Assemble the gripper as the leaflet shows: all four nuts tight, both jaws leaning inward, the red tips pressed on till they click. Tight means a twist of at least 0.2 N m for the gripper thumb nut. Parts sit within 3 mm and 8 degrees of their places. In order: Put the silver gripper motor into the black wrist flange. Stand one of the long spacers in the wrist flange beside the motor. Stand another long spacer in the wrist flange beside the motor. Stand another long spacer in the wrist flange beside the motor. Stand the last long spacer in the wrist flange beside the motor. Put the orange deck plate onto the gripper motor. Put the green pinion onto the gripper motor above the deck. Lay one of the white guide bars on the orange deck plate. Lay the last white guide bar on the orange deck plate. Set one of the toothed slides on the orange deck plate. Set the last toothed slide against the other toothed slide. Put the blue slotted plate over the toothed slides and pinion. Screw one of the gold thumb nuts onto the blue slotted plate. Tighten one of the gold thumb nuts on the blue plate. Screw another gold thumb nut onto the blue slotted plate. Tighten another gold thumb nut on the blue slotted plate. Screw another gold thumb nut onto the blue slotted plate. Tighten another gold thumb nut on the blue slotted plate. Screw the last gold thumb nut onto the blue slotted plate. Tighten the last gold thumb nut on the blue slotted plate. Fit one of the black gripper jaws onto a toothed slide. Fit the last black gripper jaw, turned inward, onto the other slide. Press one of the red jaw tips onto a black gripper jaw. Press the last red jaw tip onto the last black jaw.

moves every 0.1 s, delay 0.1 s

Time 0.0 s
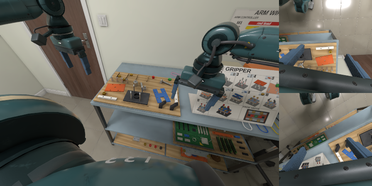C543 R546572312500600500413500549110e599516260 L433558346500600499413501549110e385511289 E529542

hold
B501501502
B504504506
B507509512
B511514518
B514519525
B517523530
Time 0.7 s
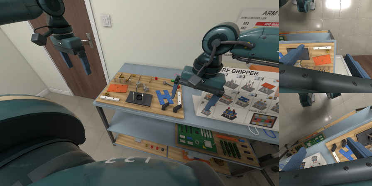C543 R546572313500600500413500549110e598516262 L433557346500600499413500549110e384511289 E529542

B520527535
B522530539
B524533543
B526536547
B528538549
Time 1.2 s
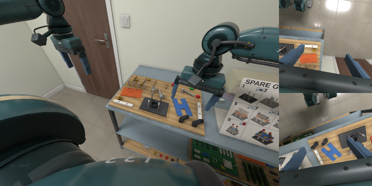C543 R546572313500600500413500549110e599516260 L433558346500600499413500549110e385511289 E529542

B529540551
B529540552
B528540552
B528540553
B528539551
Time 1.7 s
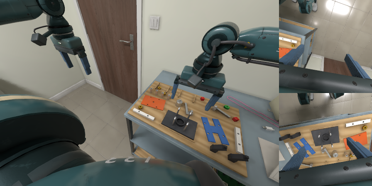C543 R546572312500600500413500549110e599516260 L433558346500600499413501549110e385511289 E529542

B527537548
B526535545
B524532542
B521529538
B519526534
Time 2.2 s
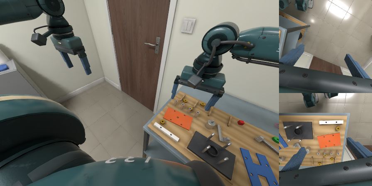C543 R546572312500600500413500549110e599516259 L433558346500600499413501549110e385511289 E529542

B516522529
B513517523
B510513517
B507508511
hold
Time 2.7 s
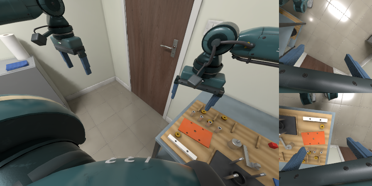C543 R546572312500600500413500549110e599516260 L433558346500600499413501549110e385511289 E529542

hold
hold
hold
hold
hold
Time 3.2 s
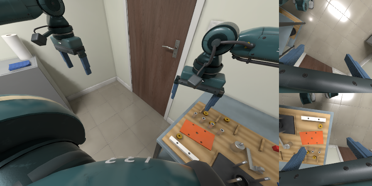C543 R546572313500600500413500549110e599516260 L433558346500600499413501549110e385511289 E529542

hold
hold
R500504500e500504500 L500504500e500504500
R500512500e500512500 L500512500e500512500
R500521500e500520500 L500521500e500520500
R500526500e500524500 L500526500e499524500
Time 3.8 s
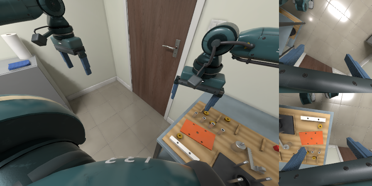C543 R546572313500600500413500549110e599516260 L433558346500600499413501549110e385511289 E529542

R500526500e500525501 L500526500e499524500
R500524500e500523500 L500523500e500522500
R500521500e500521500 L500521500e500521500
R500515500e499518499 L500516500e501519500
R500506500e499510499 L500507500e501511500
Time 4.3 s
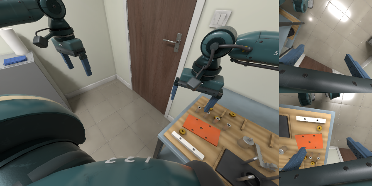C543 R546574312500600500413500549110e599516260 L433559346500600499413501549110e385512289 E529542

R500501500
hold
hold
hold
E498500
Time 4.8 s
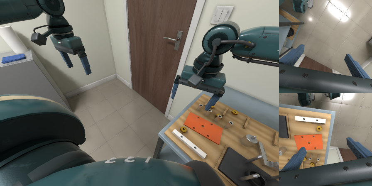C543 R546572313500600500413500549110e599515260 L433557346500600499413500548110e385511289 E529542

E484499
E456498
E422497
E390496
E368495
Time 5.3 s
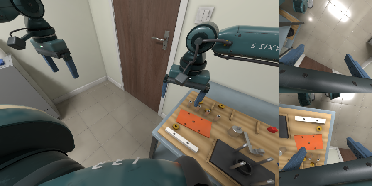C542 R533572318500600500407500536110e593516274 L416558335500600499406501535110e378511272 E521542

E358494
E362494
E378495
E407496
E443498
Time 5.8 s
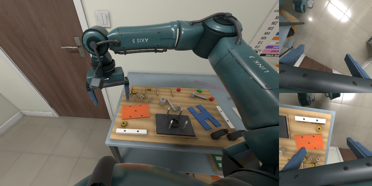C541 R466573319500600500406500467110e541516324 L366558256501600499406501466110e378512183 E480540

hold
hold
hold
hold
hold
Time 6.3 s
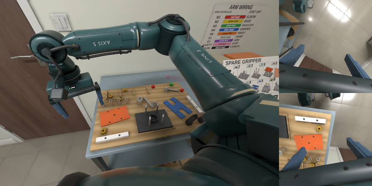C540 R448573311500600500414500449110e521516330 L363558229501600500414501448110e389512160 E469540

hold
R506503505500501500500
R514506513499502500500
R526510524499503500500
R535513532500505500460
R540516536500506500460 L500500500
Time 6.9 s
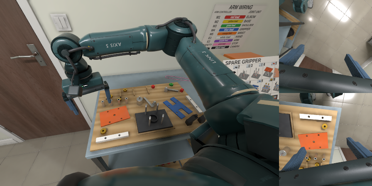C540 R456576318500600500412500452108e527518333 L363559229501600500414501448110e389512160 E469540

R542518538500506500460e545509507
R542518538500506500460
R543517539500507500464
R542517538500506499500
R542517539500506499500
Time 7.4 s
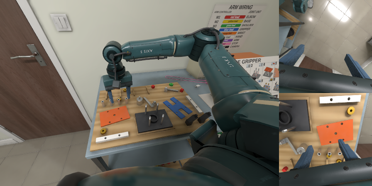C540 R479585338499600499407499463063e552525336 L363559229501600500414501448110e389512160 E469540

R541517538501506500500
R539515535501506500500
R530512527500505500500e520505495
R519508518500503499500
R509503509
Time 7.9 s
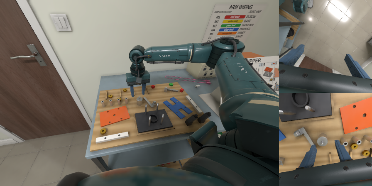C540 R498593355499600499404499472050e569531334 L363559229501600500414501448110e389512160 E469540

hold
hold
hold
R500507499
R500514498
R500520498
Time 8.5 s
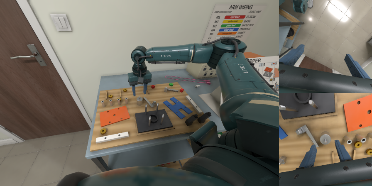C540 R499594356500600500404500472050e570531334 L363559229501600500414501448110e389512160 E469540

R500521499
R500522500
R500521500
R500515500
R500508500
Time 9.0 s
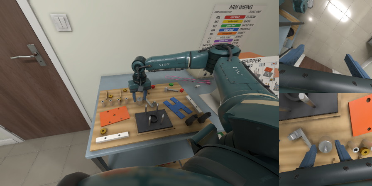C540 R499605356500600500404500472050e569535334 L363559229501600500414501448110e389512160 E469540

hold
R500501500
R500500500501500500460
R500500500500500500460
R500500500500500500460
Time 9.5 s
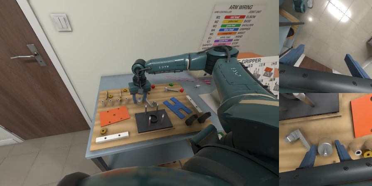C540 R499608356500600500404500472046e569536334 L363559229501600500414501448110e389512160 E469540

R500500500500500500462
hold
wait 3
R501494498
R502487495
R506475489
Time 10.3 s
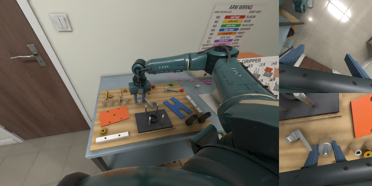C540 R500607355500600500404500472035e569536334 L363559229501600500414501448110e389512159 E469540

R510465482
R513460476
R516460472e522485488
R518464468
R520471464
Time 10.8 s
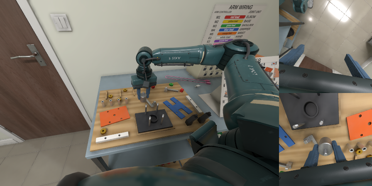C540 R505590345500600501404500472035e578530330 L363559229501600500414501448110e389512160 E469540

R522483461
R522495461
R516510470
R509523483
R504533492
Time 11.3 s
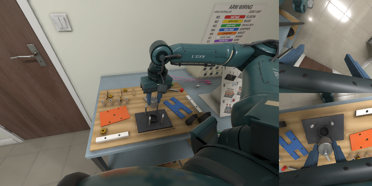C540 R515583327500600501404500472035e590531323 L363558229501600500414501448110e389512160 E469540

R502534498e502506500
R500527500e500503501
R499516500e498504502
R500508499
hold
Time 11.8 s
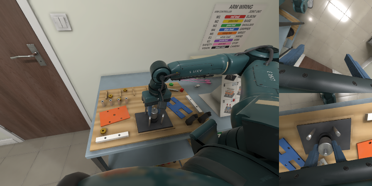C540 R516598325500600500404500472035e590534323 L363558229501600500414501448110e389512160 E469540

hold
hold
R500501501
R500503501
R500506500
R499508500
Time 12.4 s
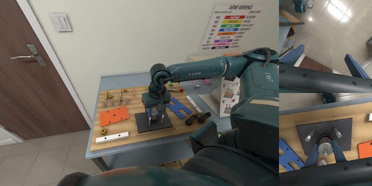C540 R516600325500600500404500472035e590536323 L363559229501600500414501448110e389512160 E469540

R500509500
R500508500
R500507500
R500505500
hold
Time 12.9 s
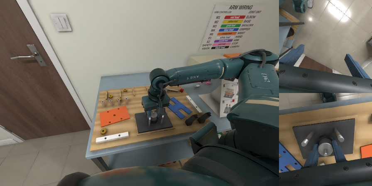C540 R516604325500600500404500472035e590537324 L363559229501600500414501448110e389512160 E469540

hold
R500500500
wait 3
R500500500500500500510
R500500500500500500507
hold
hold
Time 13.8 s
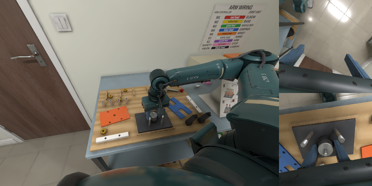C540 R516605325500600500404500472045e590537324 L363559229501600500414501448110e389512160 E469540

R500498500
R500492500
R499483501
R497473502
R492467507
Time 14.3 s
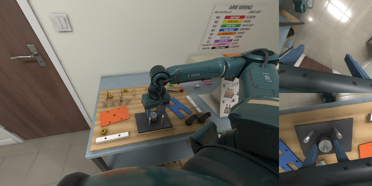C540 R516600325500600500404500472042e590536324 L363559229501600500414501448110e389512160 E469540

R483469515
R474478522500499500486
R465491529e465487518
R459502535
R457511537
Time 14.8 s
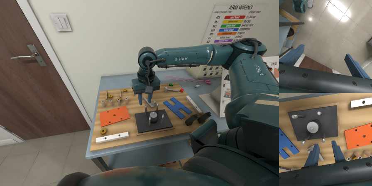C540 R503589336500600500404500472029e580530329 L363559229501600500414500448110e389512160 E469540

R458517536
R459520535
R463518531
R473513523
R484508515
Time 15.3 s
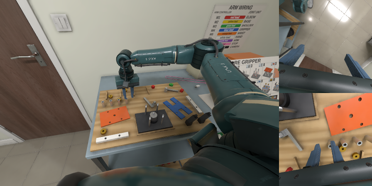C540 R483597354501600500404500472028e556532337 L363559229501600500414500448110e389512159 E469540

R494504507
R498502502
hold
hold
R501506500
R501513500
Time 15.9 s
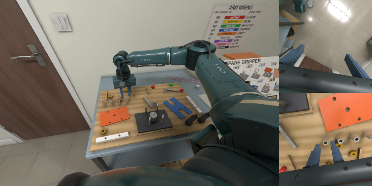C540 R480598357500600500404500472028e551534338 L363559229501600500414501448110e389512160 E469540

R500519500
R500520500e496506501
R500515500e499502500
R500508500
hold
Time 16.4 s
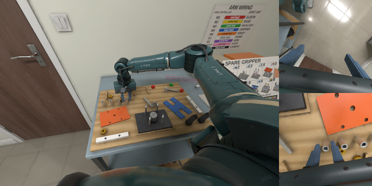C540 R480607357500600500404500472028e551536338 L363559229501600500414501448110e389512160 E469540

R500501500
R500500500500500500472
hold
hold
hold
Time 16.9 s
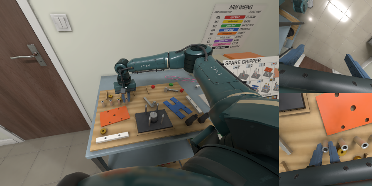C540 R480607357500600500404500472015e551536338 L363559229501600500414501448110e389512160 E469540

hold
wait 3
R500494500
R501486500
R502476498
R506469494
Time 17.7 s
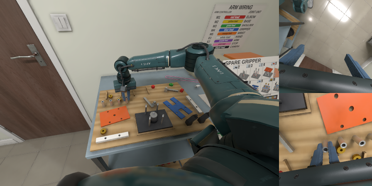C540 R480603357500600500404500472015e551535338 L363559229501600500414501448110e389512160 E469540

R516467486
R527471477
R536474469
R540477466
R541482465e541495485
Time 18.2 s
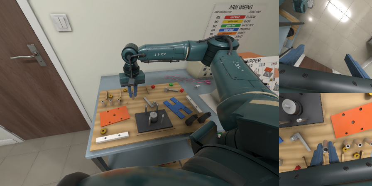C540 R492588345499600501404500472015e564529335 L363559229501600500414501448110e389512160 E469540

R538487467e538497484
R527494476
R516500486
R508502493
hold
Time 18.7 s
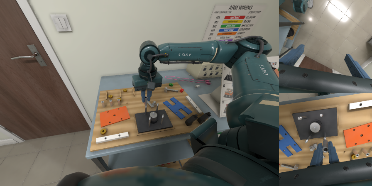C540 R507584333500600500404500472015e581529328 L363559229501600500414501448110e389513159 E469540

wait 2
R500501500
R500503500
R500506500
R500510501
R500517501
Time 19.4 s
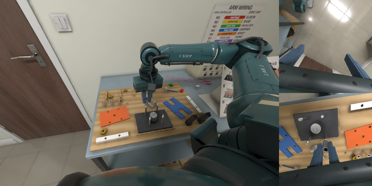C540 R507585332500600500404500472015e582530328 L363559229501600500414501448110e389512160 E469540

R500524500
R500529500
R499530500
R499526500
R500522500
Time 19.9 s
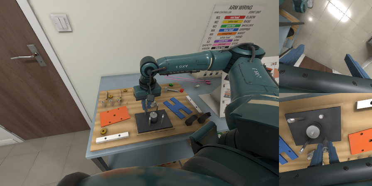C540 R507598333500600500404500472015e581534329 L363559229501600500414501448110e389512159 E469540

R500514500
R500508500e497499501
R500503500
hold
hold
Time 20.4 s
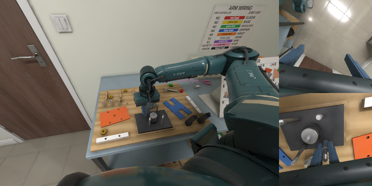C540 R507605333500600500404500472015e580536330 L363560229501600500414501448110e389513159 E469540

hold
R500500500500499500510
R500500500500499500507
hold
hold
R500497500
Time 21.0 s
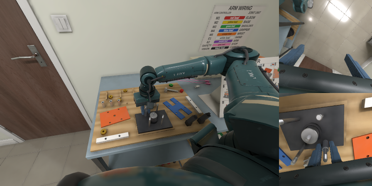C540 R507605333500600500404500471022e581536330 L363560229501600500414501448110e388513159 E469540

R500490500
R500479500
R500468500
R497465502500500499506
R491468505
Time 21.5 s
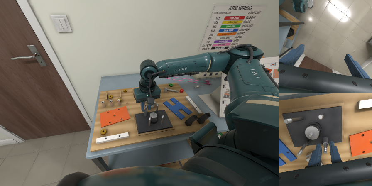C540 R507597333500600500404500471022e581534329 L363560229501600500414501448110e388513159 E469540

R480481512
R466497519e466492513
R455510525e454496516
R449516529e449500515
R448519529500500501500
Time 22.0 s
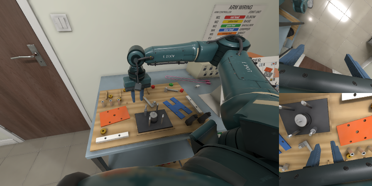C540 R494589340501600500404501471028e568529334 L363559229501600500414500448110e389512160 E469540

R450519528
R456516524
R468512518
R482507511
R493503504
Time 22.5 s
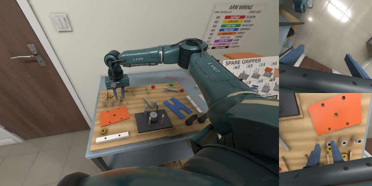C540 R471597353501600500404501471028e543532338 L363559229501600500414500448110e389512160 E469540

R498501501
hold
hold
R500506500
R500513500
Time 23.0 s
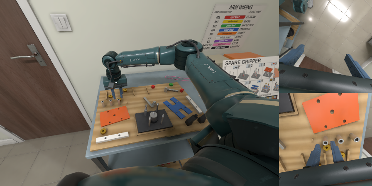C540 R469598355500600500404500471028e541533338 L363559229501600500414501448110e389512160 E469540

R500519500
R500520500
R500515500
R500508500
R500503500
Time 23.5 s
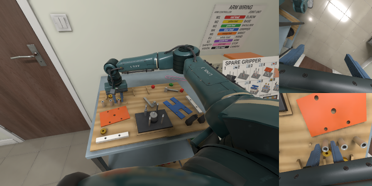C540 R469607355500600500404500471028e540537338 L363559229501600500414501448110e389512160 E469540

hold
R500500500500500500472
hold
hold
hold
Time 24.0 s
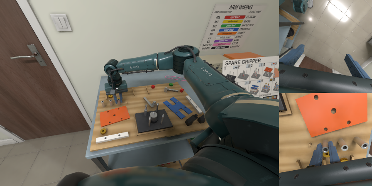C540 R469607355500600500404500471017e540537338 L363559229501600500414501448110e389512160 E469540

hold
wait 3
R500495500
R500488500
R502478500
R506471498
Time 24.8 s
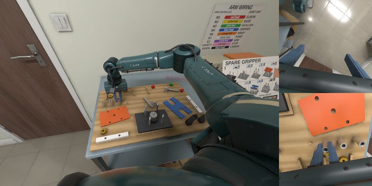C540 R469604355500600500404500471015e540536338 L363559229501600500414501448110e389512160 E469540

R517472494
R529476490500501500500e530485498
R541481486500503500500e543486495
R549484483
R552487481499503499500
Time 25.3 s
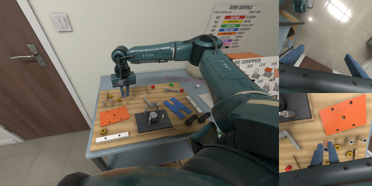C540 R483591350499600501404500473015e554529337 L363559229501600500414501448110e389512160 E469540

R552486481499503499500
R553486481499504499500
R551487482
R548491483499503500500
R544494485500503500500
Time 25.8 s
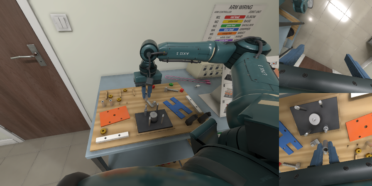C540 R510584340500600500402500478015e581529328 L363559229501600500414501448110e389512160 E469540

R532498489500502499500
R519501493
R508502497
hold
hold
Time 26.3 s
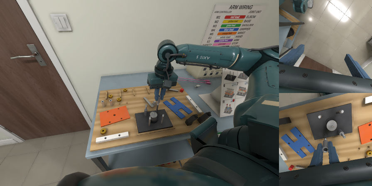C540 R522583335500600500402500481015e595533320 L363559229501600500414501448110e389512160 E469540

hold
R500501501
R500503501
R500506500
R500510500
R500517500
R500524500e501503500
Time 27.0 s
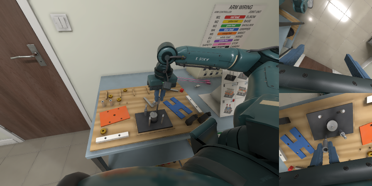C540 R522586335500600500402500481015e595534320 L363559229501600500414501448110e389512160 E469540

R500529500e499504501
R500530500e500505501
R500527500
R500522500
R500514500
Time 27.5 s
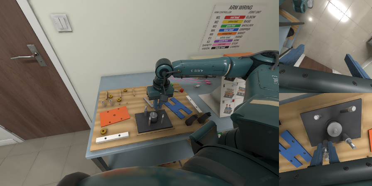C540 R522600335500600500402500480015e594537320 L363559229501600500414501448110e389513160 E469540

R500508500
hold
hold
R499501500500500500510
R499501500500500500507
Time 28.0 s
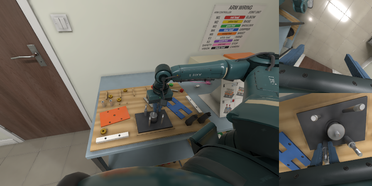C540 R522605335500600500402500480015e594538321 L363559229501600500414501448110e389513160 E469540

R500500500
hold
R500499500
R500494500
R500486500
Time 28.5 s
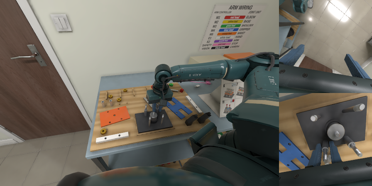C540 R522605335500600500402500480022e594538321 L363559229501600500414501448110e389513160 E469540

R501475500
R500467501500500500506
R494466502
R486472503
R472485507e473485518
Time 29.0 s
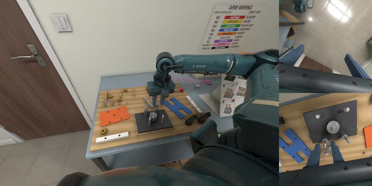C540 R521592336500600501402500481028e594535320 L363559229501600500414501448110e388513160 E469540

R459497511
R449505514
R445510514
R444512514
R443512515
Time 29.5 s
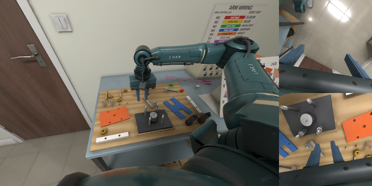C540 R499590342501600500402501481028e573530332 L363559229501600500414500448110e389513159 E469540

R443512515e444500511
R443513515
R445512515
R450511513
R461509510
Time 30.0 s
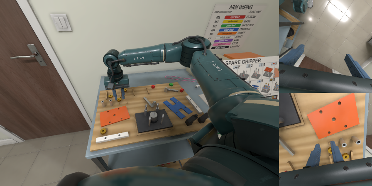C540 R470595349501600500402501481028e543531338 L363559229501600500414500448110e389512160 E469540

R474506507
R488503504
hold
hold
hold
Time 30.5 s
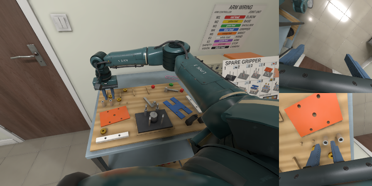C540 R458598353501600501402501481028e530533337 L363559229501600500414500448110e389512160 E469540

R500506500
R500513500
R500519500
R500520500
R500515500
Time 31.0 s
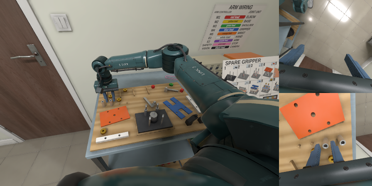C540 R458603353500600501402501481028e530536337 L363559229501600500414501448110e389512160 E469540

R500508500
R500503500
hold
hold
R500500500500500500472
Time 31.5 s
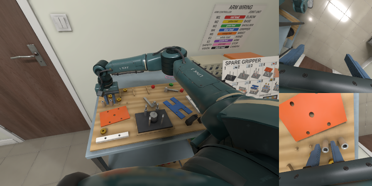C540 R458607353500600501402500481028e529538337 L363559229501600500414501448110e389512160 E469540

hold
hold
hold
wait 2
R500494500
R501486500
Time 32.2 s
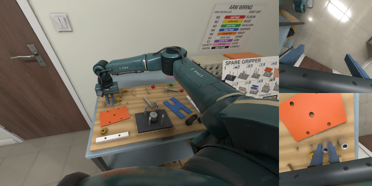C540 R458607353500600501402500481015e529538337 L363559229501600500414501448110e389512160 E469540

R503476498
R508469495
R520471486
R532477478e535483502
R542483471e545484500
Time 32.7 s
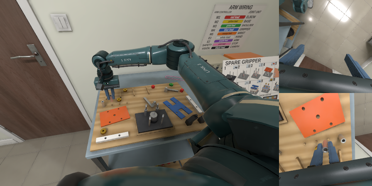C540 R462595350500600501402500480015e535532337 L363559229501600500414501448110e389512160 E469540

R548486467
R550488465
R550487465
R550487464
R550488464
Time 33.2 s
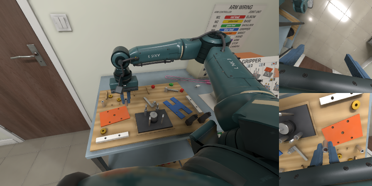C540 R485587333500600501402500480015e560526335 L363559229501600500414501448110e389512160 E469540

R548490466e545498483
R544494470
R532498477
R519501486
R509502494
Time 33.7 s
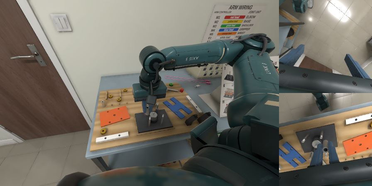C540 R508583317499600501402500480015e582527327 L363559229501600500414501448110e388512160 E469540

hold
hold
hold
R499501500
R499503500
R500506500500499500500
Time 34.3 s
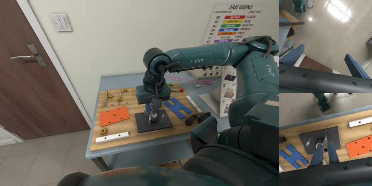C540 R510584315500600500402500481015e584528326 L363559229501600500414501448110e389512160 E469540

R500509500
R500517500
R500524500
R500529500
R500529500
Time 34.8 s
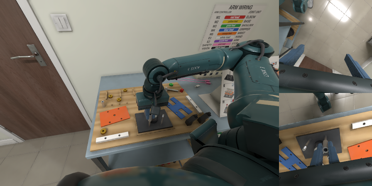C540 R510593315500600500402500480015e584531327 L363559229501600500414501448110e389512160 E469540

R500526500
R500522500
R500514500e498501501
R500508500e499498501
hold
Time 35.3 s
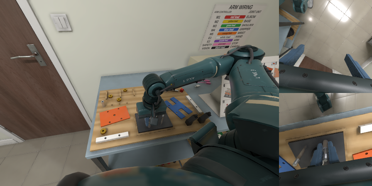C540 R510604315500600500402500480015e582535328 L363559229501600500414501448110e389512160 E469540

R500501500
hold
hold
R500500500499500500510
R500500500499500500507
hold
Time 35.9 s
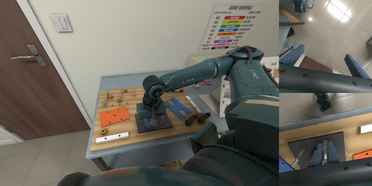C540 R510605315500600500402500480015e582536329 L363559229501600500414501448110e389513160 E469540

hold
R500499500
R500493500
R500485500
R500473500501499500500
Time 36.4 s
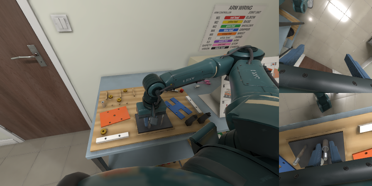C540 R510603315500600499402500480022e583535328 L363559229501600500414501448110e389513159 E469540

R499464501501499500506
R494465504500500500500
R486471508
R471486516
R457500523e457491517
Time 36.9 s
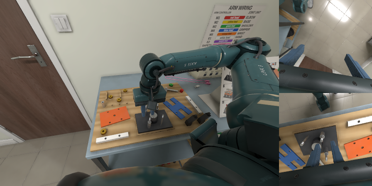C540 R506587318500600500402500479028e581530328 L363559229501600500414500448110e388513160 E469540

R449508528e449494517
R445511530e447498515
R445512530
R445513530
R444513530
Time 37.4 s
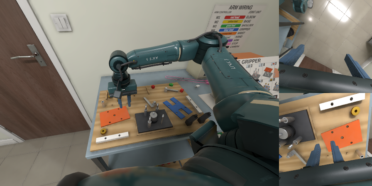C540 R479591333501600500402501479028e556527336 L363559229501600500414500448110e389512160 E469540

R445513530
R446512530
R450511528
R461509522
R474507515
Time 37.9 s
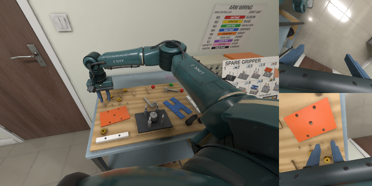C540 R451597348501600499402501479028e527533336 L363559229501600500414500448110e389512159 E469540

R487504508
R496501503
hold
hold
R500507501
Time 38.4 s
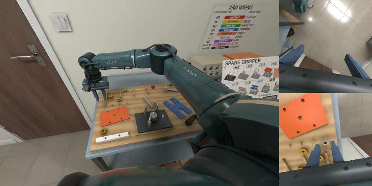C540 R446598350500600500402500479028e519535334 L363559229501600500414500448110e389512160 E469540

R501513501
R501519500
R500520500
R500515500
R500508500
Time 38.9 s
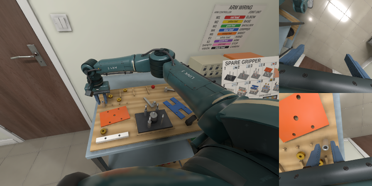C540 R447606351500600500402500479028e519539334 L363559229501600500414501448110e389513160 E469540

hold
hold
R500500500500500500472
hold
hold
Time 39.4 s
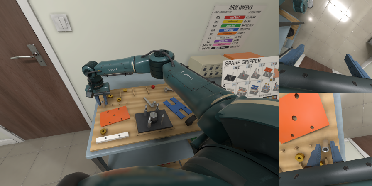C540 R447607351500600500402500479021e518540334 L363559229501600500414501448110e389513160 E469540

hold
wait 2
R500494500
R500487500e500491500
R502476500e504483500
R506470498500499500500
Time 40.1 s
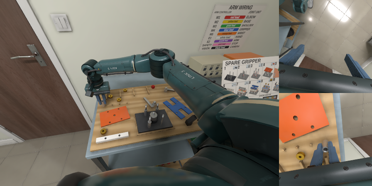C540 R447605351500600500402500479015e519538334 L363559229501600500414501448110e389513159 E469540

R517471493
R529476488
R543485483
R551489479
R555491478
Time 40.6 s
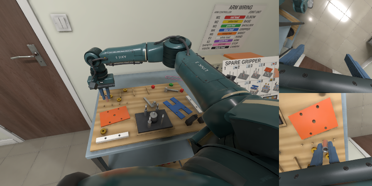C540 R458592346500600501402500478015e532529336 L363559229501600500414501448110e389512160 E469540

R555492478
R555492477
R554492477
R554492478e553498487
R555492478e554501483
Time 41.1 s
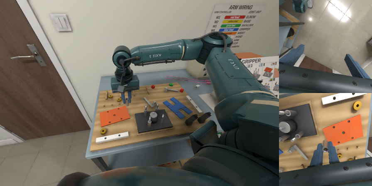C540 R487587334500600501402500478015e562527335 L363559229501600500414501448110e389513160 E469540

R556492477e555504478
R555492478
R551494479
R547496480
R534500486
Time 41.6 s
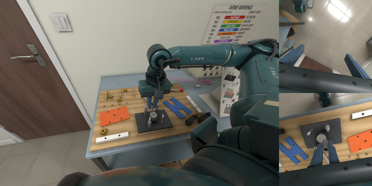C540 R515583322499600500402499478015e590530323 L363559229501600500414501448110e389513160 E469540

R521502492
R509502497
hold
hold
hold
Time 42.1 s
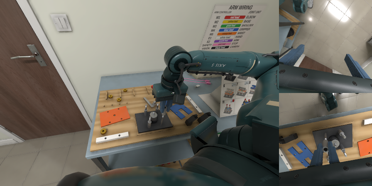C540 R525584318500600500402500478015e600535315 L363559229501600500414501448110e389513160 E469540

R500501500
R500503500
R500506500
R500510500
R500517500
R500524500
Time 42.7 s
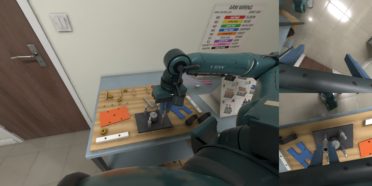C540 R525586318500600500402500478015e600535315 L363559229501600500414501448110e389513160 E469540

R500528500
R500529500
R500526500
R500522500
R500514500
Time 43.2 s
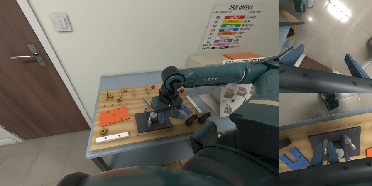C540 R525600318500600500402500478015e600539316 L363559229501600500414501448110e389513160 E469540

R500508500
hold
hold
hold
R500500500500500500510
R500500500500500500507
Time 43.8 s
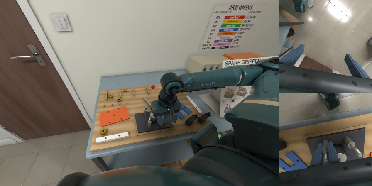C540 R525604318500600500402500478015e599540316 L363559229501600500414501448110e389513160 E469540

hold
hold
R500497500
R500491500
R500481500
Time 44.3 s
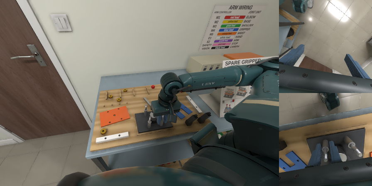C540 R525604318500600500402500478022e599540316 L363559229501600500414501448110e389513160 E469540

R500470500
R498465501500501500500e498488500
R493466502500505500500
R481475505500513500500
R466487509500523500500
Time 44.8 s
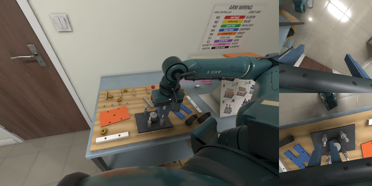C540 R524589318500600500402500481022e599535316 L363559229501600500414501448110e388513160 E469540

R453497512500532500540
R446504514500537500540
R444510514500538500540e442487527
R445516514500538500540e442493522
R446522514501537501540e445499517
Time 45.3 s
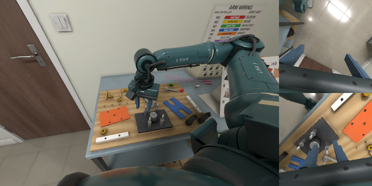C540 R500588324501600500407501536044e574527331 L363559229501600500414500448110e389513160 E469540

R449528513501535501540e448507513
R452531513500534501540e451511509
R454531512500532501533e452512505
R460527511501527501500
R471520508501520501500
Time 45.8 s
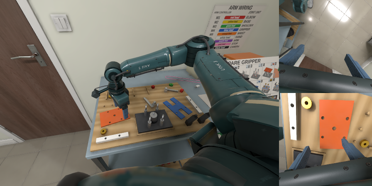C540 R474602331501600500447501585089e546530338 L363559229501600500414500448110e388513159 E469540

R484512505501512501500
R494506503
R499501501
R500500500500500500500
hold
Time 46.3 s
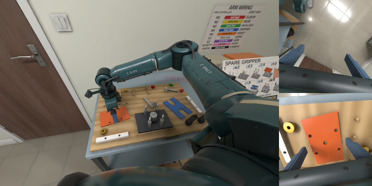C540 R465607333500600501465500594104e537533338 L363559229501600500414501448110e388513160 E469540

hold
R500506500
R500511501
R500511501
R500508500
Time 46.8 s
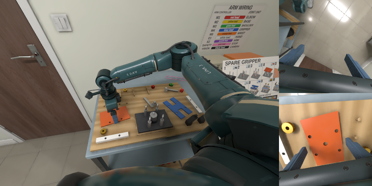C540 R465609334500600501465500594104e537534338 L363559229501600500414501448110e388513160 E469540

R500506500
R500504500
R500503500
R500501500
hold
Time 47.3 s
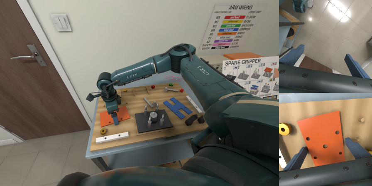C540 R465612334500600501465500594104e537536338 L363559229501600500414501448110e388513160 E469540

R500500500500500500460
R500500500500500500460
R500500500500500500460
hold
R500500500500500500460
R500500500500500500460
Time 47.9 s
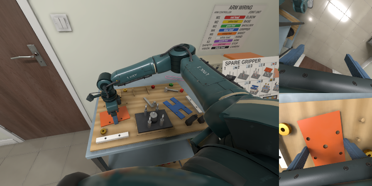C540 R465613334500600501465500594092e537536338 L363559229501600500414501448110e388513160 E469540

R500500500500500500490
R500500500500500500490
R500500500500500500490
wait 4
R503494500
R506486500
R515474498500501500500
R524466496500502500500
R532461495500503500500
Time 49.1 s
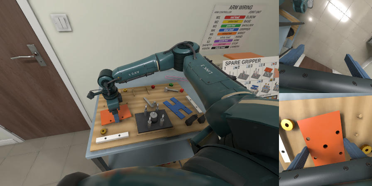C540 R468607333500600500465500594092e540533338 L363559229501600500414501448110e389513159 E469540

R536461494500504500500
R542465493500504500500e544484492
R546473492500504499500e547488489
R551484492499505499500e552496486
R555493491499506499500
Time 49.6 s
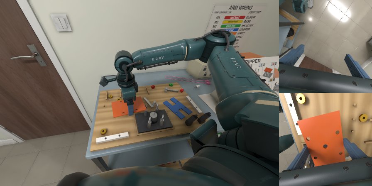C540 R488589330500600501471499596092e562525335 L363559229501600500414501448110e388513160 E469540

R555499491500506500500
R551502492500505500500
R536503494500503499500
R522503496499502499500
R509502499
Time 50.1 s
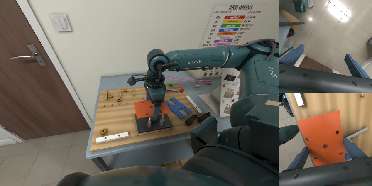C540 R514588325500600501480499598092e589530324 L363559229501600500414501448110e388513160 E469540

hold
hold
hold
R500501500
R500503500
R500506500
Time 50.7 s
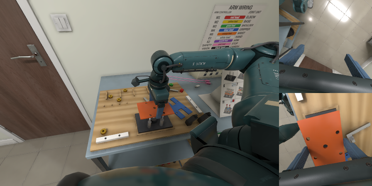C540 R516589325500600500481500598092e591531323 L363559229501600500414501448110e388513159 E469540

R500508499
R500512499
R500514500
R500515500
R500514500501500500500
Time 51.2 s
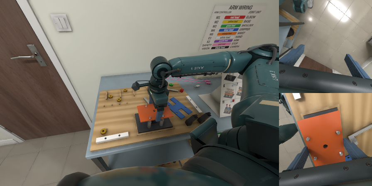C540 R516594325500600500481500598092e591533323 L363559229501600500414501448110e388513160 E469540

R500511500
R500506500
R500502500
hold
R500500500
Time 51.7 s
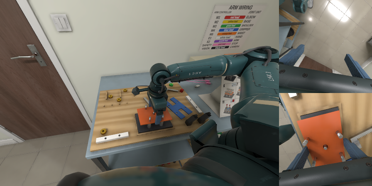C540 R516599325500600500481500598092e590535323 L363559229501600500414501448110e388513160 E469540

hold
R500501500500500500510
R500501500500500500507
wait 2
R500499500
R500493500
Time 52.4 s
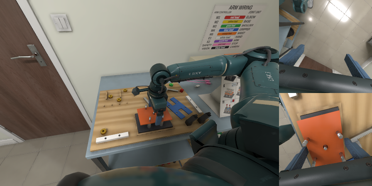C540 R516600325500600500481500598099e590535324 L363559229501600500414501448110e388513160 E469540

R501486501
R503479505e504493496
R506474511500500500460e506491494
R513478524500500500460
R520487537500500500460
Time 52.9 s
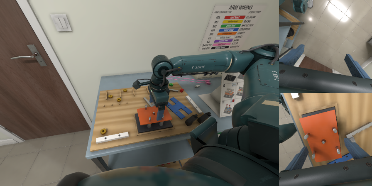C540 R517591327500600500481500598094e592532322 L363559229501600500414501448110e388513160 E469540

R524497546500500500460
R526504550500500500462
R528510551
R528513551
R527515550
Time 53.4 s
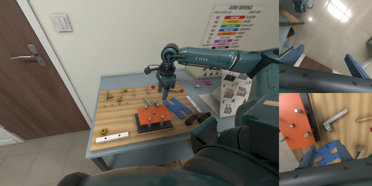C540 R530590351500600500481500598049e597535318 L363559229501600500414501448110e388513160 E469540

R527515550
R527515551e490497508
R527515551
R526515552
R527516551
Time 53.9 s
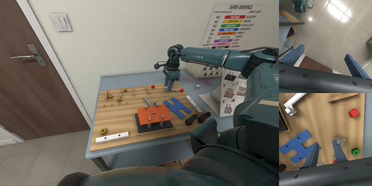C540 R543597374500600500481500598038e594535321 L363559229501600500414501448110e388513160 E469540

R525515549
R524514546
R518511536
R511507523
R504503512
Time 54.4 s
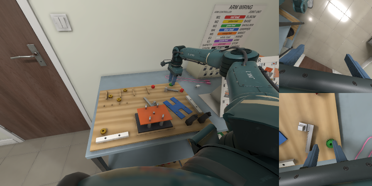C540 R558604400500600500481500598038e580538330 L363559229501600500414501448110e389513159 E469540

R501502504
hold
hold
R500506500
R501512500
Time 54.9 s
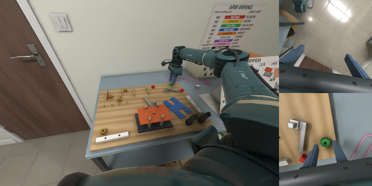C540 R559605403500600500481500598038e577539331 L363559229501600500414501448110e388513160 E469540

R501514500
R500511500
R499508500
R500506500
R500503500
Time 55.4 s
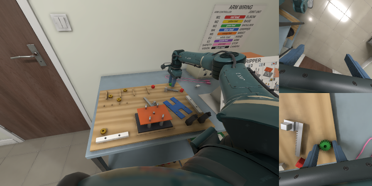C540 R559611403500600501481499598038e577541332 L363559229501600500414501448110e389513160 E469540

hold
R499500499500500500462
hold
hold
hold
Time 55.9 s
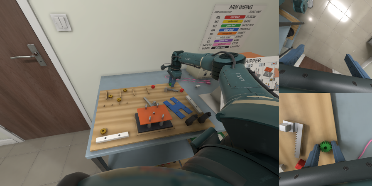C540 R559612403500600501481500598028e577541332 L363559229501600500414501448110e389513160 E469540

hold
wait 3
R498494497
R495487491
R489479479
R482475466
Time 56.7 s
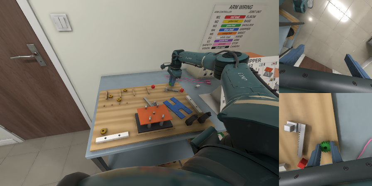C540 R558609402500600501481499598024e579540331 L363559229501600500414501448110e389513159 E469540

R476474456
R473477450e526491482
R471481447
R471484446
R470485445
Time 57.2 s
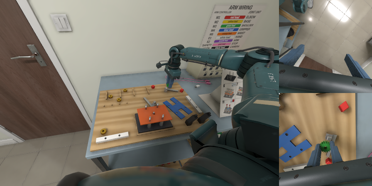C540 R546598379500600501481499598024e593535321 L363559229501600500414501448110e388513160 E469540

R470485445
R470485445
R471486446
R470488445e495491503
R470492445
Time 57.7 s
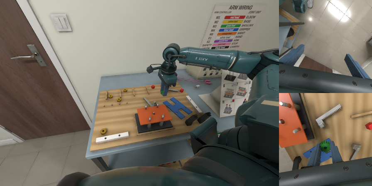C540 R530590351500600501481499598024e598535318 L363559229501600500414501448110e388513160 E469540

R472501449
R476510456
R482514468499499500500
R490514482
R495509492499500500500
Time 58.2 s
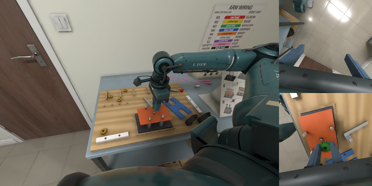C540 R517591327500600501481499598024e592532322 L363559229501600500414501448110e389513160 E469540

hold
hold
hold
R500501500
R500503500
R500505500
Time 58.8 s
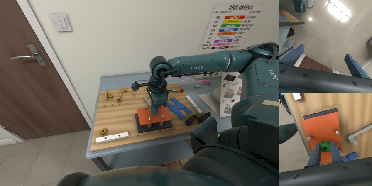C540 R516593325500600500481500598024e590532323 L363559229501600500414501448110e388513160 E469540

R500507500
R500507500
R500507500
R500506500
R500504500
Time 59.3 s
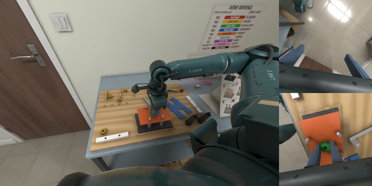C540 R516597325501600500480500598024e590533324 L363559229501600500414501448110e388513160 E469540

hold
hold
R500500500500500500510
R500500500500500500507
hold
hold
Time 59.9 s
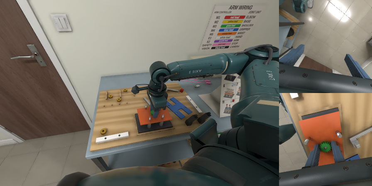C540 R516598325500600500481500598031e590533324 L363559229501600500414501448110e388513160 E469540

hold
R500495500
R499488500
R494481498
R487478494500499500500
R475484487e474482513
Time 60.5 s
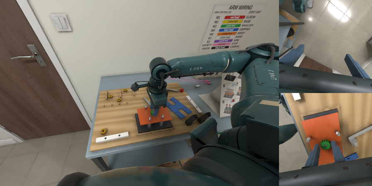C540 R515593325500600500480500598031e589532324 L363559229501600500414501448110e388513160 E469540

R465495482
R458508478
R456517477
R456523477
R456525477
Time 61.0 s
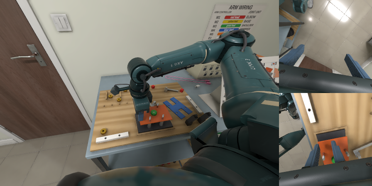C540 R497592315501600501480500598031e568525333 L363559229501600500414500448110e389513160 E469540

R458524478e443505508
R461523480
R470518485
R481511490
R491505495
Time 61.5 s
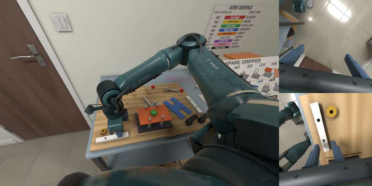C540 R476604305501600501480500598031e540528337 L363559229501600500414500448110e389513160 E469540

R497502499
hold
hold
R501506500
R501512500
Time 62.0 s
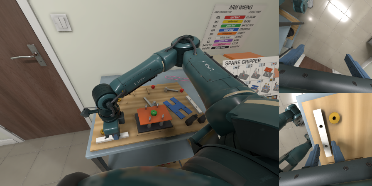C540 R473606304500600501480499598031e537529337 L363559229501600500414501448110e388513160 E469540

R500514500
R499512500
R500509500
R500506500
hold
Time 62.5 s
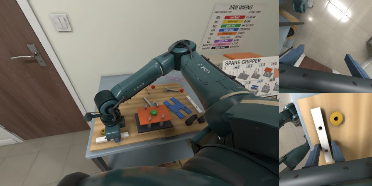C540 R474612304500600501480499598031e536533337 L363559229501600500414501448110e388513160 E469540

R500501500
R500500500500499500468
hold
R500500500500500500500
hold
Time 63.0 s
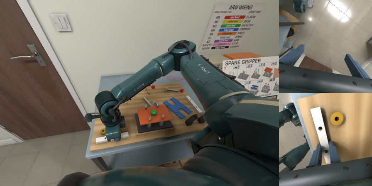C540 R474612304500600501479500598019e536533338 L363559229501600500414501448110e388513160 E469540

hold
hold
R502494501
R505487502
R513476504
R522467506
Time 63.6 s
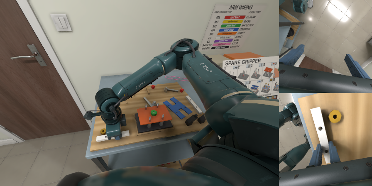C540 R475609304500600501479499598018e537532338 L363559229501600500414501448110e389513160 E469540

R530462508e540478496
R536463510
R541468512
R546474513
R551483515500501499500
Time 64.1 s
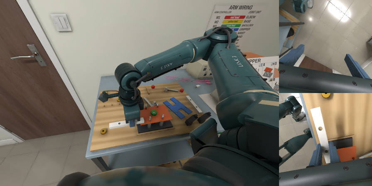C540 R493590309500600501479499598018e560523335 L363559229501600500414501448110e388513160 E469540

R553492517
R552499516
R547502514500501499500
R534503509
R521504504
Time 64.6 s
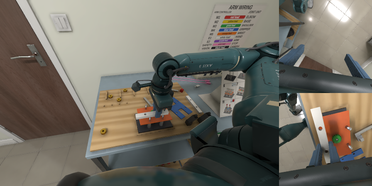C540 R519588317500600500481500598018e591531322 L363559229501600500414501448110e388513160 E469540

R509503501
hold
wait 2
R500501501
R501503501
R501506501
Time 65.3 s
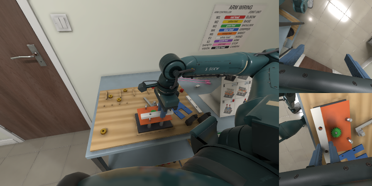C540 R522589317500600500481500598018e597534318 L363559229501600500414501448110e388513160 E469540

R500509500
R500512499
R500514500e501499500
R500513500
R500510500
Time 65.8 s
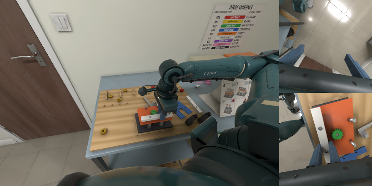C540 R522594317500600500481500598018e597535318 L363559229501600500414501448110e388513159 E469540

R500508500
R500505500
R500503500
hold
hold
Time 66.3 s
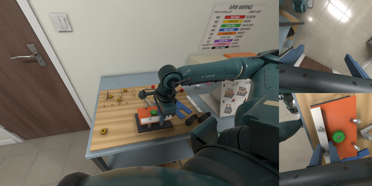C540 R522597317500600500481500598018e597535318 L363559229501600500414501448110e388513160 E469540

R500501500500500500510
R500501500500500500506
hold
hold
R500496500
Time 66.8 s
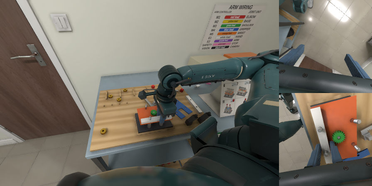C540 R522597317500600500481500598024e597535318 L363559229501600500414501448110e388513160 E469540

R500490500
R503483503500502500500
R508477506500506500500
R519480512500515500500
R533491518500526500500
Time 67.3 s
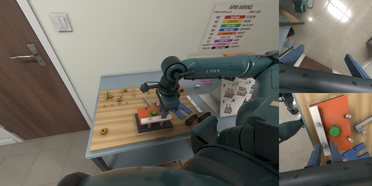C540 R525590319500600500487500599024e599534316 L363559229501600500414501448110e389513160 E469540

R543503523500534500507
R549512525500538500500
R550517526500539500500
R551518527500539499500
R551518528500539499500
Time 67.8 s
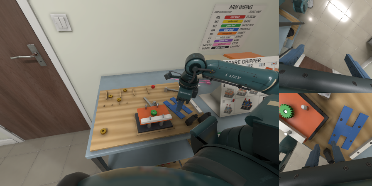C540 R546593330499600500543501590031e613545297 L363559229501600500414501448110e388513160 E469540

R550518528501540499500e509512475
R550519528501540499500e507511479
R548518526501537500500e504508485
R541515522500532500500e503504490
R529510516500523499500e501501497
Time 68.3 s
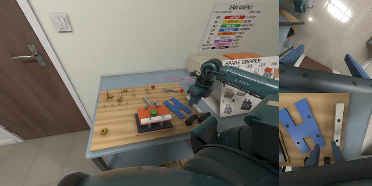C540 R575603345499600500594501535031e618551285 L363559229501600500414501448110e388513159 E469540

R517506511501514499500e500501499
R507503505
hold
hold
hold
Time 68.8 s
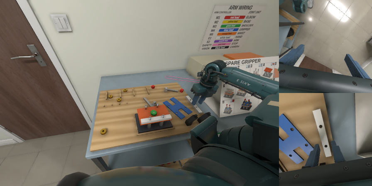C540 R581606349500600500598500518031e618552284 L363559229501600500414501448110e388513160 E469540

R500506500
R500512500
R500515500
R500512500
R499509500
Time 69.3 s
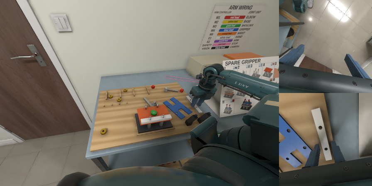C540 R581610348500600500598500518031e618552284 L363559229501600500414501448110e388513159 E469540

R499506500
hold
hold
R500500500500500500469
hold
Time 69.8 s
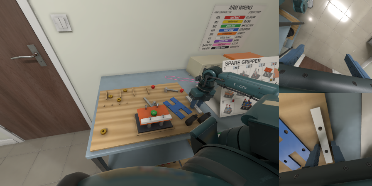C540 R581613348500600500598500518030e618551284 L363559229501600500414501448110e388513160 E469540

hold
hold
hold
hold
R498494499499498500500
R494486498499495500500
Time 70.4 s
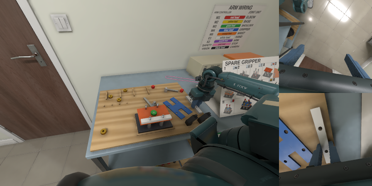C540 R581612348500600500598500518018e618551284 L363559229501600500414501448110e388513160 E469540

R482478496500486500500
R468474493500476500500
R453473490500466500500e493494521
R446475488500461500500e489490529
R443476487500458500500e485485534
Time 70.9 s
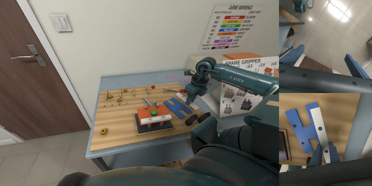C540 R565600345500600500583500556018e617549289 L363559229501600500414500448110e388513160 E469540

R443476487499458500500
R442477487500458501500
R441480487500457501500
R442487487499458501500
R446494488499461500500e463476537
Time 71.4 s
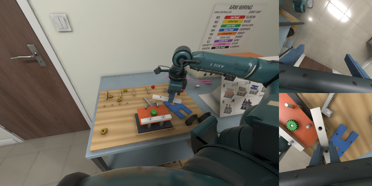C540 R534588338500600501519499598018e606539309 L363559229501600500414500448110e388513160 E469540

R460500491500471500500e470482526
R475502494500482501500e480490515
R489503497499492501500
R497501500500498501500
hold
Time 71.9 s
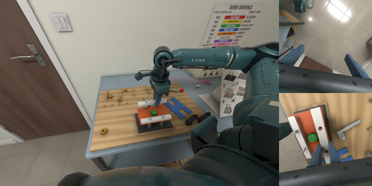C540 R519588335501600500481500598018e592531321 L363559229501600500414501448110e388513160 E469540

hold
R500502501
R501504501
R501506500
R500508500
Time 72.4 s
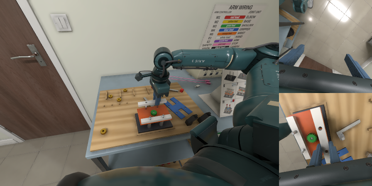C540 R519589335500600500482500598018e593532321 L363559229501600500414501448110e388513160 E469540

R500511500
R500514500
R500513500
R500511500
R500508500
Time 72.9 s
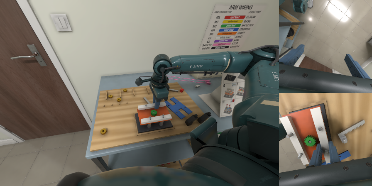C540 R519596335500600500482500598018e593533322 L363559229501600500414501448110e388513160 E469540

R500506500
hold
hold
R500501500500500500510
R500501500500500500506
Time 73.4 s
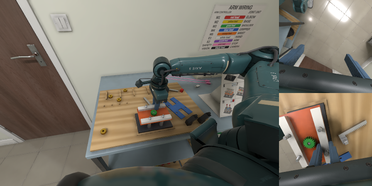C540 R519597335500600500482500598018e592534322 L363559229501600500414501448110e388513160 E469540

hold
hold
R500499500
R500493500
R500486501500499500500
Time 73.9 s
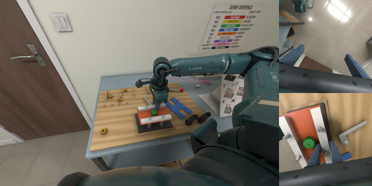C540 R519597335500600500482500598024e592534322 L363559229501600500414501448110e388513160 E469540

R501478504500497500500
R502475509500495500500
R502485521500489499500
R503501530500483499508e494497504
R503518531500483500500e495500504
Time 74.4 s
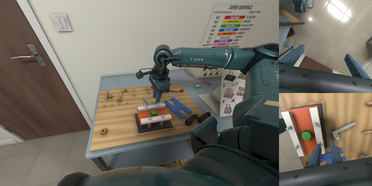C540 R520588341500600500470500595024e592532322 L363559229501600500414501448110e388513160 E469540

R503527527500486500500
R502526517500490500500
R501519509500494500500
R500509504
hold
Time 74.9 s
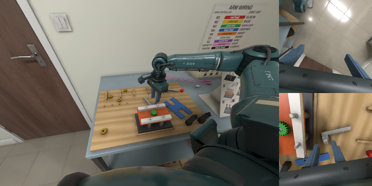C540 R521600351501600500452500587032e590534324 L363559229501600500414501448110e388513159 E469540

hold
hold
R500506500
R500513500
R501520500
R501523499
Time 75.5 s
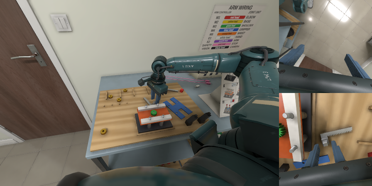C540 R521603351500600500452500588032e589535324 L363559229501600500414501448110e388513160 E469540

R500517499
R499509500
hold
hold
R500499500500500500468
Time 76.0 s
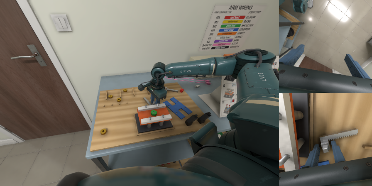C540 R521610351501600500452500588032e589537325 L363559229501600500414501448110e388513160 E469540

hold
R500500500
hold
hold
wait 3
R501493499500498500500
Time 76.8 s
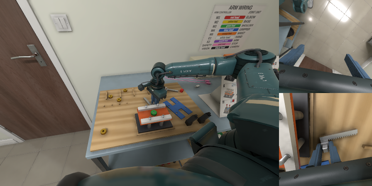C540 R521610351501600500452500588019e589537325 L363559229501600500414501448110e388513160 E469540

R502485498500496500500
R504472496500492501500
R507463492500487500500
R509459489501481500500
R512460486500476500500
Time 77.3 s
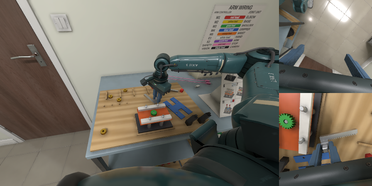C540 R523597348500600500439500579019e592535322 L363559229501600500414501448110e388513159 E469540

R516467482500468500500
R520477477500461499500
R523488474500456499500
R524495473499454500500
R521503475499458500500
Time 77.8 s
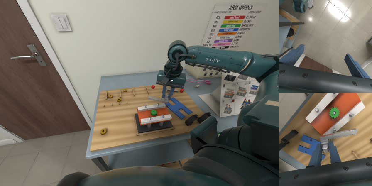C540 R533584337500600501403500524019e602537313 L363559229501600500414501448110e388513159 E469540

R517510480499466500500
R510513488500479499500
R505512494500490500500
R501507498
hold
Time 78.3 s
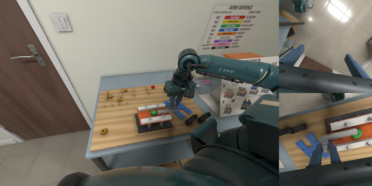C540 R539589330500600500402500481019e609541304 L363559229501600500414501448110e388513159 E469540

hold
hold
R500505500
R500510500
R500510499
R499507499
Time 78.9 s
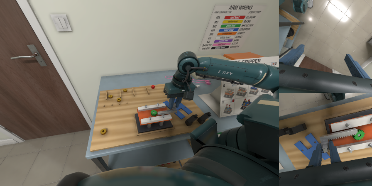C540 R539592330500600500402500481019e609542304 L363559229501600500414501448110e388513159 E469540

R496504498
R493501497
R487500497
R482500496
R482500496499500500500
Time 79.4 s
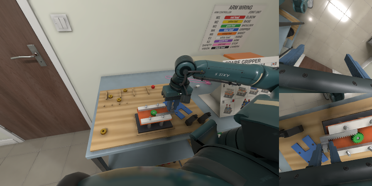C540 R537594329500600500402500482019e608541306 L363559229501600500414501448110e388513159 E469540

R485500497e489492512
R491501498e494493506
R496501500
R499501500
hold
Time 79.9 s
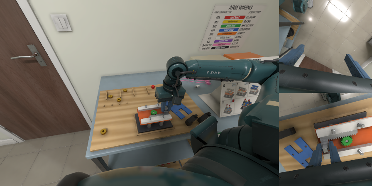C540 R530595328500600500402500482019e603538312 L363559229501600500414501448110e388513160 E469540

hold
R500501500500500500510
R500501500500500500506
hold
hold
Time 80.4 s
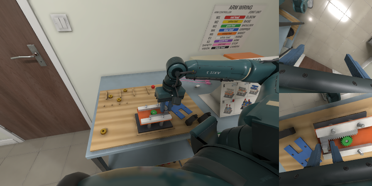C540 R530595328500600500402500482025e603538312 L363559229501600500414501448110e388513160 E469540

R500498500
R500493500
R501486502
R503482510500502500500
R505482520500505500506
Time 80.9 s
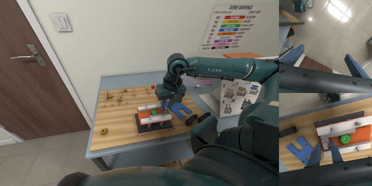C540 R530591328500600500402500482025e603537312 L363559229501600500414501448110e388513160 E469540

R509491536500509500500
R512503549500512500500
R514512556500513500500
R515515558500514500500
R516516558501514499500
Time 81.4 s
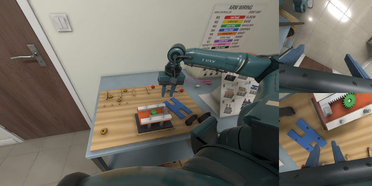C540 R536590351500600499400500501031e602537314 L363559229501600500414501448110e388513159 E469540

R516516559501514499500
R515516558501514500500e480493517
R513515554501513500500e477493518
R510511542501510500500e481497514
R507508528501507500500e486500510
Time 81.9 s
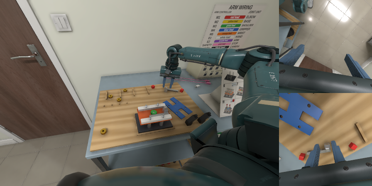C540 R544598380500600499403500525031e592534322 L363559229501600500414501448110e388513160 E469540

R504504514e493500505
Re498502502
hold
hold
R499507500
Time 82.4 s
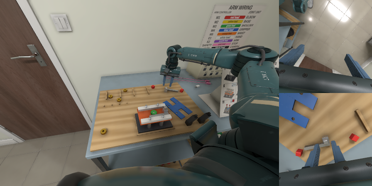C540 R545600385500600500404500529031e588535325 L363559229501600500414501448110e388513160 E469540

R499513500
R500517500
R500517500
R500518500
R500517499
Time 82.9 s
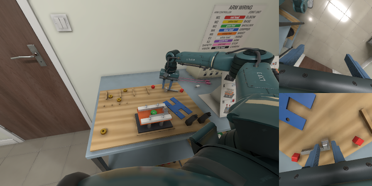C540 R545607385500600500404500529031e588537325 L363559229501600500414501448110e388513160 E469540

R500513499
R500507500
hold
hold
R500500500500500500468
hold
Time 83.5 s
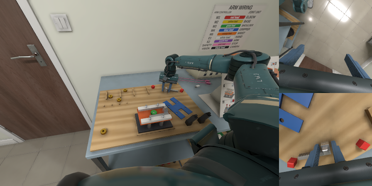C540 R545612385500600500404500529031e587538326 L363559229501600500414501448110e388513160 E469540

hold
hold
hold
hold
R498495497
R494489492500498500500
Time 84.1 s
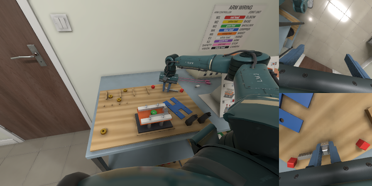C540 R545611385500600500404500529020e587538326 L363559229501600500414501448110e388513159 E469540

R485482482500495500500
R476478470500493499500
R468476461500492499500
R465477457500491500500e503492497
R464478455499490500500e500490499
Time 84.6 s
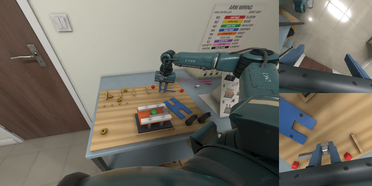C540 R534602371501600501402501519020e590536324 L363559229501600500414501448110e388513159 E469540

R464479454499491500500e494490503
R463478454500491500500e491489505
R464479455500490500500e487488507
R463481454499490500500e481488510
R462483453499490500500e476487512
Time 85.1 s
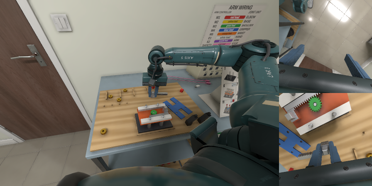C540 R515591347501600501400500501020e587531325 L363559229501600500414500448110e388513160 E469540

R463488453499490500500e470487513
R463494453499490500500e466486513
R467503459500492500500
R473509467500493501500
R484512480
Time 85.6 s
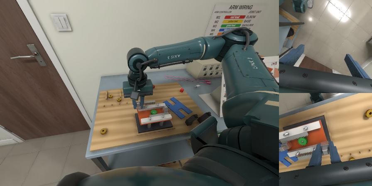C540 R496588324501600501401501485020e571524332 L363559229501600500414501448110e389513160 E469540

R493512491499498500500
R498507498
R499502500
hold
hold
R500505500
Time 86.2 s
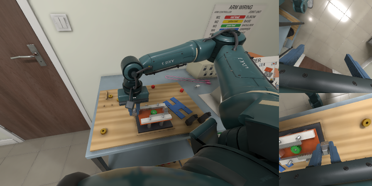C540 R493591321500600500402500482020e565525334 L363559229501600500414501448110e388513160 E469540

R500510500
R501510501
R501507501
R503504502
R506502503
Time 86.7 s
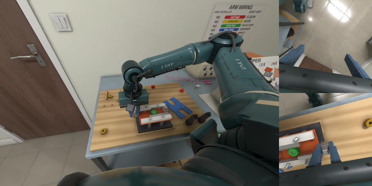C540 R493595321500600500402500482020e565527334 L363559229501600500414501448110e388513160 E469540

R513500503
R519500504
R518500503
R514500503
R508501502e509499497
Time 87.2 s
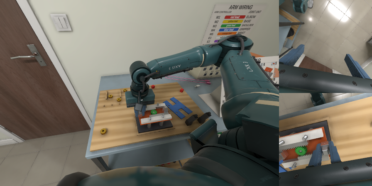C540 R500596322500600500402500482020e573529332 L363559229501600500414501448110e388513160 E469540

R504501501e503497498
hold
hold
hold
hold
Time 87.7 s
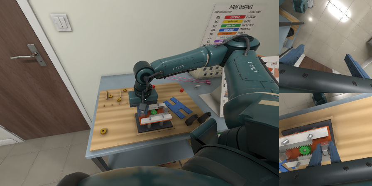C540 R502596323500600500402500482020e575528331 L363559229501600500414501448110e388513160 E469540

R500501500500500500510
R500501500500500500506
hold
hold
R500499500
R500493500
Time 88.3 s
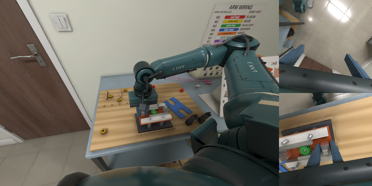C540 R502597323500600500402500482026e575528331 L363559229501600500414501448110e388513160 E469540

R500486500
R502477501500501500500
R507472504500504500526
R519476510500513500500
R533486516500522500500
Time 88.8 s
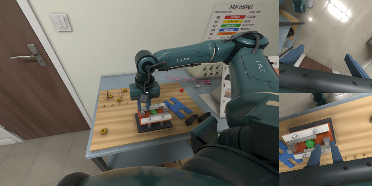C540 R504586324500600500401500486031e578526329 L363559229501600500414501448110e389513160 E469540

R544496521500529500500
R550503525500533500500
R552511525500535500500
R551518525500535499500
R547525523500532499500
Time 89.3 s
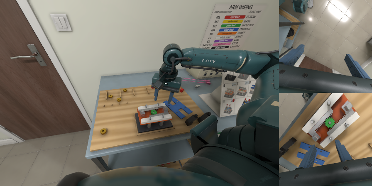C540 R529587336499600500409499542052e599534316 L363559229501600500414501448110e388513160 E469540

R544531523500529499500
R542535521501527499500
R538535518501525500500
R529528514501520500500
R519518510500513500500
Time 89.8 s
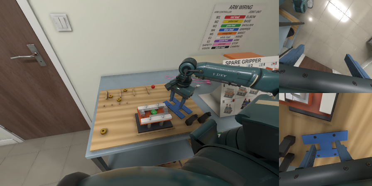C540 R551604346500600500441500581052e610543303 L363559229501600500414501448110e388513160 E469540

R508508505
hold
hold
hold
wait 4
R499505500
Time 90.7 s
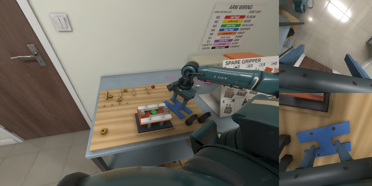C540 R554607348500600500448500585052e612544301 L363559229501600500414501448110e388513160 E469540

R499510500
R500511500500501499500
R501508500
R500506500
R500505500
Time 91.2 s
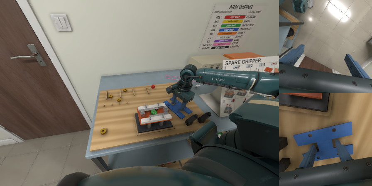C540 R554611348501600500448500586052e611544302 L363559229501600500414501448110e388513160 E469540

hold
hold
R500500500500500501460
R500500500500500501460
R500500500500500500460
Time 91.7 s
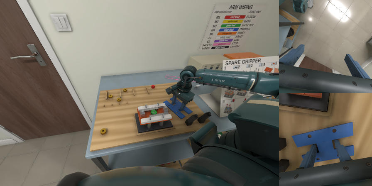C540 R554612348500600500448500586045e611544302 L363559229501600500414501448110e388513160 E469540

R500500500500500500460
hold
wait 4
R498493499500499500500
R496485498500497500500
R492473496500493499500
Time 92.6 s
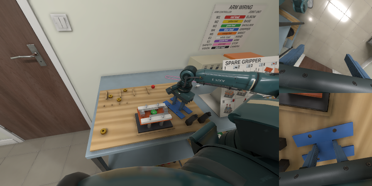C540 R554611348500600500448500585039e611544301 L363559229501600500414501448110e388513160 E469540

R488464493500489499500
R483460490500484500500
R479460487500480500500
R471464482500474500500
R463472477500467500500e484486521
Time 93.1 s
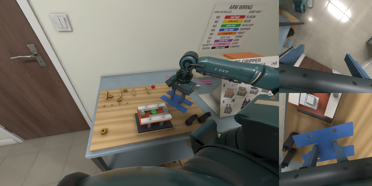C540 R547593344500600500429500571039e610542304 L363559229501600500414500448110e388513160 E469540

R455482472500459500500e478480526 Le500499500
R451492470499456500500e472477530
R453500471499458500500e470478529
R459505474499463500500
R472508482500474501500
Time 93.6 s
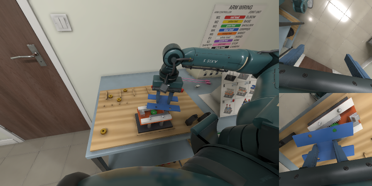C540 R524586330501600500400501508039e597532317 L363559229501600500414500448110e389513160 E469540

R485508490499486501500
R494505497499495501500
R498502500
hold
hold
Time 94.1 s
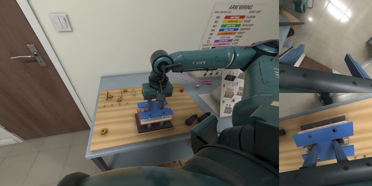C540 R516589325500600500402500482039e590530323 L363559229501600500414500448110e389513160 E469540

hold
hold
R501500500
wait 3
R500501500
R500502500
R500505500
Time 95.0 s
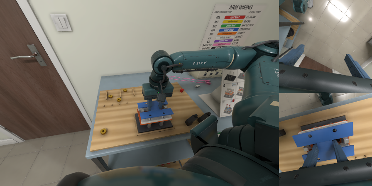C540 R516589325500600500402500482039e591530322 L363559229501600500414501448110e388513160 E469540

R500507500
R500509500
R500509500
R500508500
R500506500
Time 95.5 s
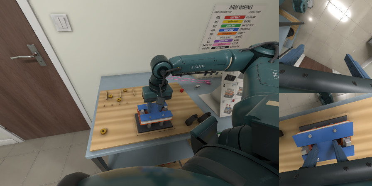C540 R516593325500600500402500482039e591531323 L363559229501600500414501448110e388513160 E469540

hold
hold
hold
R500500500500500500510
R500500500500500500507
hold
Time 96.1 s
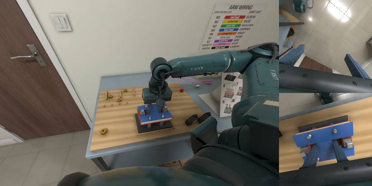C540 R516594325500600500402500482042e591532323 L363559229501600500414501448110e388513160 E469540

hold
R499497500
R499490501
R493484506
R483480513
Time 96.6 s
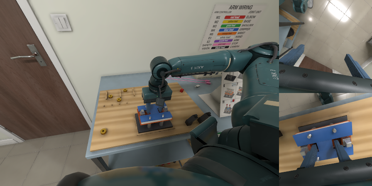C540 R516593325500600500402500482046e590531323 L363559229501600500414501448110e388513160 E469540

R470486522500500500491
R460498531e458485520
R454511535e452490521
R453517536e450498519
R453522535e449507517
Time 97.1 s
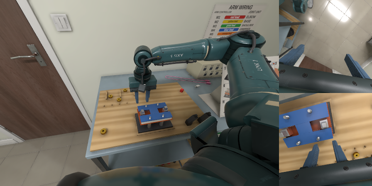C540 R499589338500600500402500482037e573525331 L363559229501600500414500448110e389513160 E469540

R454524535e448512514
R454524535e448512510
R455524534
R461521529
R472515521
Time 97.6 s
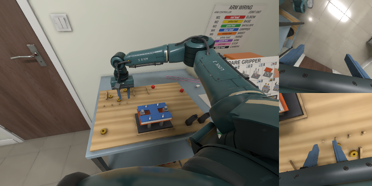C540 R475601357501600500402501482037e546531338 L363559229501600500414500448110e388513160 E469540

R484508512
R494503505
hold
hold
hold
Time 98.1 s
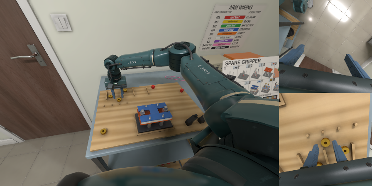C540 R467605362500600500402500482037e536534338 L363559229501600500414501448110e388513160 E469540

R500507501
R500513501
R500515500
R500511500
R500508500
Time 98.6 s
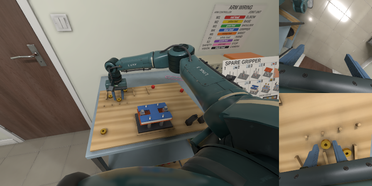C540 R467609363500600500402500482037e536536338 L363559229501600500414501448110e388513159 E469540

R500505500
R500503500
hold
hold
R499500500500499500463
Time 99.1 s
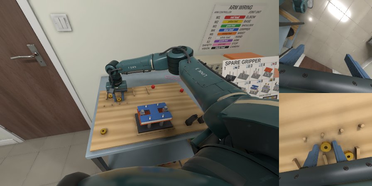C540 R467612363500600500402500482037e535538338 L363559229501600500414501448110e388513160 E469540

hold
hold
hold
hold
hold
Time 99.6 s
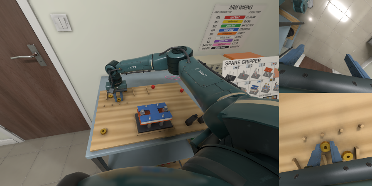C540 R467612363500600500402500481024e535538338 L363559229501600500414501448110e388513160 E469540

R502494499
R506487496500498500500
R516478489500494500500
R528473480500490500500
R538472472500488500500
R545473467500486499500e550483494
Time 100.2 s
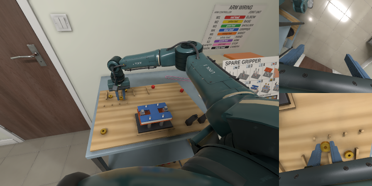C540 R474604358500600501404500474024e544533338 L363559229501600500414501448110e389513159 E469540

R547474466499485499500e552485490
R548474465499484499500e553488486
R546478466499484499500
R544483468499486499500
R533491476499490499500
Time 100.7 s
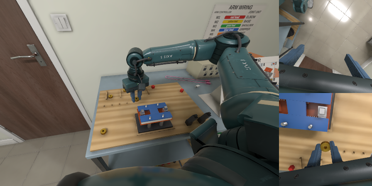C540 R497590340500600501414500449024e571526332 L363559229501600500414501448110e388513160 E469540

R520498485500493499500
R509501493
hold
hold
hold
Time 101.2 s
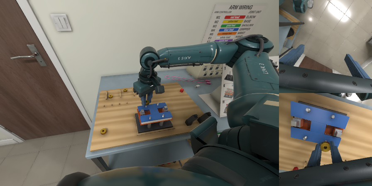C540 R507588333500600501420501439024e581528328 L363559229501600500414501448110e388513160 E469540

R500502500499483500500
R500503500499466500500
R500505500500459500500e501501500
R500507500500461501500e499501500
R499507500500474500500
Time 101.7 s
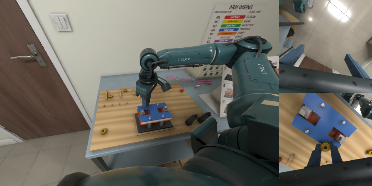C540 R507590333500600500456500410024e581529328 L363559229501600500414501448110e388513160 E469540

R500506500500494500500
R500503500500523500500
R500501500500546500500
R500501500500558500500e499499500
R500501500500559500500
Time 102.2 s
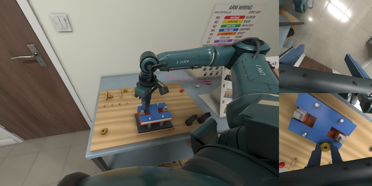C540 R507592333500600500432500427024e581530329 L363559229501600500414501448110e388513160 E469540

R500501500500559500500e501496499
R500501500500559500500
R500501500501559500500
R500501500501559500500
R500501500500559500500e499497500
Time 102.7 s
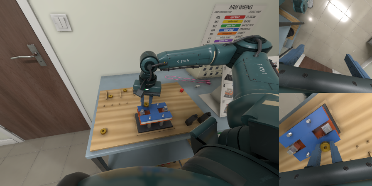C540 R507592333500600501403500525024e581528328 L363559229501600500414501448110e388513160 E469540

R499501500500559500500
R499501500500559500500
R499501500500559501500e500497499
R499501500500560501500
R499501500500559500500
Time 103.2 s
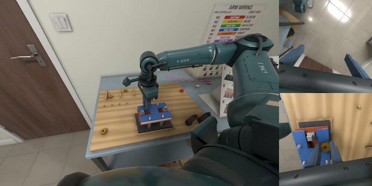C540 R507592333500600500477500597024e581527328 L363559229501600500414501448110e388513160 E469540

R499501501500559500500
R499501501500560500500e499497500
R499501501501559500500
R499501501501560500500
R499501501501560500500e500497500
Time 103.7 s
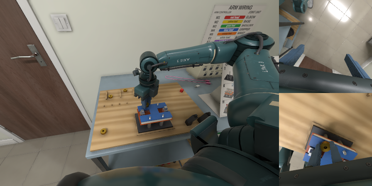C540 R507592333501600500575500566024e581526328 L363559229501600500414501448110e388513160 E469540

R499501501501559500500
R499501501501559500500
R500501501500560500500e500497499
R500501501500559500500
R500501501501560500500
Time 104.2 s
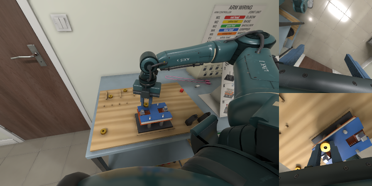C540 R507592333500600500594500466024e581525328 L363559230501600500414501448110e388513160 E469540

R500501501501560500500e499498500
R500501501500555500500
R500501501500535500500
hold
hold
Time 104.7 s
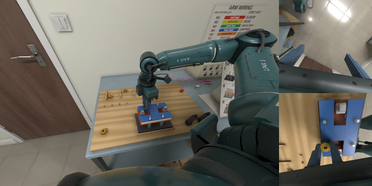C540 R507592333500600500535500406024e580524328 L363559229501600500414501448110e388513160 E469540

R500501501500500500500
R500501501500496500510
R500501501500475500507e500499500
R500501500500452500500
R500500499500440500500
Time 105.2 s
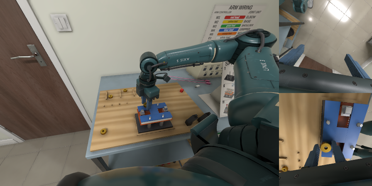C540 R507592333500600500556500417031e580524328 L363559229501600500414501448110e388513159 E469540

R500500499500438500500e501502500
R500500500500438500500
R500499500500438500500
R500500501500439500500e501501500
R500500501500438500500
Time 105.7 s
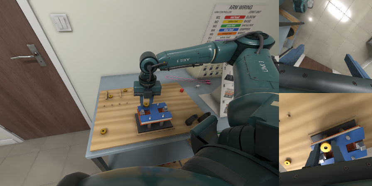C540 R507592333500600500599500514031e581526328 L363559229501600500414501448110e388513160 E469540

R500500500500438500500
R500500500500439500500e501502500
R500500500500439500500
R500500500500439500500
R500500500500439500500e500501500
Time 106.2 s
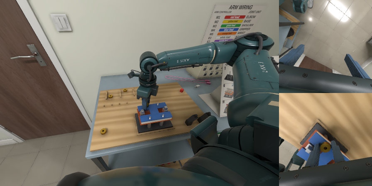C540 R507592333500600501531499595031e581526328 L363559229501600500414501448110e388513160 E469540

R500500500499438500500
R500500500500438500500
R500501500500439500500
R500500500500439500500e500500500
R500500500500439500500
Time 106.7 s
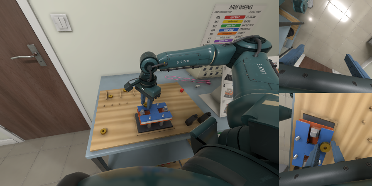C540 R507592333500600500428500569031e581528328 L363559229501600500414501448110e388513160 E469540

R500499500500438500500
R500500500500438499500e499502501
R500500500500439500500
R500500500500438500500e499500500
R500500500500439500500
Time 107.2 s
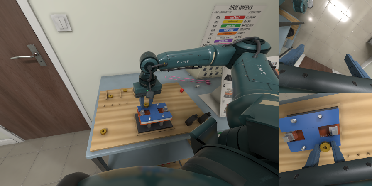C540 R507592333500600500406500465031e581529328 L363559229501600500414501448110e388513160 E469540

R500500500500447500469
R500501500500489500500
R500500500500534500500e498498500
R500500500500557500500
R500500500500561500500
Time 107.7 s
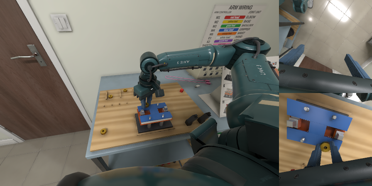C540 R507592333500600500416500446023e581530328 L363559229501600500414501448110e388513160 E469540

R500500500500562500500e498497500
R500500500500562500500
R500500500500562500500
R500500500500561500500e498497500
R499500500500561500500
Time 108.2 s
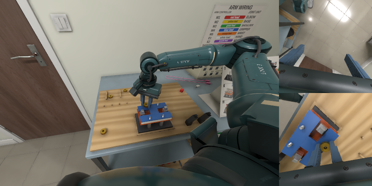C540 R507592333500600500415500553023e581529328 L363559229501600500414501448110e388513160 E469540

R499500500500561500500
R499500500500561500500e499497500
R499500500500562500500
R499500500500562500500
R499500501500562500500e499497500
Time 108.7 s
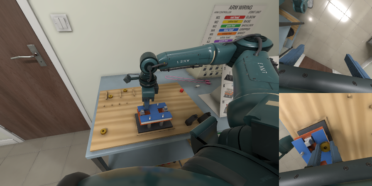C540 R507592333500600500510500600023e581527328 L363559229501600500414501448110e388513160 E469540

R499500501500562500500
R499500501500562500500
R499500501501562500500e499497500
R499500501501562500500
R499500501501562500500e499497500
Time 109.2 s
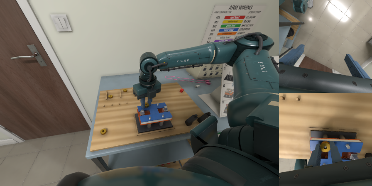C540 R507593333500600500594500534023e581527328 L363559229501600500414501448110e388513160 E469540

R500500501500562500500
R500500501500561500500e499495499
R500500501500561500500
R500500501501561500500
R500500501501558500500
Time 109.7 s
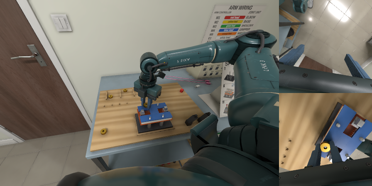C540 R507593333500600500572500431023e581525328 L363559229501600500414501448110e388513160 E469540

R500500501500537500500
R500500501500514500500
hold
hold
R500500501500475500510e498498500
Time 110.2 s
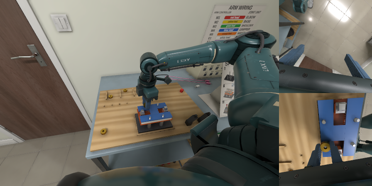C540 R507593333500600500535500406023e581525328 L363559229501600500414501448110e388513160 E469540

R500500501500450500507
R500500500500438500500
R501501499500439500500e499502500
R500500500500439500500
R500500500500438500500
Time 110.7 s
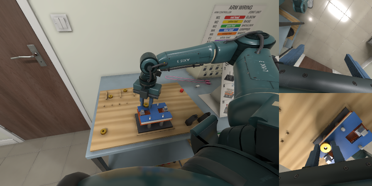C540 R507593333500600500595500470030e581525328 L363559229501600500414501448110e388513159 E469540

R500500500500439500500e500501500
R500500500500439500500
R500500500500438500500
R501501500500439500500
R500500500500438500500e500499500
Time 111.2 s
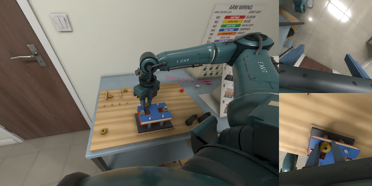C540 R507592333500600500568500573030e581526328 L363559229501600500414501448110e388513160 E469540

R500500500500439500500
R499499500500440500500
R500500500500439500500
R500500500500439500500e500501500
R500500500500438500500
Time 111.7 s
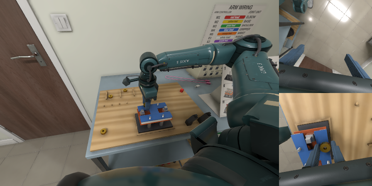C540 R507592333500600501464500593030e581528328 L363559229501600500414501448110e388513160 E469540

R500500500500439500500
R500500500500438500500e500501500
R500500500500438500500
R500500500500439500500
R500501500500438499500e500502501
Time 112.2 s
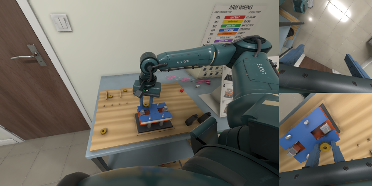C540 R507592333500600501400500509030e581528328 L363559229501600500414501448110e388513160 E469540

R500500500500438499500
R500500500500439500500
R500500500500447500469e500501500
R500500500500489500500
R500500500500533500500
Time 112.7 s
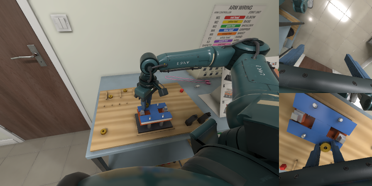C540 R507593333500600501439500421025e581530328 L363559229501600500414501448110e388513159 E469540

R500500500500557500500e500496499
R500500500500562500500
R500500500500562500500
R500500500500562500500
R500500500500561500500e499497500
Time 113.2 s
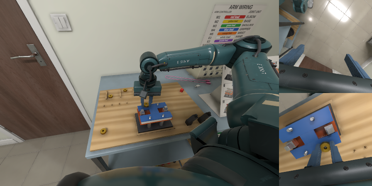C540 R507592333500600500401500511024e581528328 L363558229501600500414501448110e388513160 E469540

R500500500500561500500
R499500500500562500500
R499500500500562500500e499497500
R499500500500562500500
R499500500500561500500
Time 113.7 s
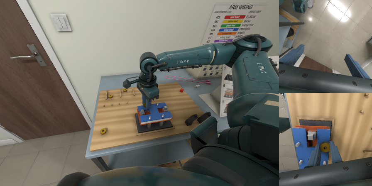C540 R507592333500600500466500594024e581528328 L363559229501600500414500448110e388513160 E469540

R499500500501562500500e500497500
R499500501501561500500
R499500501501561500500
R499500501501561500500e500498500
R499500501501561500500
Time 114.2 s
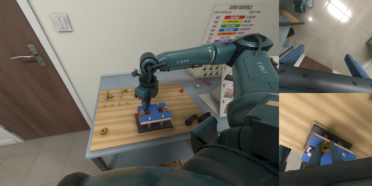C540 R507593333500600500570500571024e581527328 L363559229501600500414501448110e388513160 E469540

R499500501501561500500e500494499
R499500501501562500500
R500500501501562500500
R500500501500561500500
R500500501500561500500e498497500
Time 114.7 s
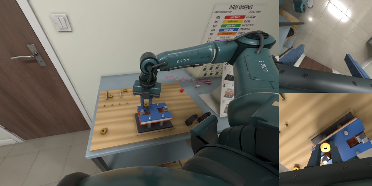C540 R507593333500600500595500468024e581525328 L363559229501600500414501448110e388513160 E469540

R500500501500561500500
R500500501500558500500
R500500501500537500500
hold
hold
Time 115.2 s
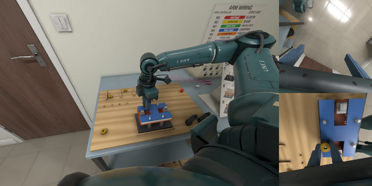C540 R507593333500600500535500407024e581525328 L363559229501600500414501448110e388513160 E469540

hold
R500500501500476500510e498498500
R500500501500451500507
R500500500500439500500
R501500499500440500500e499502500
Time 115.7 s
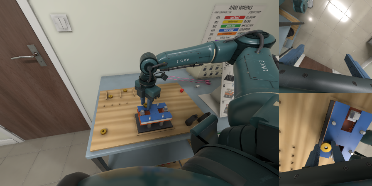C540 R507593333500600500572500431031e580525328 L363559229501600500414501448110e388513159 E469540

R500500499500439500500
R500500500500439500500
R500500500500439500500e500501500
R500500500500439500500
R500500500500439500500
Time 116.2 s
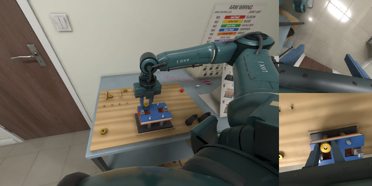C540 R507593333500600500594500534031e581526328 L363559229501600500414501448110e388513159 E469540

R501501500500439500500e501502500
R500500501500439500500
R500500500500439500500
R500500500500439500500e500502500
R500500500500439500500
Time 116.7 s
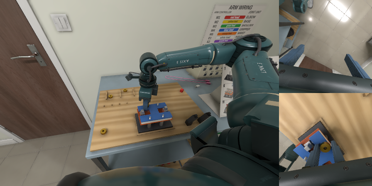C540 R507593333501600500511500599031e581527328 L363559229501600500414501448110e388513160 E469540

R499500500500440500500
R500500500499440500500e500500500
R500500500499439500500
R500500500500440500500
R500500500500440500500
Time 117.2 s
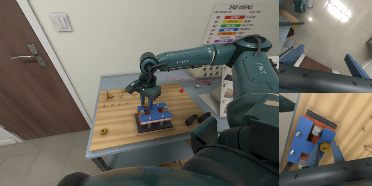C540 R507593333500600500416500555031e581528328 L363559229501600500414501448110e388513160 E469540

R500500500500439500500e500500500
R500500500500439500500
R500500500500439500500
R500500500500440500500
R500500500500447500469e500500500
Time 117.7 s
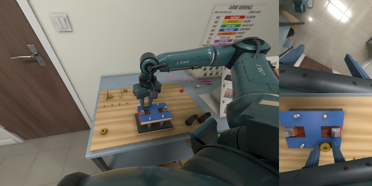C540 R507593333500600500413500450031e581529328 L363559229501600500414501448110e388513160 E469540

R500500500500488500500
R500500500500532500500
R500500500500556500500
R500500500500560500500e498497500
R500500500500561500500
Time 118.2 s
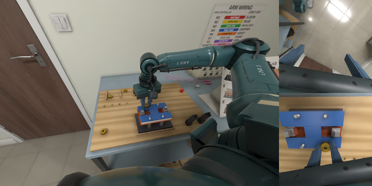C540 R507593333500600500404500472023e581530328 L363559229501600500414501448110e388513159 E469540

R500500500500560500500
R500500500500560500500e498498500
R500500500500560500500
R499500500500561500500e498496500
R499500500500561500500
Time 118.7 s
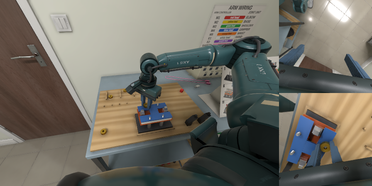C540 R507593333500600500431500572023e581529328 L363559229501600500414501448110e388513159 E469540

R499500500500561500500
R499500500500561500500e499497500
R499500500500560500500
R499500500500559500500
R499500501500560500500e499497500
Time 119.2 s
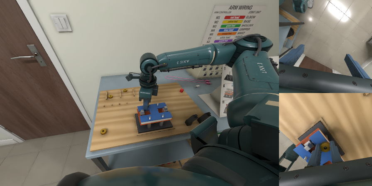C540 R507593333500600500533500594023e581527328 L363559229501600500414501448110e388513160 E469540

R499500501500561500500
R499500501500562500500
R500501500500561500500e500496499
R500501499500561500500
R500500499500557500500
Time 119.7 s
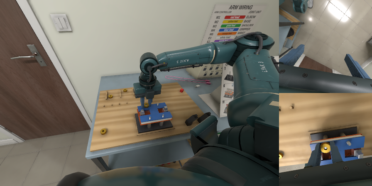C540 R507593333500600500599500513024e581526328 L363559229501600500414500448110e388513159 E469540

R500500500500536500500
R500500500500515500500
hold
hold
R500500500500523500500
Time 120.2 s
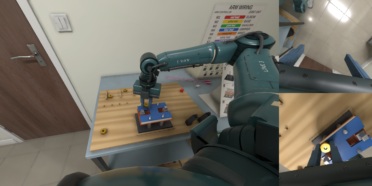C540 R507593333500600500596500471024e581526328 L363559229501600500414501448110e388513160 E469540

R500500500500544500500e498497500
R500500500500554500500
R500500500500551500500
R500500500500532500500
R500500500500513500500
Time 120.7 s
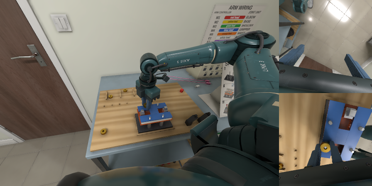C540 R507593333500600500551500414024e581525328 L363559229501600500414501448110e388513160 E469540

hold
hold
R500500501500500500510
R500500501500500500507
hold
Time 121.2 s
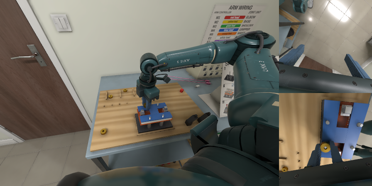C540 R507593333500600500547500412029e581525328 L363559229501600500414501448110e388513160 E469540

hold
hold
R499495499500499500500
R497489498500497500500
R488484494500489500500e489488502
R477483489500479500506
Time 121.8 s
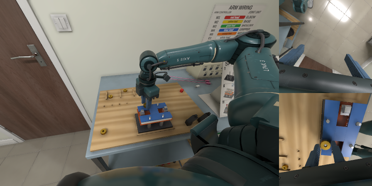C540 R506590332500600500550500413031e580525328 L363559229501600500414501448110e388513159 E469540

R464491483500468499500
R456502479500460500500
R452513478500456500500
R451520477500455500500e442502512
R451525477500457500500e443507509
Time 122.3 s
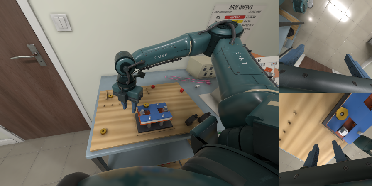C540 R485590323501600500593499462037e560520334 L363559229501600500414500448110e388513160 E469540

R452526478499457501500e443511504
R453526479499458501500e447516501
R457524480500461501500e450517497
R466519484500470501500
R478513490500480501500
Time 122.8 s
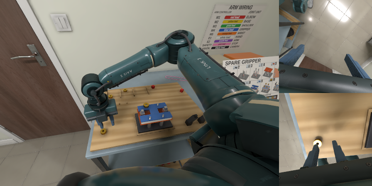C540 R461603311501600500593499535037e530526335 L363559229501600500414500448110e388513159 E469540

R489506496500490501500
hold
hold
hold
R500507500
R500512500
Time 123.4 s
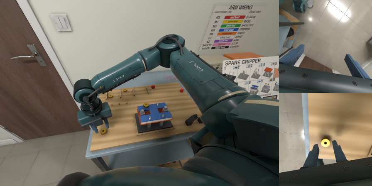C540 R457605310500600500588500547037e524528334 L363559229501600500414501448110e388513160 E469540

R500514500
R500511501
R501508500
R500506500
R500503500
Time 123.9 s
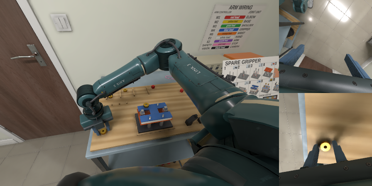C540 R457611310500600500588500547037e523532335 L363559229501600500414501448110e388513160 E469540

hold
R500500500500500500463
hold
hold
hold
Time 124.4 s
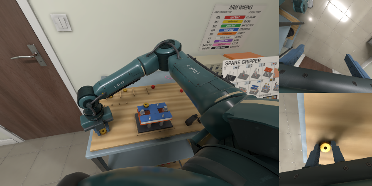C540 R457612310500600500588500547026e523532335 L363559229501600500414501448110e388513160 E469540

hold
hold
R502495501500497500500
R506490503500492500500
R514484506500481500500
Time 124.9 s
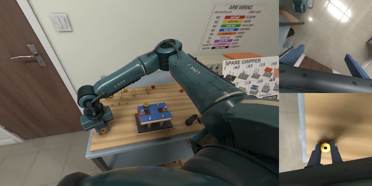C540 R457611310500600500587500550024e523532335 L363559229501600500414501448110e388513160 E469540

R523480509500469500500
R529478512500461500500
R532479513500456500500e538489503
R534479514500453500500e540490501
R534479514500452499500e541493500
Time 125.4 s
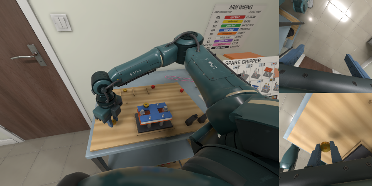C540 R469601315500600500548500588024e538527337 L363559229501600500414501448110e388513159 E469540

R534479513500453499500e541496498
R533480513500453499500e541497496
R533480514500453500500e540498493
R534481514500452499500e540501492
R534485513500453499500e538502490
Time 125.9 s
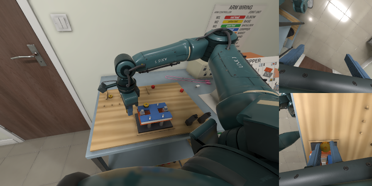C540 R489589323500600500456499590024e560524335 L363559229501600500414501448110e388513160 E469540

R533489514500453499500
R534494514500452499500
R533499513500453500500
R533502513500453500500
R533503513500453499500
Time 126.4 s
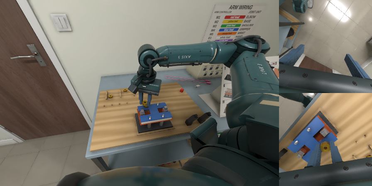C540 R507585330499600500403499525024e580528329 L363559229501600500414501448110e388513160 E469540

R531504513500455499500e526509484
R529505512500458499500e524507484
R521505509500470500500
R513505505500482500500
R506503502500491500500
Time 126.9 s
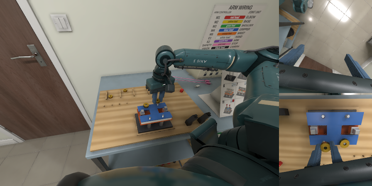C540 R521588335500600500409500458024e594534321 L363559229501600500414501448110e388513160 E469540

hold
R500500500
hold
R499500500500498500500
R499501500500483500500
R499503500500467500500
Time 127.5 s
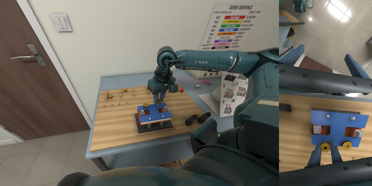C540 R522589335500600500412500453024e595535320 L363559229501600500414501448110e388513160 E469540

R500506500500459500500
R500507500500460500500
R500507500500474500500
R500506500501495500500
R500503500501523500500e501497499
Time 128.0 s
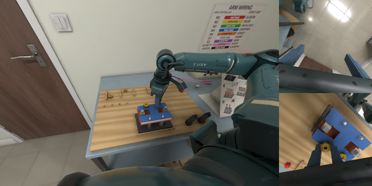C540 R522591335500600500454500411024e595536320 L363559229501600500414501448110e388513160 E469540

R500501501500546500500
R500501501500558500500
R500501501500559500500
R500501501500560500500
R500501501500560500500e500499500
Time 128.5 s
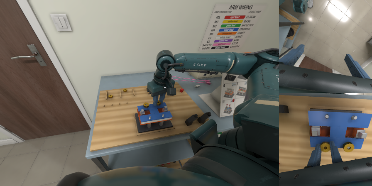C540 R522592335500600500406500466024e595535320 L363559229501600500414501448110e388513160 E469540

R500501501500560500500
R500501501500560500500
R500501501500560500500
R500501501501559500500e499498500
R500501501500560500500
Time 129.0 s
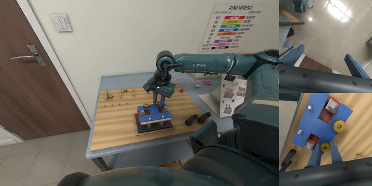C540 R522592335500600500426500567024e595536320 L363559229501600500414501448110e388513160 E469540

R500501501500560500500
R500501501500560500500
R500501501500559500500e499499500
R500501500500560500500
R500501500500559500500
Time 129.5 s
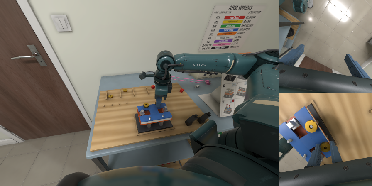C540 R522592335500600500525500597024e595536320 L363559230501600500414501448110e388513160 E469540

R500501500500560500500e499498500
R500501500500559500500
R500501500500560500500
R500501500500559500500
R500501500500559500500
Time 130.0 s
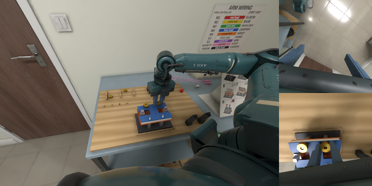C540 R522592335500600500597500524024e595535320 L363559229501600500414501448110e388513160 E469540

R500501500500559500500e499497500
R500501500500559500500
R500501500500559500500
R500501500500559500500
R500501500500554500500
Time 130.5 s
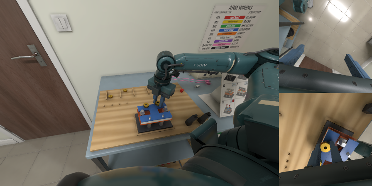C540 R522592335500600500566500425024e595535320 L363559229501600500414501448110e388513160 E469540

R500501500500534500500
R500501500500514500500
hold
hold
R500501500500474500510e499498500
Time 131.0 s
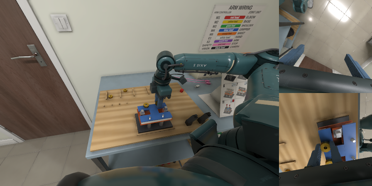C540 R522592335500600500519500402024e595535320 L363559229501600500414501448110e388513160 E469540

R500501500500449500507
R500501501500438500500
R500500501500438500500
R500500500500439500500e499498500
R500500500500438500500
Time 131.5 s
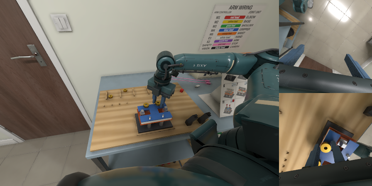C540 R522593336500600500584500445031e595535320 L363559229501600500414501448110e388513160 E469540

R500500500500439500500
R500500500500438500500
R500500500500439500500e500499500
R500500500500438500500
R500500500500439500500
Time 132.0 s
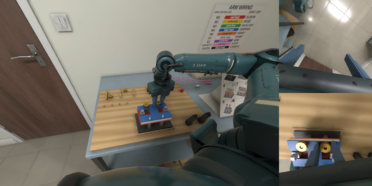C540 R522592335500600500585500552031e595535320 L363559229501600500414501448110e388513160 E469540

R500500500500439500500
R500500500500439500500e500500500
R500500500500438500500
R500500500500439500500
R500500500500438500500e499500500
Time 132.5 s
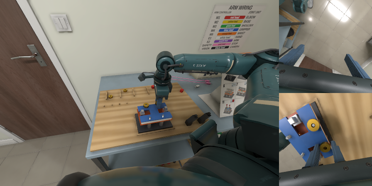C540 R522593336500600500491500600031e595536320 L363559229501600500414501448110e388513160 E469540

R500500500500439500500
R500500500500439500500
R500500500499438500500e500498500
R500500500499438500500
R500500500500438500500
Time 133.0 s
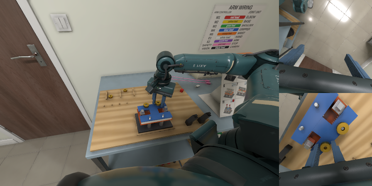C540 R522593335500600500407500536031e595536320 L363559229501600500414501448110e388513160 E469540

R500500500500439500500
R500500500500439500500
R500500500500447500469e499498500
R500501500500489500500
R500500500500533500500
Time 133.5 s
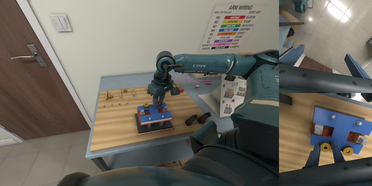C540 R522593335500600500425500434026e595536320 L363559229501600500414501448110e388513159 E469540

R500500500500556500500
R500500500500561500500
R500500500500561500500e499497500
R500500500500561500500
R500500500500562500500
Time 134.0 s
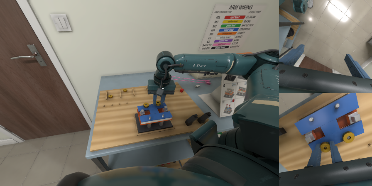C540 R522593335500600500401500514023e595536320 L363559229501600500414501448110e388513160 E469540

R500500500500562500500
R500500500500561500500
R500500500500562500500e499498500
R499500500500562500500
R499500500500562500500
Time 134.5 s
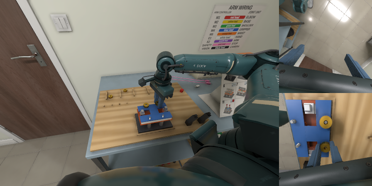C540 R522593335500600500470500595023e595536320 L363559229501600500414501448110e388513160 E469540

R499500500500561500500
R499500500500561500500e500497500
R500500501500561500500
R500500501500562500500
R500500501500561500500
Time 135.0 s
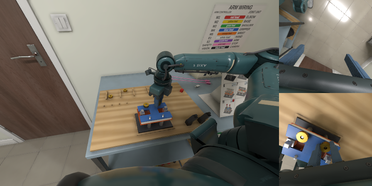C540 R522593335500600500573500569023e595535320 L363559229501600500414501448110e388513160 E469540

R499500501500562500500
R500500501500562500500e500498500
R500500501500562500500
R500500501500562500500
R500500501500562500500
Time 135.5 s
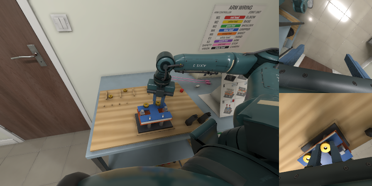C540 R522593335500600500597500476023e595535320 L363559229501600500414501448110e388513160 E469540

R500500501500562500500e499498500
R500500501500557500500
R500500501500537500500
R500500501500514500500
hold
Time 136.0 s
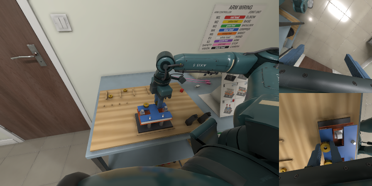C540 R522593335500600500523500403023e595535320 L363559229501600500414501448110e388513160 E469540

hold
R500500501500475500510
R500500501500450500507
R500500500500438500500
R500500499500439500500e499497500
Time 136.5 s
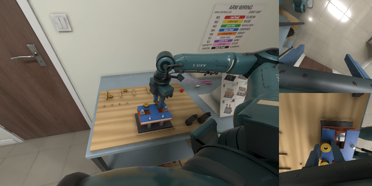C540 R522593336500600500554500416031e595535320 L363559229501600500414501448110e388513160 E469540

R500500500500438500500
R500500500500438500500
R501501500500438500500
R500500500500438500500
R500500500500439500500e500499500
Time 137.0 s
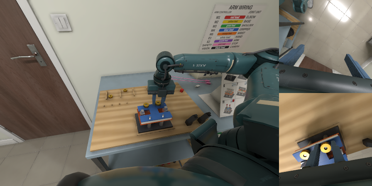C540 R522593336500600500599500511030e595535320 L363559229501600500414501448110e388513159 E469540

R500500500500439500500
R500500500500439500500
R500500500500439500500
R500500500500439500500e499499500
R500500500500439500500
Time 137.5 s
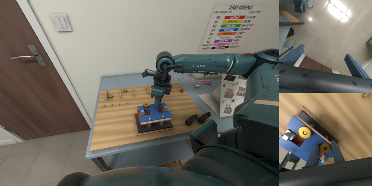C540 R522593336500600500533500594030e595536320 L363559229501600500414501448110e388513159 E469540

R500499500500438500500
R500500500499439500500
R500500500499438500500e500498500
R500500500500439500500
R500500500500439500500
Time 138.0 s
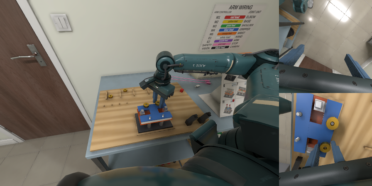C540 R522593335500600500430500571030e595535320 L363559229501600500414501448110e388513160 E469540

R500501500500438500500
R500500500500439500500
R500500500500438500500e499498500
R500500500500438500500
R500500500500447500469
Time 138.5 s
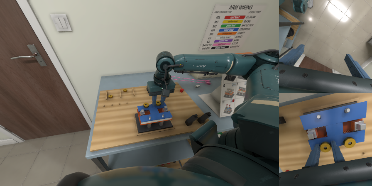C540 R522593335500600500405500468030e595536320 L363559229501600500414501448110e388513160 E469540

R501500500500488500500
R500500500500533500500
R500500500500556500500
R500500500500561500500e500498500
R500500500500561500500
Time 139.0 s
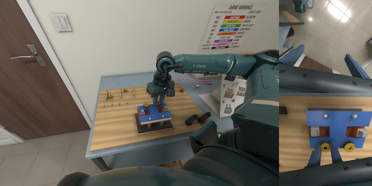C540 R522593336500600500405500470023e595536320 L363559229501600500414501448110e388513159 E469540

R500500500500562500500
R500500500500562500500e499497500
R500500500500562500500
R499500500500562500500
R499500500500562500500
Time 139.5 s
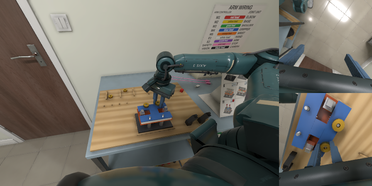C540 R522593336500600500431500572023e595535320 L363559229501600500414501448110e388513160 E469540

R499500500500562500500
R499500500500562500500
R499500500500562500500e500497500
R499500501500562500500
R499500501500561500500
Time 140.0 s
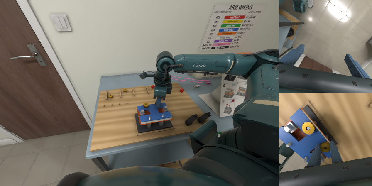C540 R522593335500600500535500594023e595535320 L363559229501600500414500448110e388513160 E469540

R499500501500561500500
R499500501501562500500
R499500501501562500500e499496500
R500500501501562500500
R500500501500562500500
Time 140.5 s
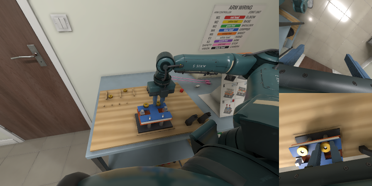C540 R522593335500600500600500510023e595535320 L363559229501600500414501448110e388513160 E469540

R500500501500561500500
R500500501500562500500
R500500501500561500500
R500500501500557500500e499497500
R500500501500536500500
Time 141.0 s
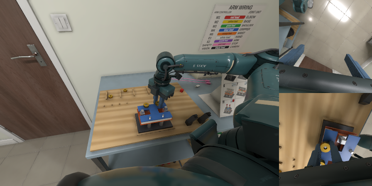C540 R522593335500600500551500414023e595535320 L363559229501600500414501448110e388513160 E469540

R500500501500514500500
hold
hold
R501500501500475500510
R501500501500451500507
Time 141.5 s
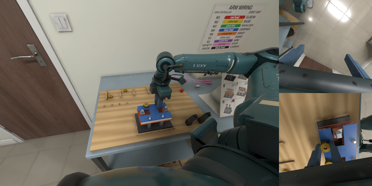C540 R522593335500600500521500402023e595535320 L363559229501600500414501448110e388513160 E469540

R500500500500440500500
R500500499500438500500
R500500499500439500500e500499500
R500500500500439500500
R500500500501439500500
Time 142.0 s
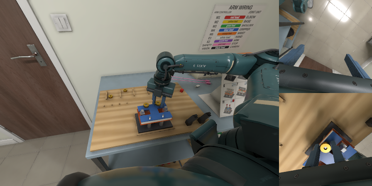C540 R522593335500600500594500466030e595535320 L363559229501600500414501448110e388513160 E469540

R500500500500439500500e500499500
R500500500500439500500
R500500500500439500500
R500500500500439500500
R500500500500439500500e500499500
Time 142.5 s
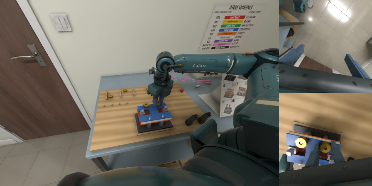C540 R522593335500600500573500569030e595535320 L363559229501600500414501448110e388513160 E469540

R500500500500438500500
R500500500500438500500
R500500500500439500500
R500500500500439500500e499499500
R500500500500440500500
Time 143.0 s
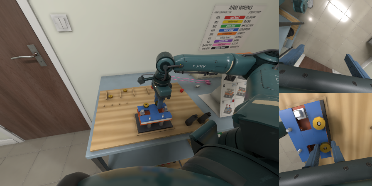C540 R522593336500600500470500595030e595536320 L363559229501600500414501448110e388513159 E469540

R500500500500439500500
R500500500499439500500
R500500500500439500500e499498500
R500500500500439500500
R500500500500439500500
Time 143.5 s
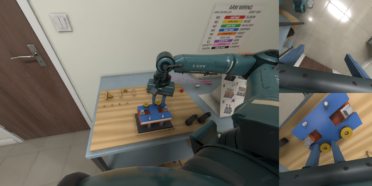C540 R522593335500600500401500516030e595536320 L363559229501600500414501448110e388513159 E469540

R500500500500439500500
R500500500500447500469
R500500500500488500500
R500500500500533499500e499498501
R500500500500556500500
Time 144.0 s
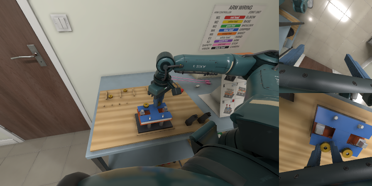C540 R522593335500600500425500434025e595537320 L363559229501600500414501448110e388513160 E469540

R500500500500561500500
R500500500500560500500e499497500
R500500500500561500500
R500500500500561500500
R500500500500560500500
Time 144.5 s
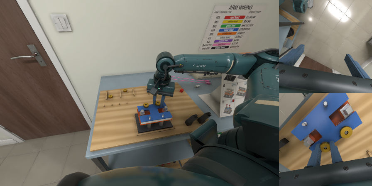C540 R522593336500600500408500539024e595535320 L363559229501600500414501448110e388513160 E469540

R500500500500560500500
R499500500500560500500e500497500
R499500500500561500500
R499500500500560500500
R499500500500560500500
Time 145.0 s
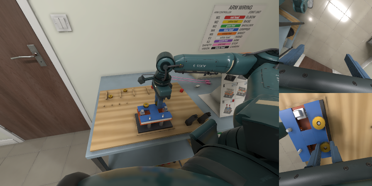C540 R522593335500600500493500600024e595535320 L363559229501600500414501448110e388513160 E469540

R499500500500560500500
R499500501500561500500e500497500
R499501501500561500500
R500501501500561500500
R500501500500562500500
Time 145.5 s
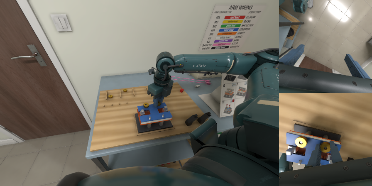C540 R522593336500600500585500552024e595535320 L363559229501600500414501448110e388513160 E469540

R500501499500562500500
R500500499500557500500e499499500
R500500500500537500500
R500500500500514500500
hold
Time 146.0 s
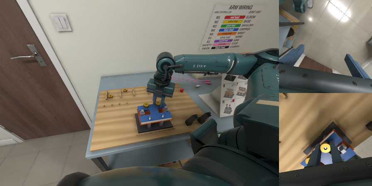C540 R522593335500600500592500460024e595535320 L363559229501600500414501448110e388513160 E469540

R500500500500501500500
hold
R500500500500504500500
R500500500500522500500
R500500500500543500500
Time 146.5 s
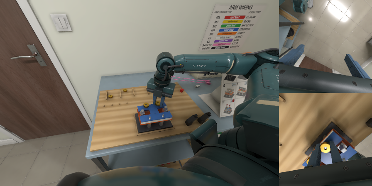C540 R522593335500600500588500453024e595535320 L363559229501600500414501448110e388513160 E469540

R500500500500553500500e499497500
R500500500500551500500
R500500500500533500500
R500500500500513500500
hold
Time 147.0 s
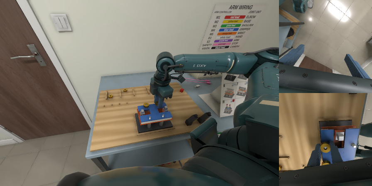C540 R522593335500600500535500406024e595535320 L363559229501600500414501448110e388513160 E469540

hold
R500500500500500500510
R500500500500500500507
hold
hold
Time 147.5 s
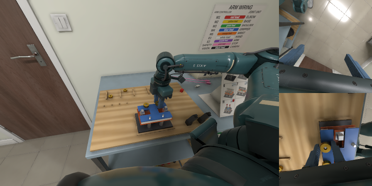C540 R522593335500600500534500406031e595535320 L363559229501600500414501448110e388513160 E469540

R500499500
R500495500
R500489501
R498482502500497500500
R495477505500493500506
R487483513500483500500
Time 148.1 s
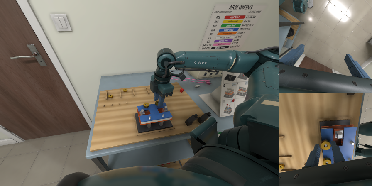C540 R522589336500600500535500406030e595534320 L363559229501600500414501448110e388513160 E469540

R480496521500472500500
R474507528500463500500
R470513532500457500500e467495520
R468515533500455500500e465495519
R468516534501455500500
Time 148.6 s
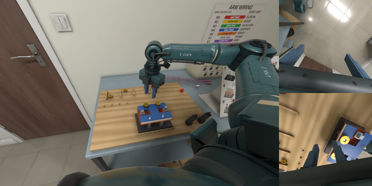C540 R511587347500600500578500437036e583531328 L363559229501600500414500448110e388513160 E469540

R468516534501456500500
R468516534500454500500
R468516534500454501500
R468516534501455501500
R468516534501455501500
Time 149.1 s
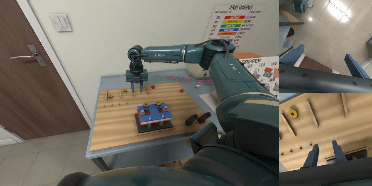C540 R494596365501600499599499515036e562533336 L363559229501600500414500448110e388513159 E469540

R468515533501456501500
R469515533501456500500
R471514531501459500500
R478511524501469501500
R486508516501480501500
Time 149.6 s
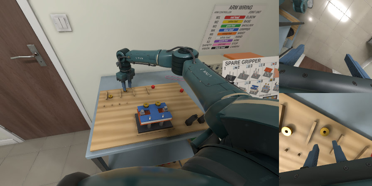C540 R478603382501600500559500581036e537540338 L363559229501600500414500448110e388513159 E469540

R494504508501490500500
hold
hold
hold
R500506500
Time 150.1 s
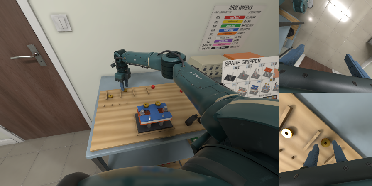C540 R474605386501600500542500591036e530542337 L363559229501600500414500448110e388513160 E469540

R501511500
R501514500
R500511500
R499508500
R500506500
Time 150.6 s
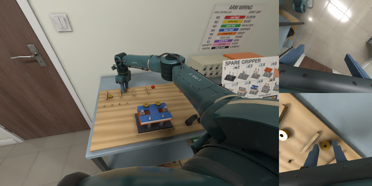C540 R474610386500600500543499590036e530544337 L363559229501600500414501448110e388513159 E469540

hold
hold
R500500500500500500463
hold
hold
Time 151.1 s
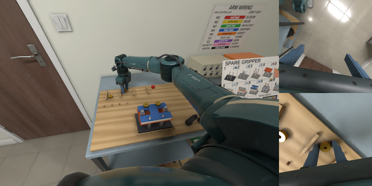C540 R474612386501600500543499590035e529545337 L363559229501600500414501448110e388513160 E469540

hold
hold
hold
R501495499500499500500
R503489497500496500500
R509481489500487500500
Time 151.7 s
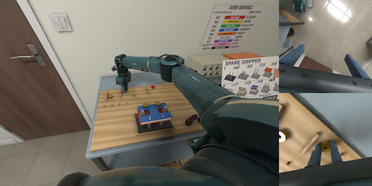C540 R474611386501600500542499591023e530545337 L363559229501600500414501448110e388513159 E469540

R516477479500476500500
R524477469500465500500e547481503
R529480462499458500500e551482499
R532481458499453500500
R532481457499452499500
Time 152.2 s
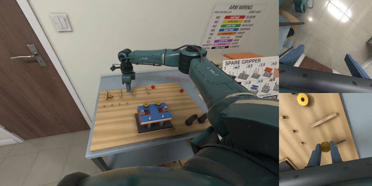C540 R484601374500600501495499600023e549537338 L363559229501600500414501448110e388513159 E469540

R532482458499453499500
R531482458498453499500
R532481458499452499500
R532482457499452499500
R532485457499453500500e536497483
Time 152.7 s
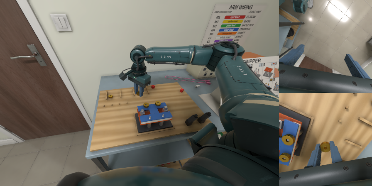C540 R500591352500600501421500561023e572533333 L363559229501600500414501448110e388513160 E469540

R532489458499453500500
R531493459499453499500
R531497458499452499500
R530501460499455499500
R527504464499460499500
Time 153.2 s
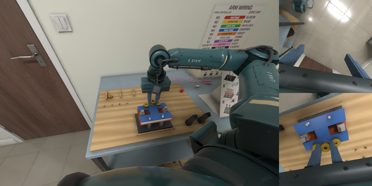C540 R516586330500600501402500480023e591535323 L363559229501600500414501448110e388513159 E469540

R519505475499471499500
R512506484499482500500
R505504493499492500500
hold
hold
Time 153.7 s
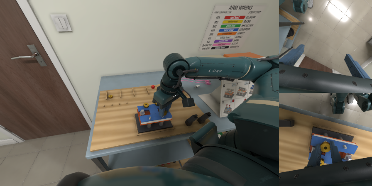C540 R525589318500600500421500439023e600538316 L363559229501600500414501448110e388513160 E469540

R500500500
R500500500500497500500
R500502500501483500500
R500503500501467500500
R500505500500459500500
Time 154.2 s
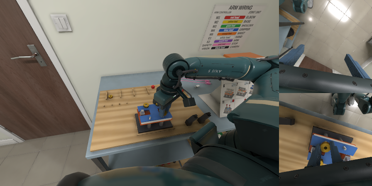C540 R525589318500600500428500431023e600538316 L363559229501600500414501448110e388513159 E469540

R500507500500460500500
R500507500500474500500
R500506500500494500500
R500503500500522500500e500497499
R500501500500546500500
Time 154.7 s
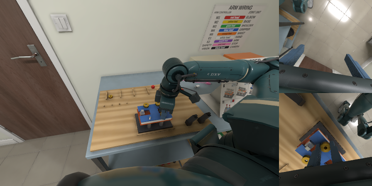C540 R525592318500600500472500404023e600539316 L363559229501600500414501448110e388513159 E469540

R500501500500557500500
R500501500500560500500
R500501500500560500500
R500501500500561500500
R500501500500560500500
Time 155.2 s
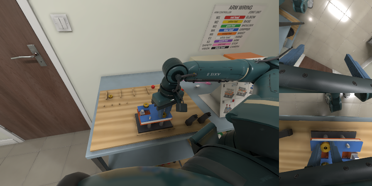C540 R525592318500600500405500469023e600539316 L363559229501600500414501448110e388513160 E469540

R500501500500559500500e500497499
R500501500500560500500
R500501500500560500500
R500501500500560500500
R500501500500559500500
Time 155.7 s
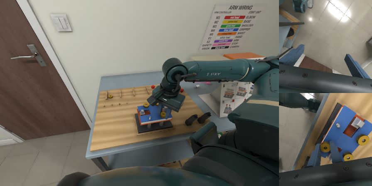C540 R525592318500600500428500570023e600538316 L363559229501600500414501448110e388513160 E469540

R501501500500559500500
R501501500500560500500
R501501500500560499500e499498500
R501501500500560499500
R500501500500560500500
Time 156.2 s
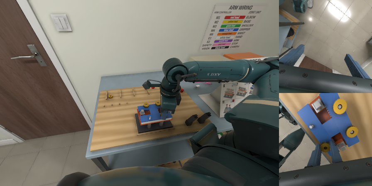C540 R525592318500600500527500596023e600539316 L363559229501600500414501448110e388513160 E469540

R500501500500560500500
R500501500500560500500
R500501499500559500500e501498499
R500501499500559500500
R500501499500559500500
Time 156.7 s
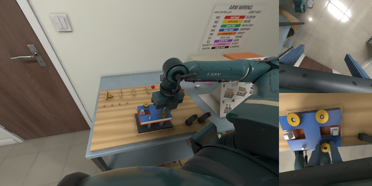C540 R525592318500600500598500520023e600538315 L363559229501600500414501448110e388513160 E469540

R500502499500559500500
R500502499500558500500
R500502499500559500500
R500502500500556500500e499498500
R500501500500535500500
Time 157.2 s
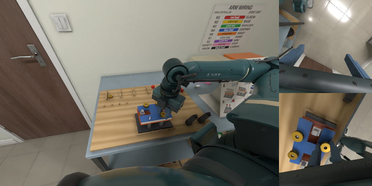C540 R525592318500600501564500423023e600539316 L363559229501600500414501448110e388513160 E469540

R500501500500514500500
hold
hold
R500502500500475500510
R500502500499450500507
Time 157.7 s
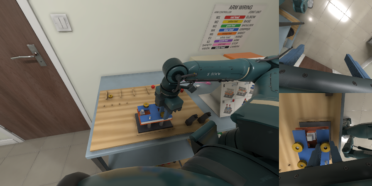C540 R525592318500600501537500407023e600538316 L363559229501600500414501448110e388513160 E469540

R499500500499438500500
R499499500500438500500
R500500500500438500500
R500500500500438500500e502497499
R500500500500439500500
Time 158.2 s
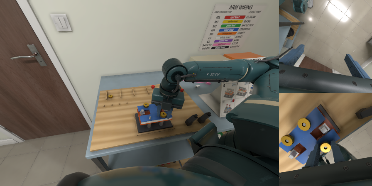C540 R525592318500600500599500483030e600539316 L363559229501600500414501448110e388513160 E469540

R500500500500438501500
R500500500500438500500
R500500500500439500500
R500500500500439500500
R500500500500438500500
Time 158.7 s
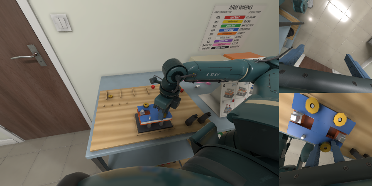C540 R525593318500600500558500581030e600539316 L363559229501600500414501448110e388513159 E469540

R500500500500438500500e500497499
R500500500500438500500 Le502496500
R500500500500439500500
R501500500500439500500
R500500500500438500500
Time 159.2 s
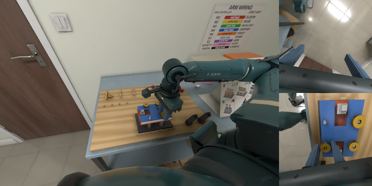C540 R525592318500600500453500588030e600538316 L363559229501600500414500448110e389512160 E469540

R500500500500438500500
R500500500500438499500
R500500500500439499500
R500500500499439500500
R500500500499439500500e500497499
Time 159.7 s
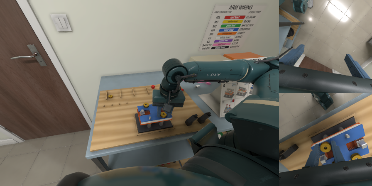C540 R525592318500600501400500495030e600539316 L363559229501600500414501448110e389512160 E469540

R500500500500438500500
R500500500500446500469
R500501500500488500500
R500500500500533500500
R500500500500556500500
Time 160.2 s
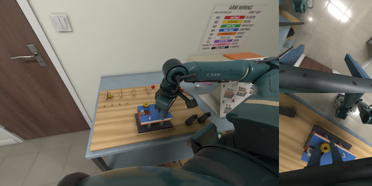C540 R525593318500600500437500423024e600539316 L363559229501600500414501448110e389512160 E469540

R500500500500561500500
R500500500500563500500
R500500500500561500500e500497500 Le500501500
R500500500500562500500
R500500500500562500500
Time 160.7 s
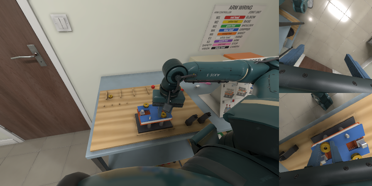C540 R525593318500600500402500519024e600539316 L363559229501600500414501448110e389512160 E469540

R500500500500561500500
R500500500500562500500
R500500500500561500500
R501500500500562500500e499497499
R501500500500562500500
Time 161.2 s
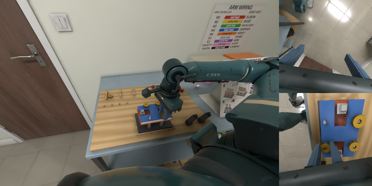C540 R525593318500600500474500596024e600539316 L363559229501600500414501448110e389512160 E469540

R501500500500562500500
R500500500500561500500
R500500500500561500500
R500500500500562500500
R500500500500561500500
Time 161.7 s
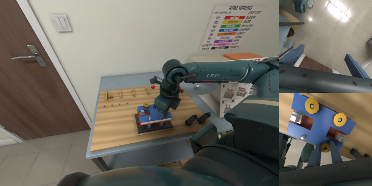C540 R525593318500600500575500566024e600539316 L363559229501600500414501448110e389513159 E469540

R500500499500561500500e500498499
R500500499500562500500
R500500499500561500500
R500500499500561500500
R500500500500562500500
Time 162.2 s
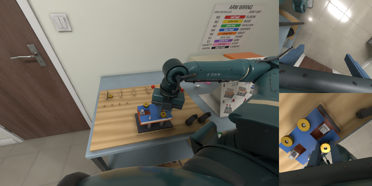C540 R525593318500600500592500461024e600538315 L363559229501600500414500448110e389512159 E469540

R500500500500557500500e499498500
R500500500500537500500
R500500500500514500500
hold
hold
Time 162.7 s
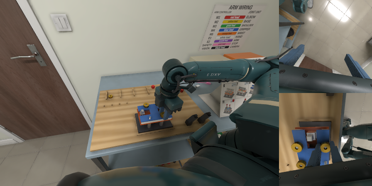C540 R525593318500600500539500408024e600538316 L363559229501600500414501448110e389512160 E469540

R500500500500475500510
R500500500500450500507
R500500500500439500500
R500500500500438500500
R500500500500438500500e500497499
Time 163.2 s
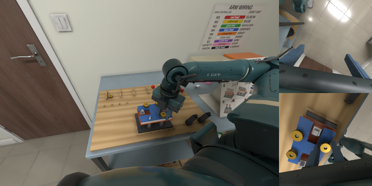C540 R525593318500600500582500443031e600539316 L363559229501600500414501448110e389512160 E469540

R500501500500439500500
R499500500500439500500
R500500500500439500500
R500500500500439500500
R500500500500439500500
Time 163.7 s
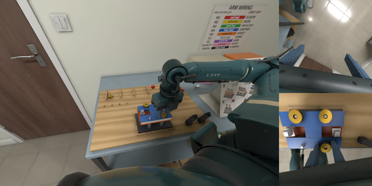C540 R525593318500600500587500549031e600538316 L363559229501600500414501448110e389512159 E469540

R500500500500439500500
R500500500500439500500e500498499
R500500500500439500500
R500500500500438500500
R500500500500439499500
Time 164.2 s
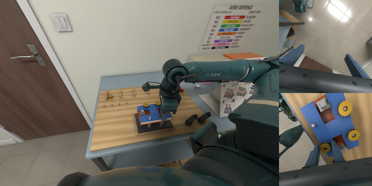C540 R525593318500600500494500600031e600538316 L363559229501600500414501448110e389512160 E469540

R500500500500439500500
R500500500500438500500
R500500500500439500500e500497499
R500500500500439500500
R500500500500439500500
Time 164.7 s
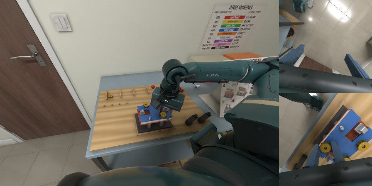C540 R525593318500600500407500538031e600539316 L363559229501600500414501448110e389512160 E469540

R501500500500439499500
R500500500500439499500
R500500500500438500500
R500500500500446500469
R500500500500488500500
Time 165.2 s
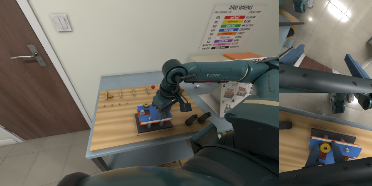C540 R525593318500600500425500433031e600539316 L363559229501600500414501448110e389512160 E469540

R500500500500533500500e499498500
R500500500500557500500
R500500500500561500500
R500500500500562500500
R500500500500562500500
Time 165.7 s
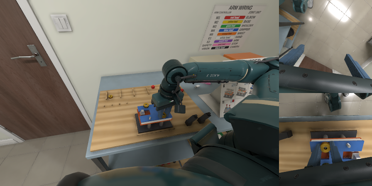C540 R525593318500600500404500473023e600539316 L363559229501600500414501448110e389513160 E469540

R500500500500562500500e500497499
R500500500500562500500
R500500500500561500500
R500500500500561500500
R500500500500561500500
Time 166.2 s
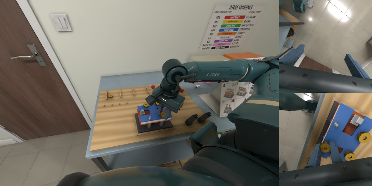C540 R525593318500600500435500576023e600538316 L363559229501600500414501448110e389512160 E469540

R500500500500562500500
R500500500500561500500e500498499
R500500500501561500500
R500500500501562500500
R500500500500561500500
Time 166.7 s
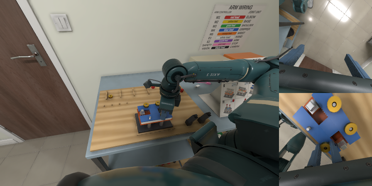C540 R525593318500600500529500596023e600538316 L363559229501600500414501448110e389512160 E469540

R500500500500561500500
R500500500500562500500
R500500500500561500500e500496499
R500500500500561500500
R500500500500561500500
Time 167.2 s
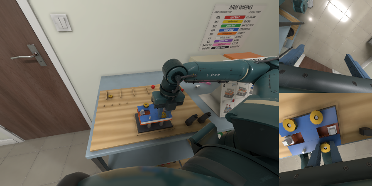C540 R525593318500600500600500504023e600538316 L363559229501600500414501448110e389512160 E469540

R500500500500562500500
R500500500500562500500
R500500500500558500500
R500500500500536500500
R500500500500513500500
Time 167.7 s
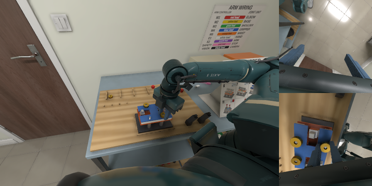C540 R525593318500600500549500413023e600539315 L363559229501600500414501448110e389512160 E469540

hold
hold
R500500500500476500510
R500500500500451500507
R500500500500440500500e500497499
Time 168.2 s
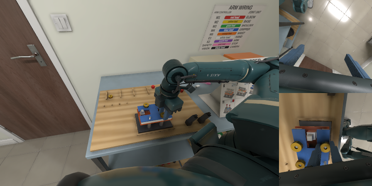C540 R525593318500600500550500413023e600539315 L363559229501600500414501448110e389512160 E469540

R500500500500439500500
R500500500500439500500
R500501500500439500500
R500500500500440500500
R500500500500439500500
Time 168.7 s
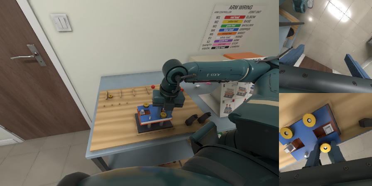C540 R525593318500600500600500505030e600538316 L363559229501600500414501448110e389512160 E469540

R500500500500440500500
R500500500500439500500e499498500
R500500500500439500500
R500500500500439500500
R500500500500438500500
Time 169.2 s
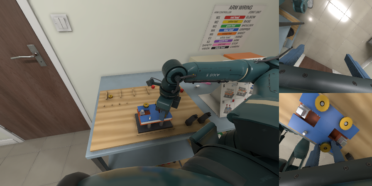C540 R525593318500600500541500591030e600539316 L363559229501600500414501448110e389513160 E469540

R500500500500439500500
R500500500500439500500e500498499
R500500500500439500500
R500500500500439500500
R500500500499440500500
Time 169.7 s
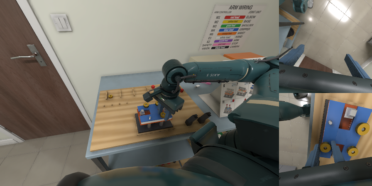C540 R525593318500600500444500583030e600538316 L363559229501600500414501448110e389513160 E469540

R500500500499439500500
R500500500500439500500
R500500500500439500500e499499500
R500500500500439500500
R500500500500439500500
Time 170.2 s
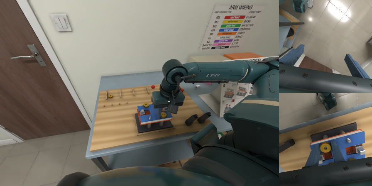C540 R525593318500600500403500477030e600539316 L363559229501600500414501448110e389512160 E469540

R500500500500447500469
R500500500500488500500
R500500500500532500500e500497499
R500501500500555500500
R500501500500560500500
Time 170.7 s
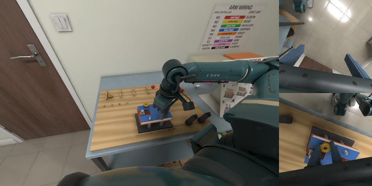C540 R525593318500600500421500439024e600539316 L363559229501600500414501448110e389513160 E469540

R500501500500561500500
R500501500500561500500
R500501500500560500500
R500501500500561500500e501497499
R500501500500561500500
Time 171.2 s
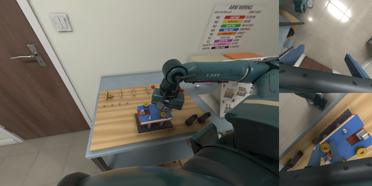C540 R525593318500600500409500542023e600539316 L363559229501600500414501448110e389512160 E469540

R500501500500560500500
R500501500500561500500
R500501500500560500500
R500501500500560500500
R500501500500560500500
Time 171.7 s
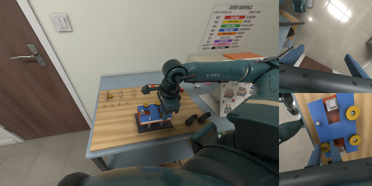C540 R525593318500600500498500600023e600539316 L363559229501600500414501448110e389513160 E469540

R500501500500561500500e500497499
R500501500500560500500
R500501500500560500500
R500501500500560500500
R500501500500561500500
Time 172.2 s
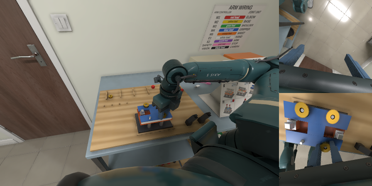C540 R525593318500600500588500548023e600538316 L363559229501600500414501448110e389513160 E469540

R500501500500557500500
R500500500500538500500
hold
R500500500500503500500
hold
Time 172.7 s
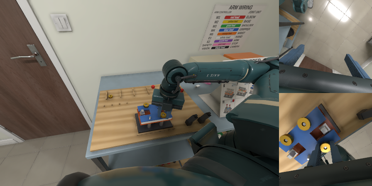C540 R525593318500600500597500475024e600539315 L363559229501600500414501448110e389513160 E469540

hold
R500500500500522500500
R500500500500544500500
R500500500500554500500e500496499
R500500500500551500500
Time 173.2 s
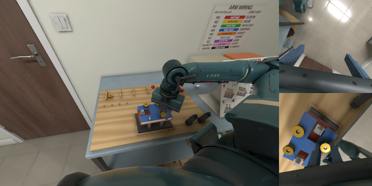C540 R525593318500600500579500439024e600539316 L363559229501600500414501448110e389513160 E469540

R500500500500533500500
hold
hold
R501500500500501500500
hold
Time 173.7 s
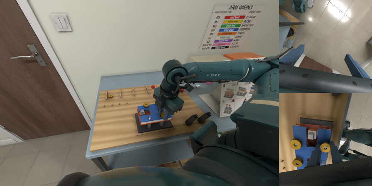C540 R525593318500600500550500414024e600538315 L363559229501600500414501448110e389513160 E469540

R501500500500497499510
R501500500500478499507
R500500500500457500500
R500500500500447500500
R500500500500445500500
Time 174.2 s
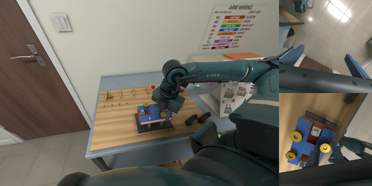C540 R525593318500600500581500441031e600538316 L363559229501600500414501448110e389513160 E469540

R500500500500445500500
R500500500500446500500
R500500500500445500500
R500500500500446500500e500497499
R500500501500446500500
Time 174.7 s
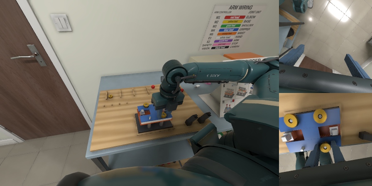C540 R525593318500600500593500536031e600539316 L363559229501600500414501448110e389513160 E469540

R499500500500452500469
R500500500500490500500
R500500500500530500500
R500500500500552500500
R500500500500557500500
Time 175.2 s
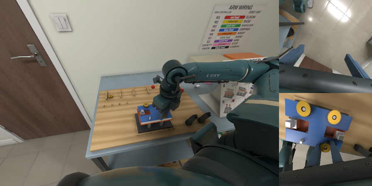C540 R525593318500600500585500552025e600539316 L363559229501600500414501448110e388513160 E469540

R500500500500556500500
R500500500500552500500e501497499
R500500500500534500500
R500500500500513500500
R500500500500503500500
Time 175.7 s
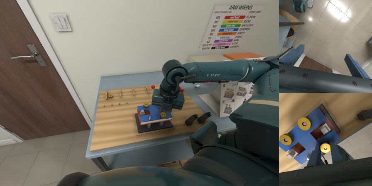C540 R525593318500600500597500475024e600538316 L363559229501600500414501448110e389513160 E469540

hold
R500500500500501500510
R500500500500501500507
R500500500500500500500
hold
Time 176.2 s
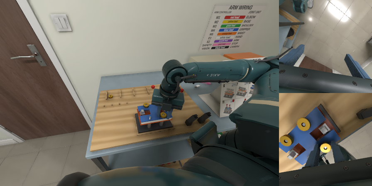C540 R525593318500600500597500474031e600538316 L363559229501600500414501448110e389513160 E469540

R500499500
R500495500
R500488500500499500500
R497479502500497500500
R492474505500493500506
R481481514500484500500
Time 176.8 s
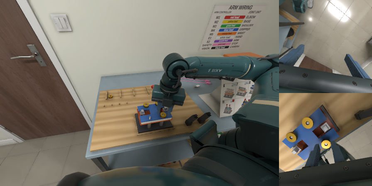C540 R524587318500600500597500477031e599537316 L363559229501600500414501448110e388513160 E469540

R469493522500475500500
R459503530500466500500
R454509533500462500500e454492528
R451513535500460500500
R451514534500460500500
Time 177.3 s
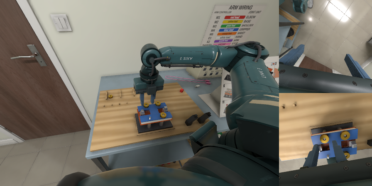C540 R508585330500600500597500524037e582532328 L363559229501600500414500448110e389513160 E469540

R451517535501460501500
R452518535501461501500
R453519534501461501500
R453519534501461501500
R452519535500460501500
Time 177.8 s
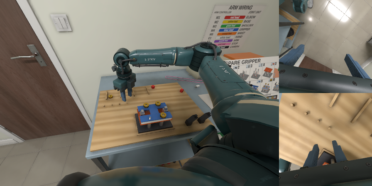C540 R480595350501600500551500586037e556535337 L363559229501600500414500448110e389513160 E469540

R452519535501460500500
R453518534501461500500
R456517532501464501500
R467514524501472501500
R479510516501482501500
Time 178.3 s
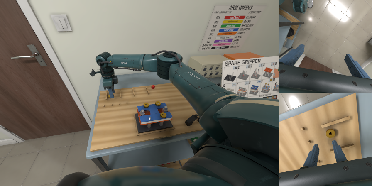C540 R456604367501600499486501599037e526542336 L363559229501600500414500448110e389513159 E469540

R489505509501491501500
R496501504501497500500
hold
R501500501
hold
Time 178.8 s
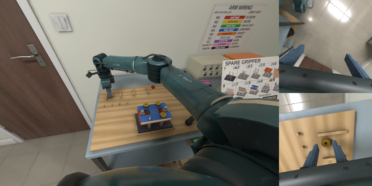C540 R452605370501600500473500596037e517544333 L363559229501600500414501448110e389513160 E469540

hold
R500506500
R500512500
R500514500
R500511500
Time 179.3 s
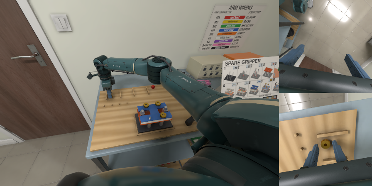C540 R452609370501600500474500596037e517545333 L363559229501600500414501448110e389513159 E469540

R500508500
R500506500
hold
R500501500
R500500500500500501463
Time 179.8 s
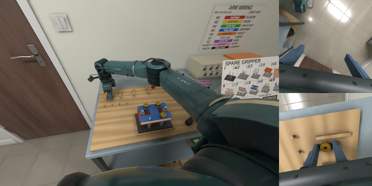C540 R452612370501600501474500596037e516547333 L363559229501600500414501448110e389513160 E469540

hold
R500500500500500500500
hold
hold
hold
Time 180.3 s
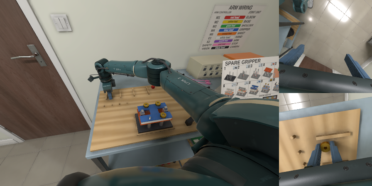C540 R452612370500600501474500596024e517547333 L363559229501600500414501448110e389513160 E469540

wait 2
R501495499500499500500
R504490497500496500500
R512483490500487500500
R521479480500477500500
R531477471500468500500e547481512 Le500501500
R538479465499461500500
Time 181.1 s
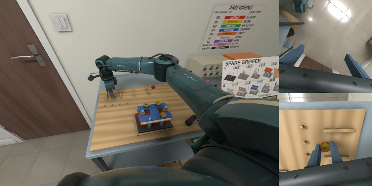C540 R457606366500600501456499590024e526543336 L363559229501600500414501448110e389513159 E469540

R540481462499458499500
R541481462499457499500
R541481462499456499500
R541481461499456499500
R541481462499457499500
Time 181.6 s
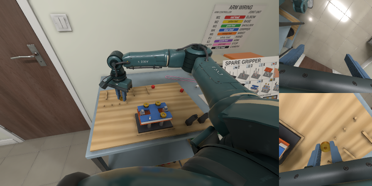C540 R477595346500600501406499535024e552536338 L363559229501600500414501448110e389513160 E469540

R541481461499456499500
R541483461499456499500e539494489
R541488462499456499500e537496487
R539495464499458499500e536500486
R536503466499462499500e532505486
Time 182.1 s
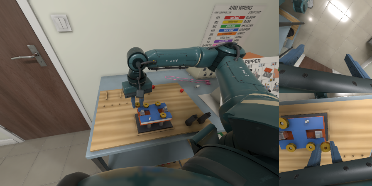C540 R499587326500600501409500458024e573534333 L363559229501600500414501448110e388513159 E469540

R526506475499472499500e523505489
R515507486500483500500
R506505494500492500500
hold
hold
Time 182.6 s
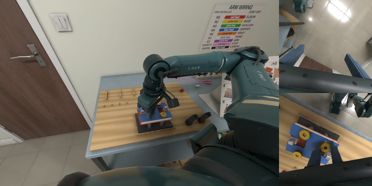C540 R510588315500600501436500424024e584536328 L363559229501600500414501448110e388513160 E469540

R500500500
R500500500500497500500
R500501500500483500500
R500503500500467500500
R500505500500459499500
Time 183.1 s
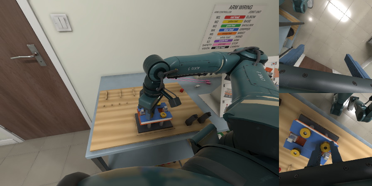C540 R510589315500600500449500414024e584536328 L363559229501600500414501448110e389513160 E469540

R500507500500460500500
R500507500500474500500
R500506500500495500500e501500500
R500503500500523500500e500498500
R500501500500546500500
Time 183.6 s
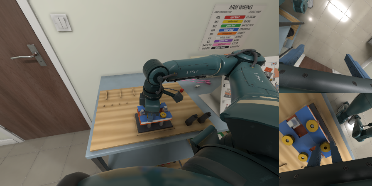C540 R510592315500600500487500401024e584538328 L363559229501600500414501448110e388513160 E469540

R500501500500557500500
R500501500500560500500e500498500
R500501500500560500500
R500502500500560500500
R500501500500559500500
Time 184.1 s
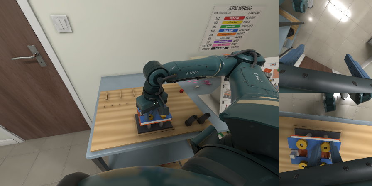C540 R510593315500600500408500461024e584538328 L363560229501600500414501448110e388513160 E469540

R500502500500559500500e500497499
R500502500500560500500
R500501500500559500500
R500502500500558500500
R500502500500559500500
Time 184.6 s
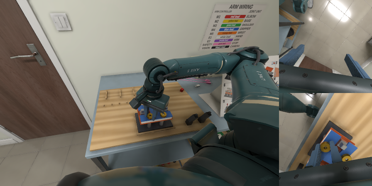C540 R510591315500600500422500562024e584536328 L363558229501600500414501448110e389512160 E469540

R500502500500560500500e500497500
R500502500500560500500
R500502500500559500500
R500502500500560500500
R500502500500559500500
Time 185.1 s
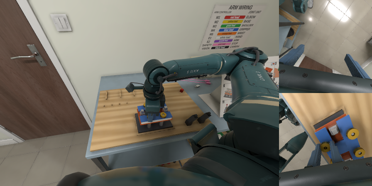C540 R510592315500600500519500598024e584536328 L363559229501600500414501448110e388513160 E469540

R500502500500559500500e500498500
R500502500500559500500
R500502500500560500500
R500502500500560500500
R500502500500559500500e499497500
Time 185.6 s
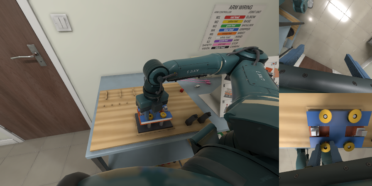C540 R510592315500600500596500530024e584536328 L363559229501600500414501448110e388513160 E469540

R500502500500559500500
R500502500500559500500
R500502500500560500500
R500502500500555500500
R500502500500534500500
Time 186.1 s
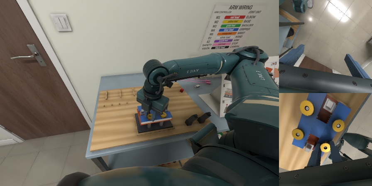C540 R510592315500600500572500430024e584535328 L363559229501600500414501448110e388513160 E469540

R500502500500514500500
hold
hold
R500500500500500500500
hold
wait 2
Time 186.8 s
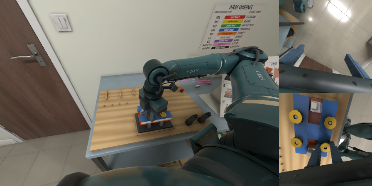C540 R510592315500600500555500416024e584536328 L363559229501600500414501448110e388513160 E469540

R500501500500474500510
R500501500500449500507
R500501500500440500500
R500501500500439500500e499500500
R500500500500439500500
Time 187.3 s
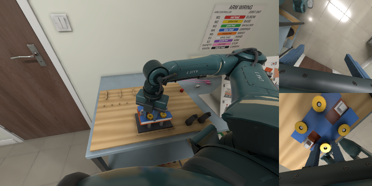C540 R510592315500600500592500460031e584537328 L363559229501600500414501448110e388513160 E469540

R500500500500438500500
R500500500500438500500
R500500500500438500500e501500500
R500500500500438500500
R500500500500438500500
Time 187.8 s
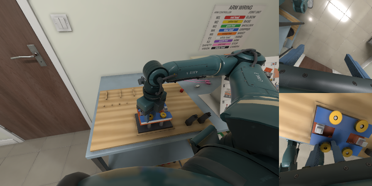C540 R510593315500600500569500573031e584538328 L363559229501600500414501448110e388513159 E469540

R500500500500438500500e501498499
R500500500500439500500
R500500500500438500500
R500500500499439500500
R500500500500439500500
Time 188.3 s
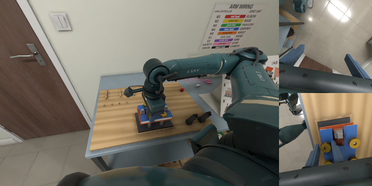C540 R510591315500600500464500593031e584536328 L363558229501600500414501448110e389512160 E469540

R500500500500438500500e500498500
R500500500500438500500
R500500500500438500500
R500501500500439500500
R500500500500438500500
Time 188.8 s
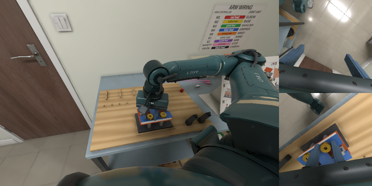C540 R510592315500600500400500509031e584538328 L363559229501600500414501448110e388513160 E469540

R500500500500438500500e499499500
R500500500500438500500
R500500500500438500500
R500500500500447499469
R500500500500488500500e499499500
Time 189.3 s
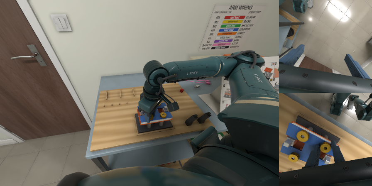C540 R510593315500600500449500414031e584539328 L363559229501600500414501448110e388513160 E469540

R500500500500534500500
R500500500500557500500
R500500500500561500500e499499500
R500500500500562500500
R500501500500561500500
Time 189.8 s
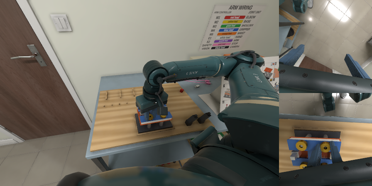C540 R510593315500600500406500466024e584539328 L363559229501600500414501448110e388513159 E469540

R500501499500561500500e500498500
R500501499500562500500
R500501499500562500500
R500501500500562500500e500497499
R500501500500561500500
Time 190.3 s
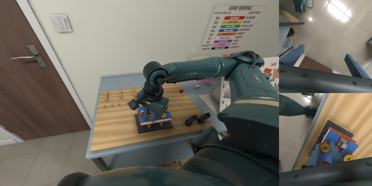C540 R510593315500600500428500570024e584539328 L363560229501600500414501448110e388513159 E469540

R500501500500562500500
R499501500500561500500
R499501500500561500500
R499501500500561500500
R500501500500561500500e500498500
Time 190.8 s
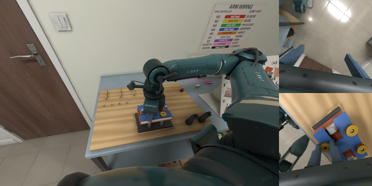C540 R510592315500600500532500595024e584537328 L363558229501600500414500448110e388512160 E469540

R500501500500561500500
R500501500500561500500
R500501500500562500500e499499500
R500501500500561500500
R500501500500561500500
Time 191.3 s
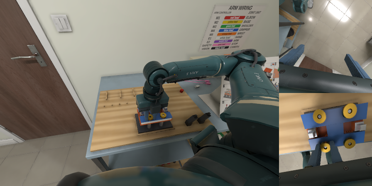C540 R510593315500600500599500513024e584538328 L363560229501600500414501448110e388513159 E469540

R500501500500562500500e499499500
R500501500500562500500
R500501500500558500500
R500501500500536500500
R500501500500514500500
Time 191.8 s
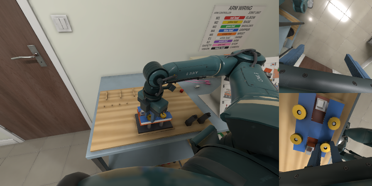C540 R510594315500600500560500420024e584538328 L363560229501600500414501448110e388513159 E469540

hold
hold
R500500500500474500510e500496499
R500500500500449500507
R500500500500438500500
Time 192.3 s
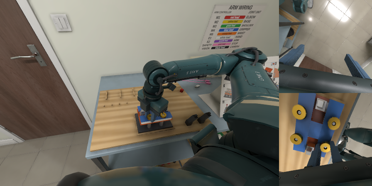C540 R510592315500600500574500432029e584535328 L363558230501600500414501448110e388512160 E469540

R500500500500439500500
R500501500500439500500e500499500
R500500500500438500500
R500500500500438500500
R500500500500439500500
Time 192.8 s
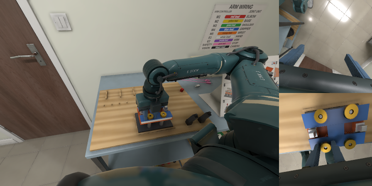C540 R510592315500600500593500537031e584536328 L363558229501600500414501448110e389512160 E469540

R500500501500438500500e500499500
R500500501500439500500
R500500500500439500500
R500500500500439500500
R500500500500438500500
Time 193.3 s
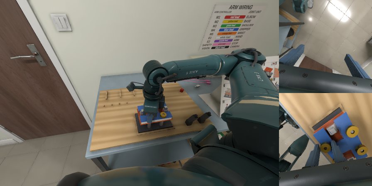C540 R510593315500600500507500600031e584537328 L363559229501600500414501448110e388513160 E469540

R501500500500439500500e501498499
R500500500500439500500
R500500500500439500500
R500500500499438500500
R500500500499439500500e500500500
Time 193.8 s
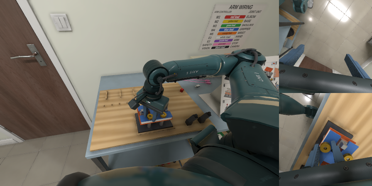C540 R510592315500600500414500550031e584537328 L363558229501600500414501448110e389513160 E469540

R500500500500438500500
R500500500500438500500
R500500500500439500500
R500500500500439500500e500499500
R500500500500439500500
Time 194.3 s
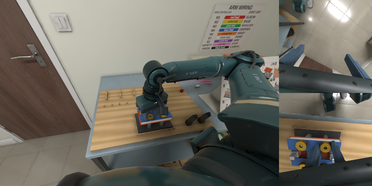C540 R510593315500600500417500444031e584539328 L363559229501600500414501448110e388513159 E469540

R500500500500447500469
R500500500500488500500
R500500500500533500500e500499500
R500500500500557500500
R500500500500562500500
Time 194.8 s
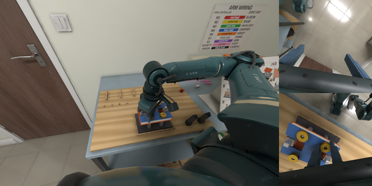C540 R510593315500600500431500428023e584539328 L363559229501600500414501448110e388513159 E469540

R500500500500562500500e500496499
R500500500500562500500
R500500500500562500500
R500500500500562500500
R500500500500561500500
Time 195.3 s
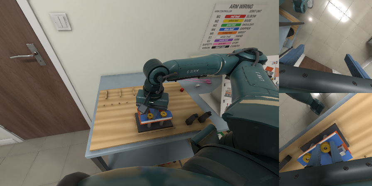C540 R510592315500600500405500531023e584537328 L363558229501600500414500448110e389512160 E469540

R500500500500562500500
R500500500500561500500e500497500
R500500500500562500500
R500500500500561500500
R500500500500561500500
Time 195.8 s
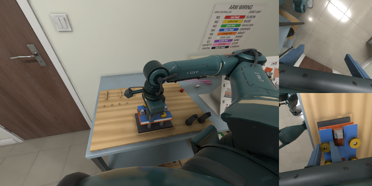C540 R510593315500600500487500599023e584537328 L363559229501600500414501448110e388513160 E469540

R500500500500561500500e499497500
R500500500500561500500
R500500500500561500500
R500500500500562500500
R500500500500562500500e499497500
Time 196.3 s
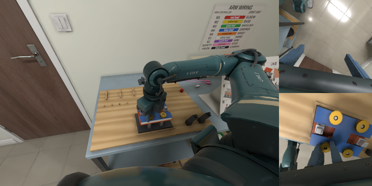C540 R510593315500600500584500555023e584537328 L363559229501600500414501448110e388513160 E469540

R500500500500561500500
R500500500500562500500
R500500500500561500500
R500500500500561500500e499498500
R500500500500556500500
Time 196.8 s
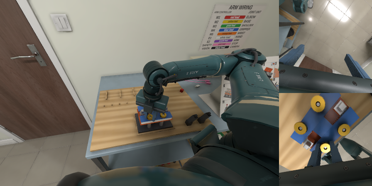C540 R510593315500600500586500449023e584537328 L363559229501600500414501448110e388513160 E469540

R500500500500537500500
hold
hold
R500500500500500500500
R500500500500496500510
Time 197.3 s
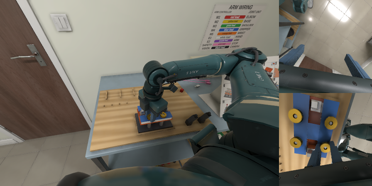C540 R510593315500600500556500417023e584536328 L363559229501600500414501448110e388513160 E469540

R500500500500476500507
R500500500500453500500
R500500500500442500500e500500500
R500500500500439500500
R500500500500439500500
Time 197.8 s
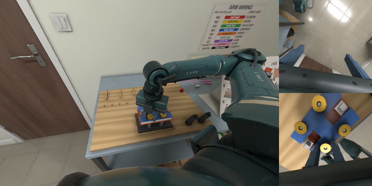C540 R510593315500600500596500471030e584537328 L363559229501600500414501448110e388513160 E469540

R500500500500439500500e500500500
R500500500500439500500
R500500500500439500500
R500500500500440500500
R500500500500440500500e501497499
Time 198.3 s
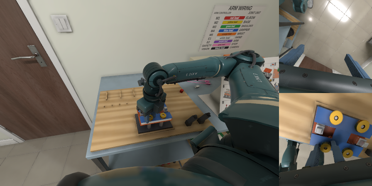C540 R510594315500600500576500565030e584539328 L363560229501600500414501448110e388513159 E469540

R500500500500440500500
R500499500500439500500
R500500500500439500500
R500501500500439500500
R500500500500439500500e500499500
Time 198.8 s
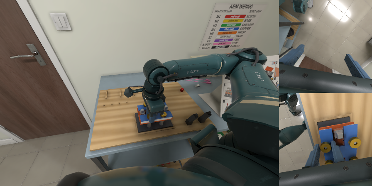C540 R510592315500600500477500597030e584537328 L363558229501600500414500448110e388512160 E469540

R500500500500439500500
R500500500500439500500
R500501500500438500500
R500500500500439500500e500500500
R501500500500439499500
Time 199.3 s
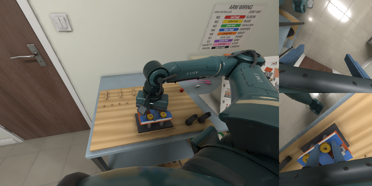C540 R510593315500600500401500511030e584538328 L363559229501600500414501448110e388513160 E469540

R500500500500440499500
R500500500500439500500e499500500
R500500500500439500500
R500500500500448500469
R500500500500489500500
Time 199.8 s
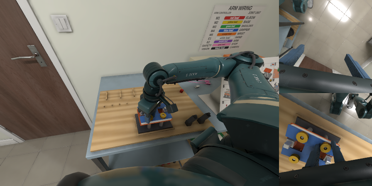C540 R510594315500600500444500417030e584539328 L363560229501600500414501448110e388513159 E469540

R500500500500533500500e500496499
R499500500500555500500 Le501501501
R499500500500560500500
R500500500500560500500
R500500500500560500500
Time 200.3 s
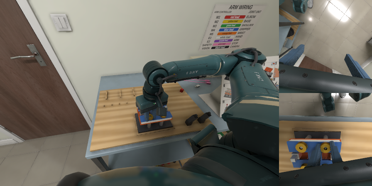C540 R510593315500600500405500469024e584537328 L363558229501600500414500448110e389512160 E469540

R500500500500561500500
R500500500500561500500
R500500501500561500500
R500500500500560500500
R500500500501560500500e500497500
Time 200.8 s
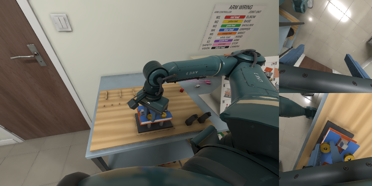C540 R510593315500600500422500563024e584538328 L363559229501600500414501448110e389512160 E469540

R500500500500561500500
R500500500500561500500
R500500500500560500500
R501500500500561500500
R501500500500561500500e501497499
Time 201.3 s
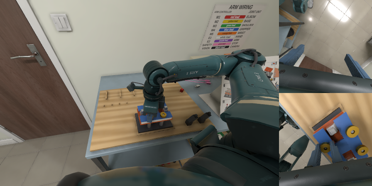C540 R510593315500600500531500595024e584538328 L363558229501600500414501448110e389512160 E469540

R500500500500561500500
R500500500500562500500
R500500500500561500500
R500500500500556500500e499496500
R500500500500536500500
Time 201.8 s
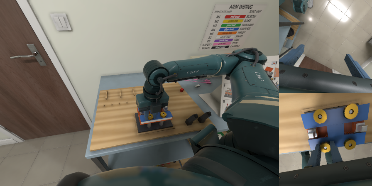C540 R510593315500600500599500517025e584537328 L363558229501600500414501448110e389512160 E469540

R500500500500515500500
R500500500
hold
R500500500500504500500
R500500500500522500500
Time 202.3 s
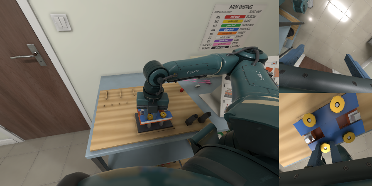C540 R510593315500600500600500494024e584536328 L363558229501600500414501448110e389512160 E469540

R500500500500542500500
R500500500500552500500
R500500500500550500500
R500500500500533500500
R500500500500514500500
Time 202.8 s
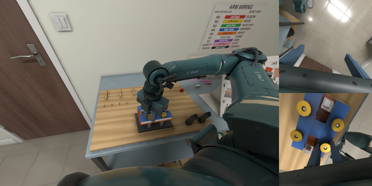C540 R510593315500600500570500429024e584536328 L363558229501600500414501448110e389512160 E469540

hold
hold
R500500500500500500510
R500500500500500500507
hold
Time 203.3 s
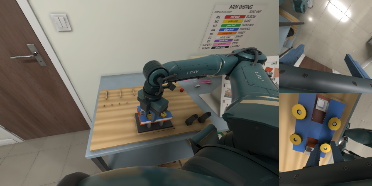C540 R510593315500600500566500425033e584537328 L363558229501600500414501448110e389512160 E469540

hold
hold
R500495500
R501488500500499500500
R504481501500494500500
R508479503500486500503
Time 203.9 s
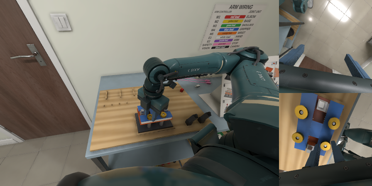C540 R510589315500600500567500426031e584536328 L363558229501600500414501448110e389512160 E469540

R515485507500474500500e515497489
R522494510500464499500e524500484
R527500511500457499500
R529503511500454500500
R531504511500452500500
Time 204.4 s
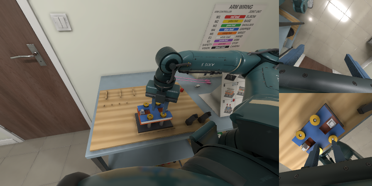C540 R521584319500600500597500476034e594535321 L363558229501600500414501448110e389512160 E469540

R531504510500453500500
R532504508500453499500
R534505507500452499500
R534506505500452500500
R534506503500452500500
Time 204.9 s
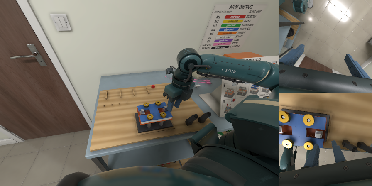C540 R538587324500600500582500558034e608541306 L363558229501600500414501448110e389512160 E469540

R534506500500452500500
R533507498500453500500
R531506495501454500500e514508462
R528506493501456499500e511509465
R521504493500467499500e507507474
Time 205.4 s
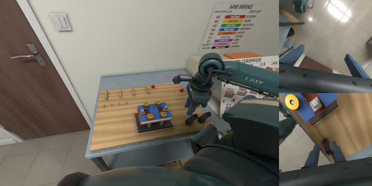C540 R555590322499600500510500599034e619544285 L363558229501600500414501448110e389512160 E469540

R513503495499478500500
R506502497500489500500
hold
hold
hold
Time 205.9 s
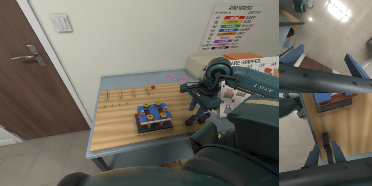C540 R560593321500600500482500598034e621547277 L363559229501600500414501448110e388513159 E469540

R500506500
R500513500499500500500
R500518500
R500521500
R500523500
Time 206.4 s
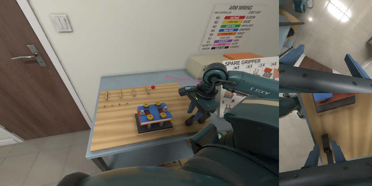C540 R560598321500600499482501598034e621547277 L363559229501600500414501448110e388513159 E469540

R500524500
R500523500e500500501
R500521500e500502501
R500514500
R500508500
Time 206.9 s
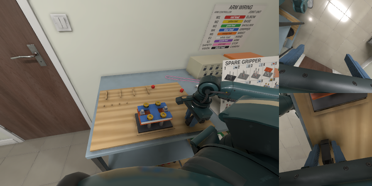C540 R560609320500600499482501598034e621545277 L363559229501600500414501448110e389513160 E469540

hold
hold
hold
R500500500500500500466
hold
hold
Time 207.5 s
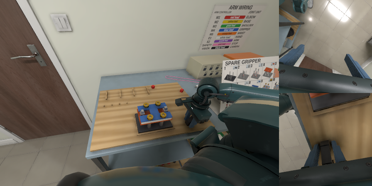C540 R560611320500600500482500598030e621545277 L363559229501600500414501448110e389513160 E469540

hold
hold
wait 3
R500494500
R500487500
R498477501
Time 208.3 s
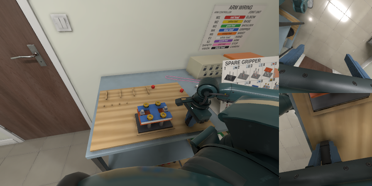C540 R560610320500600499482501598021e621545277 L363559229501600500414501448110e389513159 E469540

R495468503
R484465506
R471467508
R459470507
R451473504
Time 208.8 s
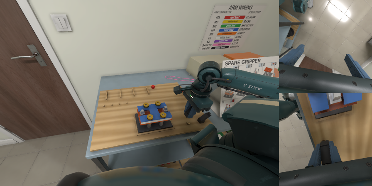C540 R554595323500600500482500598021e618545285 L363559229501600500414501448110e388513160 E469540

R447479499
R444484496
R442491496
R440497498e446484550
R443501499e445485541
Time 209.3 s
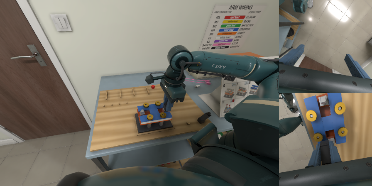C540 R526584323500600500482500598021e599538316 L363559229501600500414500448110e388513160 E469540

R449502501e450488531
R464504501
R478504501
R491503501
hold
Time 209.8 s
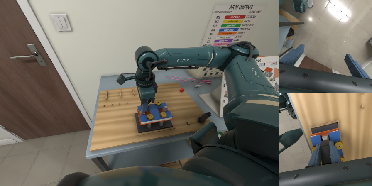C540 R503585323500600500482500598021e577533331 L363559229501600500414500448110e389512160 E469540

R500500500
hold
R500500500
R500501500
R500503500
R500506500
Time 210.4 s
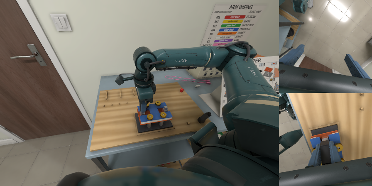C540 R502586323500600500482500598021e577533331 L363559229501600500414501448110e389512160 E469540

R500508500
R500509500501500500500
R500509500
R500508500
R500506500
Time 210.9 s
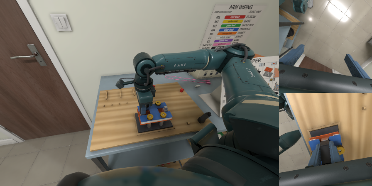C540 R502590323500600500482500598021e577535331 L363559229501600500414501448110e389512160 E469540

R500503500
hold
hold
R500502500500500500510
R500502500500500500507
hold
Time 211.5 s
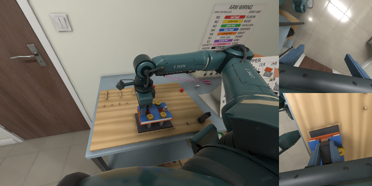C540 R502591323500600501482499598027e577535332 L363559229501600500414501448110e389512160 E469540

hold
R500496500
R500489500
R500479500
R501468500
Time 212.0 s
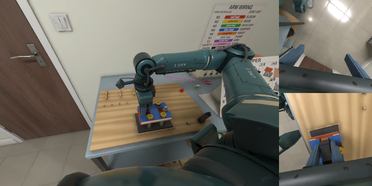C540 R502588323500600500482500598028e577535331 L363559229501600500414501448110e389512160 E469540

R505464500500506499506
R513468501500515499500
R523478501500527500500
R533492501500539500500e533500482
R539503500500546500500e538507477
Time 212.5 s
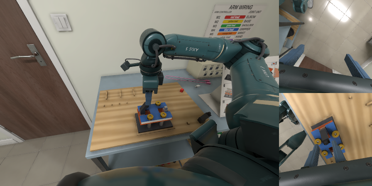C540 R509573323500600501511499599034e581530329 L363559229501600500414501448110e389512160 E469540

R540509500500548500500e541511473
R540511501500549500500
R540511502500549500500
R540512501500548500500
R540511502500548500500
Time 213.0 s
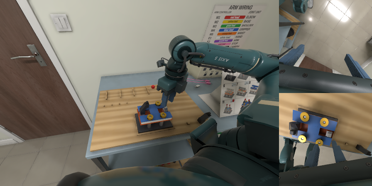C540 R530579323500600500584500555034e602536314 L363559229501600500414501448110e389513160 E469540

R540511502500548500500
R540511501500548499500
R540511500500548499500e520517459
R540511500500549500500
R540511500500548500500
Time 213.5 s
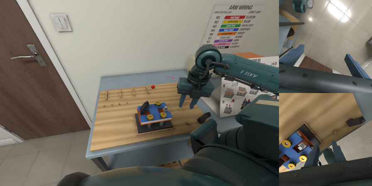C540 R552585324500600500595500469034e616545292 L363559229501600500414501448110e389513160 E469540

R540511499499548499500
R539511500500547499500
R539511501500547500500
R533509501500539500500
R524506500500528500500
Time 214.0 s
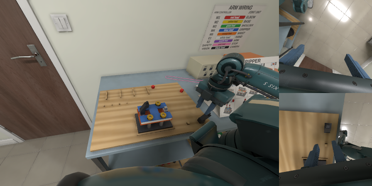C540 R573591324499600500538500407034e622550270 L363559229501600500414501448110e388513160 E469540

R513503500500516499500
R506501500500507499500
hold
hold
hold
R499507500
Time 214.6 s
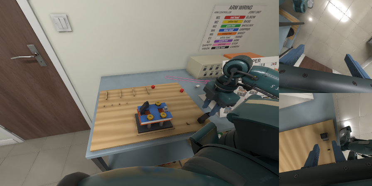C540 R578592324500600500518500402034e622550265 L363559229501600500414501448110e388513160 E469540

R499514500
R499519500
R500521500
R500522500
R500523500
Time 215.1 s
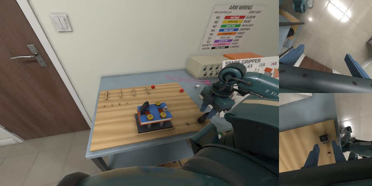C540 R577599324500600500518499402034e622549264 L363559229501600500414501448110e388513160 E469540

R500523500e500501500
R500522500e500503500
R500515500
R499508501
hold
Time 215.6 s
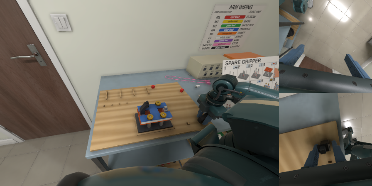C540 R577610324500600500518500402034e622548264 L363559229501600500414501448110e389513160 E469540

hold
hold
R500500500500500501466
hold
hold
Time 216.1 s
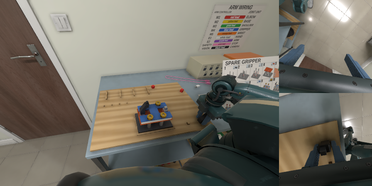C540 R577611324500600500518500402027e622548264 L363559229501600500414501448110e389513160 E469540

hold
hold
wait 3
R500494500
R500487500500499499500
R499477500500497499500
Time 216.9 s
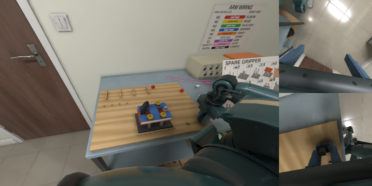C540 R577609324500600500518500402021e622548264 L363559229501600500414501448110e388513160 E469540

R496471500500493500500
R490474501500481500500e500501508
R484480502500470500500e499502515
R479486502500461500500e498500520
R476490502500455500500e498497522
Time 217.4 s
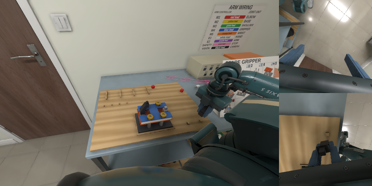C540 R572597324500600500550500413021e622548267 L363559229501600500414501448110e389513160 E469540

R475492501500453500500e497496523
R475492502500453500500e495495526
R475492502500453500500e494495527
R475492502499453500500e492497528
R475491502499452500500e492497528
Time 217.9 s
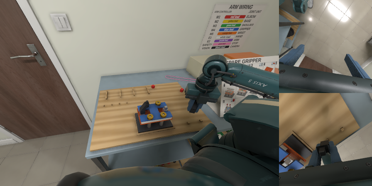C540 R559592325500600500598500481021e620546281 L363558229501600500414501448110e389512160 E469540

R475491502500453501500
R475492501500453501500
R475491502500453501500
R475491502500453500500
R476491502500453500500
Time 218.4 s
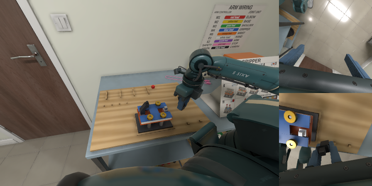C540 R546588326500600500578500563021e615543295 L363559229501600500414501448110e389513160 E469540

R475492502500452500500
R475493502500453500500
R476497502500456500500
R479500502500460501500
R485502501500471501500
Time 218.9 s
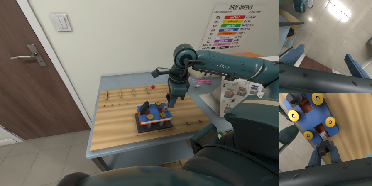C540 R533585327500600500505500600021e606540309 L363559229501600500414500448110e389513160 E469540

R492503500500483500500
R497503500500492500500
hold
R500500500
hold
hold
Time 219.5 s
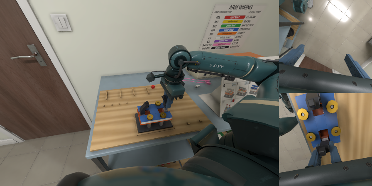C540 R530586328500600500482500598021e603539313 L363559229501600500414501448110e389513160 E469540

R500501500
R500503500
R500506500
R500508500
R500509500
R500509500
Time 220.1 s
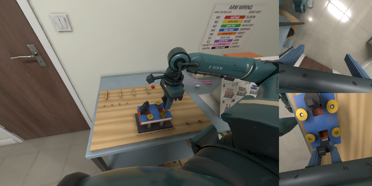C540 R530588328500600500482500598021e603540313 L363559229501600500414501448110e389513160 E469540

R500508500
R500506500
hold
hold
R500501500500500500510
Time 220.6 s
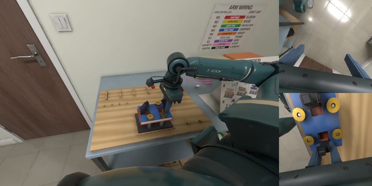C540 R530591328500600500482500598021e603540312 L363559229501600500414501448110e389513160 E469540

R500501500500500500507
hold
hold
R500499500
R500494500
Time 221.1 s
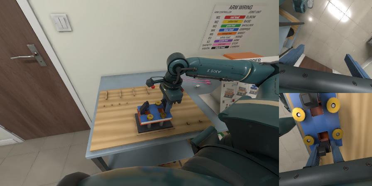C540 R530591328500600500482500598028e603540312 L363559229501600500414501448110e389513160 E469540

R500486500
R500476501e498492502 Le500500500
R500468501500499500503
R500465502
R499467506500499499500
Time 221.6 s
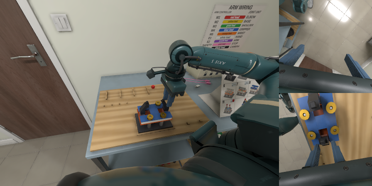C540 R530580328500600500481500598031e602538313 L363559229501600500414501448110e389513160 E469540

R498482519500497499500
R497498532500495500500
R497513542499493500500
R496522549500491500500
R495526552501491500500
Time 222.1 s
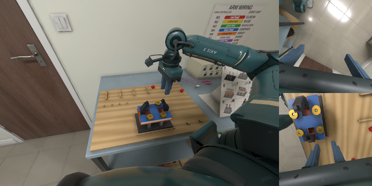C540 R528577343500600499473501596031e598536317 L363559229501600500414501448110e388513160 E469540

R495527553501491500500e483500514
R495527554500490500500
R495526555501490500500
R495527553501491500500
R495527552501491500500
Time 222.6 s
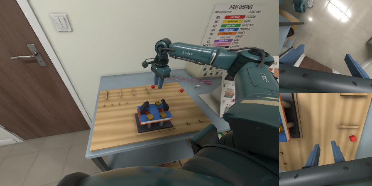C540 R526590371501600499457501590031e587537326 L363559229501600500414501448110e389513160 E469540

R495527551501491500500
R496525548501492500500
R497519537501494500500
R498512525501496500500
R499506512
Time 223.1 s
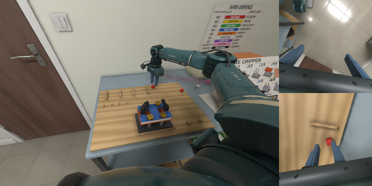C540 R524602393501600499445501584031e570541334 L363559229501600500414500448110e389513159 E469540

R499502504501499500500
hold
hold
R501507501
R501513501
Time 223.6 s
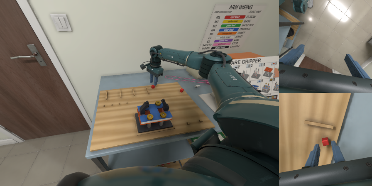C540 R524603396501600500444501583031e567542335 L363559229501600500414501448110e389513160 E469540

R500517500
R500516500
R500512500
R500507500
hold
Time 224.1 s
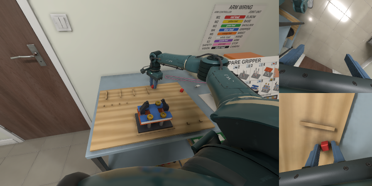C540 R524610396501600500444501583031e567545335 L363559229501600500414501448110e389513160 E469540

hold
R500500500501500501469
hold
R500500500500500500500
hold
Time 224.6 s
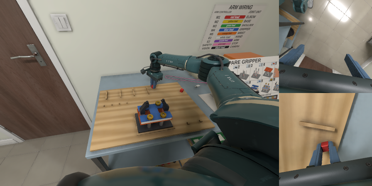C540 R524611396500600501444499583018e567545335 L363559229501600500414501448110e388513160 E469540

hold
hold
R500495497
R500488491500501500500
R500478478500503500500
R500472465500506500500
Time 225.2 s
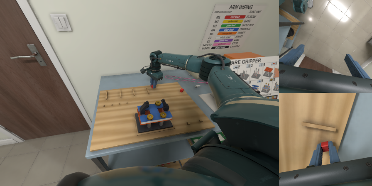C540 R524609394501600501445500583017e569544335 L363559229501600500414501448110e389513159 E469540

R501469455500508500500e532485486
R501469449499509500500
R501469447499509500500
R501469446499509500500
R501468445499509500500
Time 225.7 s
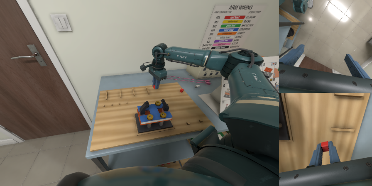C540 R524593371500600501456499590017e585538327 L363559229501600500414501448110e388513160 E469540

R501469446499509500500
R501470447499509500500
R501471447499509500500
R501475448499509500500
R501482453499508499500
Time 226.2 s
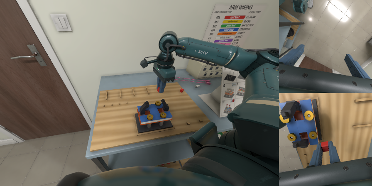C540 R524577343500600502472498596017e595536320 L363559229501600500414501448110e388513160 E469540

R501492465498506499500
R500499478498504500500
R500502490
R500501497500501500500
hold
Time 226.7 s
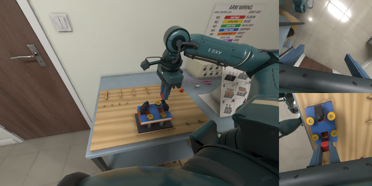C540 R524573327500600500481500598017e597535318 L363559229501600500414501448110e388513160 E469540

hold
R500501500
R500503500
R500505500
R500507500
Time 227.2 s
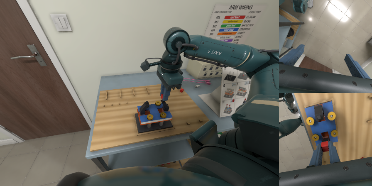C540 R524574327500600500481500598017e597535318 L363559229501600500414501448110e388513160 E469540

R501508500
R501508500
R501508500
R501508500
R501508500
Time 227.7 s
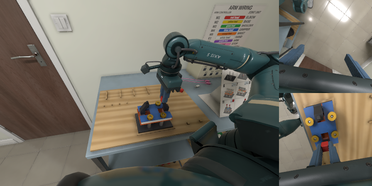C540 R525577327500600501481499598017e598536318 L363559229501600500414501448110e389513160 E469540

R501509500
hold
hold
R501503500
R501501500e501497499
R501500500
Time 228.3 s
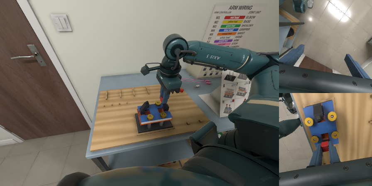C540 R525578327500600501481499598017e598536318 L363559230501600500414501448110e389513160 E469540

hold
hold
R500500500500500500510
R500500500500500500507
hold
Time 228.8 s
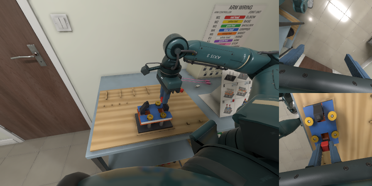C540 R525578327500600500481500598024e598536317 L363559229501600500414501448110e388513160 E469540

hold
R500497500
R500491500
R500482501500499500500
R500474502
R505475506500498500506
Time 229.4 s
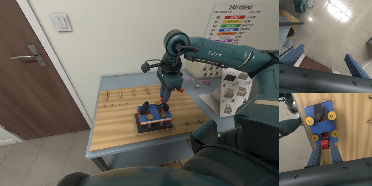C540 R525574327500600500481500598024e597535318 L363559229501600500414501448110e388513160 E469540

R512485514500496500500
R520501524500493500500
R527516534500490500500
R532525539500488500500
R533528540500488500500
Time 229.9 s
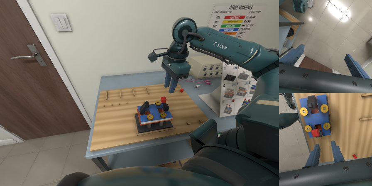C540 R532570337500600500471500596030e601536314 L363559229501600500414501448110e389513160 E469540

R533528540500488500500
R533528540501488499500
R533528541501488499500
R533528540501488500500
R533528540500488500500
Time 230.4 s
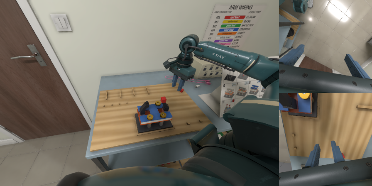C540 R550584357500600500451500587030e606540309 L363559229501600500414501448110e388513160 E469540

R533528541501488500500
R531527540501488500500
R531526538501489500500
R526523533501490500500e489499512 Le500500500
R518516523501493500500
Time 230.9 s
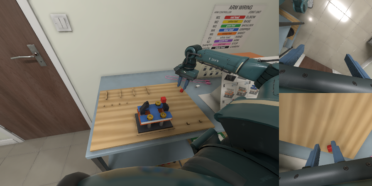C540 R568599378500600499433500575030e603542312 L363559229501600500414501448110e388513160 E469540

R509508514501496500500
R504504506
hold
hold
hold
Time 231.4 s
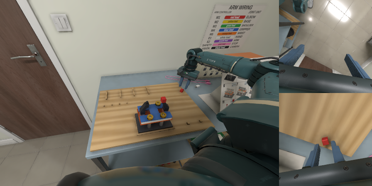C540 R573603385500600500428500570030e600541315 L363559229501600500414501448110e388513160 E469540

R499506500
R499513500500500499500
R500517500
R500516500
R500512500
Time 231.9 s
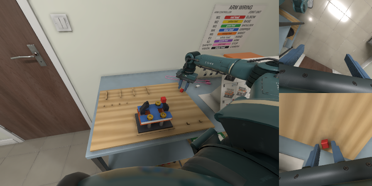C540 R573608385501600500428501570030e600542316 L363559229501600500414501448110e388513159 E469540

R499507500
R499503500
hold
R500500500
R500500500500500500470
hold
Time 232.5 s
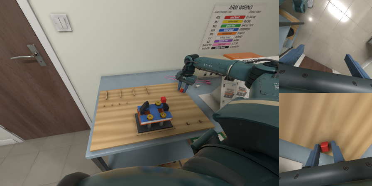C540 R573611385501600500428501570030e599543316 L363559229501600500414501448110e388513160 E469540

hold
hold
hold
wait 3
R498495498
R494489495500501500500
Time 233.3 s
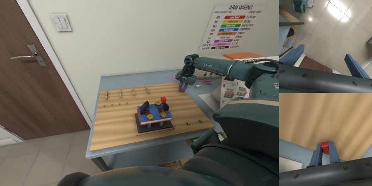C540 R573611385501600500428501570017e599543316 L363559229501600500414501448110e388513160 E469540

R485481487500504500500
R476476477500507500500
R469474470500509500500
R464473466500510500500
R461473464499510500500
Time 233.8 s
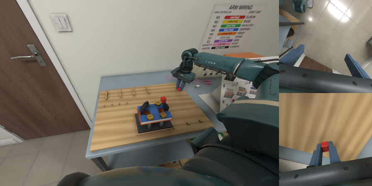C540 R561600374501600501436500577017e603541313 L363559229501600500414501448110e388513160 E469540

R461473463499510500500
R462474464499510501500
R462474463499511501500
R462473463499511500500
R461473464500510500500e487490512
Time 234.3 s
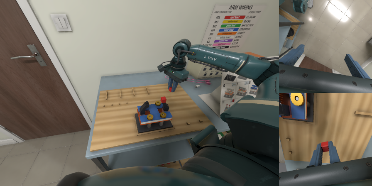C540 R541586355501600501452500588017e603540313 L363559229501600500414500448110e388513160 E469540

R462474464499510500500e484487515
R462474464499511500500e481487517
R460477463499511500500e477485519
R460482463500511500500
R462491465500510501500
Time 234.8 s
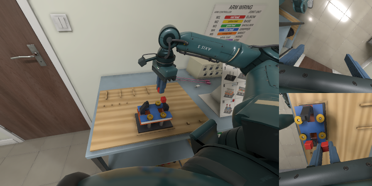C540 R520572336501600501470500595017e593533321 L363559229501600500414500448110e388513160 E469540

R466500468499509501500
R475505476499507501500
R485506486499504500500
R494504494
hold
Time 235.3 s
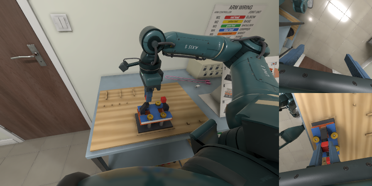C540 R507573324501600500482500598017e581529329 L363559229501600500414500448110e388513160 E469540

R500500500500500501500
hold
hold
R500501501
R500503501
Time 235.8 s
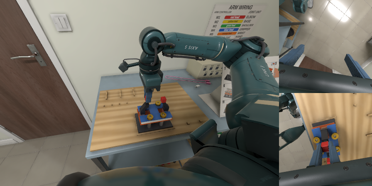C540 R507573324500600500482500598017e581529329 L363559229501600500414501448110e388513160 E469540

R500505500
R500507500
R501507500
R501507500
R500508500
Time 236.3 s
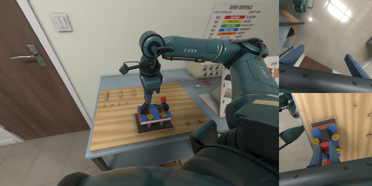C540 R507576324500600500482500598017e581530329 L363559229501600500414501448110e388513160 E469540

R500509500
R500508500
R500508500
hold
hold
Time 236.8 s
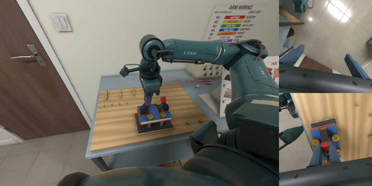C540 R507578324500600500482500598017e581531329 L363559230501600500414501448110e388513160 E469540

R500502500
R500500500
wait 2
R500500500500501500510
R500500500500500500507
hold
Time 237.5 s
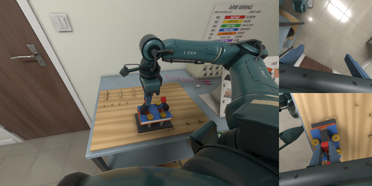C540 R507577324500600500482500598017e581531329 L363559229501600500414501448110e388513160 E469540

hold
R500499500
R500494501
R500486501
R500476500e498489499
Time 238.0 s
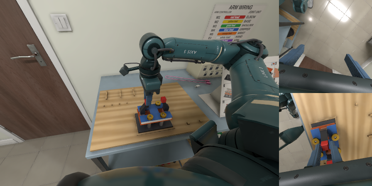C540 R507576324500600500482500598024e581531329 L363559229501600500414501448110e388513160 E469540

R500466500500500500540e495485499
R500461502500500500540e495484499
R501460505500500500540e494485499
R502460508500500500540e495484498
R502463509500500500540
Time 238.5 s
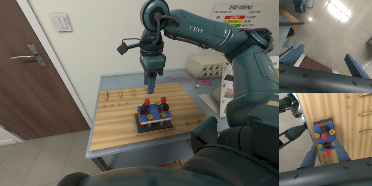C540 R507557325500600500482500598051e580524328 L363559229501600500414501448110e388513160 E469540

R501472507500500499540
R501482505500500499540e497490498
R501491502500499500536
R501497501
hold
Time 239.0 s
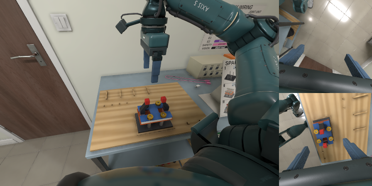C540 R508546328500600500481500598096e578518327 L363559229501600500414501448110e389513160 E469540

hold
hold
hold
hold
hold
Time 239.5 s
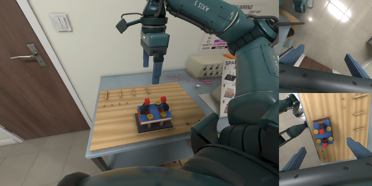C540 R508546328500600500481500598110e578518327 L363559229501600500414501448110e388513160 E469540

hold
hold
hold
hold
hold
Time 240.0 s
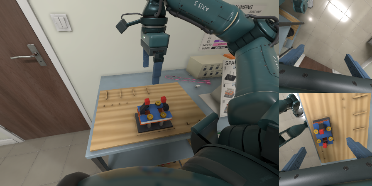C540 R508546328500600500481500598110e578518327 L363559229501600500414501448110e388513160 E469540

done
